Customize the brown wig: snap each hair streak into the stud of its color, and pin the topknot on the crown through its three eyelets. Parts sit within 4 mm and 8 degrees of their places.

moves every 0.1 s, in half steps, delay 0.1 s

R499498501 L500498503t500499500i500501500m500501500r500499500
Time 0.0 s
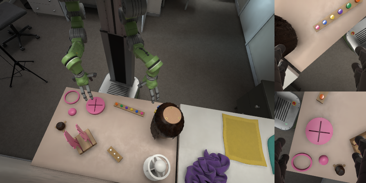C561 R427721369511599493518491402126t518426647i518574647m482574647r482426647e408681446 L524720365498599488443508582126t518574647i518426647m482426647r482574647e500686440

R499504501497496503500t500506500i500494500m500494500r500506500 L506498505497498503500t500494500i500506500m500506500r500494500
R494510500495492509500t500512500i500489500m500489500r500511500e500502503 L516500512492496509500t500488500i500512500m500512500r500488500e499514507
R489522498491482519500t500511500i500489500m500489500r500511500 L536496526481490518500t500489500i500512500m500512500r500488500
R481532494485472532500t500509499i500490499m500490499r500510499 L556488539468484527500t500491500i500511500m500511500r500489500
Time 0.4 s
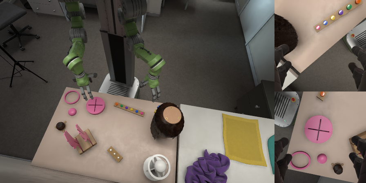C561 R426723368504599490526489404110t518437647i518563647m482563647r482437647e409682447 L528720367491598481439509579110t518563647i518437647m482437647r482563647e499688442

R477536490481464539500t500506500i500489500m500489500r500511500 L568474550456478528500t500494500i500511500m500511500r500489500
R475536489479458545500t500505500i500489500m500489500r500511500 L574462555449470524500t500495500i500511500m500511500r500489500
R472532489479454548500t500505500i500488500m500488500r500512500 L570446551452462518500t500495500i500511500m500511500r500489500
R471528488480454549500t500507500i500489500m500489500r500511500e500514524 L563434543460454515500t500493500i500511500m500511500r500489500e472504505
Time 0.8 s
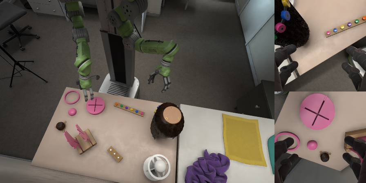C561 R421730365481595475553489416093t518443647i518552647m482552647r482448647e410686452 L541714376481584450424520562092t518556647i518449647m482449647r482551647e495689447

R469522486479456551500t500508500i500489500m500489500r500511500 L550428513471446520500t500492500i500511500m500511500r500489500e491500498
R469518486480456552500t500508500i500488500m500488500r500512500 L535428475483444531500t500491500i500512500m500512500r500489500
R470514489482456553500t500508500i500488500m500488500r500512500 L529420459485448532500t500491500i500512500m500512500r500488500
R468512491482456553500t500509500i500488500m500488500r500512500 L530410463477454525500t500491500i500512500m500512500r500488500
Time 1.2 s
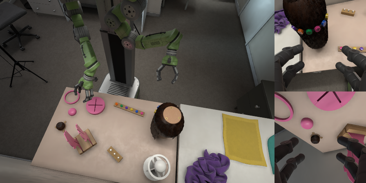C561 R413735361458576450582508443066t518454647i518537647m482537647r482463647e409691462 L553695374493569428402510519065t518545647i518464647m482464647r482537647e494687447

R467512495481456555500t500509500i500488500m500488500r500512500 L527406470483454517500t500492500i500512500m500512500r500488500
R466510496482458556500t500511500i500495500m500495500r500505500 L520408472495454512500t500489500i500506500m500506500r500494500
R466510496485458556500t500512500i500494500m500494500r500506500 L508424475502462507500t500488500i500505500m500505500r500494500
R469512496486458555500t500512500 L505450483502474504500t500488500
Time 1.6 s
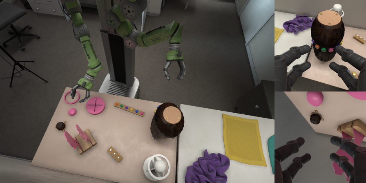C561 R406736359451552430587535465046t518465647i518527647m482527647r482473647e405695471 L558678367509564424401501489045t518534647i518473647m482473647r482527647e497684445

R471514496489456554500t500504499i500491498m500491498r500509498 L502474491499486501500t500495499i500510498m500510498r500490498
R474518496492456554500t500514495i500476491m500476491r500524491 L500490497499494499500t500485495i500524491m500524491r500476491
R478520494495456554500t500503499i500497499m500497499r500503499 L500498500t500495498i500506498m500506498r500495498
R481520491498454554500t500512497i500490496m500490496r500510496 Lt500501501i500492502m500492502r500508502
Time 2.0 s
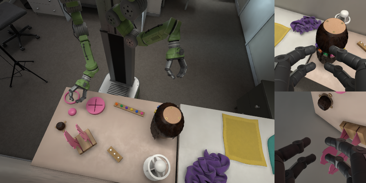C561 R401739356464527411570571492015t518480644i518511642m482511642r482489642e401699482 L558673365516564425402500480012t518518644i518490642m482490642r482510642e498682445

R484518488500454554500t500496502i500513504m500513504r500487504
R485514487503456554500t500496502
R485510487506458553500
R484506488509460553500
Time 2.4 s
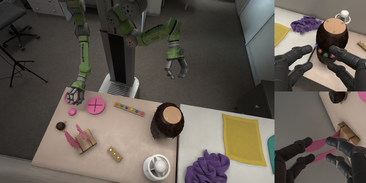C561 R399742353484519403540591511027t518477646i518521646m482521646r482479646e402701485 L558673366516564425402500480031t518524646i518477646m482477646r482523646e498682445

R481506491512464553500
R481506494515466556500
R482510500520468558500
R478516507525470559500
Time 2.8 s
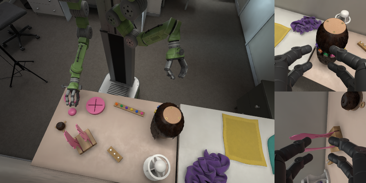C561 R395744351502528404489595528031t518476646i518523646m482523646r482477646e405706485 L558673365516564425402500480032t518524647i518476646m482476646r482523646e498682445

R475520516528474559500
R472522523530476559500
R469522532533482559500
R464518538535486560500
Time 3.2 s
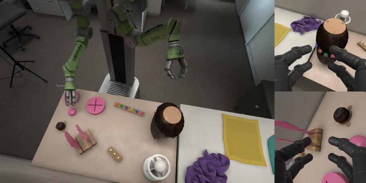C561 R390749355503547412448576539031t518476646i518523646m482523646r482477646e406704484 L558673365516564425402500480032t518524647i518476646m482476646r482523646e498682445

R459508544535490563500
R452496548532496563500
R451482550528502562500
R450470547522506560500
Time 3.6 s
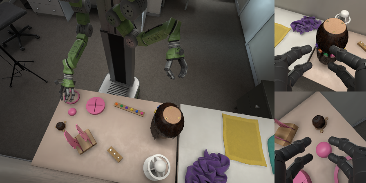C561 R380751365481564426419533549031t518476646i518523646m482523646r482477646e406701486 L558673365516564425402500480032t518524647i518476646m482476646r482523646e498682445

R460466536516506549500
R473472524509506532500
R485482514504504517500
R495492506502502507500
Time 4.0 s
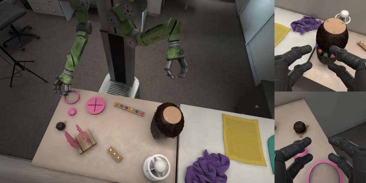C561 R371744373458562434416501554031t518476646i518523646m482523646r482477646e405700490 L558673366516564425402500480032t518524647i518476646m482476646r482523646e498682445

hold
hold
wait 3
R500500500 L499498504
hold
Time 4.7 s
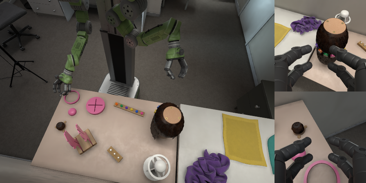C561 R371744373457562434416500555031t518476646i518523646m482523646r482477646e405700491 L558673365516564425402500480032t518524647i518476646m482476646r482523646e498682445

hold
hold
B501502504
B503508514
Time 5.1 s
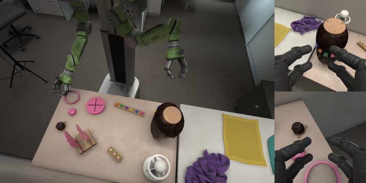C561 R371744372457562434416500555031t518476646i518523646m482523646r482477646e405700490 L559673366516564425402500479032t518524647i518476646m482476646r482523646e499682445

B507515528
L507504495501500501500 B510522542
L511506494 B512529554
B513534562
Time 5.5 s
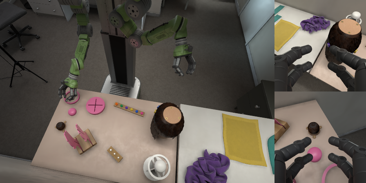C561 R387744360464562430411500546031t518476646i518523646m482523646r482477646e409700482 L574672372523564427405500470032t518524647i518476646m482476646r482523646e506681444

B514538568
B515540573
B515540574
B515538571
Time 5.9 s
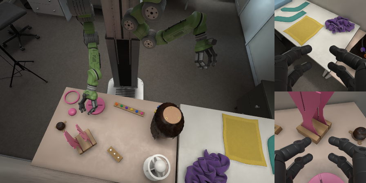C561 R435744335481562424403500524031t518476646i518523646m482523646r482477646e428700457 L614673391540565435414500448032t518524647i518476646m482476646r482523646e531681445

B514535565
B512531557
B510525547
B508518536
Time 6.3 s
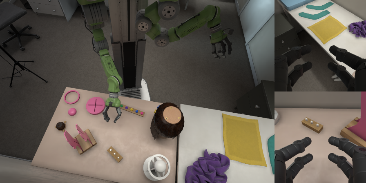C561 R473744324494562422400499507031t518476646i518523646m482523646r482477646e444700444 L640673411550565443425500434032t518524647i518476646m482476646r482523646e548681450

B505511522
B502505508
hold
hold
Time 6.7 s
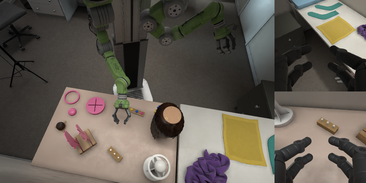C561 R481744323498562421400500502031t518476646i518523646m482523646r482477646e448700441 L644673416553565445428500431032t518524647i518476646m482476646r482523646e551681452

hold
hold
hold
R510506506
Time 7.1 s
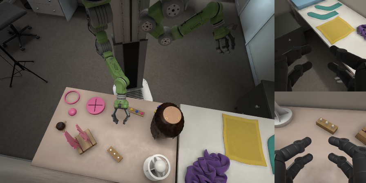C561 R481744323498562421400500503031t518476646i518523646m482523646r482477646e448700441 L644673416553564445428500431032t518524647i518476646m482476646r482523646e551681452

R519514517500498500500
R537524530500490500500
R554532542500482500500
R568530553500474500500
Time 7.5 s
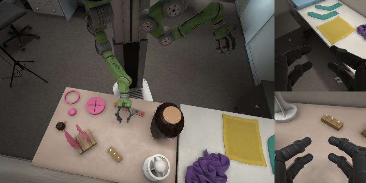C561 R487748328502562421400499498031t518476646i518523646m482523646r482477646e446700442 L644673416553565445428500431032t518524647i518476646m482476646r482523646e551681452

R578526556500468500500
R584516556500466497500
R583508555501466499500
R578510551500468500500
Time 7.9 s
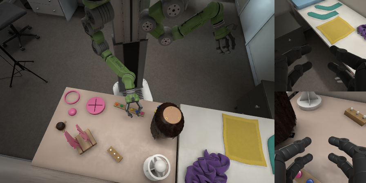C561 R507753341521562424404499472031t518476646i518523646m482523646r482477646e440700442 L644673416553565445428500431032t518524647i518476646m482476646r482523646e551681452

R569518543500474500500
R544524529501484499500
R521524513
R506514505
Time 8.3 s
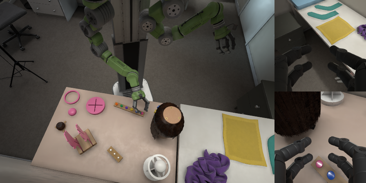C561 R518757348531562427408499461031t518476646i518523646m482523646r482477646e439701439 L644673416553565445428500431032t518524647i518476646m482476646r482523646e551681452

R501504501
hold
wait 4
R497498500
hold
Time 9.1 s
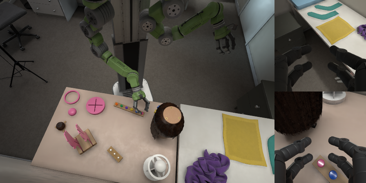C561 R518758348531562428408500460031t518476646i518523646m482523646r482477646e439701439 L644673416553565445428500431032t518524647i518476646m482476646r482523646e551681452

hold
hold
R499506501500498500500
R499514501
R499524501
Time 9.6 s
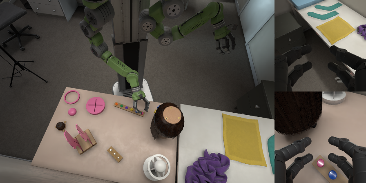C561 R517759348531562428408500460031t518476646i518523646m482523646r482477646e439701439 L644673416553565445428500431032t518524647i518476646m482476646r482523646e551681452

R499532501
R499534501
R499532501499500499500
R500530503
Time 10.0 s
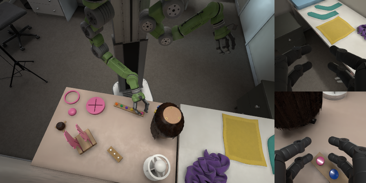C561 R518766348532562428408500460031t518476646i518523646m482523646r482477646e440703438 L644673416553565445428500431032t518524647i518476646m482476646r482523646e551681452

R500524503
R499518501
R497512500
R500508500
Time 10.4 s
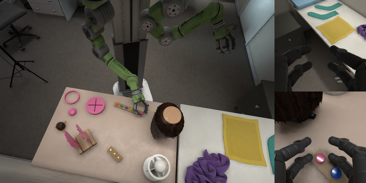C561 R518770348532561428409500460031t518476646i518523646m482523646r482477646e441704438 L644673416553565445428500431032t518524647i518476646m482476646r482523646e551681452

R500506500
R499504501
hold
hold
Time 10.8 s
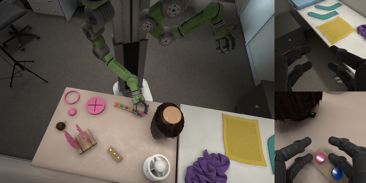C561 R518772348532561428408500460031t518476646i518523646m482523646r482477646e441704437 L644673416553565445428500431032t518524647i518476646m482476646r482523646e551681452

R500500500
hold
hold
R497502500
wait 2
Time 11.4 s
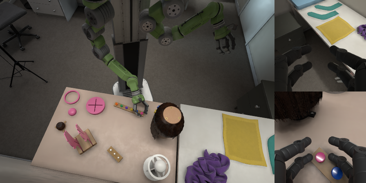C561 R517772348532561428409500460031t518476646i518523646m482523646r482477646e441704437 L644673416553565445428500431032t518524647i518476646m482476646r482523646e551681452

Rt500502500i500498500m500498500r500502500
R501498501t500504500i500496500m500496500r500504500
Rt500504500
Rt500504500i500496500m500496500r500504500
Rt500504500i500496500m500496500r500504500
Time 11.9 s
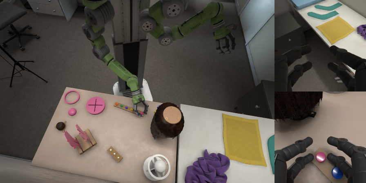C561 R518772348532561428409500460025t518480646i518520646m482520646r482479646e441704437 L644673416553565445428500431032t518524647i518476646m482476646r482523646e551681452

Rt500504500i500496500m500496500r500504500
Rt500504500i500496500m500496500r500504500
Rt500504500i500496500m500496500r500504500
Rt500504500i500496500m500501500r500499500
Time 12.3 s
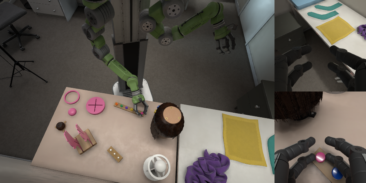C561 R518772348532561428409500460014t518485646i518515646m482517647r482483647e441704437 L644673416553565445428500431032t518524647i518476646m482476646r482523646e551681452

Rt500504500i500496500
Rt500504501i500496501
Rt500504500i500496500
Rt500505500i500495500
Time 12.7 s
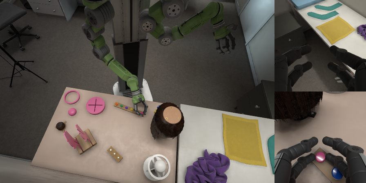C561 R518772348532561428409500460005t518490647i518511647m482518646r482482647e441704437 L644673416553565445428500431032t518524647i518476646m482476646r482523646e551681452

Rt500505500i500495500
Ri500495500
Rt500503499i500496498m500495499r500505499
Rt500502499i500496499m500498500r500502500
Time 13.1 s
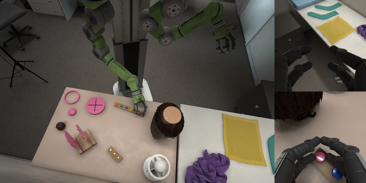C561 R518772348532561428409500460000t518494647i518507647m482517646r482483646e441704437 L644673416553565445428500431032t518524647i518476646m482476646r482523646e551681452

Rm500495500r500505500
Rt500504498i500494498m500496499r500504499
Rt500505498i500493497
Rm500496498r500504498
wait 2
R499496501t500504498i500494497
R499488501
R500474500500498503500i500495497
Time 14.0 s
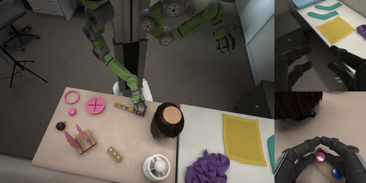C561 R518772348532561428409500460000t518495647i518507647m482516646r482483646e441704437 L644673416553565445428500431032t518524647i518476646m482476646r482523646e551681452

R501462501499496507500t500503498
R507454507493486526500i500495498
R513452512487476548500
R518458513486470557500
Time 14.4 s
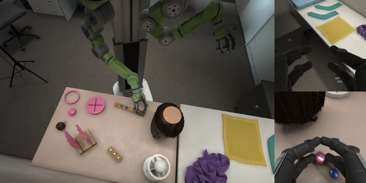C561 R518765349530563428411491455000t518495646i518507646m482516646r482483646e440703437 L644673416553564445428500431032t518524647i518476646m482476646r482523646e551681452

R518468513488468559500
R518472513491468559500
R516474515494468558500
R516476515496468558500
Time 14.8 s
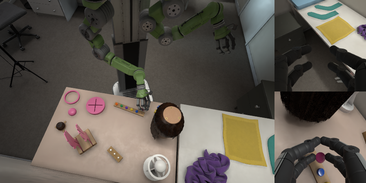C561 R522757352518566427437451439000t518494646i518507647m482516646r482483646e443701433 L644673416553565445428500431032t518524647i518476646m482476646r482523646e551681452

R517476517496466558500
R514478518496466558500i500496498
R512480516499466558500t500503499
R514478518502464558500
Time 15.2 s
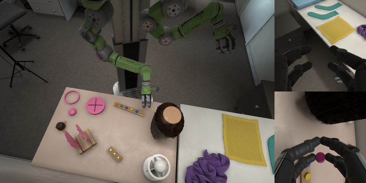C561 R525752356506569428481430431000t518494646i518507647m482516646r482483646e450701429 L644673416553565445428500431032t518524647i518476646m482476646r482523646e551681452

R511480518502464558500
R509480516503464556500t500502498
R509480516506464556500
R509478516506464556500
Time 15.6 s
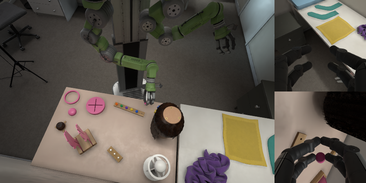C561 R528747360494571429537436433000t518494646i518507646m482516646r482483646e459699426 L644673416553565445428500431032t518524647i518476646m482476646r482523646e551681452

R508478518506464556500
R507478517509462556500t500503499
R505478515510462555500
R504478514510464555500
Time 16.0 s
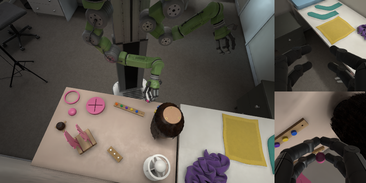C561 R529743363485570430573460444000t518494646i518507646m482516646r482483646e464697425 L644673416553565445428500431032t518524647i518476646m482476646r482523646e551681452

R505476512510464555500
R505474510512462556500
R505474510512462556500
R505474510512464556500
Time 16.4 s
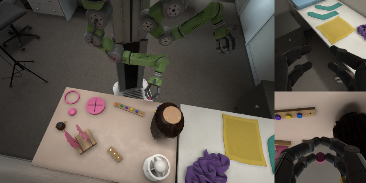C561 R530738366476567430595500467000t518494646i518507646m482516646r482483646e470695424 L644673416553565445428500431032t518524647i518476646m482476646r482523646e551681452

R505474507513464554500
R506472502513464554500
R507470501513464554500
R511468497513466552500t500502499
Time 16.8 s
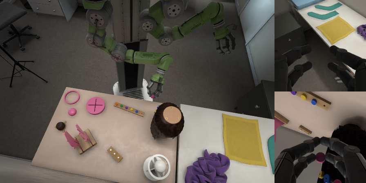C561 R532731367468561428589546500000t518494646i518507646m482516646r482483646e477693424 L644673416553565445428500431032t518524647i518476646m482476646r482523646e551681452

R516468491513472546500
R516474485509480532500
R515482484504490517500
R506490490500496506500
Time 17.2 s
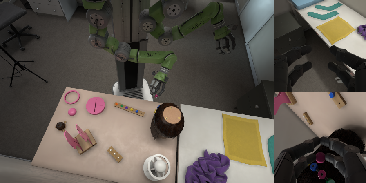C561 R536725364464557426569569519000t518494646i518507646m482516646r482483646e483690422 L644673416553565445428500431032t518524647i518476646m482476646r482523646e551681452

hold
hold
R499498501500500500500
R499498501
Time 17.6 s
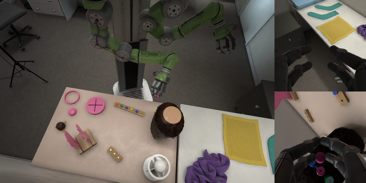C561 R536724363464556426568570520000t518494646i518507646m482516646r482483646e483690422 L644673416553565445428500431032t518524647i518476646m482476646r482523646e551681452

hold
hold
hold
hold
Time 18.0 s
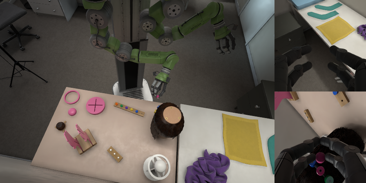C561 R536724363464556426568571520000t518494646i518507646m482516646r482483646e483690422 L644673416553565445428500431032t518524647i518476646m482476646r482523646e551681452

hold
hold
hold
hold
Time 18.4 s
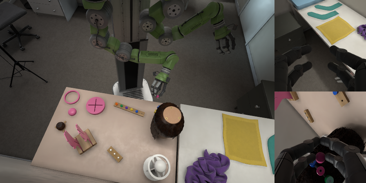C561 R536724363464556426568570520000t518494646i518507646m482516646r482483646e483690422 L644673416553565445428500431032t518524647i518476646m482476646r482523646e551681452

R501498496
R506494490
R512490484501502499500
R517486478
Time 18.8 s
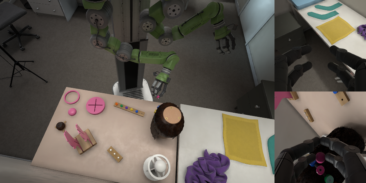C561 R537724362464556426568570520000t518494646i518507646m482516646r482483646e484690422 L644673416553565445428500431032t518524647i518476646m482476646r482523646e551681452

R518486473501502499500
R515488474
R510492477
R507494480500500500500
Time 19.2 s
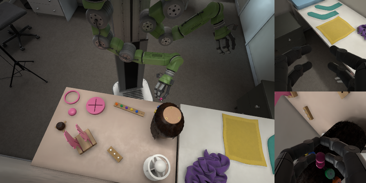C561 R541721357463557427569570520000t518494646i518507646m482516646r482483646e489688419 L644673416553565445428500431032t518524647i518476646m482476646r482523646e551681452

R505498486
R502498489
R499498492
R500498494
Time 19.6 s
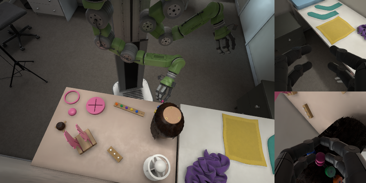C561 R543721353463557427569570520000t518494646i518507646m482516646r482483646e492687417 L644673416553565445428500431032t518524647i518476646m482476646r482523646e551681452

R500498497
R499498499
R497500500
hold
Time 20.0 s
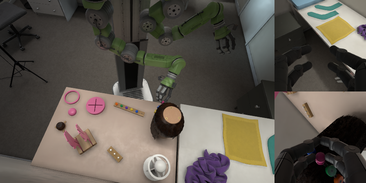C561 R543720352463557427569570520000t518494646i518507646m482516646r482483646e492687417 L644673416553565445428500431032t518524647i518476646m482476646r482523646e551681452

hold
hold
hold
hold
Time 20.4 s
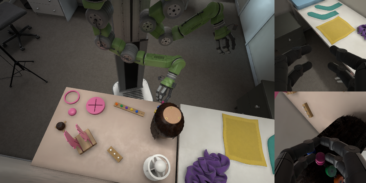C561 R543721352463557427569570520000t518494646i518507646m482516646r482483646e492687417 L644673416553565445428500431032t518524647i518476646m482476646r482523646e551681452

R497498503
hold
hold
hold
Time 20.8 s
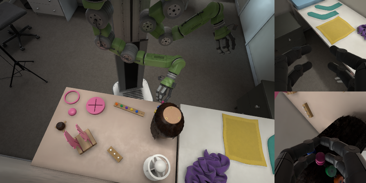C561 R543721352463557427569570520000t518494646i518507646m482516646r482483646e492687417 L644673416553565445428500431032t518524647i518476646m482476646r482523646e551681452

hold
hold
R499500499
R498500496i500497499
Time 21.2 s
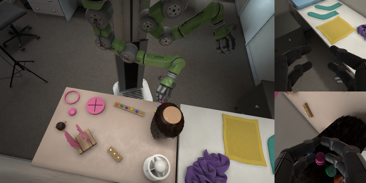C561 R543721352463557427569570520000t518494646i518507646m482516646r482483646e492687417 L644673416553565445428500431032t518524647i518476646m482476646r482523646e551681452

Rt500497500i500502500m500498499r500502499
Rt500489501i500511501m500502500r500498500
Rt500483500i500516500m500505500r500495500
R497498503t500486500i500514500m500505500
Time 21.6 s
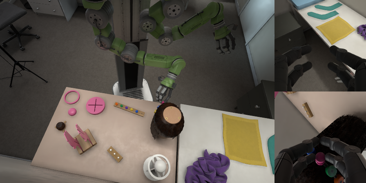C561 R543721351463557427569570520003t518490646i518509646m482517646r482483646e492687417 L644673416553565445428500431032t518524647i518476646m482476646r482523646e551681452

R495498512t500493500
R494496519t500502500i500497500m500497500r500503500
R496496520t500503500i500497500r500504500
R497496519t500504500i500496500r500504500
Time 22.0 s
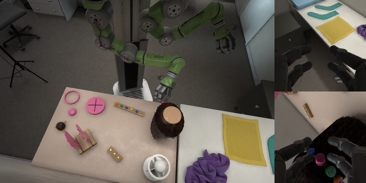C561 R543720354463557427569570520026t518479646i518520646m482520646r482480646e491687418 L644673416553565445428500431032t518524647i518476646m482476646r482523646e551681452

R497498513t500503500i500496500m500496500r500504500
R496498507t500504500m500496500r500504500
R496498504t500504500i500495500m500496500r500504500
Rt500504500i500495500m500496500r500505500
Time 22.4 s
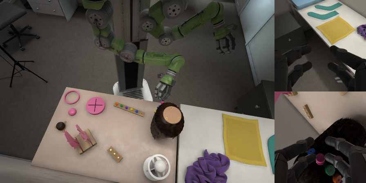C561 R543720356463557427569570520018t518482646i518517646m482516646r482484646e491687419 L644673416553565445428500431032t518524647i518476646m482476646r482523646e551681452

Rt500504500i500495500m500496500r500504500
R499500499t500504500i500495500m500496500r500505500
R498500496t500504500i500495500m500496500r500505500
R498498496t500504500i500495500m500496500r500505500
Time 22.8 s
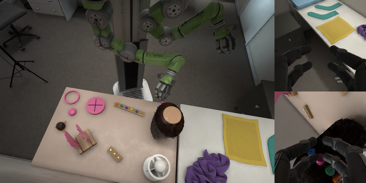C561 R543720356463557427569570520006t518488646i518510647m482510646r482490646e491687419 L644673416553565445428500431032t518524647i518476646m482476646r482523646e551681452

R500498494t500504500i500495500m500496500r500505500
R501500493t500504500i500496500m500495500
R501500490t500504500
R501498490t500501500i500497499m500497499r500503499
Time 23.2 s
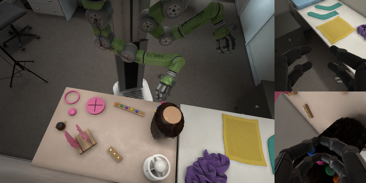C561 R543720354463557427569570520000t518492647i518506647m482507647r482494647e492687418 L644673416553565445428500431032t518524647i518476646m482476646r482523646e551681452

R501498490t500505498i500491496m500492496r500509496
R501498487t500504498i500492497m500494497r500508497
R501498487
Rm500494498
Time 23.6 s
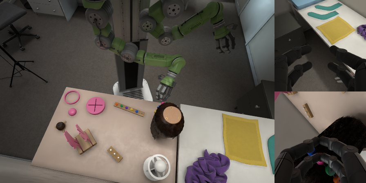C561 R543720353463557427569570520000t518493647i518505647m482507646r482494647e492687417 L644673417553564445428500431032t518524647i518476646m482476646r482523646e551681452

hold
Rt500503499i500494498m500494498
Rr500506498
R501498493m500495498
R497500500t500503498i500495497
R490500515t500498499i500501499m500501499r500500499
R479506530503498503500t500489500i500512500m500511500r500489500
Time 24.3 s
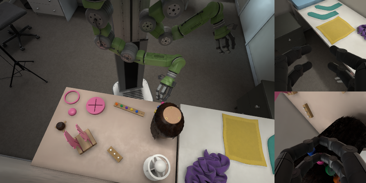C561 R543720354463557427569570520000t518492647i518505647m482507647r482494647e491687418 L644673416553565445428500431032t518524647i518476646m482476646r482523646e551681452

R454518531514488515500t500484500i500519500m500517500r500481500
R429530523526478528500i500518500m500516500
R423536509538472539500i500511500m500510500
R428536497542468546500m500504500
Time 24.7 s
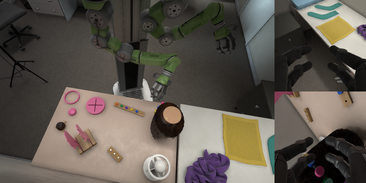C561 R534724359463561430559574533026t518478647i518520647m482521647r482480647e483690420 L644673416553565445428500431032t518524647i518476646m482476646r482523646e551681451

R434536490543466548500
R437536487543466548500r500500499
R438536485544466547500r500501500
R440540487544466547500
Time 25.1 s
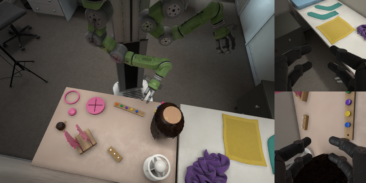C561 R519733357456567440519572567032t518476646i518524647m482524646r482476647e474692420 L644673416553565445428500431032t518524647i518476646m482476646r482523646e551681452

R444546488544466547500
R450548487543466548500
R464558489544464547500
R481568491542466546500
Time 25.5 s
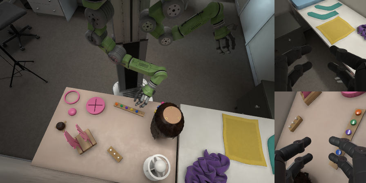C561 R506744354444567452472540588033t518476646i518524647m482524646r482476647e473694418 L644673416553564445428500431032t518524647i518476646m482476646r482523646e551681452

R495574493538468542500
R504574496535472536500
R504558498523482523500
R501538501509492508500
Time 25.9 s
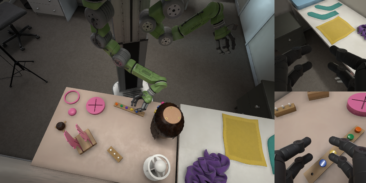C561 R505760353434562457447503585033t518476646i518524647m482524646r482476647e482695413 L644673416553565445428500431032t518524647i518476646m482476646r482523646e551681452

R497520503
hold
hold
hold
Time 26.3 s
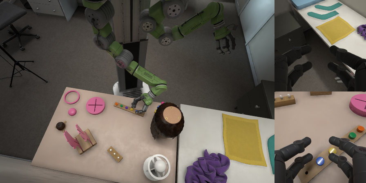C561 R505764353434561457445500584033t518476646i518524647m482524646r482476647e483696412 L644673416553565445428500431032t518524647i518476646m482476646r482523646e551681452

R500508500
R500516500500498500500
R500524500
R500528500t500502500i500497500m500498500r500503500
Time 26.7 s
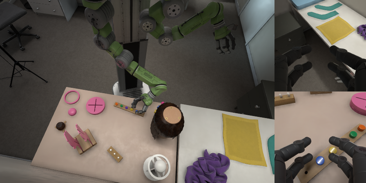C561 R505765353434561456445500583033t518476646i518524647m482524646r482476647e484696412 L644673416553565445428500431032t518524647i518476646m482476646r482523646e551681452

R497526500t500505500i500495500m500495500r500506500
R497520500i500495500
R499514501t500505500i500495500m500495500r500506500
R499506501t500505500i500495500m500495500r500506500
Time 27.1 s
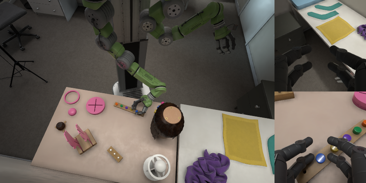C561 R505771353434561456445500583025t518480646i518521647m482521646r482481647e486696411 L644673416553565445428500431032t518524647i518476646m482476646r482523646e551681452

Rt500505500i500495500m500495500r500506500
Rt500505500i500495500m500498500r500501500
Rt500505500i500495500m500501500
Rt500505500i500495500
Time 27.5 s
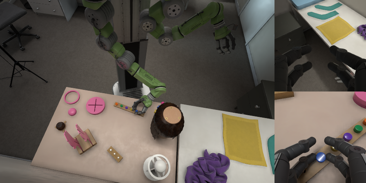C561 R506772353434562456444500583013t518486646i518515647m482518647r482484648e486697411 L644673416553565445428500431032t518524647i518476646m482476646r482523646e551681452

Rt500505500i500495500r500501499
Rt500505500i500494500
Rt500505501i500494500m500499500
Rt500501500i500499499m500498499r500502499
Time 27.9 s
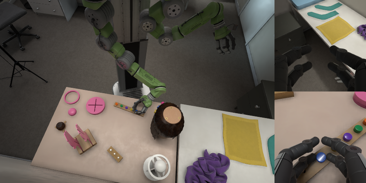C561 R506772353435562456444500583000t518493647i518508647m482519647r482484647e486697411 L644673416553565445428500431032t518524647i518476646m482476646r482523646e551681452

Rt500502498i500495497m500493498r500507498
Rt500503497i500494496m500492497r500508497
Rt500504498i500493497m500491497r500509497
Rt500503499i500496498m500494498r500506498
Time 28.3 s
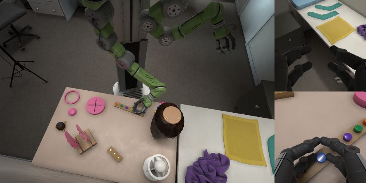C561 R506772353434562456444500583000t518494646i518507646m482518646r482485646e486697411 L644673416553565445428500431032t518524647i518476646m482476646r482523646e551681452

Ri500496499
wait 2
R499496501
R499488501
R497474500500502497500
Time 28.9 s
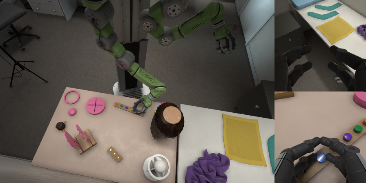C561 R506772353434562456444500583000t518494646i518507646m482518646r482485646e486697411 L644673416553565445428500431032t518524647i518476646m482476646r482523646e551681452

R497460500501506493500
R500448494503520476500
R501444487505536459500
R505450488504544450500
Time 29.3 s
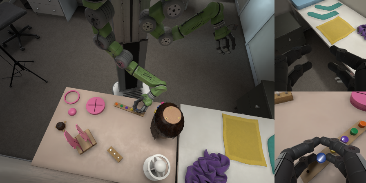C561 R506763352439571464454506589000t518494646i518507646m482518646r482485646e480694411 L644673416553565445428500431032t518524647i518476646m482476646r482523646e551681452

R511460494504548450500
R513462501504548450500
R513462506505548449500
R513462512505548449500
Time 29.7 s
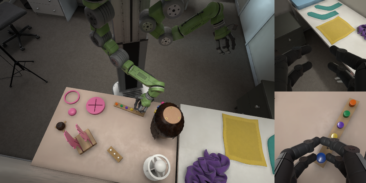C561 R509755351458589482486513598000t518494646i518507646m482518646r482485646e475691410 L644673416553565445428500431032t518524647i518476646m482476646r482523646e551681452

R513462512504548450500e461494516
R513462512505548449500t500502499e459500522
R515464513507546447500
R515462513507546447500
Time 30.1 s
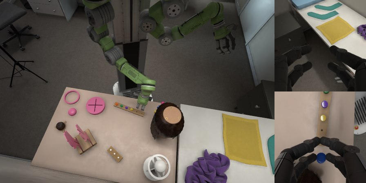C561 R513747354492600495527507596000t518494646i518507646m482518646r482485646e467690414 L644673416553565445428500431032t518524647i518476646m482476646r482523646e551681452

R516462515507546447500
R518462513507542447500
R521462513508542446500
R523462510509540444500
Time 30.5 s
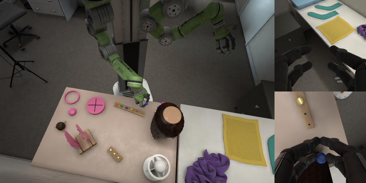C561 R518739357531595496556485581000t518494646i518506646m482518646r482485646e457690423 L644673416553565445428500431032t518524647i518476646m482476646r482523646e551681452

R523462507511538443500
R526458501509534444500
R527456494507528450500
R522464487505518467500
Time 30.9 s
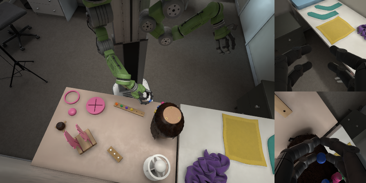C561 R525729358565575489564454561000t518494646i518506646m482518646r482485646e452691434 L644673416553565445428500431032t518524647i518476646m482476646r482523646e551681452

R515476484503508484500t500502499
R508488488
R504496496499500499500
hold
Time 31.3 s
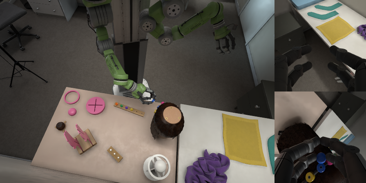C561 R529723355575564484561442554000t518493646i518506646m482518646r482485646e452692434 L644673416553565445428500431032t518524647i518476646m482476646r482523646e551681452

R497500503
hold
R499500501
hold
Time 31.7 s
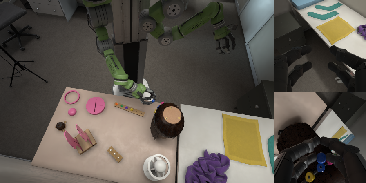C561 R529723355575564484561442554000t518493646i518506646m482518646r482485646e452692435 L644673416553564445428500431032t518524647i518476646m482476646r482523646e551681452

hold
hold
hold
R501496496
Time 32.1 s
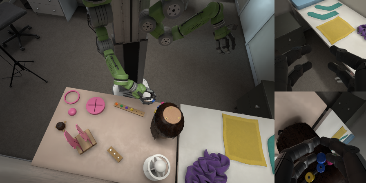C561 R529723355575564484561442554000t518493646i518506646m482518646r482485646e452692435 L644673416553565445428500431032t518524647i518476646m482476646r482523646e551681452

R502494489503500500500
R503490481503498500500
R507486474503498500500
R510490477501498501500
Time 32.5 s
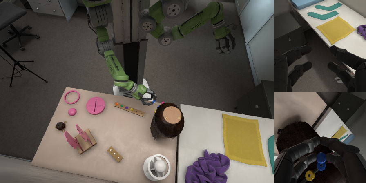C561 R530722352575564486560441554000t518493646i518506646m482518646r482485646e454691430 L644673416553564445428500431032t518524647i518476646m482476646r482523646e551681452

R512496481
R511498488
R507498493
R504498496
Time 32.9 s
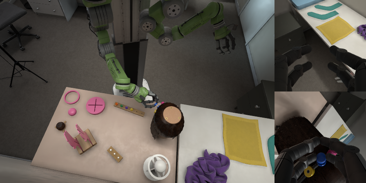C561 R532721348575565487560441554000t518493646i518506646m482518646r482485646e455691426 L644673416553565445428500431032t518524647i518476646m482476646r482523646e551681452

R504500496
R503500497
hold
hold
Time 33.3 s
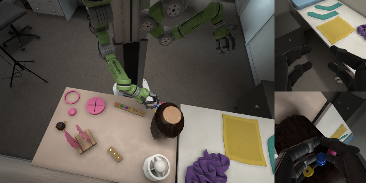C561 R534721347575565487560441554000t518493646i518506646m482518646r482485646e456692425 L644673416553565445428500431032t518524647i518476646m482476646r482523646e551681452

hold
hold
R501498499
R503498497i500497499
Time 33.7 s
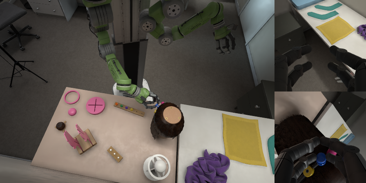C561 R534721347575565487560441554000t518493646i518506646m482518646r482485646e456692424 L644673416553565445428500431032t518524647i518476646m482476646r482523646e551681452

Rt500498499i500502499m500496499r500503499
R501500499t500490500i500510500m500501500r500497500
R500500500t500485501i500515501m500504500r500494500
R496498504t500488501i500513501r500494500
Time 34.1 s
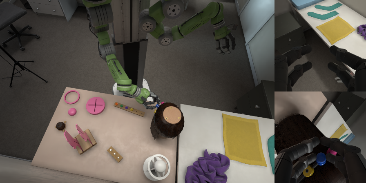C561 R534721346575565487560441554002t518490646i518509645m482518646r482484647e456692424 L644673416553565445428500431032t518524647i518476646m482476646r482523646e551681452

R489496509m500503500r500495500
R485494514t500504500i500496500m500497500r500503500
R484496515i500495500m500496500
R488496513t500505500i500495500m500496500
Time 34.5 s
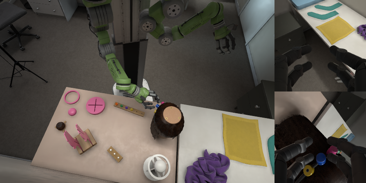C561 R532720348575565486560442554021t518481647i518519647m482520646r482480646e455691427 L644673416553565445428500431032t518524647i518476646m482476646r482523646e551681452

R492498509t500505500i500495500m500496500r500505500
R496498504t500505500i500495500m500496500r500505500
R497498503t500505500i500495500m500496500
R497498503t500505500i500495500m500495500r500505500
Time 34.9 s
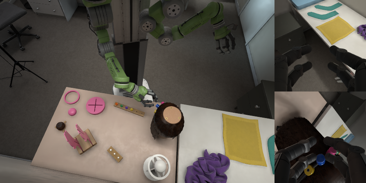C561 R531720349575565486560442554009t518488647i518513647m482515646r482486646e454691428 L644673416553565445428500431032t518524647i518476646m482476646r482523646e551681452

Rt500505500i500495500m500495500r500505500
R500500500t500505500i500495500m500495500r500505500
R501500499t500505500i500495500m500495500r500505500
R503500497t500503500m500495500r500505500
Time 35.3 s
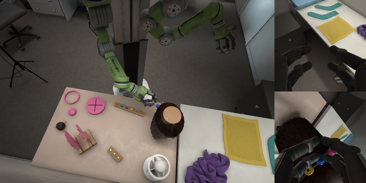C561 R531720349575565487560441554000t518493647i518508647m482510647r482492647e455691428 L644673416553565445428500431032t518524647i518476646m482476646r482523646e551681452

R504498496m500495500
R505498494t500504498i500493497m500496498r500504498
R507498493t500506498i500492497m500495498r500505498
R507500493t500505498
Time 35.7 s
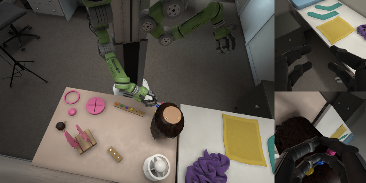C561 R532720348575565487560441554000t518494647i518507647m482507647r482494647e455691426 L644673416553565445428500431032t518524647i518476646m482476646r482523646e551681452

R507500493t500505498i500492497m500495498r500505498
R506498490
R506498490
Rt500504498i500493497m500495498
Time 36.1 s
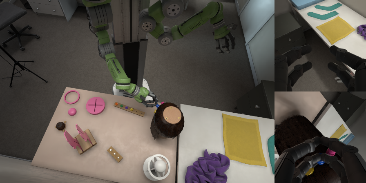C561 R532720347575565487560441554000t518495647i518507648m482507647r482495646e456691425 L643673417553564445428500431032t518524647i518476646m482476646r482523646e551681452

hold
hold
hold
Ri500494497
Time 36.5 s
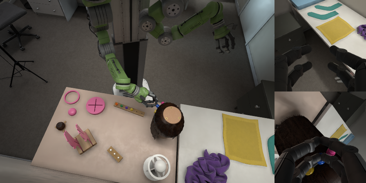C561 R532720347575565487560442554000t518494647i518507647m482507646r482495646e456691425 L643673417553564445428500431032t518524647i518476646m482476646r482523646e551681452

Rt500504498m500495498
hold
Rt500503498r500504498
R508498491
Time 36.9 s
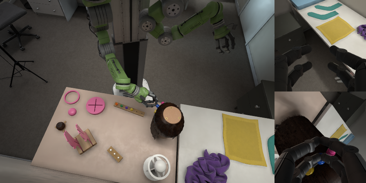C561 R532720347575565487560442554000t518494647i518507647m482508646r482495646e456691425 L643673417553564445428500431032t518524647i518476646m482476646r482523646e551681452

Rt500503498
Ri500495497
hold
Ri500495498
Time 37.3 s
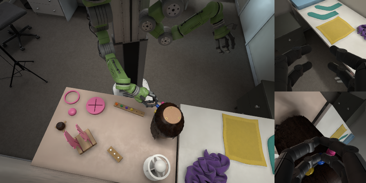C561 R533720347575565487560442554000t518494647i518506647m482507646r482495646e456691425 L643673417553564445428500431032t518524647i518476646m482476646r482523646e551681452

Ri500495498
R507498493t500503498
R504498496i500495498
R499498501t500501499i500497498m500497499r500503499
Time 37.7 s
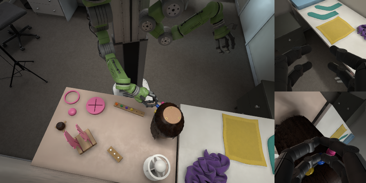C561 R533720347575565487560441554000t518494646i518507647m482507646r482495646e456691425 L643673417553564445428500431032t518524647i518476646m482476646r482523646e551681452

R487500512t500494500i500505500m500504500r500495500
R473512524500496506500t500484501i500515501m500513501r500485501
R462534528497486519500t500481501i500520501m500517501r500482501
R460548521493476532500t500486500i500515500
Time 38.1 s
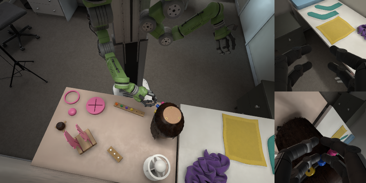C561 R529722350573567488561444556015t518483647i518515647m482514646r482486646e454691429 L644673416553565445428500431032t518524647i518476646m482476646r482523646e551681452

R467548510491468543500t500494500m500507500
R473542503490462550500t500499500i500502500
R477540499489458552500t500501500
R479538497489458552500
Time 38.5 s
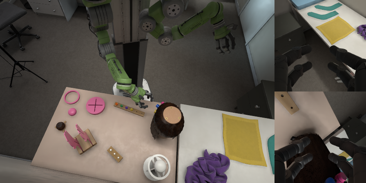C561 R522732353553585497560465572035t518474647i518525647m482524647r482476647e457690423 L644673416553564445428500431032t518524647i518476646m482476646r482523646e551681452

R479538500490458553500i500499500
R479536500490456553500t500501500
R479534500490456550500i500499500
R479534503492458549500t500501500
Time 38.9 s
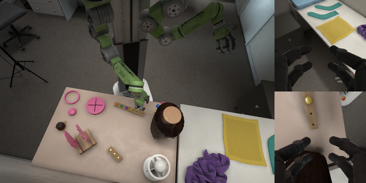C561 R516742352512599501538494592034t518475647i518525647m482524647r482476647e465689413 L644673416553565445428500431032t518524647i518476646m482476646r482523646e551681452

R478534504493458550500
R475532504492456551500
R471528506490456550500
R468524512492458549500
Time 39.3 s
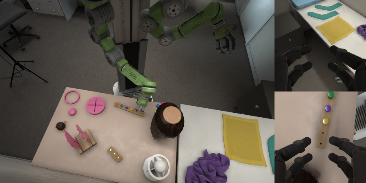C561 R510749352479598495509507599032t518476647i518524647m482524647r482476647e470690411 L644673416553565445428500431032t518524647i518476646m482476646r482523646e551681452

R465520515492458551500
R465518515492458551500
R464520516492460551500
R467526516490462550500
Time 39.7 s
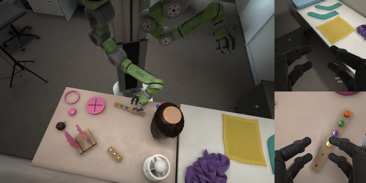C561 R501753354445579475469509595032t518476647i518524647m482524647r482476647e473694415 L644673416553565445428500431032t518524647i518476646m482476646r482523646e551681452

R473536516490466547500
R480542514492472539500
R488538508496484523500
R493530505498492509500
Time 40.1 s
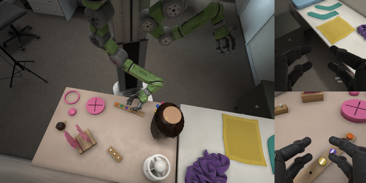C561 R496760357431558457448501585032t518476647i518524647m482524647r482476647e475698417 L644673416553565445428500431032t518524647i518476646m482476646r482523646e551681452

hold
R496504502500500500500
hold
hold
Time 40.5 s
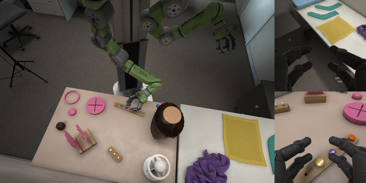C561 R496764357430554454445500583032t518476647i518524647m482524647r482476647e476699417 L644673416553565445428500431032t518524647i518476646m482476646r482523646e551681452

R500506500
R500516500
R500526500
R500530500t500503500i500496500m500497500r500504500
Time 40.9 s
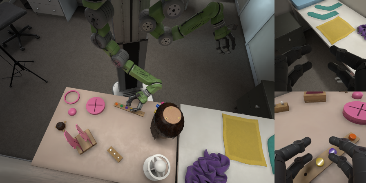C561 R496766357430555454445500584032t518476647i518524647m482524647r482476647e477699416 L644673416553565445428500431032t518524647i518476646m482476646r482523646e551681452

R500526500t500505500i500494500m500495500r500506500
R499520501t500505500m500495500r500506500
R499512501t500505500i500494500m500495500r500506500
R499506501t500505500i500494500m500495500r500506500
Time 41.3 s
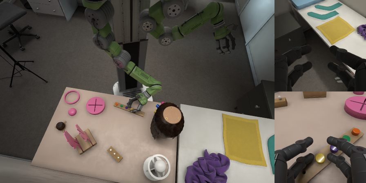C561 R496771357430554454445500584022t518481647i518519647m482520647r482481647e480699415 L644673416553565445428500431032t518524647i518476646m482476646r482523646e551681452

Rt500505500i500494500m500495500r500506500
Rt500505500i500494500m500499500r500502500
Rt500505500i500494499r500501499
Rt500505500i500494500
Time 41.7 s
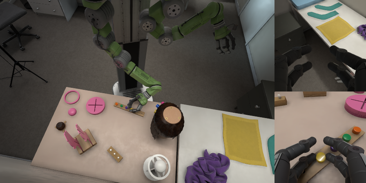C561 R496772357430555454445500583009t518487647i518512647m482518647r482484648e480699415 L644673416553565445428500431032t518524647i518476646m482476646r482523646e551681452

Rt500505500i500494500
Rt500505500i500495500
Rt500505500
Rt500502499i500495498m500493498r500506498
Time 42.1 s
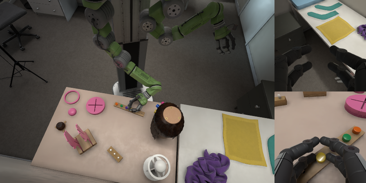C561 R496772357430555454445500583000t518493647i518507647m482518647r482484647e480699415 L644673416553565445428500431032t518524647i518476646m482476646r482523646e551681452

Rt500502498i500495497r500507498
hold
Rr500506498
Rt500502499
hold
R499496501
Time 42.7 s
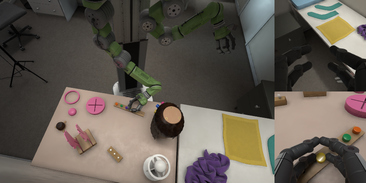C561 R496772357430555454445500583000t518493646i518506646m482517647r482485647e480699415 L644673416553565445428500431032t518524647i518476646m482476646r482523646e551681452

R497488500
R499474499500500497500
R500460494501504493500
R502452483508520475500
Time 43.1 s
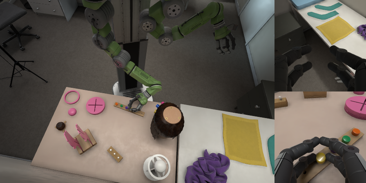C561 R496768356431556454445501584000t518493646i518506646m482517647r482485647e477699416 L644673416553565445428500431032t518524647i518476646m482476646r482523646e551681452

R503452473517534459500
R504456469521542449500
R504464469521544446500
R504468471521544446500
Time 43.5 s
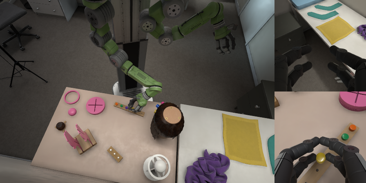C561 R498759351444580479469503595000t518493646i518506646m482517647r482485647e473694411 L644673416553565445428500431032t518524647i518476646m482476646r482523646e551681452

R503470473521542446500
R504470474521542446500
R507472477521542446500
R507472480521542446500
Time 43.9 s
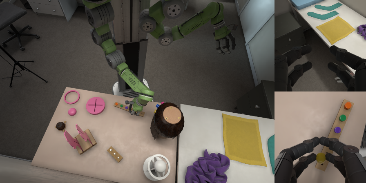C561 R500754346474597504497495600000t518493646i518506646m482517647r482485647e470690406 L644673416553565445428500431032t518524647i518476646m482476646r482523646e551681452

R509472481521544446500
R510472485521544446500
R512470489521542446500
R515470495521542446500
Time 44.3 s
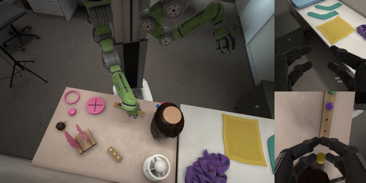C561 R503748342518596521524475594000t518493646i518506646m482517647r482485647e465686401 L644673416553565445428500431032t518524647i518476646m482476646r482523646e551681452

R516468500521542446500
R520456507520540448500
R526440513517534456500
R536426513511520472500e494496524
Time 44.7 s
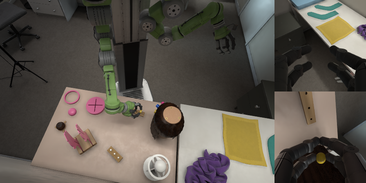C561 R509738342564574521537446576000t518493646i518506646m482517647r482485647e458686406 L644673416553565445428500431032t518524647i518476646m482476646r482523646e551681452

R543422512
R536442502
R525466493
R512486492500500500500
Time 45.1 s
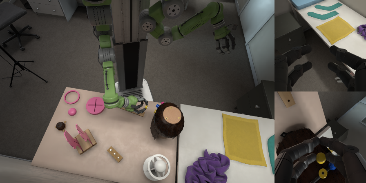C561 R517724343571568519536441572000t518493646i518506646m482517647r482485647e459684406 L644673416553565445428500431032t518524647i518476646m482476646r482523646e551681452

hold
hold
hold
hold
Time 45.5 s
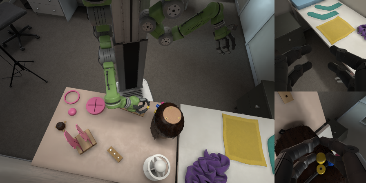C561 R518723342571568519537441572000t518493646i518506646m482517647r482485647e459683406 L644673416553565445428500431032t518524647i518476646m482476646r482523646e551681452

hold
hold
hold
hold
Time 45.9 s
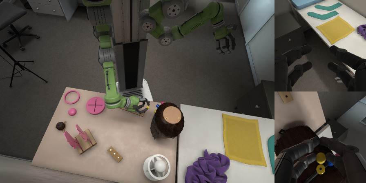C561 R518723342571568519537441572000t518493646i518506646m482517647r482485647e459683406 L644673416553565445428500431032t518524647i518476646m482476646r482523646e551681452

R503496497
R507492493
R513488485501498501500
R517488481501496501500
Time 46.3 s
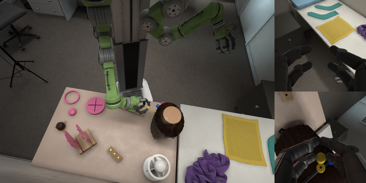C561 R519722341571568519536441572000t518493646i518506646m482517647r482485647e459683405 L644673416553565445428500431032t518524647i518476646m482476646r482523646e551681452

R517492483
R518496489
R514496494
R510498498
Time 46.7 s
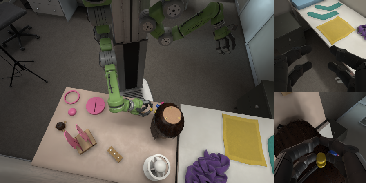C561 R523721337570568521535441572000t518493646i518506646m482517647r482485647e462682399 L644673416553565445428500431032t518524647i518476646m482476646r482523646e551681452

R507498498
R505498497
R504498498
hold
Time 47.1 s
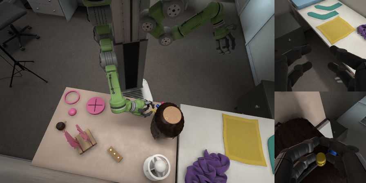C561 R525721336570568521536441572000t518493646i518506646m482517647r482485647e462681398 L644673416553565445428500431032t518524647i518476646m482476646r482523646e551681452

hold
hold
hold
hold
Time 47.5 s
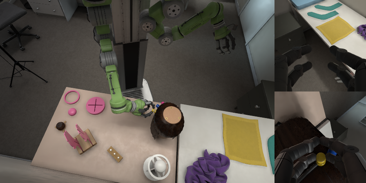C561 R526720336570568521536441572000t518493646i518506646m482517647r482485647e462682398 L644673416553565445428500431032t518524647i518476646m482476646r482523646e551681452

R501500501
R503500500t500501499i500497499m500494498
R503498500t500497499i500502499m500496498r500503498
Rt500491500i500510500m500501499r500498499
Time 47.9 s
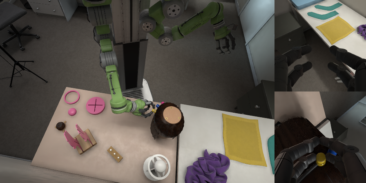C561 R526721336570568521535441572000t518492646i518506646m482517647r482485647e463682397 L644673416553565445428500431032t518524647i518476646m482476646r482523646e551681452

Rt500487501i500515501m500504500r500494500
R496498502t500489501i500514501m500505500r500494500
R489498506
R482496508t500504500i500496500m500497500r500503500
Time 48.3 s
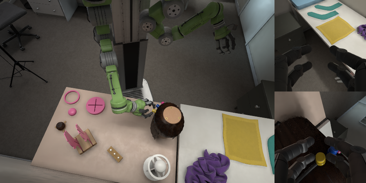C561 R526720336570568521536441572024t518479647i518519647m482521647r482479646e462682398 L644673416553565445428500431032t518524647i518476646m482476646r482523646e551681452

R482494508t500505500i500495500m500495500
R485494508t500505500i500495500m500495500
R489498506t500505500i500495500m500495500r500505500
R493498505t500505500i500495500m500495500r500505500
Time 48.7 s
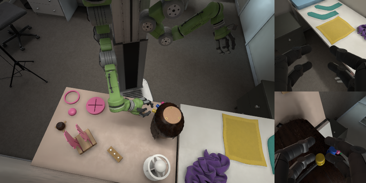C561 R523720338570568521536441572015t518484647i518516647m482517647r482483646e461681400 L644673416553565445428500431032t518524647i518476646m482476646r482523646e551681452

R495498503t500505500i500495500m500495500
Rt500505500i500495500m500495500r500505500
Rt500505500i500495500m500495500r500505500
R501500501t500505500i500495500m500495500r500505500
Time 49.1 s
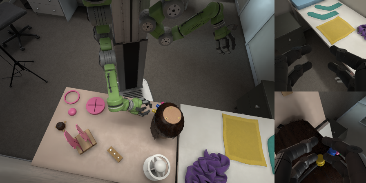C561 R522720338570568521536441572003t518491647i518510647m482511647r482488647e461681400 L644673416553565445428500431032t518524647i518476646m482476646r482523646e551681452

R503500500t500504500i500495500m500495500r500505500
R504498498t500503500m500495500r500505500
R507498498t500502499i500496498m500497499r500502499
R507498498t500505498i500492497m500494498r500505498
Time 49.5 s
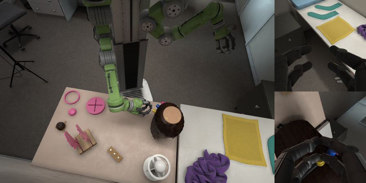C561 R523720338570568521535441572000t518494647i518507648m482507647r482492647e461681399 L644673416553565445428500431032t518524647i518476646m482476646r482523646e551681452

R508500497t500506498m500494497r500506498
R508500497
R511498497r500505498
R515498495t500505498r500504498
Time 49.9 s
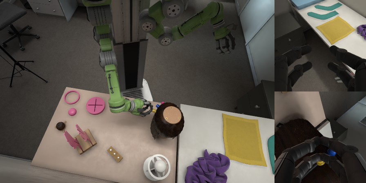C561 R524720337570568521536441572000t518495647i518507648m482506647r482494646e462681398 L643673416553564445428500431032t518524647i518476646m482476646r482523646e551681452

hold
Rt500504498i500493497
hold
hold
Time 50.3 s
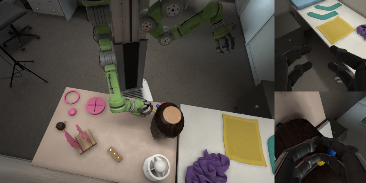C561 R524720337570568521535441572000t518495647i518507648m482506646r482494646e462681398 L643672417553564445428500431032t518524647i518476646m482476646r482523646e551681452

hold
Ri500494497m500495498
Rt500504498
hold
R510498498
R503498500t500503498r500503499
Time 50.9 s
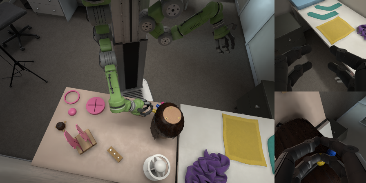C561 R524720337570568521535441573000t518494647i518507647m482506646r482494646e462681398 L643672417553564445428500431032t518524647i518476646m482476646r482523646e551681452

R490500505t500497499i500501499m500501500r500498500
R472506510t500487500i500512500m500511501r500488501
R455534506t500481500i500519500m500518501r500483501
R443560495499498501500r500484500
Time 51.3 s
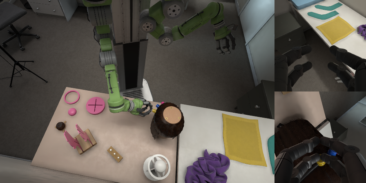C561 R521722337570568521536441572009t518486647i518512647m482511647r482488646e460683400 L644673416553565445428500431032t518524647i518476646m482476646r482523646e552681452

R442578484495492512500m500510500r500491500
R446582479492482525500t500498500
R458568481485472538500i500501500
R469550486480464549500
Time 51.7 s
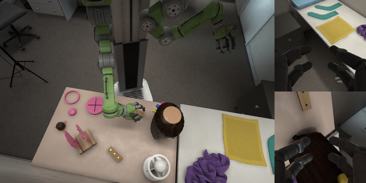C561 R510736335563574524535446577034t518475647i518525647m482524647r482476647e460685396 L643673416553564445428500431032t518524647i518476646m482476646r482523646e551681452

R474540493478460555500t500501500
R473538500478460555500i500499500
R469536510479460554500t500501500m500499500
R468530517479460554500
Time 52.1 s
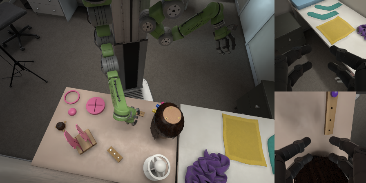C561 R501749333518596522524474593033t518475647i518525647m482525647r482476647e467686392 L644673416553565445428500431032t518524647i518476646m482476646r482523646e551681452

R469524529481460555500
R473514540479460554500
R475508550479460554500
R479504554479460554500
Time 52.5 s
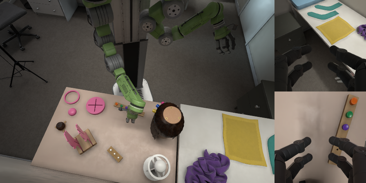C561 R493753339473596506501494600032t518476647i518524647m482524647r482476647e470691403 L644673416553565445428500431032t518524647i518476646m482476646r482523646e551681452

R481502555482460553500
R482502556482460553500
R485508559480460552500
R485516559480462552500
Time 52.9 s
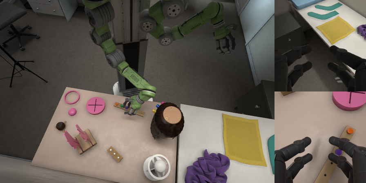C561 R489753348443580483474502597032t518476647i518524647m482524647r482476647e470695412 L644673416553565445428500431032t518524647i518476646m482476646r482523646e551681452

R488530553482464548500
R491544546484468542500
R493544529490480526500
R497534513497492513500
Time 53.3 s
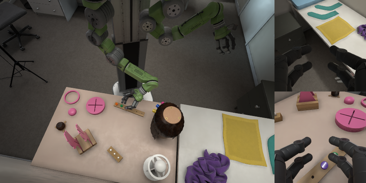C561 R487759359427552455448501585032t518476647i518524647m482524647r482476647e468699420 L644673416553565445428500431032t518524647i518476646m482476646r482523646e551681452

R499520504
hold
hold
hold
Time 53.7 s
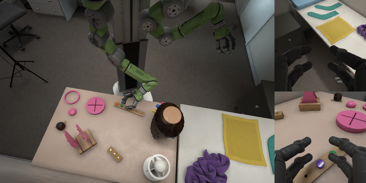C561 R486763361426547451445499583032t518476647i518524647m482524647r482476647e470700420 L644673416553565445428500431032t518524647i518476646m482476646r482523646e551681452

R497508500
R497518500
R497526500500500497500
R500530500t500503500i500497500m500497500r500503500
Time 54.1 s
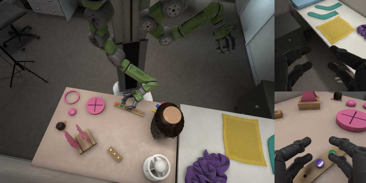C561 R486766361426547452445499583032t518476647i518524647m482524647r482476647e471701420 L644673416553565445428500431032t518524647i518476646m482476646r482523646e551681452

R499528501t500505500i500494500m500494500r500505500
R499520501t500505500r500505500
R499512501t500505500i500494500m500494500r500505500
R499508501t500505500i500494500m500494500r500505500
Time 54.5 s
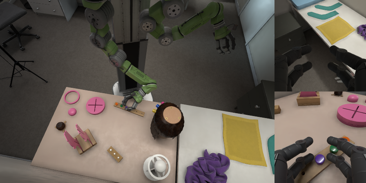C561 R486771361427547451445500583022t518481647i518519647m482519647r482480647e473702419 L644673416553565445428500431032t518524647i518476646m482476646r482523646e551681452

Rt500505500i500494500m500494500r500505500
Rt500505500i500494500m500499500r500501500
Rt500505500i500494500
Rt500505500i500494500
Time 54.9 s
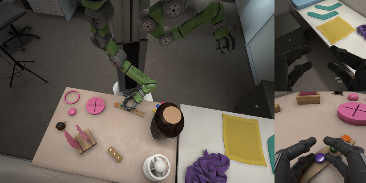C561 R486772361427548451445500583009t518487647i518512647m482516648r482482647e473702419 L644673416553565445428500431032t518524647i518476646m482476646r482523646e551681452

Rt500505500i500494500m500499499
Rt500505500i500494500
Rt500501499i500498499m500497499r500502499
Rt500503498i500494497m500492498r500507498
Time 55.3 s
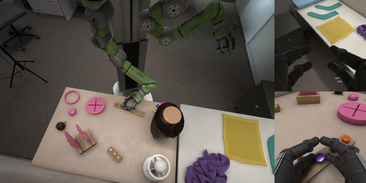C561 R486772361427548451445500583000t518492647i518506647m482516647r482482647e473702419 L644673416553565445428500431032t518524647i518476646m482476646r482523646e551681452

Ri500494496m500491497r500508497
Rt500504498i500494497
Rt500502499i500497498m500494498r500506498
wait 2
R500496500
R500488500i500496499
R500474503
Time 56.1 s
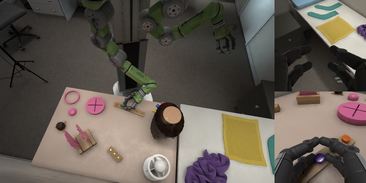C561 R486771360427548451445500583000t518493646i518506646m482515647r482483646e472701419 L644673416553565445428500431032t518524647i518476646m482476646r482523646e551681452

R508464509499500499500
R533468526490506491500
R558478543480512480500
R568490544468520469500
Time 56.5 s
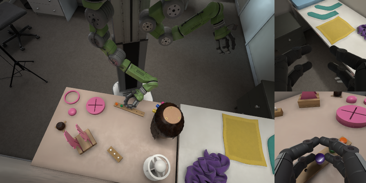C561 R491765364428549451447508585000t518493646i518506646m482515647r482483646e473699420 L644673416553565445428500431032t518524647i518476646m482476646r482523646e551681452

R565500539458526460500
R561502530455530455500
R557502524455530452500
R555500519455532452500
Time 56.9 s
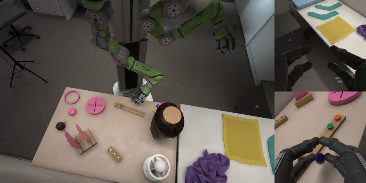C561 R504765371433554448468542585000t518493646i518506646m482515647r482483646e479698421 L644673416553565445428500431032t518524647i518476646m482476646r482523646e551681452

R556498515457532452500
R557496508459532450500
R557494505459534450500
R557490499462536450500
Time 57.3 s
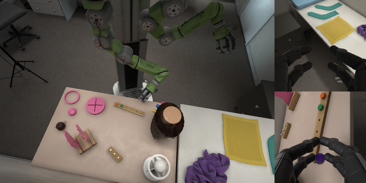C561 R517765374441559444508572569000t518493646i518506646m482515647r482483646e485696421 L644673416553565445428500431032t518524647i518476646m482476646r482523646e551681452

R558486495463534448500
R557482489463534448500
R556482488466536448500
R556480485466536448500
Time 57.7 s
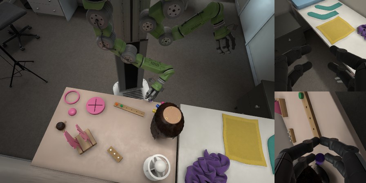C561 R531762373449563441551577538000t518493646i518506646m482515647r482483646e492693421 L644673416553565445428500431032t518524647i518476646m482476646r482523646e551681452

R557478484467536447500
R557474481468538445500
R557472478470538447500
R555470477473538446500
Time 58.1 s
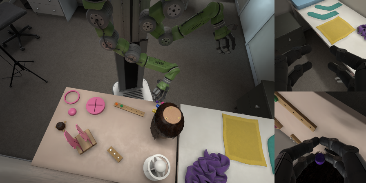C561 R545757369459567438587550496000t518493646i518506646m482515647r482483646e500689419 L644673416553565445428500431032t518524647i518476646m482476646r482523646e551681452

R554470476474538445500
R555468474475538443500
R554466473475538443500
R552462471478538443500
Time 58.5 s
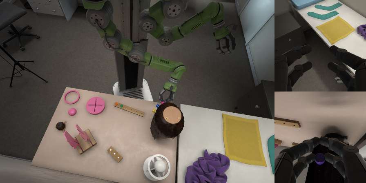C561 R558751363469569435593508464000t518493646i518506646m482515647r482483646e506686417 L644673416553565445428500431032t518524647i518476646m482476646r482523646e551681452

R553460470481540443500
R552458469481540443500
R550456467481538443500
R553448461485536444500
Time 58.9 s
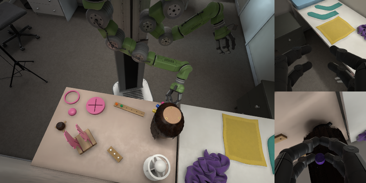C561 R569743357477571433575469442000t518493646i518506646m482515647r482483646e510682415 L644673416553565445428500431032t518524647i518476646m482476646r482523646e551681452

R560436454488534450500
R559432451492522466500
R551434452496508486500
R529448464
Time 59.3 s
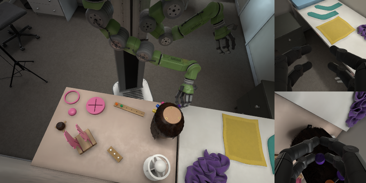C561 R584729345486571431544442431000t518493646i518506646m482515647r482483646e520670408 L644673416553565445428500431032t518524647i518476646m482476646r482523646e551681452

R509466478
R497484492
hold
hold
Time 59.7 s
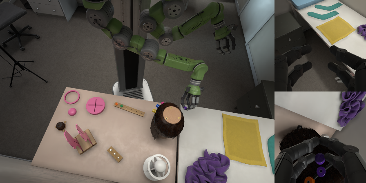C561 R587723341486571431543441431000t518493646i518506646m482515647r482483646e522668407 L644673416553565445428500431032t518524647i518476646m482476646r482523646e551681452

hold
hold
hold
hold
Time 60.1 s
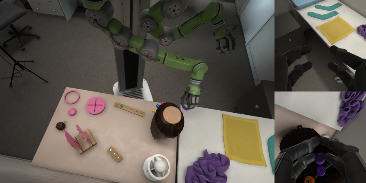C561 R586723341486571431543441432000t518493646i518506646m482515647r482483646e522668407 L644673416553565445428500431032t518524647i518476646m482476646r482523646e551681452

hold
hold
hold
hold
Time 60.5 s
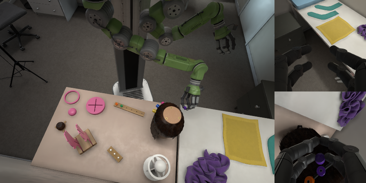C561 R586723341486571431543441432000t518493646i518506646m482515647r482483646e522668407 L644673416553565445428500431032t518524647i518476646m482476646r482523646e551681452

R492494501
R486490498500500497500
R477486496501500496500
R471486493
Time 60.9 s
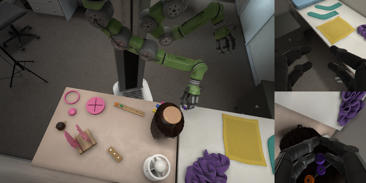C561 R585722341487571431543441431000t518493646i518506646m482515647r482483646e518671407 L644673416553565445428500431032t518524647i518476646m482476646r482523646e551681452

R473490492501500499500
R475494492
R483496493
R487498494
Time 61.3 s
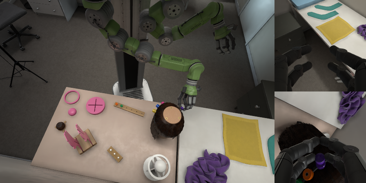C561 R580720339488572432542441431000t518493646i518506646m482515647r482483646e514673407 L644673416553565445428500431032t518524647i518476646m482476646r482523646e551681452

R490498496
R491500498
R493498499
R494498500
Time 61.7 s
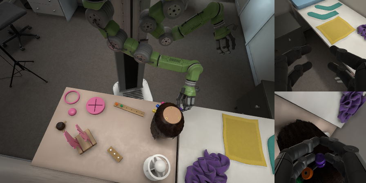C561 R578720337488572432542441431000t518493646i518506646m482515647r482483646e513675406 L644673416553565445428500431032t518524647i518476646m482476646r482523646e551681452

hold
hold
hold
hold
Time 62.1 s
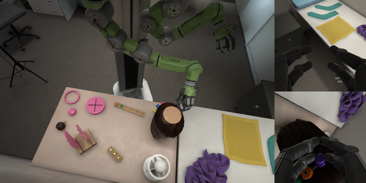C561 R578720337488572432542441431000t518493646i518506646m482515647r482483646e512675406 L644673416553565445428500431032t518524647i518476646m482476646r482523646e551681452

R496498499
R493498499
R493498499t500498500i500501499m500497499r500503499
Rt500491500i500510500m500503499r500499499
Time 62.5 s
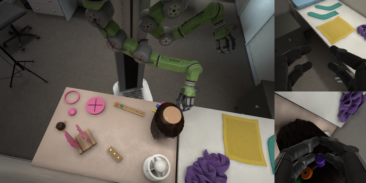C561 R577720337488572432542441431000t518492646i518506646m482515647r482483647e512675406 L644673416553565445428500431032t518524647i518476646m482476646r482523646e551681452

Rt500487501i500515501m500506500r500496500
R500498503t500489501i500514501m500507500r500496500
R505496510m500505500
R511494515t500504500i500496500m500497500r500502500
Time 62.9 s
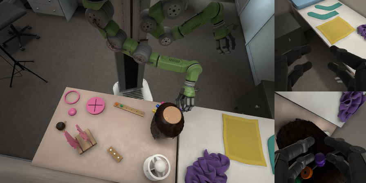C561 R578720337488572432542441431023t518480647i518519647m482521647r482479646e513675406 L644673416553565445428500431032t518524647i518476646m482476646r482523646e551681452

R511494515t500506500i500495500r500504500
R509496514t500506500i500495500r500505500
R505498510t500506500i500494500m500495500r500504500
R503498505t500506500m500495500r500505500
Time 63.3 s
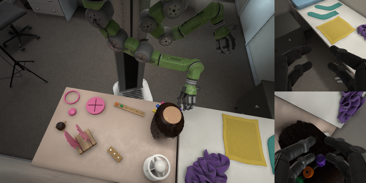C561 R580720340488572432542441431015t518485647i518516647m482518647r482482646e514673407 L644673416553565445428500431032t518524647i518476646m482476646r482523646e551681452

Rt500506500i500494500m500495500r500505500
R499498501t500506500i500494500m500495500r500505500
Rt500506500i500494500m500495500r500505500
R496498502i500495500m500495500r500505500
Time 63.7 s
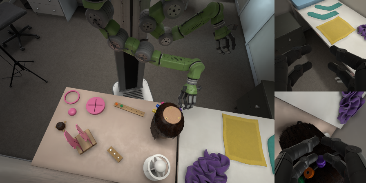C561 R581719340488572432542441431001t518492647i518509647m482512647r482488646e515673407 L644673416553565445428500431032t518524647i518476646m482476646r482523646e551681452

R494498500m500495500r500505500
R493498499t500502499m500495500r500505500
R490498496t500503498i500495498m500498499r500502499
R488498495t500505498i500492497m500496498r500503498
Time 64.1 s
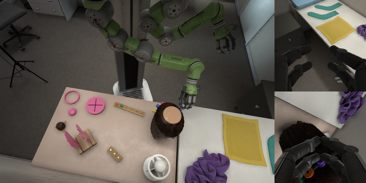C561 R580719340488572432542441431000t518494648i518507648m482507647r482493647e514673407 L644673416553565445428500431032t518524647i518476646m482476646r482523646e551681452

R488498495t500505498r500504498
R487500497t500505498i500492497m500496498
R486500495m500496498
R483498493
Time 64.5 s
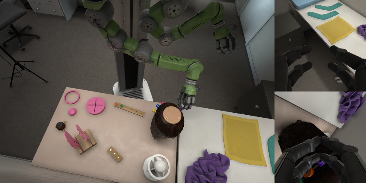C561 R579719339489572432542441431000t518495647i518507648m482507646r482493646e513674407 L644673416553565445428500431032t518524647i518476646m482476646r482523646e551681452

Rr500504498
hold
Rt500504498i500493497
hold
hold
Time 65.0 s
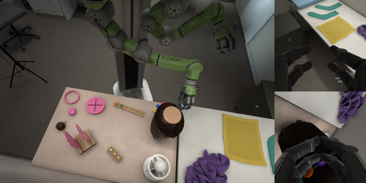C561 R579719339489572432543441431000t518494647i518507648m482506646r482494646e512675407 L644673416553565445428500431032t518524647i518476646m482476646r482523646e551681452

R488500495i500494497r500504499
R494500500t500503498
R508500509t500498499i500500498m500501500r500499500
R520504520t500487500i500511500m500510501r500489501
R521524543t500481500i500519500m500516501r500483501
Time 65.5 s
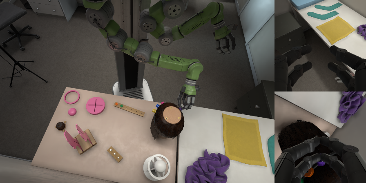C561 R580720340488572432542441431000t518492647i518507647m482507646r482493646e515673407 L643673416553565445427500431032t518524647i518476646m482476646r482523646e551681451

R509550559t500484500m500515501
R477570559m500510500r500491500e473546530
R446578551500498503500e447564530
R429578541505486518500t500500499i500501500
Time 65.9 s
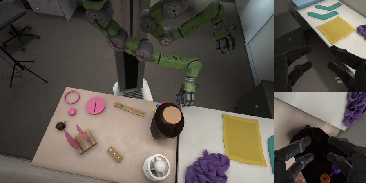C561 R579732351488572432543442431034t518475647i518524647m482523647r482477647e510681414 L644673416553565445428500431032t518524647i518476646m482476646r482523646e551682452

R428568533510474533500t500501500
R438558528515468546500
R450546523517464553500i500499500
R455538521517462556500
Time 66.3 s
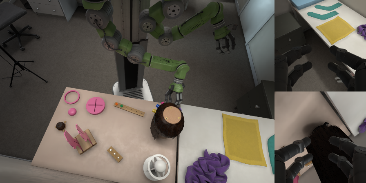C561 R565746358481573435569463438034t518475647i518525647m482524647r482477647e502688416 L643673416553564445428500431032t518524647i518476646m482476646r482523646e552682452

R453534520520462555500
R450532517522462554500
R447530514524462551500
R444528515526462552500
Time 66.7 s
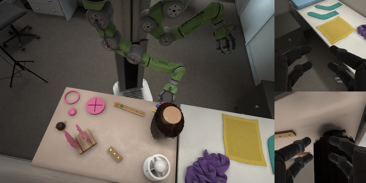C561 R556753362471573438590499457033t518476647i518524647m482524647r482477647e500689417 L644673416553565445428500431032t518524647i518476646m482476646r482523646e552682452

R447526514527462551500
R448524513530462551500
R447522512531462549500
R448520510533462548500
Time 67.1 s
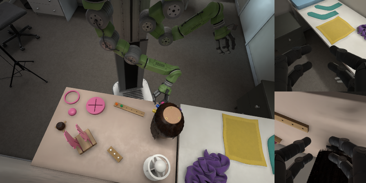C561 R544759365460572443590541489032t518476647i518524647m482524647r482477647e497691417 L644673416553565445428500431032t518524647i518476646m482476646r482523646e551682452

R447518509533462548500
R447516509535464547500
R445516508537464546500
R448512505538462544500
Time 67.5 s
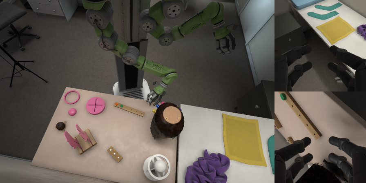C561 R531764367449569449564570531032t518476647i518524647m482524647r482477647e493693417 L644673416553565445428500431032t518524647i518476646m482476646r482523646e552682452

R448510505540464546500
R449506503541464544500
R448506502542464543500
R449504497544466541500
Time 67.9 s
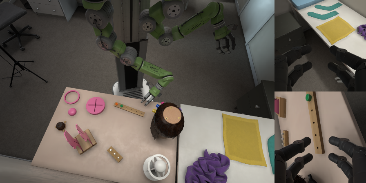C561 R520766368440565454525570566032t518476647i518524647m482524647r482477647e489694417 L644673416553565445428500431032t518524647i518476646m482476646r482523646e552682452

R449504497545466540500
R450502496545466540500e481512497 Le500498500
R450500496546468538500e481512497
R449498495549468538500
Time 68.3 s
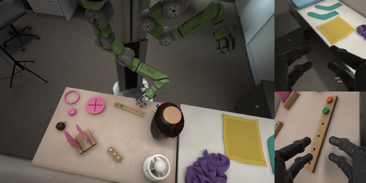C561 R509767367432561459487545588032t518476647i518524647m482524647r482477647e485696416 L644673416553565445428500431032t518524647i518476646m482476646r482523646e552681452

R443496495548468537500
R426490493542474532500
R407486493534480525500
R401482495519488514500
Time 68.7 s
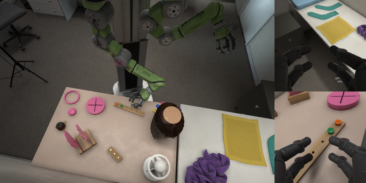C561 R494765365425556464461507592032t518476647i518524647m482524647r482477647e475699418 L644673416553565445428500431032t518524647i518476646m482476646r482523646e551681452

R406482497
R432492498
R462504498499500501500
R484506497
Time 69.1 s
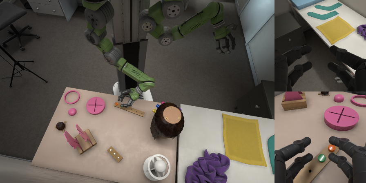C561 R478762365425555464457500590032t518476647i518524647m482524647r482477647e463700422 L644673416553564445428500431032t518524647i518476646m482476646r482523646e551681452

hold
R500500500
hold
R499502501
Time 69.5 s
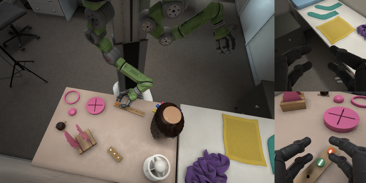C561 R476763364424554464457500590032t518476647i518524647m482524647r482477647e462700423 L644673416553565445428500431032t518524647i518476646m482476646r482523646e551681452

R499510501
R499518501
R500526500
R500532500t500503500i500496500m500497500r500503500
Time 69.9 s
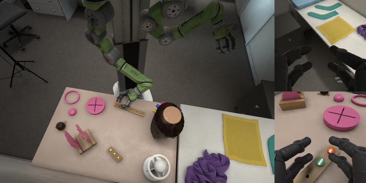C561 R476765364424554464457500590032t518476647i518524647m482524647r482477647e463700422 L644673416553564445428500431032t518524647i518476646m482476646r482523646e551681452

R500526500t500505500i500494500m500495500r500505500
R499520501t500505500i500494500m500495500r500505500
R499514501t500505500i500494500m500495500r500505500
R499508501t500505500i500494500m500495500r500505500
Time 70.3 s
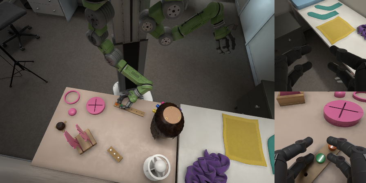C561 R476771364424554464457500590023t518480647i518519647m482520647r482480647e465702421 L644673416553565445428500431032t518524647i518476646m482476646r482523646e551681452

Rt500505500i500494500m500495500r500505500
Rt500505500i500494500m500495500r500502500
R497500500t500505500i500494500m500499500r500500499
Rt500505500i500494499m500500499r500500499
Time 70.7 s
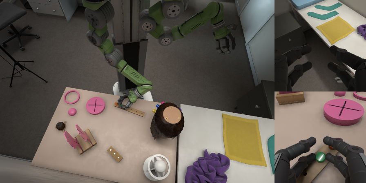C561 R476772364424554464457500590009t518487647i518512647m482517647r482483647e465702421 L644673416553565445428500431032t518524647i518476646m482476646r482523646e551681452

Rt500505500i500494499
Rt500505500i500495500
Rt500505500
Rt500502499i500496498m500495499r500505499
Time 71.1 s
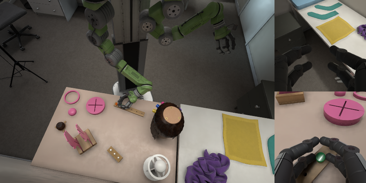C561 R476772364424554464457500590000t518492647i518506647m482518647r482483647e465702421 L644673416553565445428500431032t518524647i518476646m482476646r482523646e551681452

Rt500502498m500494498r500506498
Rt500504498i500494497m500492498r500507498
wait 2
R499496501
R499490501
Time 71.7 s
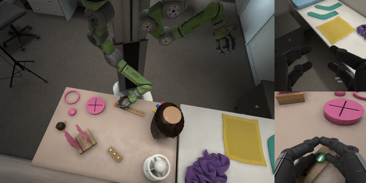C561 R476772364424554464457500590000t518493647i518506647m482516646r482484646e465702421 L644673416553565445428500431032t518524647i518476646m482476646r482523646e551681452

R500476500
R505462497497502497500
R522448493488508487500
R539440489476514473500t500503498
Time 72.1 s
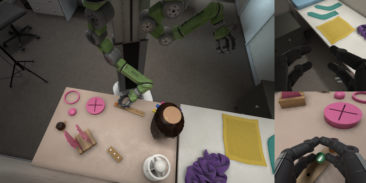C561 R479764363426556463459506591000t518493647i518506647m482516646r482484646e463700422 L644673416553565445428500431032t518524647i518476646m482476646r482523646e551681452

R543448488467520462500i500495498
R542460489461524457500
R543468490460526454500
R545472492463528451500t500503499
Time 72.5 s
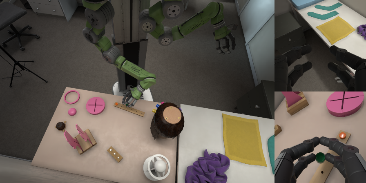C561 R489755361439567458483541590000t518493646i518506646m482516646r482484646e461698423 L644673416553565445428500431032t518524647i518476646m482476646r482523646e551681452

R545476492464528450500
R545478494467530450500
R548478494471530448500
R551478494473530446500
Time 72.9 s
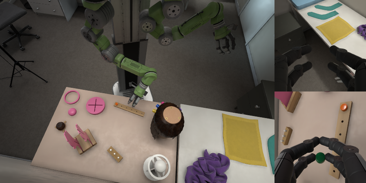C561 R500750359457576452522561576000t518493646i518506646m482516646r482484646e459696425 L644673416553565445428500431032t518524647i518476646m482476646r482523646e551681452

R553480494474532445500i500496498
R553480494477532445500
R554480497480530445500t500502498
R557480499483532444500
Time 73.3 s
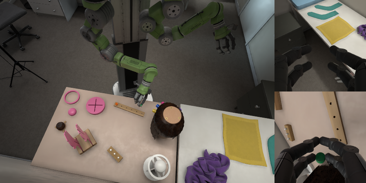C561 R511747357475581446559557558000t518493646i518506646m482516646r482484646e458696425 L644673416553565445428500431032t518524647i518476646m482476646r482523646e551681452

R558480501484532443500
R560480502488530441500t500503499
R561478503491530441500
R561478506494530441500
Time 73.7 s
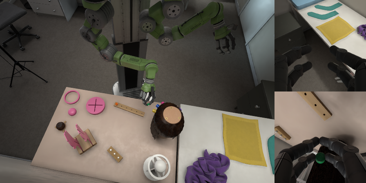C561 R525742357497581441589529535000t518492646i518505646m482516646r482484646e457697426 L644673416553565445428500431032t518524647i518476646m482476646r482523646e551681452

R561478506495530439500
R561476509499528438500
R562472512502528438500
R562472512503526439500
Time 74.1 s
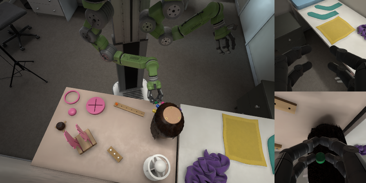C561 R540737359519576438598486512000t518493646i518505646m482516646r482484646e457697426 L644673416553565445428500431032t518524647i518476646m482476646r482523646e551681452

R562470512506526439500
R562468515509524439500
R565462515509518444500t500502499
R563456510509514454500
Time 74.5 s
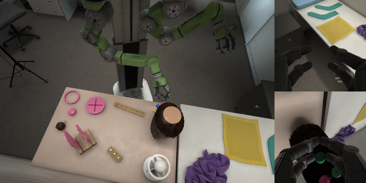C561 R556729362541565436579440491000t518493646i518505646m482516646r482484646e458699426 L644673416553565445428500431032t518524647i518476646m482476646r482523646e551681452

R540462500505508473500
R514474491502502489500
R502486491
R497494497500500500500
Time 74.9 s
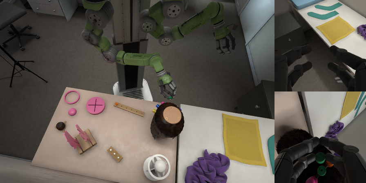C561 R562723361547561436571430486000t518492646i518505646m482516646r482484646e461698425 L644673416553565445428500431032t518524647i518476646m482476646r482523646e551681452

hold
hold
hold
hold
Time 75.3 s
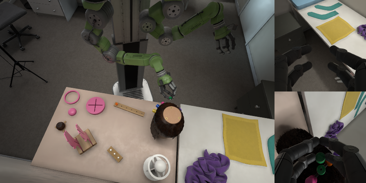C561 R562723361547561436571431486000t518492646i518505646m482516646r482484646e461698425 L644673416553565445428500431032t518524647i518476646m482476646r482523646e551681452

hold
hold
hold
R496496496
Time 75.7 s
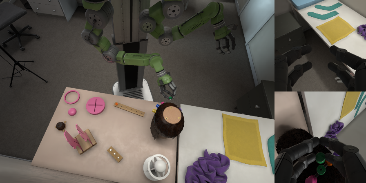C561 R562723361547561436571431486000t518492646i518505646m482516646r482484646e461698425 L644673416553565445428500431032t518524647i518476646m482476646r482523646e551681452

R492492491
R486488482
R482488478501500499500
R483490477
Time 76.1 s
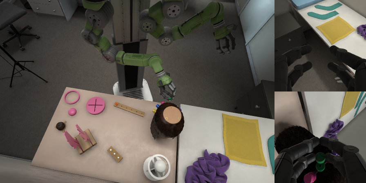C561 R560721357547561436570430486000t518492646i518505646m482516646r482484646e460698425 L644673416553565445428500431032t518524647i518476646m482476646r482523646e551681452

R487496478
R493498483
R496500486
R498500490
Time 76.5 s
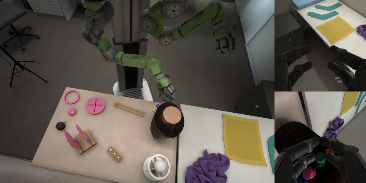C561 R558720354547561436570430486000t518492646i518505646m482516646r482484646e460698424 L644673416553565445428500431032t518524647i518476646m482476646r482523646e551681452

R495498493
R496498496
Rt500504499i500495498m500492498r500508498
hold
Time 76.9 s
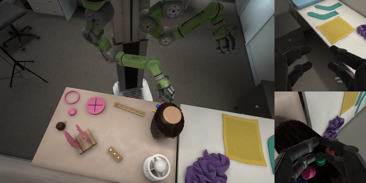C561 R558720352547561436570430486000t518492646i518505646m482516646r482484647e460698424 L644673416553565445428500431032t518524647i518476646m482476646r482523646e551681452

Ri500494498
Rt500504498
Rt500503499i500496498m500494498r500507498
hold
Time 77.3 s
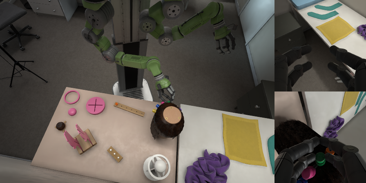C561 R558720352547561436570430486000t518493646i518505646m482516647r482484647e460698424 L644673416553565445428500431032t518524647i518476646m482476646r482523646e551681452

hold
R497500497
R498500496t500502499i500496499
R498498496t500498499i500502499m500497498r500504498
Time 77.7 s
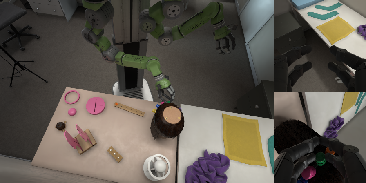C561 R558720352547561436570430486000t518493646i518506646m482516647r482484647e460698424 L644673416553565445428500431032t518524647i518476646m482476646r482523646e551681452

Rt500490500i500510500m500502499r500499499
Rt500486500i500516501m500505500r500495500
R499500504t500488500i500515501m500506500r500495500
R498498511t500493500r500496500
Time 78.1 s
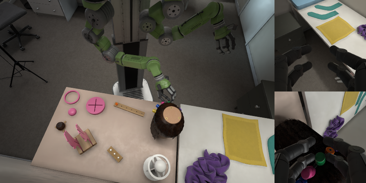C561 R558720351547561436570430486019t518482646i518516647m482519646r482481647e461698424 L644673416553565445428500431032t518524647i518476646m482476646r482523646e551681452

R498496520t500503500i500496500m500497500r500503500
R500496521t500504500i500495500r500505500
R500498518t500504500i500495500
R499498513t500504500i500494500m500496500r500505500
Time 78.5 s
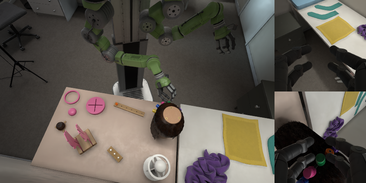C561 R558720355547561436570431486019t518482646i518517647m482518646r482482647e460698425 L644673416553565445428500431032t518524647i518476646m482476646r482523646e551681452

R499498507t500504500m500496500r500505500
R499498504t500504500i500495500m500496500r500505500
Rt500504500i500494500m500495500r500505500
Rt500504500i500494500m500495500r500505500
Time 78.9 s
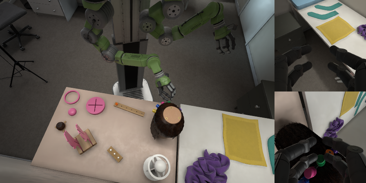C561 R558720356547561436570430486009t518486646i518512647m482514646r482487647e459698425 L644673416553565445428500431032t518524647i518476646m482476646r482523646e551681452

R499498499t500504500i500494500m500495500r500505500
R497498497t500504501i500495500m500495500r500505500
R497498495t500504501m500495500r500505500
R497500492t500505500m500495500
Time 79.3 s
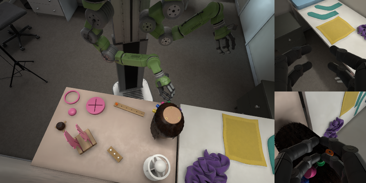C561 R558720356547561436570431486000t518491647i518506647m482508647r482493647e459698425 L644673416553565445428500431032t518524647i518476646m482476646r482523646e551681452

R495500490t500503498i500495497m500496498r500505498
R495500490t500505498i500493497m500493498r500508497
R497498492i500493497m500494497
R495498488
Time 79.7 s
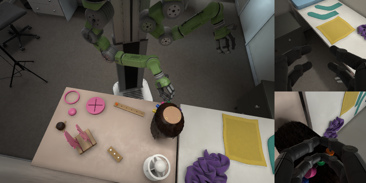C561 R558720354547561436570431486000t518493647i518505647m482507647r482494647e459698425 L644673416553565445428500431032t518524647i518476646m482476646r482523646e551681452

R495498485
hold
Rt500504498r500506497
hold
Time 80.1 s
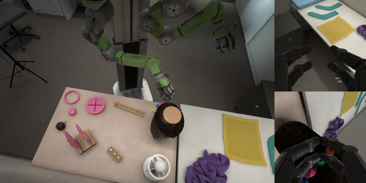C561 R558720354547561437571431486000t518493647i518505647m482507647r482494647e460698425 L644673417553564445428500431032t518524647i518476646m482476646r482523646e551681452

Ri500494497
Rt500503498m500495498
hold
R497498489
R497500495i500495498r500506498
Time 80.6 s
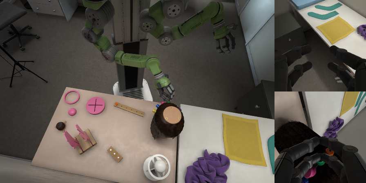C561 R558720354547561437570431486000t518493646i518505647m482506646r482494647e460698425 L644673417553564445428500431032t518524647i518476646m482476646r482523646e551681452

R501500511t500498499i500501499m500501499r500500499
R496502529499500501500t500489500i500512500m500511500r500489500
R473516540499496507500t500483500i500519500m500518500r500482500
R446530540497494516500i500518501r500483501
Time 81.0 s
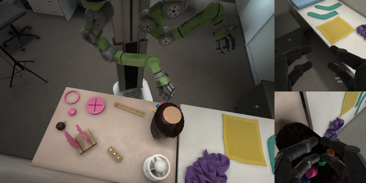C561 R555721359546562437572432486015t518483646i518514647m482515646r482486646e456698426 L644673416553565445427500431032t518524647i518476646m482476646r482523646e551681451

R429536525492486536500i500511500r500489500
R421538508492480554500
R425536495492476563500i500501500r500499500
R430532491494472564500t500501500m500499500
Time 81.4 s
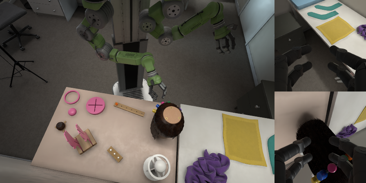C561 R541729362534571438590455499033t518475646i518525647m482525646r482475647e450697429 L644673417553564445428500431032t518524647i518476646m482476646r482523646e551681451

R432528493497470564500i500499500m500499500
R432526493500470564500
R433526494501470562500
R432524496504470562500
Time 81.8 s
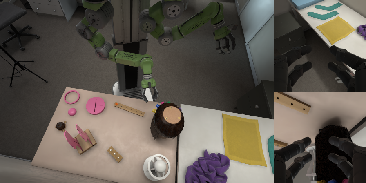C561 R524736360509581442597507525032t518476646i518524647m482524646r482476647e449695429 L644673416553565445428500431032t518524647i518476646m482476646r482523646e551681452

R433522497508468560500
R435522498511466560500
R433520500512466559500
R435518501515466559500
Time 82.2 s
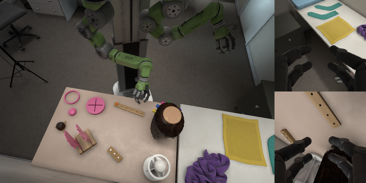C561 R511740360488584446579541546032t518476646i518524647m482524646r482476647e450695429 L644673416553564445428500431032t518524647i518476646m482476646r482523646e551681452

R438518504518466558500
R439518505520466555500
R441518506523468555500
R442518508526468555500
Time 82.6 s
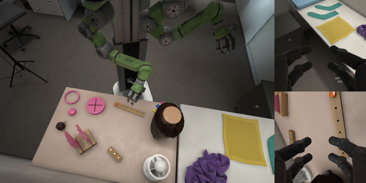C561 R495745361463580453536559572032t518476646i518524647m482524646r482476647e451694429 L644673416553565445428500431032t518524647i518476646m482476646r482523646e551681452

R445518508527468554500
R447520509531468552500
R448522510533468550500
R450522512536468550500
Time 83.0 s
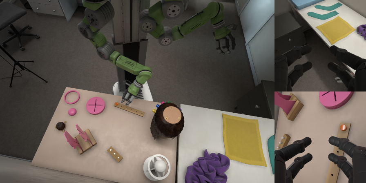C561 R484748362446573458498549587032t518476646i518524647m482524646r482476647e452695428 L644673416553565445428500431032t518524647i518476646m482476646r482523646e551681452

R451526513536470550500
R453530514537472549500
R450542517535476542500
R449550519530480535500
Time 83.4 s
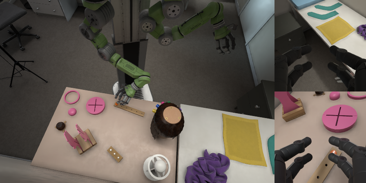C561 R472756366428559463463512592032t518476646i518524647m482524646r482476647e454697427 L644673416553565445428500431032t518524647i518476646m482476646r482523646e551681452

R464546513518488522500
R482534508509496508500
R495518503
hold
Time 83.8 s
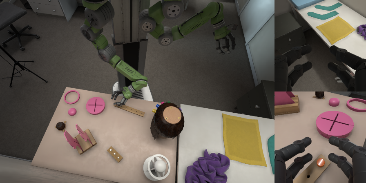C561 R466763368424555465457499590032t518476646i518524647m482524646r482476647e454699427 L644673416553565445428500431032t518524647i518476646m482476646r482523646e551681452

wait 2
R499500501
hold
R499508501
R499518501
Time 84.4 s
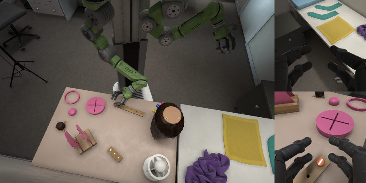C561 R466764368424555465457500590032t518476646i518524647m482524646r482476647e454699427 L644673416553565445428500431032t518524647i518476646m482476646r482523646e551681452

R499526501499498501500
R497530500t500502500i500497500m500498500r500503500
R499528499t500504500i500495500m500496500r500506500
R500520500t500504500i500495500m500496500
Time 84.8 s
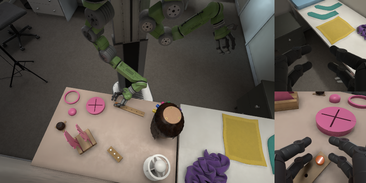C561 R466769368424554464457500590029t518477646i518523647m482523646r482477647e456701426 L644673416553565445428500431032t518524647i518476646m482476646r482523646e551681452

R499512501t500504500i500495500m500496500r500506500
R497508503t500504500i500495500m500496500r500506500
Rt500504501i500495500m500496501r500506500
R500500500t500504501i500495500m500496501r500503500
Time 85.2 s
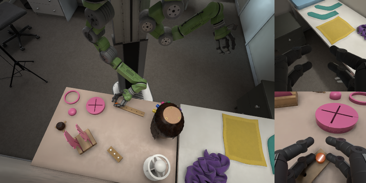C561 R466772368424554464457500590019t518482646i518517647m482519646r482483647e456701426 L644673416553565445428500431032t518524647i518476646m482476646r482523646e551681452

Rt500505500i500494500m500500499r500500499
Rt500506500i500494500m500500499r500500499
Rt500506499i500494499
Rt500505500i500494500
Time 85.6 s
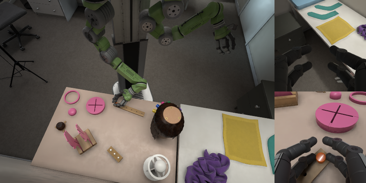C561 R466772368424554464457500590007t518488647i518511647m482518647r482483647e456701426 L644673416553565445428500431032t518524647i518476646m482476646r482523646e551681452

Rt500505500i500495500
Rt500501500i500499500m500499500r500502500
Rt500503498i500495497m500494498r500507498
Rm500493498
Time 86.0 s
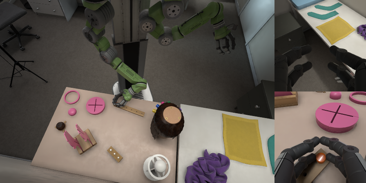C561 R466772368424554464457500590000t518493647i518506647m482518647r482484647e456701426 L644673416553565445428500431032t518524647i518476646m482476646r482523646e551681452

Rt500505498i500493497m500492498r500508497
Rm500492498
hold
hold
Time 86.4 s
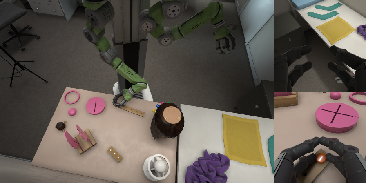C561 R466772368424554464457500590000t518494646i518506646m482517647r482485647e456701426 L644673416553565445428500431032t518524647i518476646m482476646r482523646e551681452

hold
R500500500
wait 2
R499496501
R500490500
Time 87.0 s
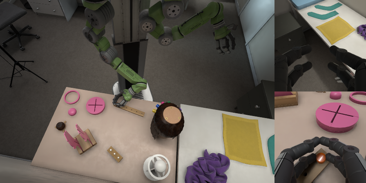C561 R466772368424554464457500590000t518494646i518506646m482517647r482485647e456701426 L644673416553565445428500431032t518524647i518476646m482476646r482523646e551681452

R503476500499500499500
R510464501497502497500
R537456498487506491500
R563454495473512482500
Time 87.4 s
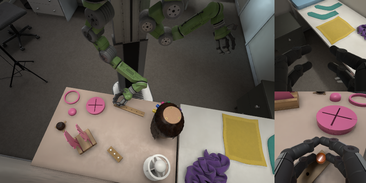C561 R468767368425555463457501590000t518494646i518506646m482517647r482485647e455700426 L644673416553565445428500431032t518524647i518476646m482476646r482523646e551681452

R572462494461518471500
R569474497454522462500
R565480499452526458500
R562482499453528456500
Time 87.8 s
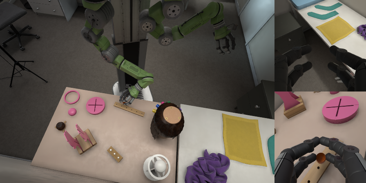C561 R484759366433560456475538589000t518494646i518506646m482517647r482485647e460697424 L644673416553565445428500431032t518524647i518476646m482476646r482523646e551681452

R562484499455528455500
R562488499456528453500
R565488499459528453500
R566488497460530451500
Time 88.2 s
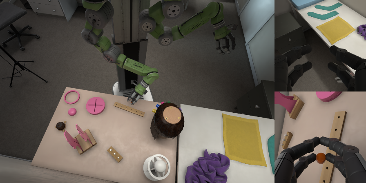C561 R499756366444565448512569572000t518494646i518506646m482517647r482485647e464697424 L644673416553565445428500431032t518524647i518476646m482476646r482523646e551681452

R566488497463530448500
R568488499464530447500
R568486496467530447500
R568486496468530445500
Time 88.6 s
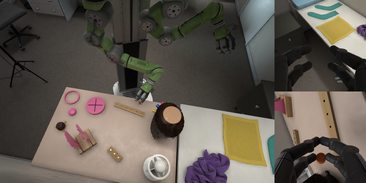C561 R513754365455567441549573547000t518494646i518506646m482517647r482485647e468696423 L644673416553565445428500431032t518524647i518476646m482476646r482523646e551681452

R571484496470530444500
R572482497473530444500
R572480494477530442500
R572478494478528440500
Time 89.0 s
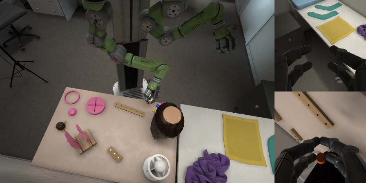C561 R529750364469569434583553517000t518494646i518506646m482517647r482485647e474696422 L644673416553565445428500431032t518524647i518476646m482476646r482523646e551681452

R572474494479528439500
R572472494482530439500
R572470491485530439500
R572470491486528437500
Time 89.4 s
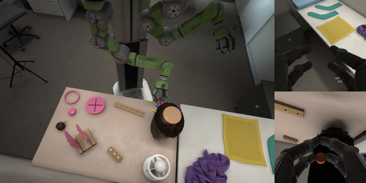C561 R546745362485569429599512490000t518494646i518506646m482517647r482485647e480695422 L644673416553565445428500431032t518524647i518476646m482476646r482523646e551681452

R570468493489528437500
R569462492492528437500
R569458489495526437500
R569452486496526438500
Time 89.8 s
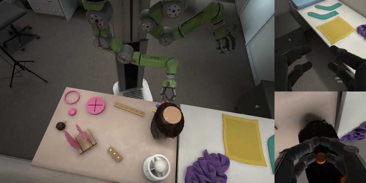C561 R562738360500566425589465470000t518494646i518506646m482517647r482485647e486694421 L644673416553565445428500431032t518524647i518476646m482476646r482523646e551681452

R563446481497522446500
R554440476499514459500
R526452477500508476500
R499470483
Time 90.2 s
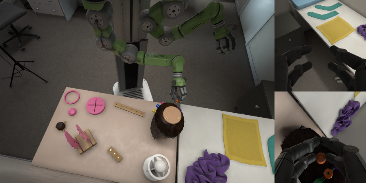C561 R577727355513562422562434458000t518494646i518506646m482517647r482485647e493691419 L644673416553565445428500431032t518524647i518476646m482476646r482523646e551681452

R490486491500500497500
hold
hold
hold
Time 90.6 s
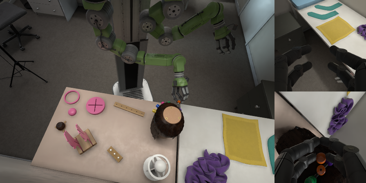C561 R577723353515561422558431457000t518494646i518506646m482517647r482485647e492690418 L644673416553565445428500431032t518524647i518476646m482476646r482523646e551681452

hold
hold
hold
hold
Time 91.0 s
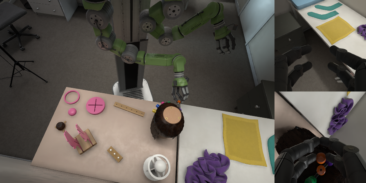C561 R577723353515561422558431457000t518494646i518506646m482517647r482485647e492690418 L644673416553565445428500431032t518524647i518476646m482476646r482523646e551681452

hold
R491496498
R486492495
R478488491500498500500
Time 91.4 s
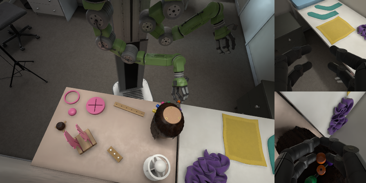C561 R576723353515561422558431457000t518494646i518506646m482517647r482485647e491691418 L644673416553565445428500431032t518524647i518476646m482476646r482523646e551681452

R474486487
R474490485
R479496484
R487498488
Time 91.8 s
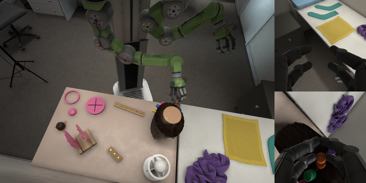C561 R572721350516561423559431457000t518494646i518506646m482517647r482485647e488692418 L644673416553565445428500431032t518524647i518476646m482476646r482523646e551681452

R490498491
R494498492
R494498495
R494498498
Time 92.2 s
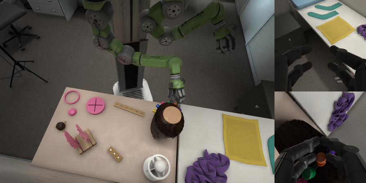C561 R570720347516561423559431457000t518494646i518506646m482517647r482485647e487692417 L644673416553565445428500431032t518524647i518476646m482476646r482523646e551681452

R496498499
hold
hold
hold
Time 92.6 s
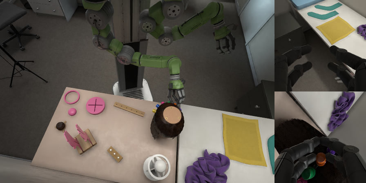C561 R569720347516561423559431457000t518494646i518506646m482517647r482485647e486692417 L644673416553565445428500431032t518524647i518476646m482476646r482523646e551681452

hold
R496498499
R494498498
R494498498t500499499i500499498m500496498r500504498
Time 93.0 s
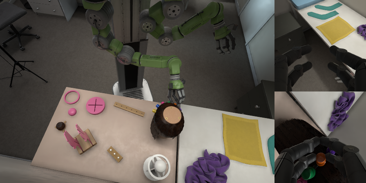C561 R569720346515561422559431457000t518494646i518506646m482517647r482485647e486692417 L644673416553565445428500431032t518524647i518476646m482476646r482523646e551681452

Rt500491500i500509500m500501499r500498499
Rt500486500i500515500m500504500r500494500
R497498503t500487500i500515501m500505500r500494500
R502498510m500504501
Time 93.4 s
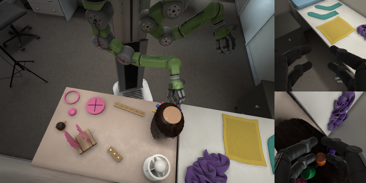C561 R569720346516561423559431457011t518486646i518512646m482518646r482482646e486692417 L644673416553565445428500431032t518524647i518476646m482476646r482523646e551681452

R508496518t500504500i500497500m500498500r500503500
R510496519t500504500i500496500m500496500
R507496517i500496500m500495500
R502496510t500504500i500496500m500496500r500504500
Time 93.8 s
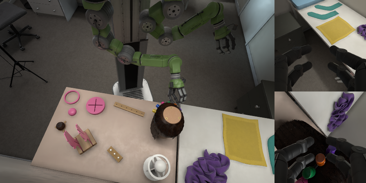C561 R571720349516561422559431458018t518483646i518517646m482518646r482482646e487692418 L644673416553565445428500431032t518524647i518476646m482476646r482523646e551681452

R500498506i500496500m500495500r500504500
R499500504i500496500m500495500r500504500
R499500504t500504500i500496500m500495500r500504500
R499498501i500496500m500495500r500504500
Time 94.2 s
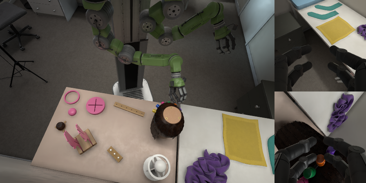C561 R571720350515561422559431457011t518486646i518513646m482514646r482485646e488691418 L644673416553565445428500431032t518524647i518476646m482476646r482523646e551681452

R497498500t500504500i500496500m500495500r500504500
R494498498t500504500i500495500m500495500r500505500
R494498498t500504500i500495500m500495500r500505500
R494498495t500504500i500495500m500496500r500505500
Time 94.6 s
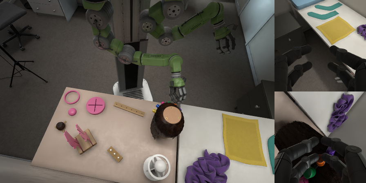C561 R571720350515561422559431457002t518491646i518509646m482508647r482490646e487691418 L644673416553565445428500431032t518524647i518476646m482476646r482523646e551681452

R491498492t500500501i500499500m500499500r500501500
R491500492t500504498i500493497m500493497r500507497
R491500492t500505498i500492497m500491497r500508497
R488498489i500492497m500492497
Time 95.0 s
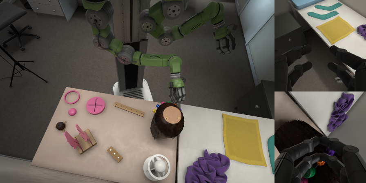C561 R570720349516561423559431458000t518493646i518506647m482506647r482493646e487692418 L644673416553565445428500431032t518524647i518476646m482476646r482523646e551681452

R487498488499500499500t500503499i500495498m500494498r500505498
R488500487
hold
Rm500495498
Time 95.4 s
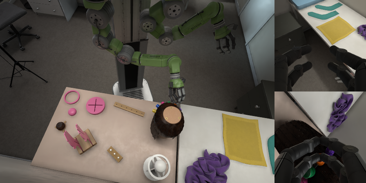C561 R570720349517561423559431458000t518493647i518506647m482505646r482493646e486692418 L644673417553564445428500431032t518524647i518476646m482476646r482523646e551681452

Rr500505498
Rm500496498
hold
Rt500503498i500496498
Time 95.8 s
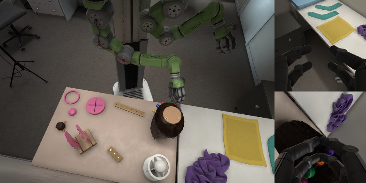C561 R570720348517561423559431458000t518493647i518506647m482505646r482493646e486692418 L644673417553564445428500431032t518524647i518476646m482476646r482523646e551681452

Rm500496498r500504498
hold
Rt500502499
hold
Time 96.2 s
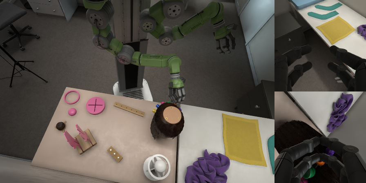C561 R570720348517561423559431458000t518493646i518506647m482505646r482493646e486692418 L644673417553564445428500431032t518524647i518476646m482476646r482523646e551681452

Rm500497499r500504499
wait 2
R491498492
R494498498t500502499i500497498m500498499r500503499
R503498511t500492501i500507501m500508501r500493501
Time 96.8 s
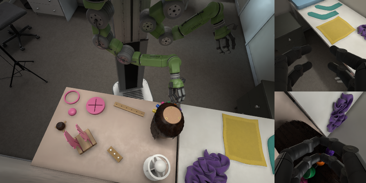C561 R570720348517561423559431458000t518493646i518506646m482505646r482493646e486692418 L644673417553565445428500431032t518524647i518476646m482476646r482523646e551681452

R513492525t500474502i500526502m500528502r500474502
R509462529503500497500t500465501i500538501m500539501r500462501
R496430520508502494500t500471499i500533499m500533499r500468499
R473408497519506485500
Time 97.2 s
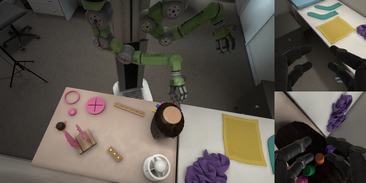C561 R571716352517561423558431457041t518470648i518526648m482528648r482472648e487691419 L644673416553565445427500431032t518524647i518476646m482476646r482523646e551681451

R453398474531508474500m500507499r500493499
R444396458539510468500
R439400451543512463500
R430410449544512462500i500499500
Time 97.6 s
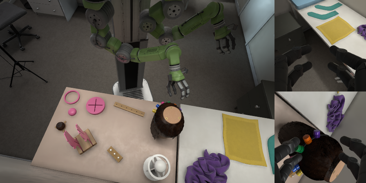C561 R564696349525573436543432440075t518454647i518546647m482546646r482454647e485685415 L644673416553564445428500431032t518524647i518476646m482476646r482523646e551681452

R418426448543512463500i500499500r500501500
R404452452543512463500t500501500m500499500
R393482455544510462500e438490474
R389514463546510460500e433508486
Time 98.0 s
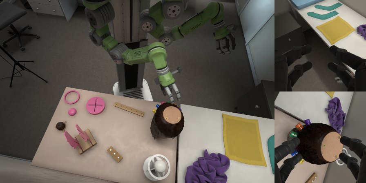C561 R547681338542581458520447417075t518454646i518545646m482546647r482454647e477677406 L644673416553565445427500431032t518524647i518476646m482476646r482523646e551681452

R389538468546512460500e435514498
R392556474546512460500e441514509 Le497500500
R399566478544512462500e451514507 Le500502500
R405572483538510467500
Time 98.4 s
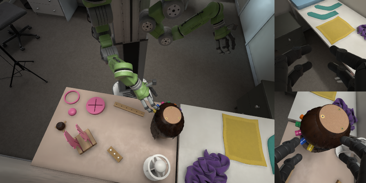C561 R521690330566574484498480402074t518455647i518545646m482545647r482454647e460680406 L644673416553565445428500431032t518524647i518476646m482476646r482523646e551681452

R411578488530508476500
R416584492518504486500
R420584496
R426582499
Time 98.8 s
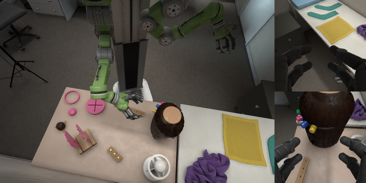C561 R502707328577564494492500400074t518455647i518545646m482545647r482454647e454684407 L644673416553565445428500431032t518524647i518476646m482476646r482523646e551681452

R436574500
R453554501
R472534502
R487516502
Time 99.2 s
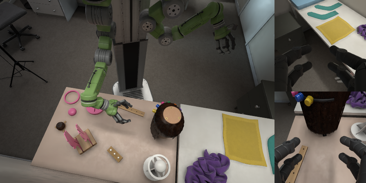C561 R491720327577564494492500400074t518455647i518545646m482545647r482454647e453687407 L644673416553565445428500431032t518524647i518476646m482476646r482523646e551681452

hold
hold
hold
hold
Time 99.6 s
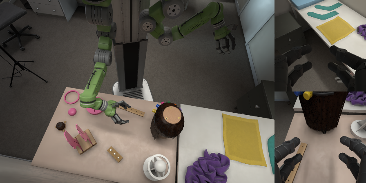C561 R490722327576565494492500400074t518455647i518545646m482545647r482454647e452688407 L644673416553565445428500431032t518524647i518476646m482476646r482523646e551681452

hold
R500498503
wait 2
Re500506500 Le500502500
R499506501e500512500 L499506501e500508500
R499520501e500522500 L499520501e500520500
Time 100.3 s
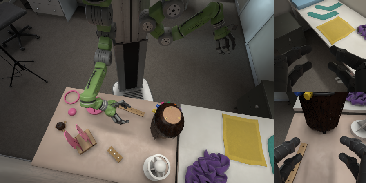C561 R490723327576565494492500400074t518455647i518545646m482545647r482454647e452689407 L644674416553565445428500431032t518524647i518476646m482476646r482523646e551682452

R499534501e500530500 L500534503e497532500
R499542501e500536503 L500544503e494538500
R500540503e501538501 L499540501e497538500
R500536503e500538500 L499536501e500538500
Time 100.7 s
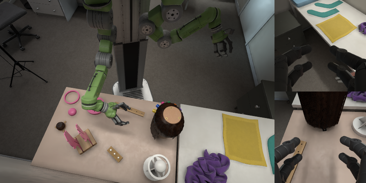C561 R490732327576565494492500400074t518455647i518545646m482545647r482454647e452696407 L644682416553565445428500431032t518524647i518476646m482476646r482523646e551690452

R499534501e500538500 L499536501e500538500
R499536501e500538500 L499536501e500538500
R499538501e500538500 L499536501e500538500
R500536503e500538500 L500536503e500538500
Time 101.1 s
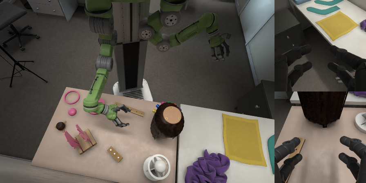C561 R490739327576565494492500400074t518455647i518545646m482545647r482454647e452703407 L644689416553565445428500431032t518524647i518476646m482476646r482523646e551696452

R501536501e500538500 L500538503e500538500
R500536500e500538500 L500536503e500538500
R499536501e500538500 L499536501e500538500
R499532501e499536501 L499532501e503536500
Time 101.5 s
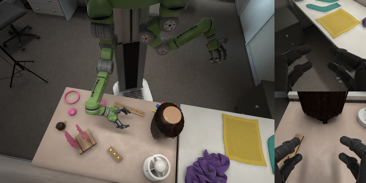C561 R490748327576565494492500400074t518455647i518545646m482545647r482454647e452713407 L644699416553564445428500431032t518524647i518476646m482476646r482523646e551706452

R499524501e500532500 L499524501e506532500
Re500520500 L500510503e506518500
hold
hold
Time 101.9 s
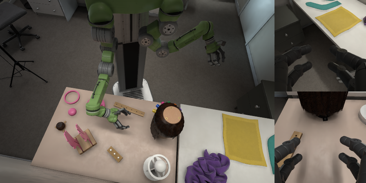C561 R490751327576565494492500400074t518455647i518545646m482545647r482454647e452718407 L644702416553564445428500431032t518524647i518476646m482476646r482523646e552711452

hold
hold
R491490498496502499500
R481476491491502498500 L499500501
R462454482486504495500
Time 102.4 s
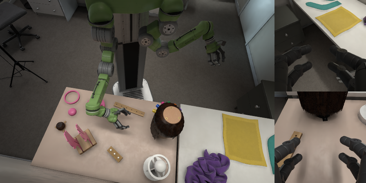C561 R489750327576564493491498400074t518455647i518545646m482545647r482454647e452717407 L644702416553565445428500431032t518524647i518476646m482476646r482523646e552711452

R445434475478506494500
R432422471474506496500
R425418473474508496500
R421416475476512494500
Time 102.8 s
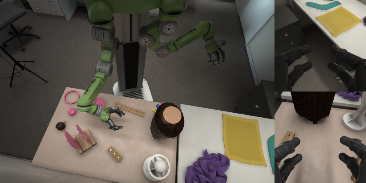C561 R476735320578559478487482403074t518455647i518545646m482545647r482454647e448714406 L644702416553565445428500431032t518524647i518476646m482476646r482523646e552711452

R418416478478514494500
R415418484481516494500
R413424490485518492500
R409426494490520491500
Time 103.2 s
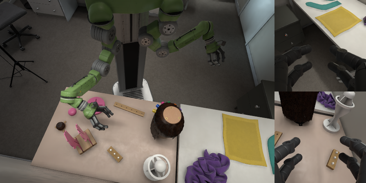C561 R458717315577551461475468409074t518455647i518545646m482545647r482454647e442709404 L644702416553565445428500431032t518524647i518476646m482476646r482523646e552711452

R404430500494522486500
R400440507497524482500
R396450515502526480500
R391466524506526476500
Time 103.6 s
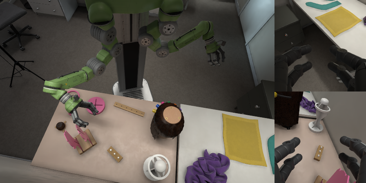C561 R439704315575542448459468415074t518455647i518545646m482545647r482454647e437706403 L644702416553565445428500431032t518524647i518476646m482476646r482523646e552711452

R389486532507526474500 L500500503
R392514538510524474500
R399540539510520477500
R409564534510516482500
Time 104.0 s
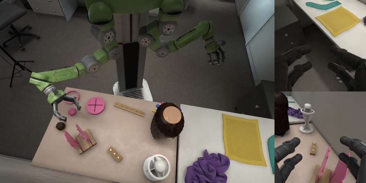C561 R412702322570530435437485424074t518455647i518545646m482545647r482454647e426703407 L644702416553564445428500431032t518524647i518476646m482476646r482523646e552711452

R419580527512514487500
R429592520512514492500
R436598512514512496500
R442602502517512502500
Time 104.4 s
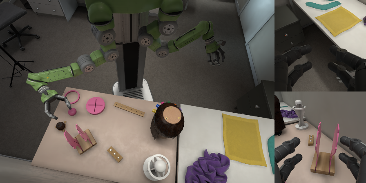C561 R394719327566529431428497431074t518455647i518545646m482545647r482454647e419706407 L643702416553564445427500431032t518524647i518476646m482476646r482523646e552711452

R447606493520512507500
R449606485523512513500
R451602480525514520500
R452594482527514524500
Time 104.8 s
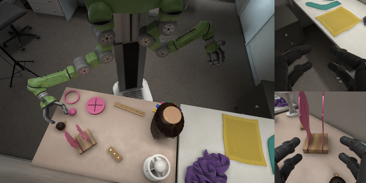C561 R381742325558543431423504437074t518455647i518545646m482545647r482454647e412709403 L643702416553564445427500431032t518524647i518476646m482476646r482523646e552711452

R455582484527512527500e490518481 Le500498500
R467560489520508523500
R480536493512506516500
R491514498508504509500
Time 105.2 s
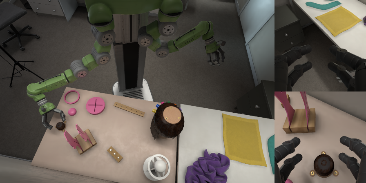C561 R373758322547560435418502442074t518455647i518545646m482545647r482454647e410711401 L643702416553565445428500431032t518524647i518476646m482476646r482523646e551711452

R500504500
hold
hold
hold
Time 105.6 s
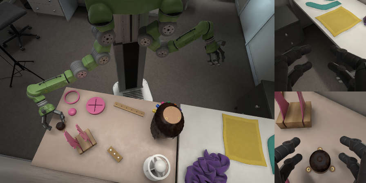C561 R371760321543564437417500444074t518455647i518545646m482545647r482454647e410711400 L643702416553564445428500431032t518524647i518476646m482476646r482523646e551711452

hold
R503500503
R504500501
hold
hold
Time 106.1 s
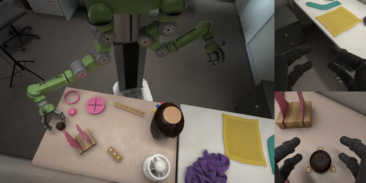C561 R372760321543564437417500444074t518455647i518545646m482545647r482454647e410711400 L643702416553564445428500431032t518524647i518476646m482476646r482523646e551711452

hold
R501506501
R501514501
R503526503
R503536503
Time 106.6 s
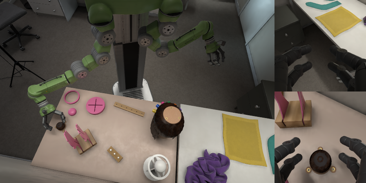C561 R372762321543564437417500444074t518455647i518545646m482545647r482454647e410712400 L643702416553564445428500431032t518524647i518476646m482476646r482523646e551711452

R501534501
R500526500t500503500i500497500m500497500r500503500
R501522501t500508500i500491500m500492500r500508500
R503516503t500512500i500488500m500488500r500512500
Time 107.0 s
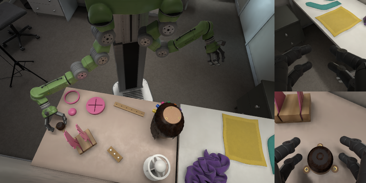C561 R372769321544564437417500444073t518456647i518545646m482545647r482455647e409713400 L643702416553564445428500431032t518524647i518476646m482476646r482523646e551710452

R501508501t500512500i500488500m500488500r500512500
R501502501t500503500i500497500m500497500r500503500
R501500501t500504499i500493499m500494499r500506499
Rt500506499i500490498m500489498r500511498
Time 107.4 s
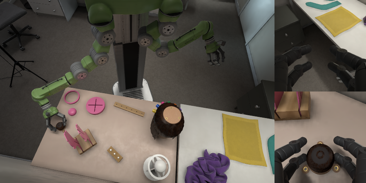C561 R372772321543564437417500444049t518468647i518533647m482534647r482466647e409714399 L643702416553564445428500431032t518524647i518476646m482476646r482523646e551711452

Rt500509498i500487497m500486497r500514497
Ri500491498
Rt500503499
hold
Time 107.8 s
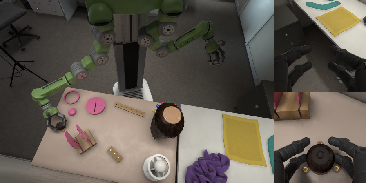C561 R372772321543564437417500444030t518475645i518522644m482533646r482467646e409714399 L643702416553564445428500431032t518524647i518476646m482476646r482523646e551711452

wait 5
R501494501
R501488501
R500474500499498501500
R500460494
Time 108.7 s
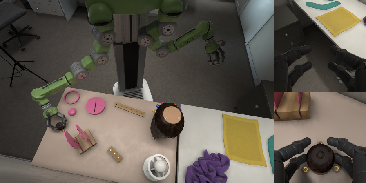C561 R372771321543564437417500444028t518476645i518520644m482533646r482467646e409714399 L643702416553564445428500431032t518524647i518476646m482476646r482523646e551711452

R498448475495502503500
R497438452489504506500
R499424438485504508500
R502414432483504507500
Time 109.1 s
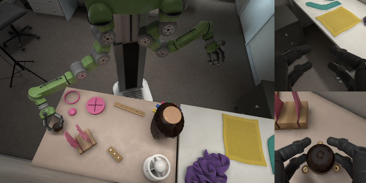C561 R371759314540562433417494445028t518476645i518520644m482533646r482467646e410711397 L643702416553564445428500431032t518524647i518476646m482476646r482523646e551711452

R504410432483504507500
R510408431482502505500
R517406435485502502500
R523406438484500500500
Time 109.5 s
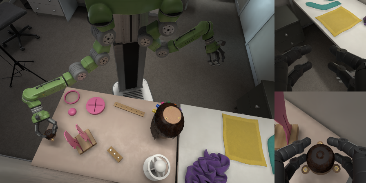C561 R372739298536555425416484448028t518476645i518520644m482533646r482467646e411706392 L643702416553564445428500431032t518524647i518476646m482476646r482523646e551711452

R531406442484498500500
R539406447486498498500
R548406452488496495500
R557410457490494494500
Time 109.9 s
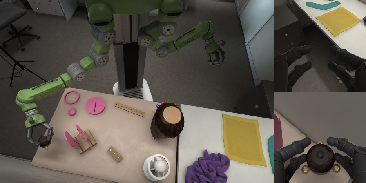C561 R380719285538547420417480449028t518476645i518520644m482533646r482467646e412700386 L643702416553564445428500431032t518524647i518476646m482476646r482523646e551711452

R567416463491492492500
R575420470493490493500
R584426478495488493500
R593432486498488493500
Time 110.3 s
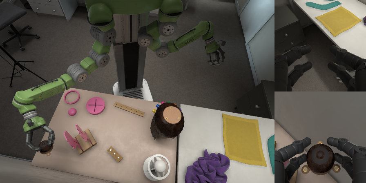C561 R392703277544541420418481445028t518476645i518520644m482533646r482467646e415697383 L643702416553564445428500431032t518524647i518476646m482476646r482523646e551711452

R600442493500486494500
R603448498501486496500
R606456504501486499500
R610460509501488499500
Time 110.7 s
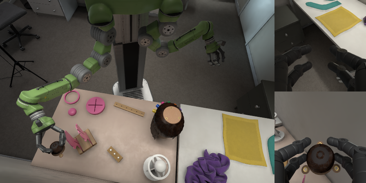C561 R414690275553539425423484438028t518476645i518520644m482533646r482467646e422695380 L643702416553564445428500431032t518524647i518476646m482476646r482523646e551711452

R611464513503488500500
R610468515503490500500
R610470518500490500500
R610470520500490500500
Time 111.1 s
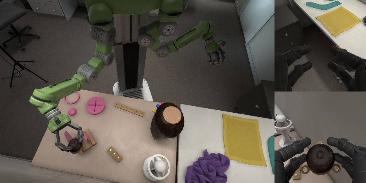C561 R441682277559540430429485431028t518476645i518520644m482533646r482467646e434695381 L644702416553565445428500431032t518524647i518476646m482476646r482523646e551711452

R610470520500492500500
R608470523500492500500
R608470526499492499500
R608472529499492499500
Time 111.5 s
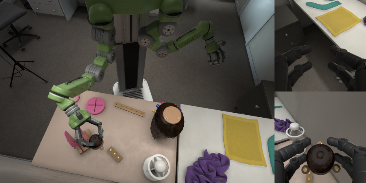C561 R465676282563540434433485427028t518476645i518520644m482533646r482467646e444696384 L644702416553565445428500431032t518524647i518476646m482476646r482523646e551711452

R607472530499494499500
R608472532499494499500
R607474533500492497500
R605476535500492497500
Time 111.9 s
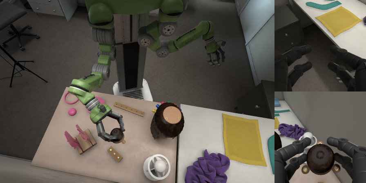C561 R489670288566539436436485425028t518476645i518520644m482533646r482467646e453696386 L644702416553565445428500431032t518524647i518476646m482476646r482523646e551711452

R605480535501492499500
R607484536504490498500
R607490539507490498500
R607498539510490501500
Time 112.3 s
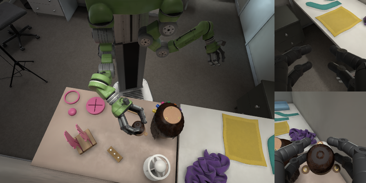C561 R513666296571540441441488420028t518476645i518520644m482533646r482467646e462695388 L644702416553565445428500431032t518524647i518476646m482476646r482523646e551711452

R606506538512490505500
R604514539515490508500
R603522541518490510500
R599530542519490512500
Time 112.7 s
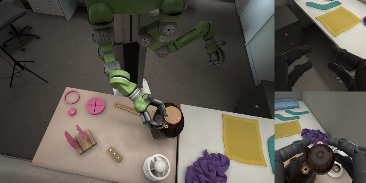C561 R537669304572548451447493416028t518476645i518520644m482533646r482467646e472690387 L644702416553565445428500431032t518524647i518476646m482476646r482523646e551711452

R589532541518492513500
R577530539516492515500
R556522531512494513500
R532512521506496508500
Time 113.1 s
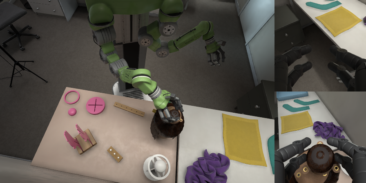C561 R556676313569562462452499412028t518476645i518520644m482533646r482467646e481686387 L644702416553565445428500431032t518524647i518476646m482476646r482523646e551711452

R513504512503498503500
hold
hold
hold
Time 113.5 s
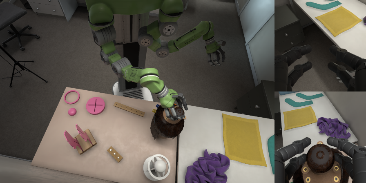C561 R559678314568564464453500412028t518476645i518520644m482533646r482467646e482685387 L644702416553565445428500431032t518524647i518476646m482476646r482523646e551710452

hold
hold
R496498502
R493498502
hold
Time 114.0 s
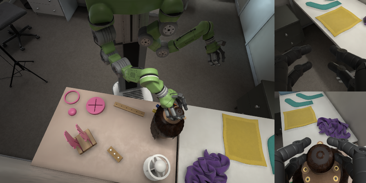C561 R558678314568564464453500412028t518476645i518520644m482533646r482467646e482685387 L644702416553565445428500431032t518524647i518476646m482476646r482523646e551710452

hold
hold
R493502505
R488506508
R481510510
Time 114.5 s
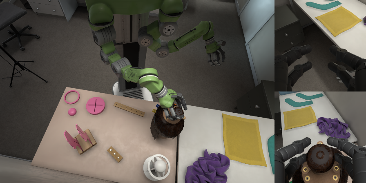C561 R558678315568564464453500412028t518476645i518520644m482533646r482467646e481686388 L644702416553565445428500431032t518524647i518476646m482476646r482523646e551710452

R478514510500502500500
R482518508
R490516505
R495512503
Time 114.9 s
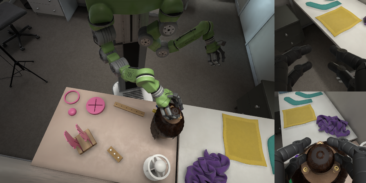C561 R554681316568564464453500412028t518476645i518520644m482533646r482467646e479688390 L644702416553565445428500431032t518524647i518476646m482476646r482523646e551710452

R497510503
R499506501
R499502501
hold
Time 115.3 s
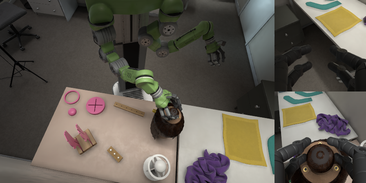C561 R554684316567564464453500412028t518476645i518520644m482533646r482467646e478690391 L644702416553565445428500431032t518524647i518476646m482476646r482523646e551710452

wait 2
Rt500498500i500502500m500489498r500511498
Rt500491502i500510502m500497500r500503500
Rt500484502i500519503m500507500r500493500
Rt500484501i500520502m500510500r500490500
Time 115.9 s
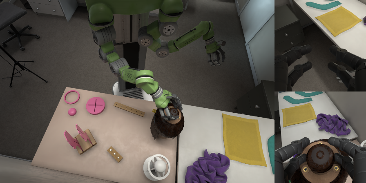C561 R554684316567564464453500412039t518471646i518525645m482534646r482466646e478690391 L644702416553565445428500431032t518524647i518476646m482476646r482523646e551710452

Ri500514501m500510500r500490500
Rt500495500m500506500r500494500
Rm500502500r500498500
hold
hold
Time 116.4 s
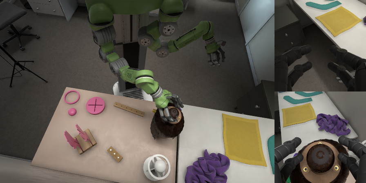C561 R554684316567564464453500412070t518457646i518542647m482543646r482457646e478690391 L644702416553565445428500431032t518524647i518476646m482476646r482523646e551710452

hold
R499494501
R497490503
R497478503
R497462500
R491442495
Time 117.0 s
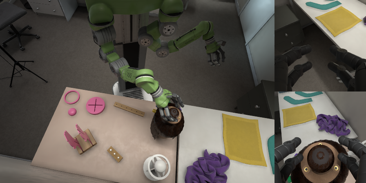C561 R554682316568564464453500412070t518457646i518542647m482543646r482457646e479689390 L644702416553565445428500431032t518524647i518476646m482476646r482523646e551711452

R479430484
R454448462500500497500
R427476438500502494500t500503500i500497500m500497500r500503500
R414500429499506492500t500509500i500492500m500491500r500509500
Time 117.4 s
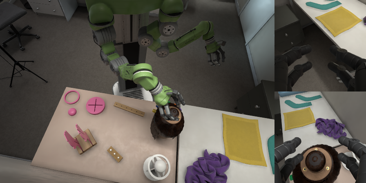C561 R548669310568564464453501412070t518457646i518542647m482543646r482457646e476680383 L644702416553565445428500431032t518524647i518476646m482476646r482523646e551711452

R411510429498510490500t500512500i500488500m500488500r500512500
R411520432496512486500t500512500i500488500m500488500r500512500
R411526437495514485500t500512500i500488500m500488500r500512500
R411534440494518486500t500512500i500488500m500488500r500512500
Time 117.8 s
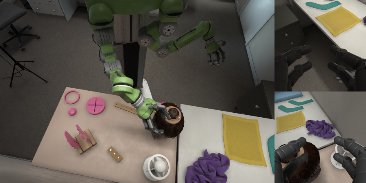C561 R528672294571557458446504416044t518470647i518531647m482531647r482469646e467684380 L644702416553565445428500431032t518524647i518476646m482476646r482523646e551710452

R413538444492520488500t500502499i500496499m500497499r500503499
R413550450492522488500t500505499i500491498m500491498r500509498
R415556457491524489500t500502500i500497500m500496500r500503500
R419564465490526491500t500503500i500496500m500497500r500503500
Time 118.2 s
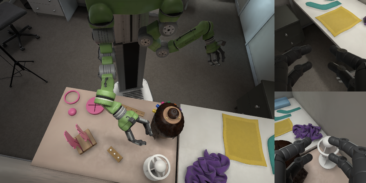C561 R512680283569549447436506423029t518477646i518522646m482523646r482477646e461691381 L644702416553565445428500431032t518524647i518476646m482476646r482523646e551710452

R422572473488528492500t500500501i500500501m500501501r500499501
R425580482488530492500t500501500i500498500m500498500r500501500
R431586490488530495500t500505499i500493498m500493498r500507498
R438590498489532498500t500501500i500499500m500499500r500501500
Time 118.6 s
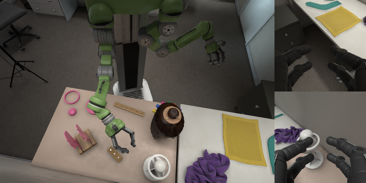C561 R494696276559540430422505437024t518480646i518519646m482520646r482479646e456703389 L644702416553565445428500431032t518524647i518476646m482476646r482523646e551710452

R441594504489534498500i500503501m500502501r500499501
R445598508490534499500
R450598512492530501500
R454598515494522500500t500499500i500501500
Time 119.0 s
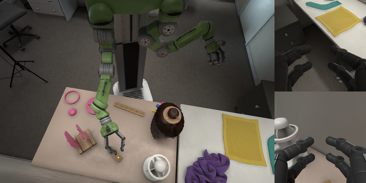C561 R479719275538532414408501460023t518481646i518520647m482520646r482480646e455718406 L644702416553565445428500431032t518524647i518476646m482476646r482523646e551710452

R456600517496512502500
R457604521
R460602521500502500500
R466596520
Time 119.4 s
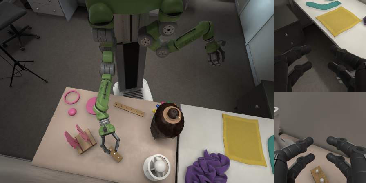C561 R470738279532531410406500467024t518480646i518520647m482520647r482480646e454723412 L644702416553565445428500431032t518524647i518476646m482476646r482523646e551711452

R473584519
R481564515
R492540509
R496518504
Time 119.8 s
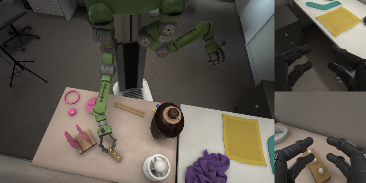C561 R464758282531531410406500467024t518480646i518520647m482520647r482480646e454730415 L644702416553565445428500431032t518524647i518476646m482476646r482523646e551710452

hold
hold
hold
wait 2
R501498501
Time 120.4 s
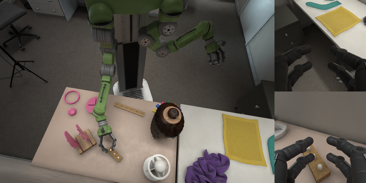C561 R464759283531531410406500467024t518480646i518520647m482520647r482480646e454730415 L644702416553565445428500431032t518524647i518476646m482476646r482523646e551711452

hold
hold
hold
R500506503
R501514501
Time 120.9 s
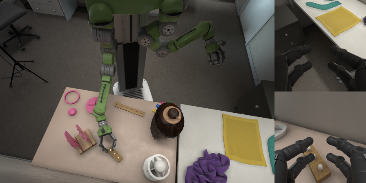C561 R464760283531531410406500467024t518480646i518520647m482520647r482480646e454730415 L644702416553565445428500431032t518524647i518476646m482476646r482523646e551711452

R501524501
R500530503
R500528503
R501520501500502500500t500502500i500497500m500497500r500503500
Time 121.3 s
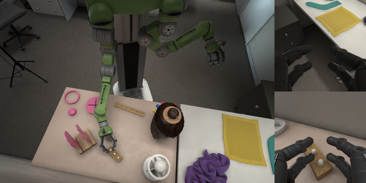C561 R464765283531531410406500467024t518480646i518520647m482520647r482480646e454731414 L644702416553565445428500431032t518524647i518476646m482476646r482523646e551711452

R500516503t500504500i500495500m500495500r500505500
R499514501t500504500i500495500m500495500
R499508501t500504500i500495500m500495500r500505500
R499504501t500504500i500495500m500495500r500505500
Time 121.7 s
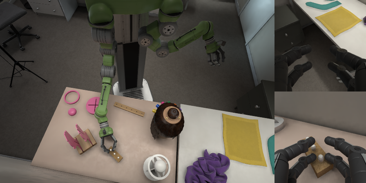C561 R465769283530531410405500468014t518484646i518515647m482515647r482485647e454732414 L644702416553565445428500431032t518524647i518476646m482476646r482523646e551711452

Rt500504500i500495500m500495500r500505500
Rt500504500i500495500m500495500r500505500
Rt500504501i500495500m500500499r500500499
Rt500504500i500495500m500500499r500500499
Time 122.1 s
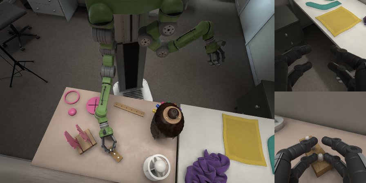C561 R465769283530531410405500468005t518489646i518510647m482513648r482488647e454732414 L644702416553565445428500431032t518524647i518476646m482476646r482523646e551711452

Rt500505500i500495500
Rt500502499i500499499m500498499r500502499
Rt500503498i500495497m500493498r500507498
Rt500503498i500494497m500492498r500508498
Rt500504498m500492497
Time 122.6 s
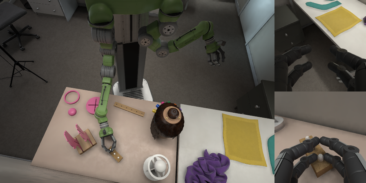C561 R465769283530531410405500468000t518493646i518506646m482512646r482488646e454732414 L644702416553565445428500431032t518524647i518476646m482476646r482523646e551711452

Rt500502499i500496498m500495498r500505498
hold
Rm500495498
hold
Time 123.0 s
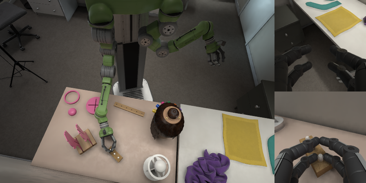C561 R465769283530531410405500468000t518493646i518505646m482512647r482488647e454732414 L644702416553565445428500431032t518524647i518476646m482476646r482523646e551711452

R501494501
R501488501
R499476501
R499460501
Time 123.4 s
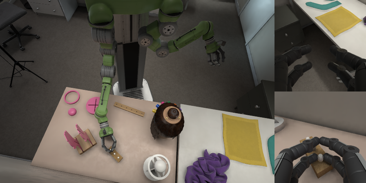C561 R465768283530531410405500468000t518493646i518505646m482512647r482488646e454732414 L644702416553565445428500431032t518524647i518476646m482476646r482523646e551711452

R501434496
R504412493
R509396487
R513392482
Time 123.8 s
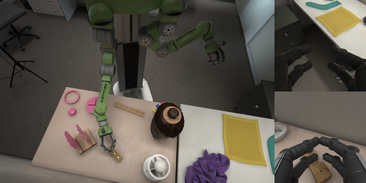C561 R465752281530531410405500468000t518493646i518505646m482512647r482488646e454726414 L644702416553565445428500431032t518524647i518476646m482476646r482523646e551711452

R516388482i500496499
R520388483
R523388486500502500500
R528388490500504500500
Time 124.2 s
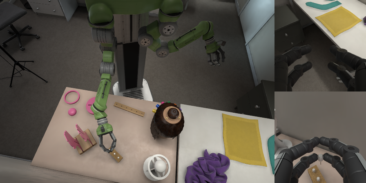C561 R469731278530531410405500468000t518493646i518506646m482512647r482488646e454721410 L644702416553565445428500431032t518524647i518476646m482476646r482523646e551711452

R534390495500506500500
R538392499500508500500
R544394504499508499500
R547396510499508499500
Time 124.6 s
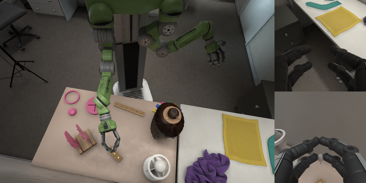C561 R477705276525531408404500473000t518493646i518505646m482512647r482488646e457711405 L644702416553565445428500431032t518524647i518476646m482476646r482523646e551711452

R553400518500508500500e519472479
R559402523500508500500e525478474
R566410532500508500500
R567416538500508500500
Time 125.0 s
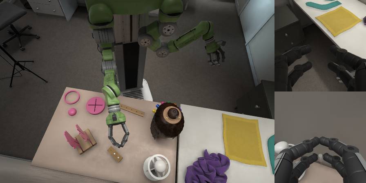C561 R487686279520531407402500479000t518492646i518505646m482512647r482488646e461707401 L644702416553565445428500431032t518524647i518476646m482476646r482523646e552711452

R572422545500508500500
R575430551500506500500
R578438556500506500500
R581444559500508500500
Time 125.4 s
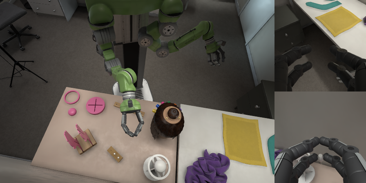C561 R503669288515531406401499485000t518492646i518505646m482512647r482488646e468700399 L644702416553565445428500431032t518524647i518476646m482476646r482523646e552711452

R583452563500508500500
R583460566501508499500
R583468569501508499500
R585476570500506500500
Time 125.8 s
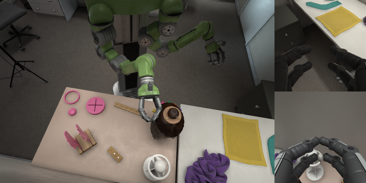C561 R524658303508531405400500492000t518492646i518505646m482512647r482488646e482692401 L644702416553565445428500431032t518524647i518476646m482476646r482523646e552711452

R586492571500504500500
R585510573500504500500i500497498
R576534568
R566556561
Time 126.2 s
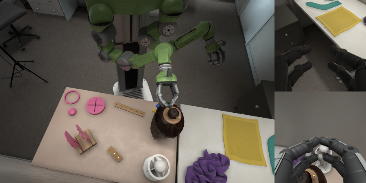C561 R543658319504531405400500496000t518492646i518505646m482512647r482488646e492691407 L644702416553565445428500431032t518524647i518476646m482476646r482523646e552711452

R547572544
R526580525
R511564512
R500542506
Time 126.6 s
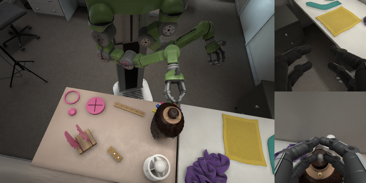C561 R552673327504531405400500496000t518493646i518506646m482512647r482488646e491698412 L644702416553565445428500431032t518524647i518476646m482476646r482523646e552711452

R499520501
R499504501i500496499
hold
Re519536490
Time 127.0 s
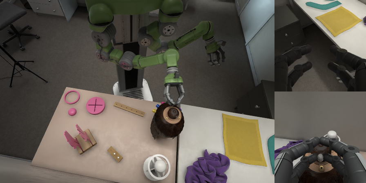C561 R552677327504531405400500495000t518493646i518506646m482512647r482488646e490699412 L644702416553565445428500431032t518524647i518476646m482476646r482523646e552711452

Re519536490
hold
Re514528494
R494500500
R494506500499500499500i500497498
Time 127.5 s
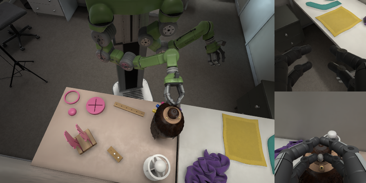C561 R552677327504531405400500495000t518493646i518505646m482512647r482488646e491700412 L644702416553565445428500431032t518524647i518476646m482476646r482523646e552711452

R494510500
R494516500
R494518500
R496514502
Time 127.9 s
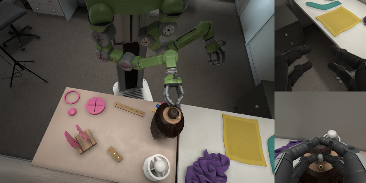C561 R552680327504531405400500495000t518493646i518506646m482512647r482488646e489703412 L644702416553565445428500431032t518524647i518476646m482476646r482523646e552711452

R497510503i500496499
R497508503
R497506500
R497504500
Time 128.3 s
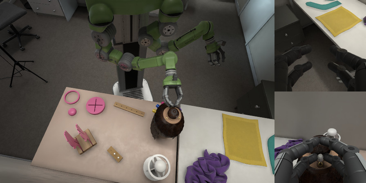C561 R552682327504531405400500495000t518493646i518506646m482512647r482488646e488703413 L644702416553565445428500431032t518524647i518476646m482476646r482523646e552711452

hold
hold
hold
hold
hold
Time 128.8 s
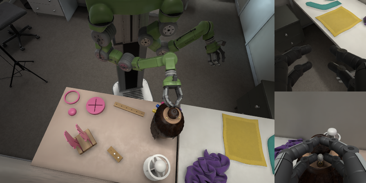C561 R552683327504531405400500495000t518493646i518506646m482512646r482488646e488704413 L644702416553565445428500431032t518524647i518476646m482476646r482523646e552711452

R493498502i500497498
hold
hold
hold
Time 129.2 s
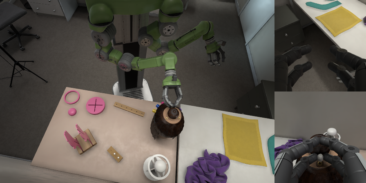C561 R551683327504531405400500495000t518492646i518506646m482512646r482488646e488704413 L644702416553565445428500431032t518524647i518476646m482476646r482523646e552711452

Rt500501499i500498499
Rt500498500i500502500m500499499r500502499
Rt500493501i500508501m500502500r500498500
Rt500492501i500510501m500504500r500497500
Rr500497500
hold
R499496501
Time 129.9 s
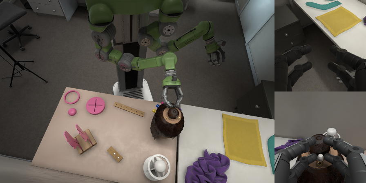C561 R551683327504531405400500495015t518484647i518515647m482516646r482485647e488704413 L644702416553565445428500431032t518524647i518476646m482476646r482523646e552711452

R497486500
R496480502
R496478502
R499480501
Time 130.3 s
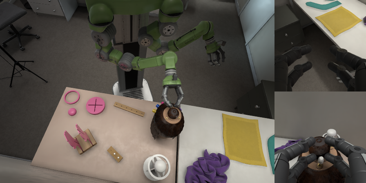C561 R551680327504531405400500495016t518484647i518516647m482516646r482484647e489702412 L644702416553565445428500431032t518524647i518476646m482476646r482523646e552711452

hold
hold
hold
hold
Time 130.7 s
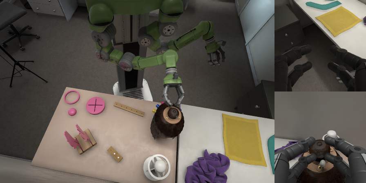C561 R551679327504531405400500495016t518484647i518516647m482516646r482484647e490702412 L644702416553565445428500431032t518524647i518476646m482476646r482523646e552711452

Rt500501500i500499500
R493500502t500505500i500495500m500495500r500505500
R492500503
R489502503t500505500i500495500m500495500r500505500
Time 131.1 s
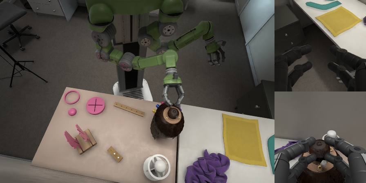C561 R551679327504531405400500495011t518487647i518514647m482514647r482486647e489702412 L644702416553565445428500431032t518524647i518476646m482476646r482523646e552711452

R489502503t500505500i500495500m500495500r500505500
R487502502t500505500i500495500m500495500r500505500
R490502502t500505500i500494500m500495500r500505500
R493502502t500504500m500495500r500505500
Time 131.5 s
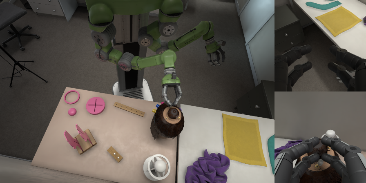C561 R549680327504531405400500495000t518493647i518508647m482508647r482492647e487703413 L644702416553565445428500431032t518524647i518476646m482476646r482523646e552711452

R496502502t500504499i500494498m500495498r500506498
R497504503t500505498i500493497m500494497r500507497
R499504501
R500502500t500505498i500493497m500494498
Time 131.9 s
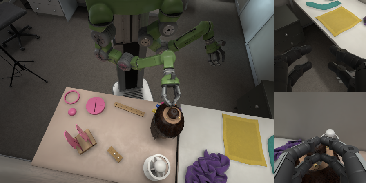C561 R549680327504531405400500495000t518494647i518507647m482507647r482494647e487703413 L644702416553565445428500431032t518524647i518476646m482476646r482523646e552711452

R501502501
R503500500
R503498500
R503500500t500504498
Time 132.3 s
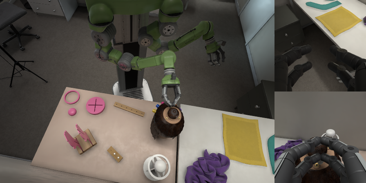C561 R550681327504531405400500495000t518495647i518507647m482507647r482494647e488703413 L644702416553565445428500431032t518524647i518476646m482476646r482523646e552711452

R503500500r500505498
R504498501i500494497
R504500501
Rt500503498
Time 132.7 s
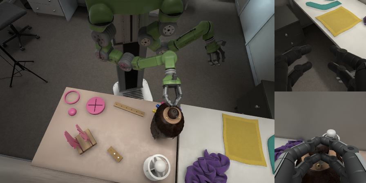C561 R551680327504531405400500495000t518495647i518507647m482507647r482494647e489703412 L644702416553565445428500431032t518524647i518476646m482476646r482523646e552711452

R497504500
R497506500m500495497
R497506500
R499506501i500495498
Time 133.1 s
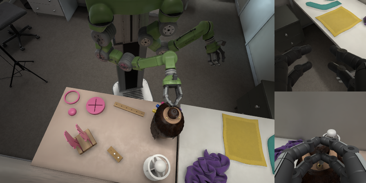C561 R551681327504530405400500495000t518494646i518507647m482507647r482494647e489703412 L644702416553565445428500431032t518524647i518476646m482476646r482523646e552711452

hold
Rr500504498
Rt500503498
hold
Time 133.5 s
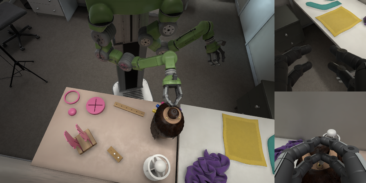C561 R551681327504530405400500495000t518494646i518507647m482507646r482494646e489703412 L644702416553565445428500431032t518524647i518476646m482476646r482523646e552711452

R499510499
R499514499m500495498
R499520499t500503499i500496498
R500524500
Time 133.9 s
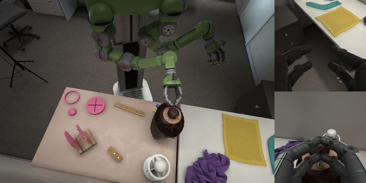C561 R551681327504530405400501496000t518494646i518506647m482507646r482494646e488704412 L644702416553564445428500431032t518524647i518476646m482476646r482523646e552711452

R501528499
R500532497
R501534496
hold
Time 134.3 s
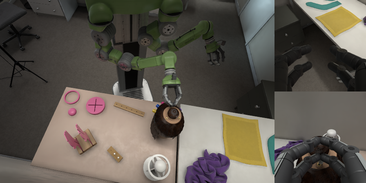C561 R551681328505529404400501496000t518494646i518507647m482506645r482493647e488704413 L644702417553564445428500431032t518524647i518476646m482476646r482523646e552711452

Rt500502498
hold
hold
R507534493
R512538489t500503499
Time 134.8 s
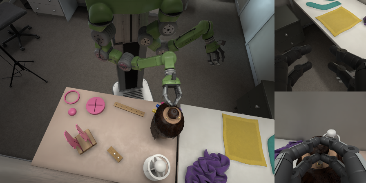C561 R551681328505529404400502496000t518493645i518506646m482506645r482493647e488704413 L644702417553564445428500431032t518524647i518476646m482476646r482523646e552711452

R509540490
R508542491
hold
Rr500505498
hold
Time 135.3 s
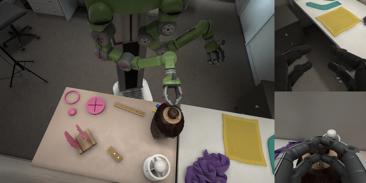C561 R551681327504529404400501496000t518493646i518506646m482507645r482494646e489704412 L643702417553564444428500431032t518524647i518476646m482476646r482523646e552711452

hold
R511544488
R515546486
R513550488504498501500
R511550488m500494499
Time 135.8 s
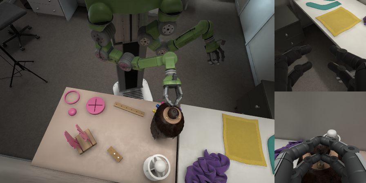C561 R552684327505529404400501496000t518493646i518506646m482505645r482493647e489704412 L643702417553564445428500431032t518524647i518476646m482476646r482523646e552711452

R504532493t500502499
Ri500497498m500497500
hold
Rr500505498
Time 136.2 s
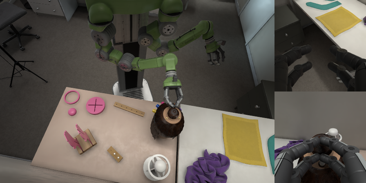C561 R553684326505529404400502495000t518493646i518506646m482505645r482493647e489705412 L644702417553564445428500431032t518524647i518476646m482476646r482523646e552711452

Ri500497499
Rm500498500
hold
Rm500499500
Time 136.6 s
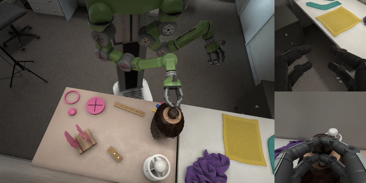C561 R553684326505529404400502495000t518493646i518507646m482504644r482492647e489705412 L644702417553564445428500431032t518524647i518476646m482476646r482523646e552711452

hold
Rr500505498
hold
hold
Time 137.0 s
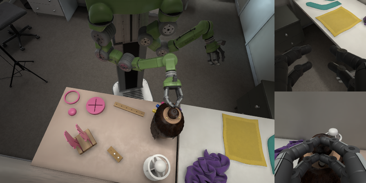C561 R553684326505529404400502495000t518493646i518507646m482504644r482492647e489705412 L644702417553564445428500431032t518524647i518476646m482476646r482523646e552711452

Rt500503499
Rm500500501r500505498
hold
Rr500504497
hold
Rm500501501r500504498
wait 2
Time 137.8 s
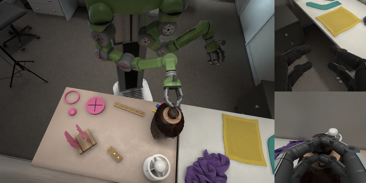C561 R553684326505529404400502495000t518494646i518507646m482503643r482491646e489705412 L644702417553564445428500431032t518524647i518476646m482476646r482523646e552711452

Rt500502499
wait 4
Rm500502501
hold
hold
hold
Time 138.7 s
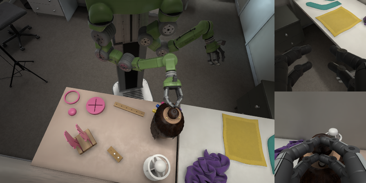C561 R553684326505529404400502495000t518494646i518507646m482504643r482491646e489705412 L644702417553564445428500431032t518524647i518476646m482476646r482523646e552711452

hold
hold
hold
Rr500504498
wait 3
Ri500496499
hold
hold
Ri500496498
hold
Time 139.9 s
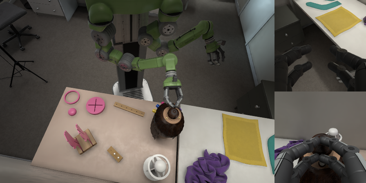C561 R553684326505529404400502495000t518493646i518506646m482504643r482491646e489705412 L644702417553564445428500431032t518524647i518476646m482476646r482523646e552711452

hold
hold
hold
hold
hold
Rm500502502r500503499
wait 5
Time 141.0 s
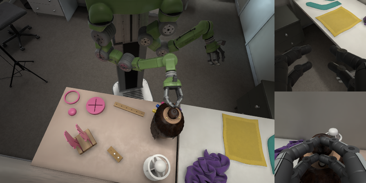C561 R553684326505529404400502495000t518493646i518506646m482503643r482491646e489705412 L644702417553564445428500431032t518524647i518476646m482476646r482523646e552711452

Rm500503502
Ri500497499
hold
hold
hold
hold
hold
Rr500504498
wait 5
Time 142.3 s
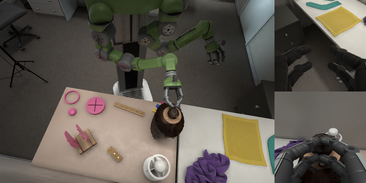C561 R553684326505529404400502495000t518493646i518506646m482504642r482491646e489705412 L644702417553564445428500431032t518524647i518476646m482476646r482523646e552711452

R502528494
R502522494
R502506494
R498486493r500503499
R484458488501500501500t500498499i500502499m500506502r500498499
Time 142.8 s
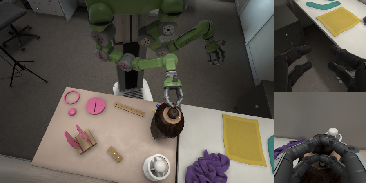C561 R553684326505530405400501495000t518493646i518506646m482504643r482491646e489704412 L644702417553564445428500431032t518524647i518476646m482476646r482523646e552711452

R463432481t500489501i500510501m500513503r500489501
R433440470503500500500t500485501i500516501m500517502r500485501
R408466459506500500500e469498481
R399490451508500499500i500508500m500507500e463510478 Le503500500
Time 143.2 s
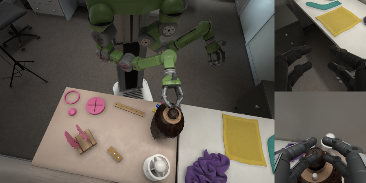C561 R543673320505532406400500495020t518481646i518517647m482519646r482481646e486701408 L644702416553565445428500431032t518524647i518476646m482476646r482523646e552711452

R402510448513500501500i500502500m500502500r500498500
R406528449513500501500t500501500m500499500r500501500
R409542452511500502500t500501500
R414552453510500501500i500499500
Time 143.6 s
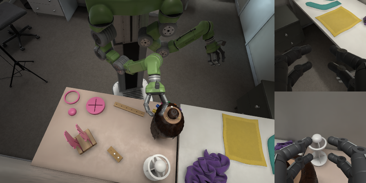C561 R523677309505541409400500494027t518479647i518522647m482522646r482478647e477704405 L644702416553565445428500431032t518524647i518476646m482476646r482523646e552711452

R418562454511500499500m500499500r500501500
R424570456513500501500
R430576459513500501500
R434582460511500502500t500501500m500499500r500501500
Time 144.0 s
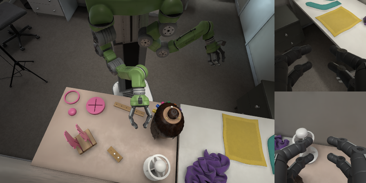C561 R506691298506549413400500494026t518479647i518521647m482521646r482479646e468708404 L644702416553565445428500431032t518524647i518476646m482476646r482523646e552711452

R437584463511500502500
R441586464511500499500
R443588465511500499500
R444588466510500501500
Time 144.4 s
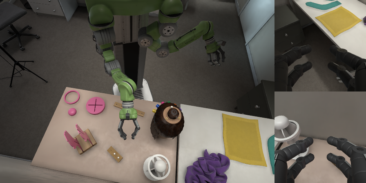C561 R494708291506556417400501494025t518480646i518521647m482520646r482480646e464711404 L644702416553565445428500431032t518524647i518476646m482476646r482523646e552711452

R447590466511500502500
R450594469511500502500
R453594469510500501500
R454596470510500501500
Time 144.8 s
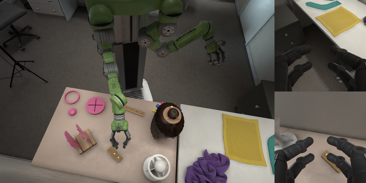C561 R481731282505564423400500493025t518480646i518521647m482520646r482480646e461715401 L644702416553565445428500431032t518524647i518476646m482476646r482523646e552711452

R457596473510500501500
R462592477508500499500
R469582481
R481560488501500501500
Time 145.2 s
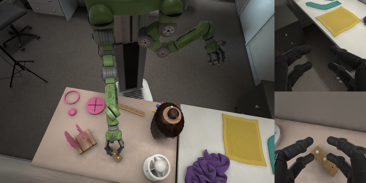C561 R473750277505569428400501493025t518480646i518521647m482520646r482480646e459718397 L644702416553565445428500431032t518524647i518476646m482476646r482523646e552711452

R490538496
R497516500
R499504501
hold
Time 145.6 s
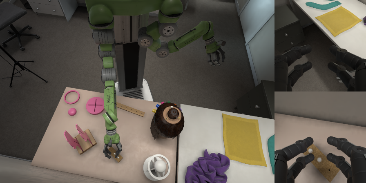C561 R470759275505569428400500493025t518480646i518521647m482520646r482480646e459720396 L644702416553565445428500431032t518524647i518476646m482476646r482523646e552711452

hold
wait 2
R501498501
R503498503
hold
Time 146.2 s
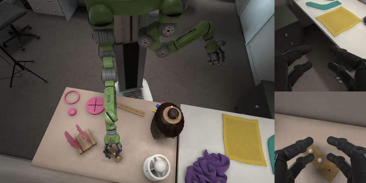C561 R471759275505569428400500493025t518480646i518521647m482520646r482480646e459720396 L644702416553565445428500431032t518524647i518476646m482476646r482523646e552711452

hold
hold
R500504500
R500514500
R500524503
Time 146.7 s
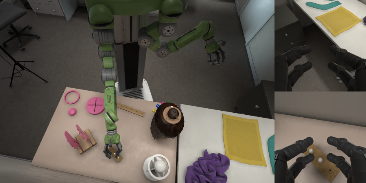C561 R471761275505569428400500493025t518480646i518521647m482520646r482480646e459720396 L644702416553565445428500431032t518524647i518476646m482476646r482523646e552711452

R500530503
R500528503
R500522503t500502500i500496499m500498500r500502500
R500518503t500505500i500494499m500496500r500505500
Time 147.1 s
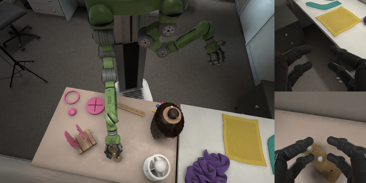C561 R471767275505569428400500493024t518480646i518520647m482520646r482480646e459722396 L644702416553565445428500431032t518524647i518476646m482476646r482523646e552711452

R500512500i500495500
R499508501t500505500i500496500m500496500r500505500
R499504501t500505500i500496500m500496500r500505500
Rt500505500i500495500m500496500r500505500
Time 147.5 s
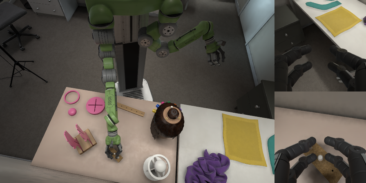C561 R471769275505569428400500493011t518487646i518514646m482515646r482486647e459722396 L644702416553565445428500431032t518524647i518476646m482476646r482523646e552711452

Rt500505500i500495500m500496500r500505500
Rt500505500i500495500m500496500r500505500
Rt500505500i500495500m500501500r500500499
Rt500504500i500495500m500501500r500500499
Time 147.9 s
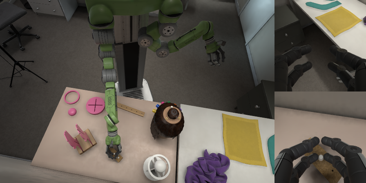C561 R471769275505569428400500493000t518493647i518509647m482514647r482488647e459722396 L644702416553565445428500431032t518524647i518476646m482476646r482523646e552711452

Rt500501500i500498500m500499499r500502499
Rt500503499i500495498m500493498r500508498
Rt500503498
Rt500504498i500494497m500492498r500508498
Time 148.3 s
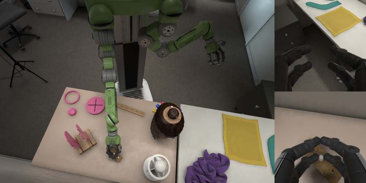C561 R471769275505569428400500493000t518494647i518507647m482514647r482490647e459722396 L644702416553565445428500431032t518524647i518476646m482476646r482523646e552711452

Rt500502498i500496498m500494498r500506498
R500500503t500502499
hold
hold
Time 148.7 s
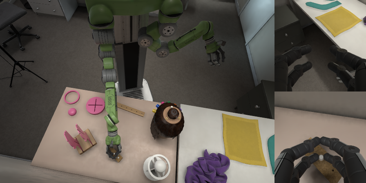C561 R471769275505569428400500493000t518494646i518507646m482514647r482490647e459722396 L644702416553565445428500431032t518524647i518476646m482476646r482523646e552711452

hold
hold
R499500501
hold
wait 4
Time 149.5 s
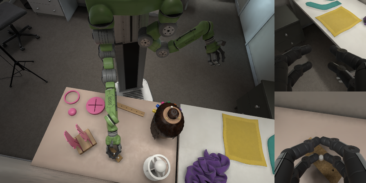C561 R471769275505569428400500493000t518494646i518507646m482513647r482490647e459722396 L644702416553565445428500431032t518524647i518476646m482476646r482523646e552711452

R499496501
R499490501
R499474501
R503456503
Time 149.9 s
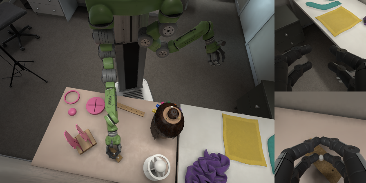C561 R471767275505569428400500493000t518494646i518507646m482514647r482490647e459722396 L644702416553565445428500431032t518524647i518476646m482476646r482523646e552711452

R519434503
R537416506
R556408509
R569408513
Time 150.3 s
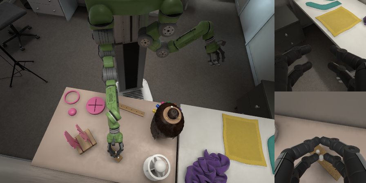C561 R479750276505569428400500493000t518494646i518507646m482514647r482490647e461717396 L644702416553565445428500431032t518524647i518476646m482476646r482523646e552711452

R574410513501496499500
R576412514501488499500
R577412515500480500500
R579414517500472500500
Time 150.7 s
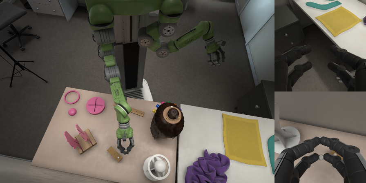C561 R496731279511569429401500485000t518494646i518507646m482514647r482490647e466711394 L644702416553565445428500431032t518524647i518476646m482476646r482523646e552711452

R578414518501468499500
R576414520501468499500
R576414522500466500500
R576414522500466500500
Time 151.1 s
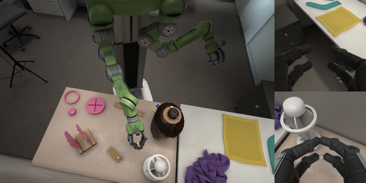C561 R513712283527570433407500462000t518494646i518507646m482514647r482490647e470702389 L644702416553565445428500431032t518524647i518476646m482476646r482523646e552711452

R575414524501466499500
R575414527501466499500
R573414530499468499500
R570414533500468500500
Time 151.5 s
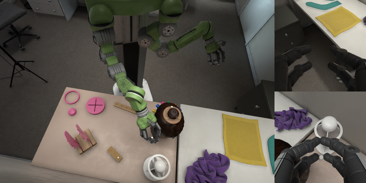C561 R531694289543569442420500440000t518494646i518507646m482514647r482490647e476692384 L644702416553565445428500431032t518524647i518476646m482476646r482523646e552711452

R570412535500466500500
R570414538501466499500
R570418541501466499500
R569420545500468500500
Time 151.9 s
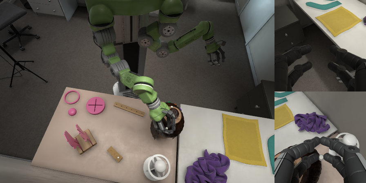C561 R545678296554570453435500424000t518494646i518507646m482514647r482490647e480681380 L644702416553565445428500431032t518524647i518476646m482476646r482523646e552711452

R574432552499470499500
R574454558500474497500
R558506549501482499500
R536552535
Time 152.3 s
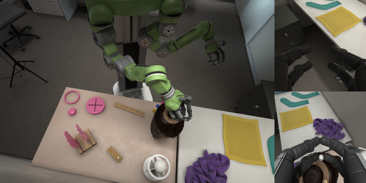C561 R562666308563569466452500412000t518494646i518507646m482514647r482490647e487670379 L644702416553565445428500431032t518524647i518476646m482476646r482523646e552711452

R515558519500496500500i500497499
R502540507
R497520500i500497498
Rt500502499
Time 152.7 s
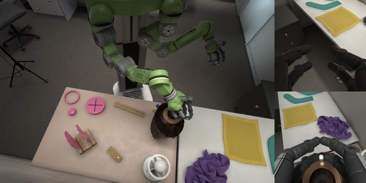C561 R565677311564570467454500411000t518494646i518507646m482514647r482490647e488677382 L644702416553565445428500431032t518524647i518476646m482476646r482523646e552711452

hold
R497498503
hold
R492502506499500499500
R488504508497500497500
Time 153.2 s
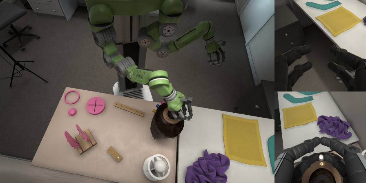C561 R565677311564570467454500411000t518494646i518507646m482514647r482490647e488678382 L644702416553565445428500431032t518524647i518476646m482476646r482523646e552711452

R488510508496502499500
R489516509
R493518505
R496514502
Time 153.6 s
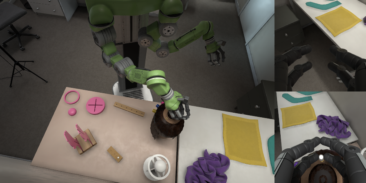C561 R563681312564568465453499411000t518494646i518507646m482514647r482490647e486682385 L644702416553565445428500431032t518524647i518476646m482476646r482523646e552711452

R497512500
R499508501
R497504503
R497502503
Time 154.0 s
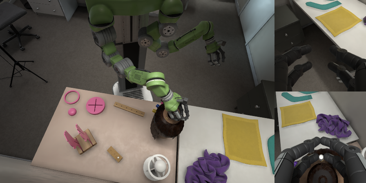C561 R563683312564569465454499411000t518494646i518507646m482514647r482490647e486683385 L644702416553565445428500431032t518524647i518476646m482476646r482523646e552711452

R497500503499500499500
hold
R497498500
hold
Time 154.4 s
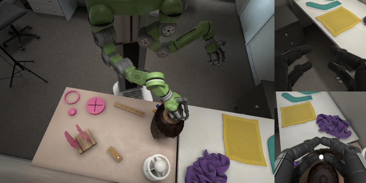C561 R563683312564568465454498411000t518494646i518507646m482514647r482490647e485684385 L644702416553565445428500431032t518524647i518476646m482476646r482523646e552711452

hold
hold
hold
Rt500499499i500500499m500496498r500503498
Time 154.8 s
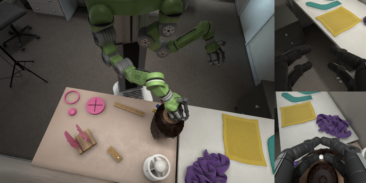C561 R563683312564568465454498411000t518494646i518507646m482514647r482490647e485684385 L644702416553565445428500431032t518524647i518476646m482476646r482523646e552711452

Rt500494500i500505500m500500499r500498499
Rt500491501i500508501m500502500r500495500
Rt500492501i500508501r500495500
Rm500502500
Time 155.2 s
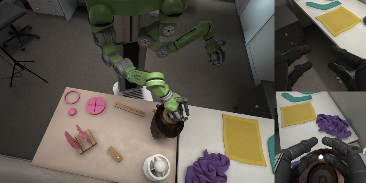C561 R563683312564568465454498411012t518486647i518514646m482515646r482485647e485684385 L644702416553565445428500431032t518524647i518476646m482476646r482523646e552711452

hold
hold
R497496503
R499490501
R497484500
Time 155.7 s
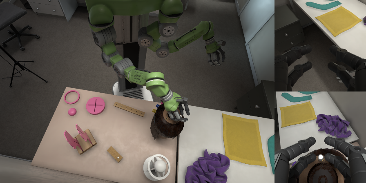C561 R563683312564568465454498411016t518484647i518516646m482516646r482484647e485684385 L644702416553565445428500431032t518524647i518476646m482476646r482523646e552711452

R497480500
R497480500
hold
hold
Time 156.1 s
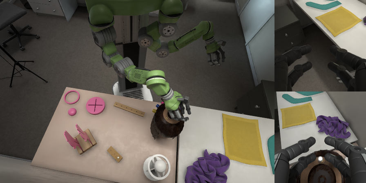C561 R563679312564568465454498411016t518484647i518516646m482516646r482484647e486681384 L644702416553565445428500431032t518524647i518476646m482476646r482523646e552711452

hold
hold
R496498502
hold
R496498502
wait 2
Rt500504500i500497500m500497500r500503500
R497500503t500505500i500495500m500496500r500505500
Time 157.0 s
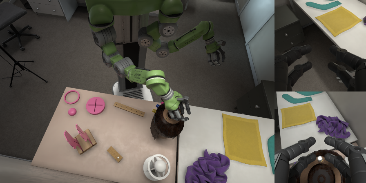C561 R563679312564568465454498411015t518485647i518516646m482516646r482484647e486681384 L644702416553565445428500431032t518524647i518476646m482476646r482523646e552711452

Rt500505500m500496500r500505500
R497500503t500505500i500495500m500496500r500505500
R497502503t500505500i500495500m500496500r500505500
R499502504t500505500i500495500m500496500r500505500
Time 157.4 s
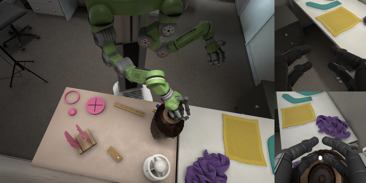C561 R563679312564568465454498411003t518491647i518511647m482511646r482489647e486681385 L644702416553565445428500431032t518524647i518476646m482476646r482523646e552711452

Rt500504500i500495500m500496500r500505500
R497500503i500496500m500496500r500505500
R497504500m500495501r500503500
R497504500t500505498i500494497m500495498r500505497
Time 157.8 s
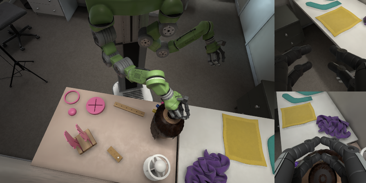C561 R563680312564568465454498411000t518494647i518507648m482508647r482494647e486682385 L644702416553565445428500431032t518524647i518476646m482476646r482523646e552711452

R497504500i500493497r500506497
R497502500
R497502500t500505498m500495498r500507498
R497504500i500493497
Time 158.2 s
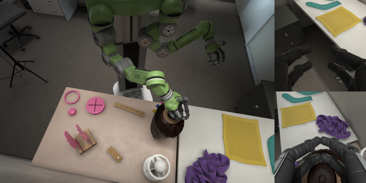C561 R563681312564568465454498411000t518495647i518507647m482507646r482495647e485682385 L644702416553565445428500431032t518524647i518476646m482476646r482523646e552711452

R497506500
R497508500t500504498i500494498
Ri500494497r500505497
hold
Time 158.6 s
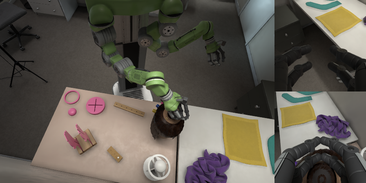C561 R563682312564568465454498411000t518495647i518507647m482508647r482495647e485683385 L644702416553565445428500431032t518524647i518476646m482476646r482523646e552711452

hold
R497510500
R499516501t500504498
R497520503
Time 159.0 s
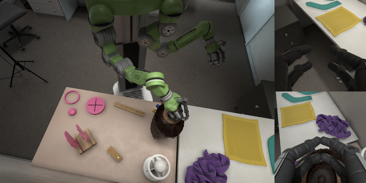C561 R563683312564568465454498411000t518495647i518507647m482507647r482494646e485683385 L644702416553565445428500431032t518524647i518476646m482476646r482523646e552711452

R497524500i500495498
R499530499m500495498
R499528499t500503498r500506498
R496526499
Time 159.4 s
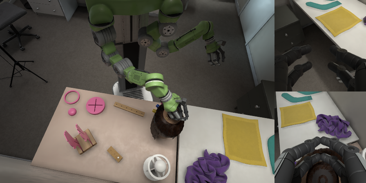C561 R563685312565567464454498411000t518495647i518507647m482507646r482494646e485685386 L644702417553564445428500431032t518524647i518476646m482476646r482523646e552711452

hold
R497526497
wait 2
R497522497i500496498
R497516497
R497500497
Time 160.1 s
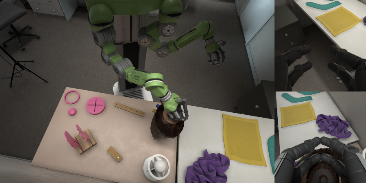C561 R563685312565567465454498411000t518494646i518507647m482508646r482494646e485685386 L644702417553564445428500431032t518524647i518476646m482476646r482523646e552711452

R494480498t500503498
R483448495t500498499i500501499m500499499r500501499
R467420492499502499500t500489500i500510500m500508500r500492500
R435428485496504496500t500484500i500515500m500513500r500486500
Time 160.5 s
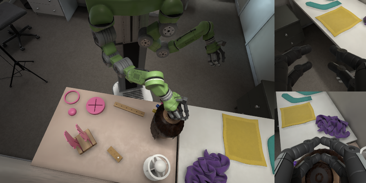C561 R560675310564568465453498412002t518491646i518509646m482509646r482493646e485679384 L644702416553565445428500431032t518524647i518476646m482476646r482523646e552711452

R406452476495508493500r500487501
R393484467494510492500r500491500
R392508463492512491500t500498500
R397528462491512489500t500500501i500500501
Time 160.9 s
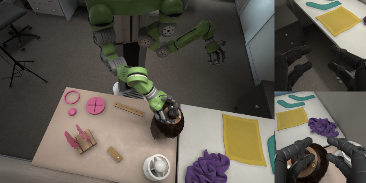C561 R541670305565563458448497415027t518478646i518521646m482520646r482481647e477679384 L644702416553565445428500431032t518524647i518476646m482476646r482523646e552711452

R401544463491512489500i500499500
R407556466491512489500t500501500i500499500
R413566466491514489500t500501500
R420576467492514491500
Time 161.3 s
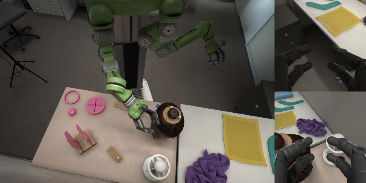C561 R518682295566553447439496421026t518479647i518521647m482520646r482480646e463693389 L644702416553565445428500431032t518524647i518476646m482476646r482523646e552711452

R427582468491514492500t500501500i500499500
R433586467490514491500
R436590470491512489500
R439592470491512489500
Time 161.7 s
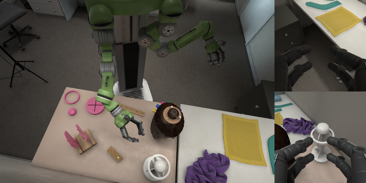C561 R505698288564546438432496427025t518479647i518520647m482520646r482480646e459703394 L644702416553565445428500431032t518524647i518476646m482476646r482523646e552711452

R442594469491514489500
R445598472491514489500
R449598473491514489500
R452600473491514489500
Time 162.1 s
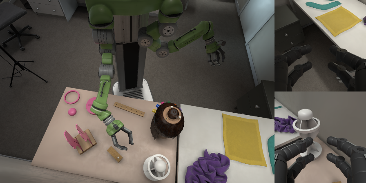C561 R492719281561536430425498434025t518480647i518520647m482520646r482480646e455714399 L644702416553565445428500431032t518524647i518476646m482476646r482523646e552711452

R453600474490514491500
R456602477491514492500
R460604478492512491500
R466598481494508492500
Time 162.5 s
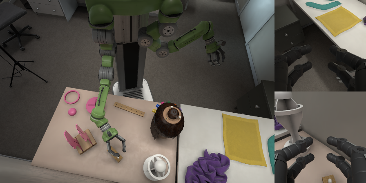C561 R481744274556526421418500442025t518480647i518520647m482520646r482480646e453724400 L644702416553565445428500431032t518524647i518476646m482476646r482523646e552711452

R471588485496506496500
R482564490
R493540496
R499518501
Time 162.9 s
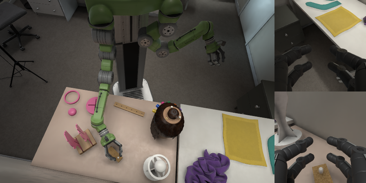C561 R477759271554524419417500444025t518480647i518520647m482520646r482480646e452728397 L644702416553565445428500431032t518524647i518476646m482476646r482523646e552711452

hold
hold
hold
hold
hold
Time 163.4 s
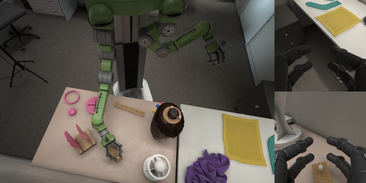C561 R477759272554524419417500444025t518480647i518520647m482520646r482480646e452728397 L644702416553565445428500431032t518524647i518476646m482476646r482523646e552711452

hold
R501498501
hold
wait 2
R499506501
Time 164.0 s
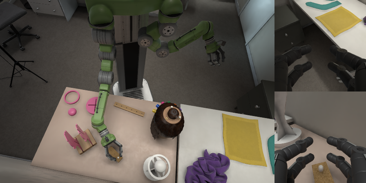C561 R477759272554524419417500444025t518480647i518520647m482520646r482480646e452728397 L644702416553565445428500431032t518524647i518476646m482476646r482523646e552711452

R499514501500502500500
R499522501
R501528501
R501528501
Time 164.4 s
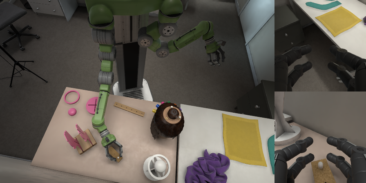C561 R477764271554524419417500445025t518480647i518520647m482520646r482480646e452729396 L644702416553565445428500431032t518524647i518476646m482476646r482523646e552711452

R500524503t500503500i500497500m500498500r500502500
R499518501t500505500i500495500m500495500r500505500
R499512501t500505500i500495500
R499508501t500505500i500495500m500495500r500505500
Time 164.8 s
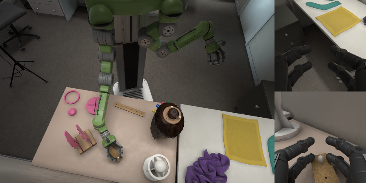C561 R477769272554524419417500445016t518484647i518516647m482517647r482483646e452730395 L644702416553565445428500431032t518524647i518476646m482476646r482523646e552711452

R500502500t500505500i500495500m500495500r500505500
Rt500505500i500495500m500495500r500505500
Rt500505500i500495500m500495500r500505500
Rt500505500i500495500m500499500r500501500
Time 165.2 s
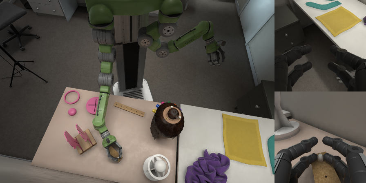C561 R477769271554524419417500445006t518489647i518512647m482513647r482487647e452730395 L644702416553565445428500431032t518524647i518476646m482476646r482523646e552711452

Rt500505500i500495500m500500499r500500499
Rt500504500i500495500m500500499r500500499
Rt500502499i500497498m500494498r500506498
Rt500503497i500494496m500491497r500509497
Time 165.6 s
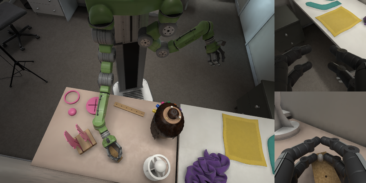C561 R477769271554524419417500445000t518494647i518507647m482513646r482487646e452730395 L644702416553565445428500431032t518524647i518476646m482476646r482523646e552711452

Rt500502498i500496497m500493498r500507498
hold
Ri500497499
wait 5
R499496501
R499490501
R500474503
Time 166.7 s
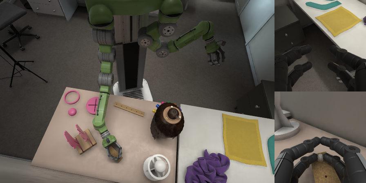C561 R477769271554524419417500445000t518494646i518507646m482512647r482488647e452730395 L644702416553565445428500431032t518524647i518476646m482476646r482523646e552711452

R502458504
R508438512
R517420523500496500500
R531412538500486500500
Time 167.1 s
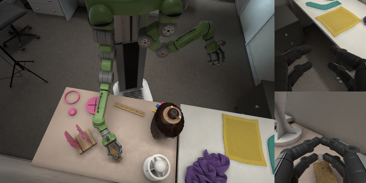C561 R479756274554524420417500444000t518494646i518507646m482512647r482488647e452728400 L644702416553565445428500431032t518524647i518476646m482476646r482523646e552711452

R541410550500476500500
R547414552500462500500
R551416551500452500500
R554416548499446499500
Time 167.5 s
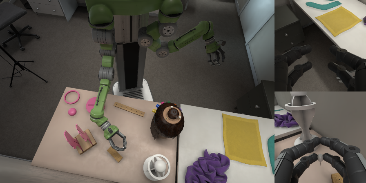C561 R490737285572525435433500425000t518494646i518507646m482512647r482488647e452724402 L644702416553564445428500431032t518524647i518476646m482476646r482523646e552711452

R557418548499444499500
R558416543500446500500
R560414540500446500500
R563412537500444500500
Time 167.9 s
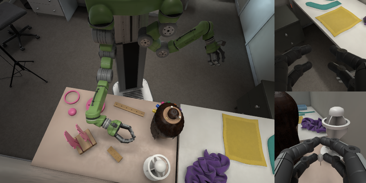C561 R501722294590525463462500407000t518494646i518507646m482512647r482488647e452719395 L644702416553565445428500431032t518524647i518476646m482476646r482523646e552711452

R564410533500444497500
R564410530500444497500
R565410529500446500500
R568410526500446500500
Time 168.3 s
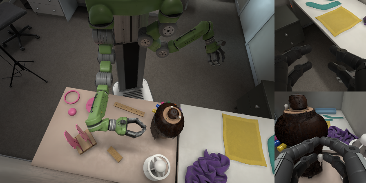C561 R517701303597524506506500400000t518494646i518507646m482512647r482488647e456703374 L644702416553565445428500431032t518524647i518476646m482476646r482523646e552711452

R571410526500446500500
R572414524500448500500
R574416523499452499500
R575426524499464499500e555416450
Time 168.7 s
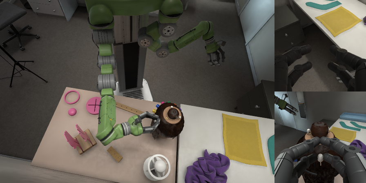C561 R533682309587524543544500410000t518494646i518507646m482512647r482488647e466680357 L644702416553564445428500431032t518524647i518476646m482476646r482523646e552711452

R571442523499478501500e549446472
R548476516499490501500
R522504509
R504512504
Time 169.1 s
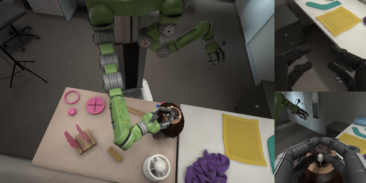C561 R544676312582525552554500416000t518494646i518507646m482512647r482488647e473673353 L644702416553565445428500431032t518524647i518476646m482476646r482523646e552711452

hold
hold
hold
hold
R500502503
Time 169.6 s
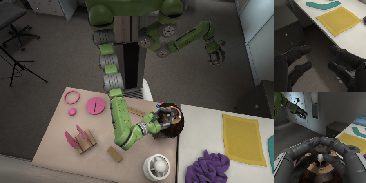C561 R544677312582524552553500415000t518494646i518507646m482512647r482488647e474674354 L644702416553565445428500431032t518524647i518476646m482476646r482523646e552711452

R500508503503498500500
R499514501
R499518501
R499516501
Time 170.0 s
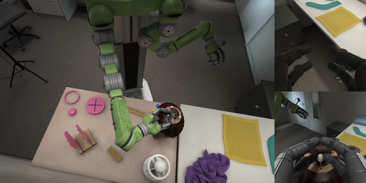C561 R544680312582524553554501416000t518494646i518507646m482512647r482488647e474675353 L644702416553565445428500431032t518524647i518476646m482476646r482523646e552711452

R497512503
R497508503
R497506503
hold
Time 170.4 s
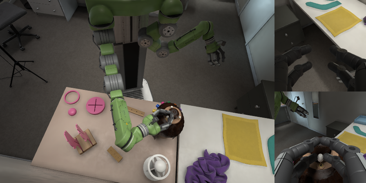C561 R544683312582524553554501416000t518494646i518507646m482512647r482488647e474676353 L644702416553565445428500431032t518524647i518476646m482476646r482523646e552711452

R500502503
hold
hold
R497498503
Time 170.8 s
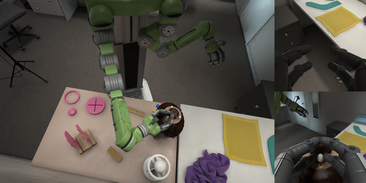C561 R544683312582524553554501416000t518494646i518507646m482512647r482488647e474676353 L644702416553565445428500431032t518524647i518476646m482476646r482523646e552711452

hold
hold
hold
R497498503
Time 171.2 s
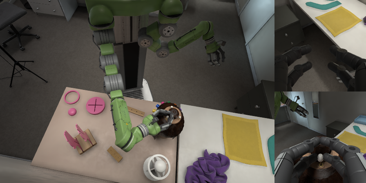C561 R544683312582524553554501416000t518494646i518507646m482512647r482488647e474676353 L644702416553565445428500431032t518524647i518476646m482476646r482523646e552711452

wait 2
R497498503
Rt500499500i500500499m500496499r500504499
Rt500494500i500505500m500501499r500500499
Rt500491501i500508501m500504500r500497500
Ri500508501r500496500
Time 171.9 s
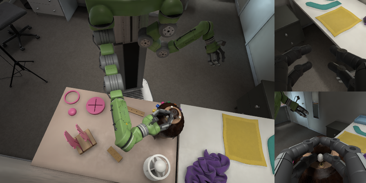C561 R544683312582524553554501416000t518492646i518508645m482512647r482487647e474676353 L644702416553565445428500431032t518524647i518476646m482476646r482523646e552711452

Rm500503500
hold
R499490504t500499500
R499480504
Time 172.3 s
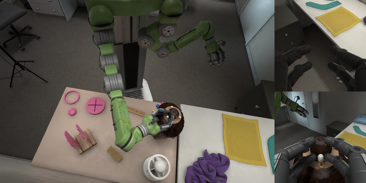C561 R544683312582524553554501416015t518485647i518516646m482516646r482484647e474676354 L644702416553565445428500431032t518524647i518476646m482476646r482523646e552711452

R499476504
R497478503r500501500
R497486503
hold
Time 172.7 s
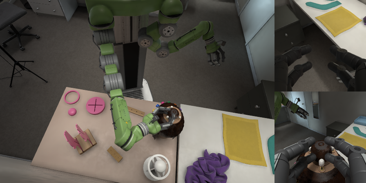C561 R544679312582524553554501416016t518484647i518516646m482516646r482484647e474674353 L644702416553565445428500431032t518524647i518476646m482476646r482523646e552711452

hold
hold
R499500501t500505500i500495500m500496500r500505500
hold
R499502501t500505500i500495500m500496500r500505500
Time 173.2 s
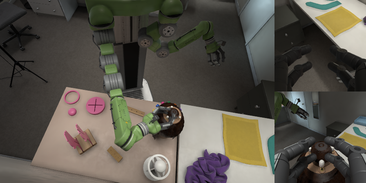C561 R544678312582524553554501416014t518485647i518515647m482516646r482485647e474674353 L644702416553565445428500431032t518524647i518476646m482476646r482523646e552711452

Rt500505500i500495500m500495500r500506500
Rt500505500i500495500r500506500
R499500501t500505500i500495500m500495500r500506500
R499502501t500504500i500495500m500495500
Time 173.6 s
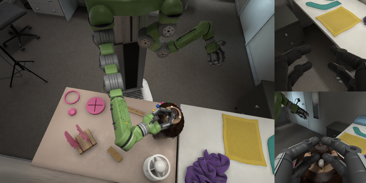C561 R544679312582524553554501416000t518493647i518508647m482510646r482493647e474674353 L644702416553565445428500431032t518524647i518476646m482476646r482523646e552711452

R497502503m500495500
R497502503t500503498i500495498m500497498r500505498
R497504503t500505498i500494497m500495498r500506497
R499504504i500493497r500507497
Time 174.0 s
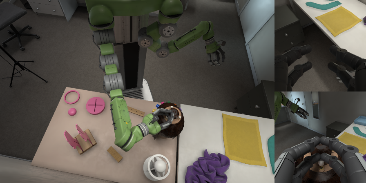C561 R544680312582524553554501416000t518494647i518507648m482507647r482494648e474674353 L644702416553565445428500431032t518524647i518476646m482476646r482523646e552711452

R499502504t500506498i500493497m500494498
R499502504
R499504504t500505498
R497504503t500504498i500494498m500495498
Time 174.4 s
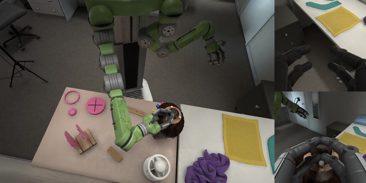C561 R544681312582524553554501416000t518495647i518507647m482508647r482495647e474675354 L644702416553565445428500431032t518524647i518476646m482476646r482523646e552711452

R499506501
hold
Ri500494497
hold
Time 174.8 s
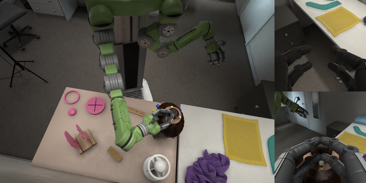C561 R544682312582524553554501416000t518495647i518507647m482508647r482495647e474676354 L644702416553565445428500431032t518524647i518476646m482476646r482523646e552711452

Rt500503498
R497500503
R497506503
R497514503i500495498
R499518501r500505497
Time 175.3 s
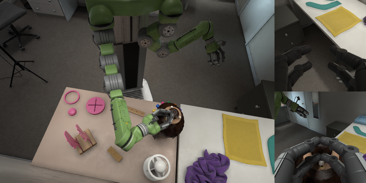C561 R544683312582524553554501416000t518494647i518506647m482508647r482495647e474676354 L644702416553565445428500431032t518524647i518476646m482476646r482523646e552711452

R499522501
R499522501
R499526501t500503498
R499526501i500496498r500507498
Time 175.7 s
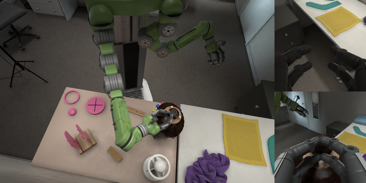C561 R544684312582523552554500416000t518494647i518506647m482508646r482494646e474677354 L644702417553564445428500431032t518524647i518476646m482476646r482523646e552711452

hold
hold
R500514500
R500502503t500502499i500497498m500495498
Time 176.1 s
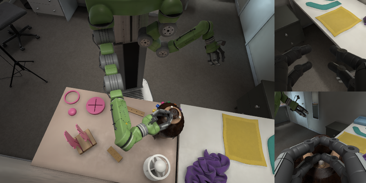C561 R544684313582523552554500416000t518494646i518507647m482508647r482495647e474677354 L644702417553564445428500431032t518524647i518476646m482476646r482523646e552711452

R501480511t500494500i500505500m500503499r500497499
R503456521t500477501i500522501m500519501r500479501
R505440534t500472501i500532501m500529501r500468500
R504442544t500474500i500528500m500527500r500471500
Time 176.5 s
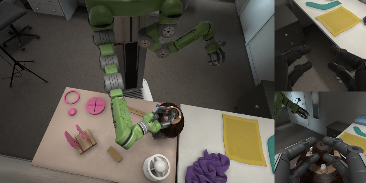C561 R545678315582524553554501416022t518480647i518518647m482517647r482485647e474676355 L644702416553565445428500431032t518524647i518476646m482476646r482523646e552711452

R503450548i500516499m500516499
R503458551t500494499
R506464553m500502500
R508468555i500500499
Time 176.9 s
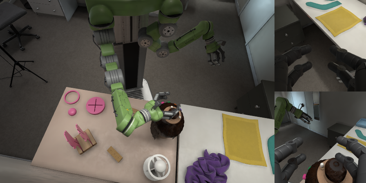C561 R546668325582524552554501416063t518461646i518539647m482538647r482462647e474677362 L644702416553565445428500431032t518524647i518476646m482476646r482523646e552711452

R506470556t500501500i500499500
R505472558
R504480547
R502488531t500501500i500499500
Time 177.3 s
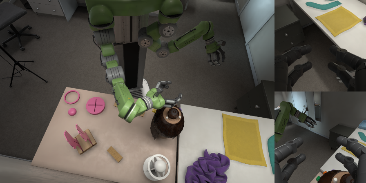C561 R548662337582524552554501416061t518461646i518539647m482539647r482462647e474680369 L644702416553565445428500431032t518524647i518476646m482476646r482523646e552711452

R500494516
hold
hold
Re502506494 Le500498500
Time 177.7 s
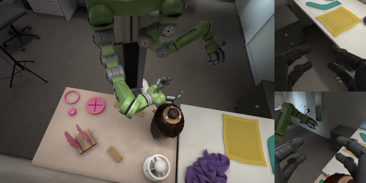C561 R548661340582524553554501416060t518462646i518538646m482539647r482462647e474681371 L644702416553565445428500431032t518524647i518476646m482476646r482523646e552711452

hold
hold
hold
hold
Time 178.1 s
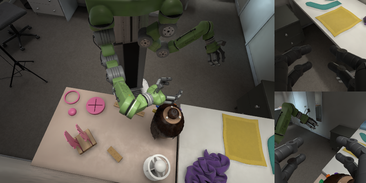C561 R548661340582524553554501416060t518462646i518538646m482539647r482462647e474682371 L644702416553565445428500431032t518524647i518476646m482476646r482523646e552711452

hold
hold
hold
hold
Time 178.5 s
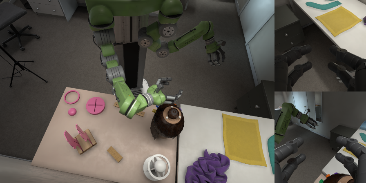C561 R548661340582524553554501416060t518462646i518538646m482539647r482462647e474682371 L644702416553565445428500431032t518524647i518476646m482476646r482523646e552711452

hold
hold
hold
hold
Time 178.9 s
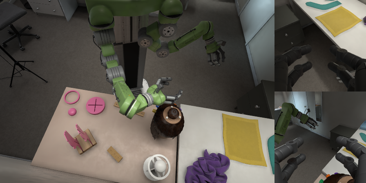C561 R548661340582524553554501416060t518462646i518538646m482539647r482462647e474682371 L644702416553565445428500431032t518524647i518476646m482476646r482523646e552711452

done
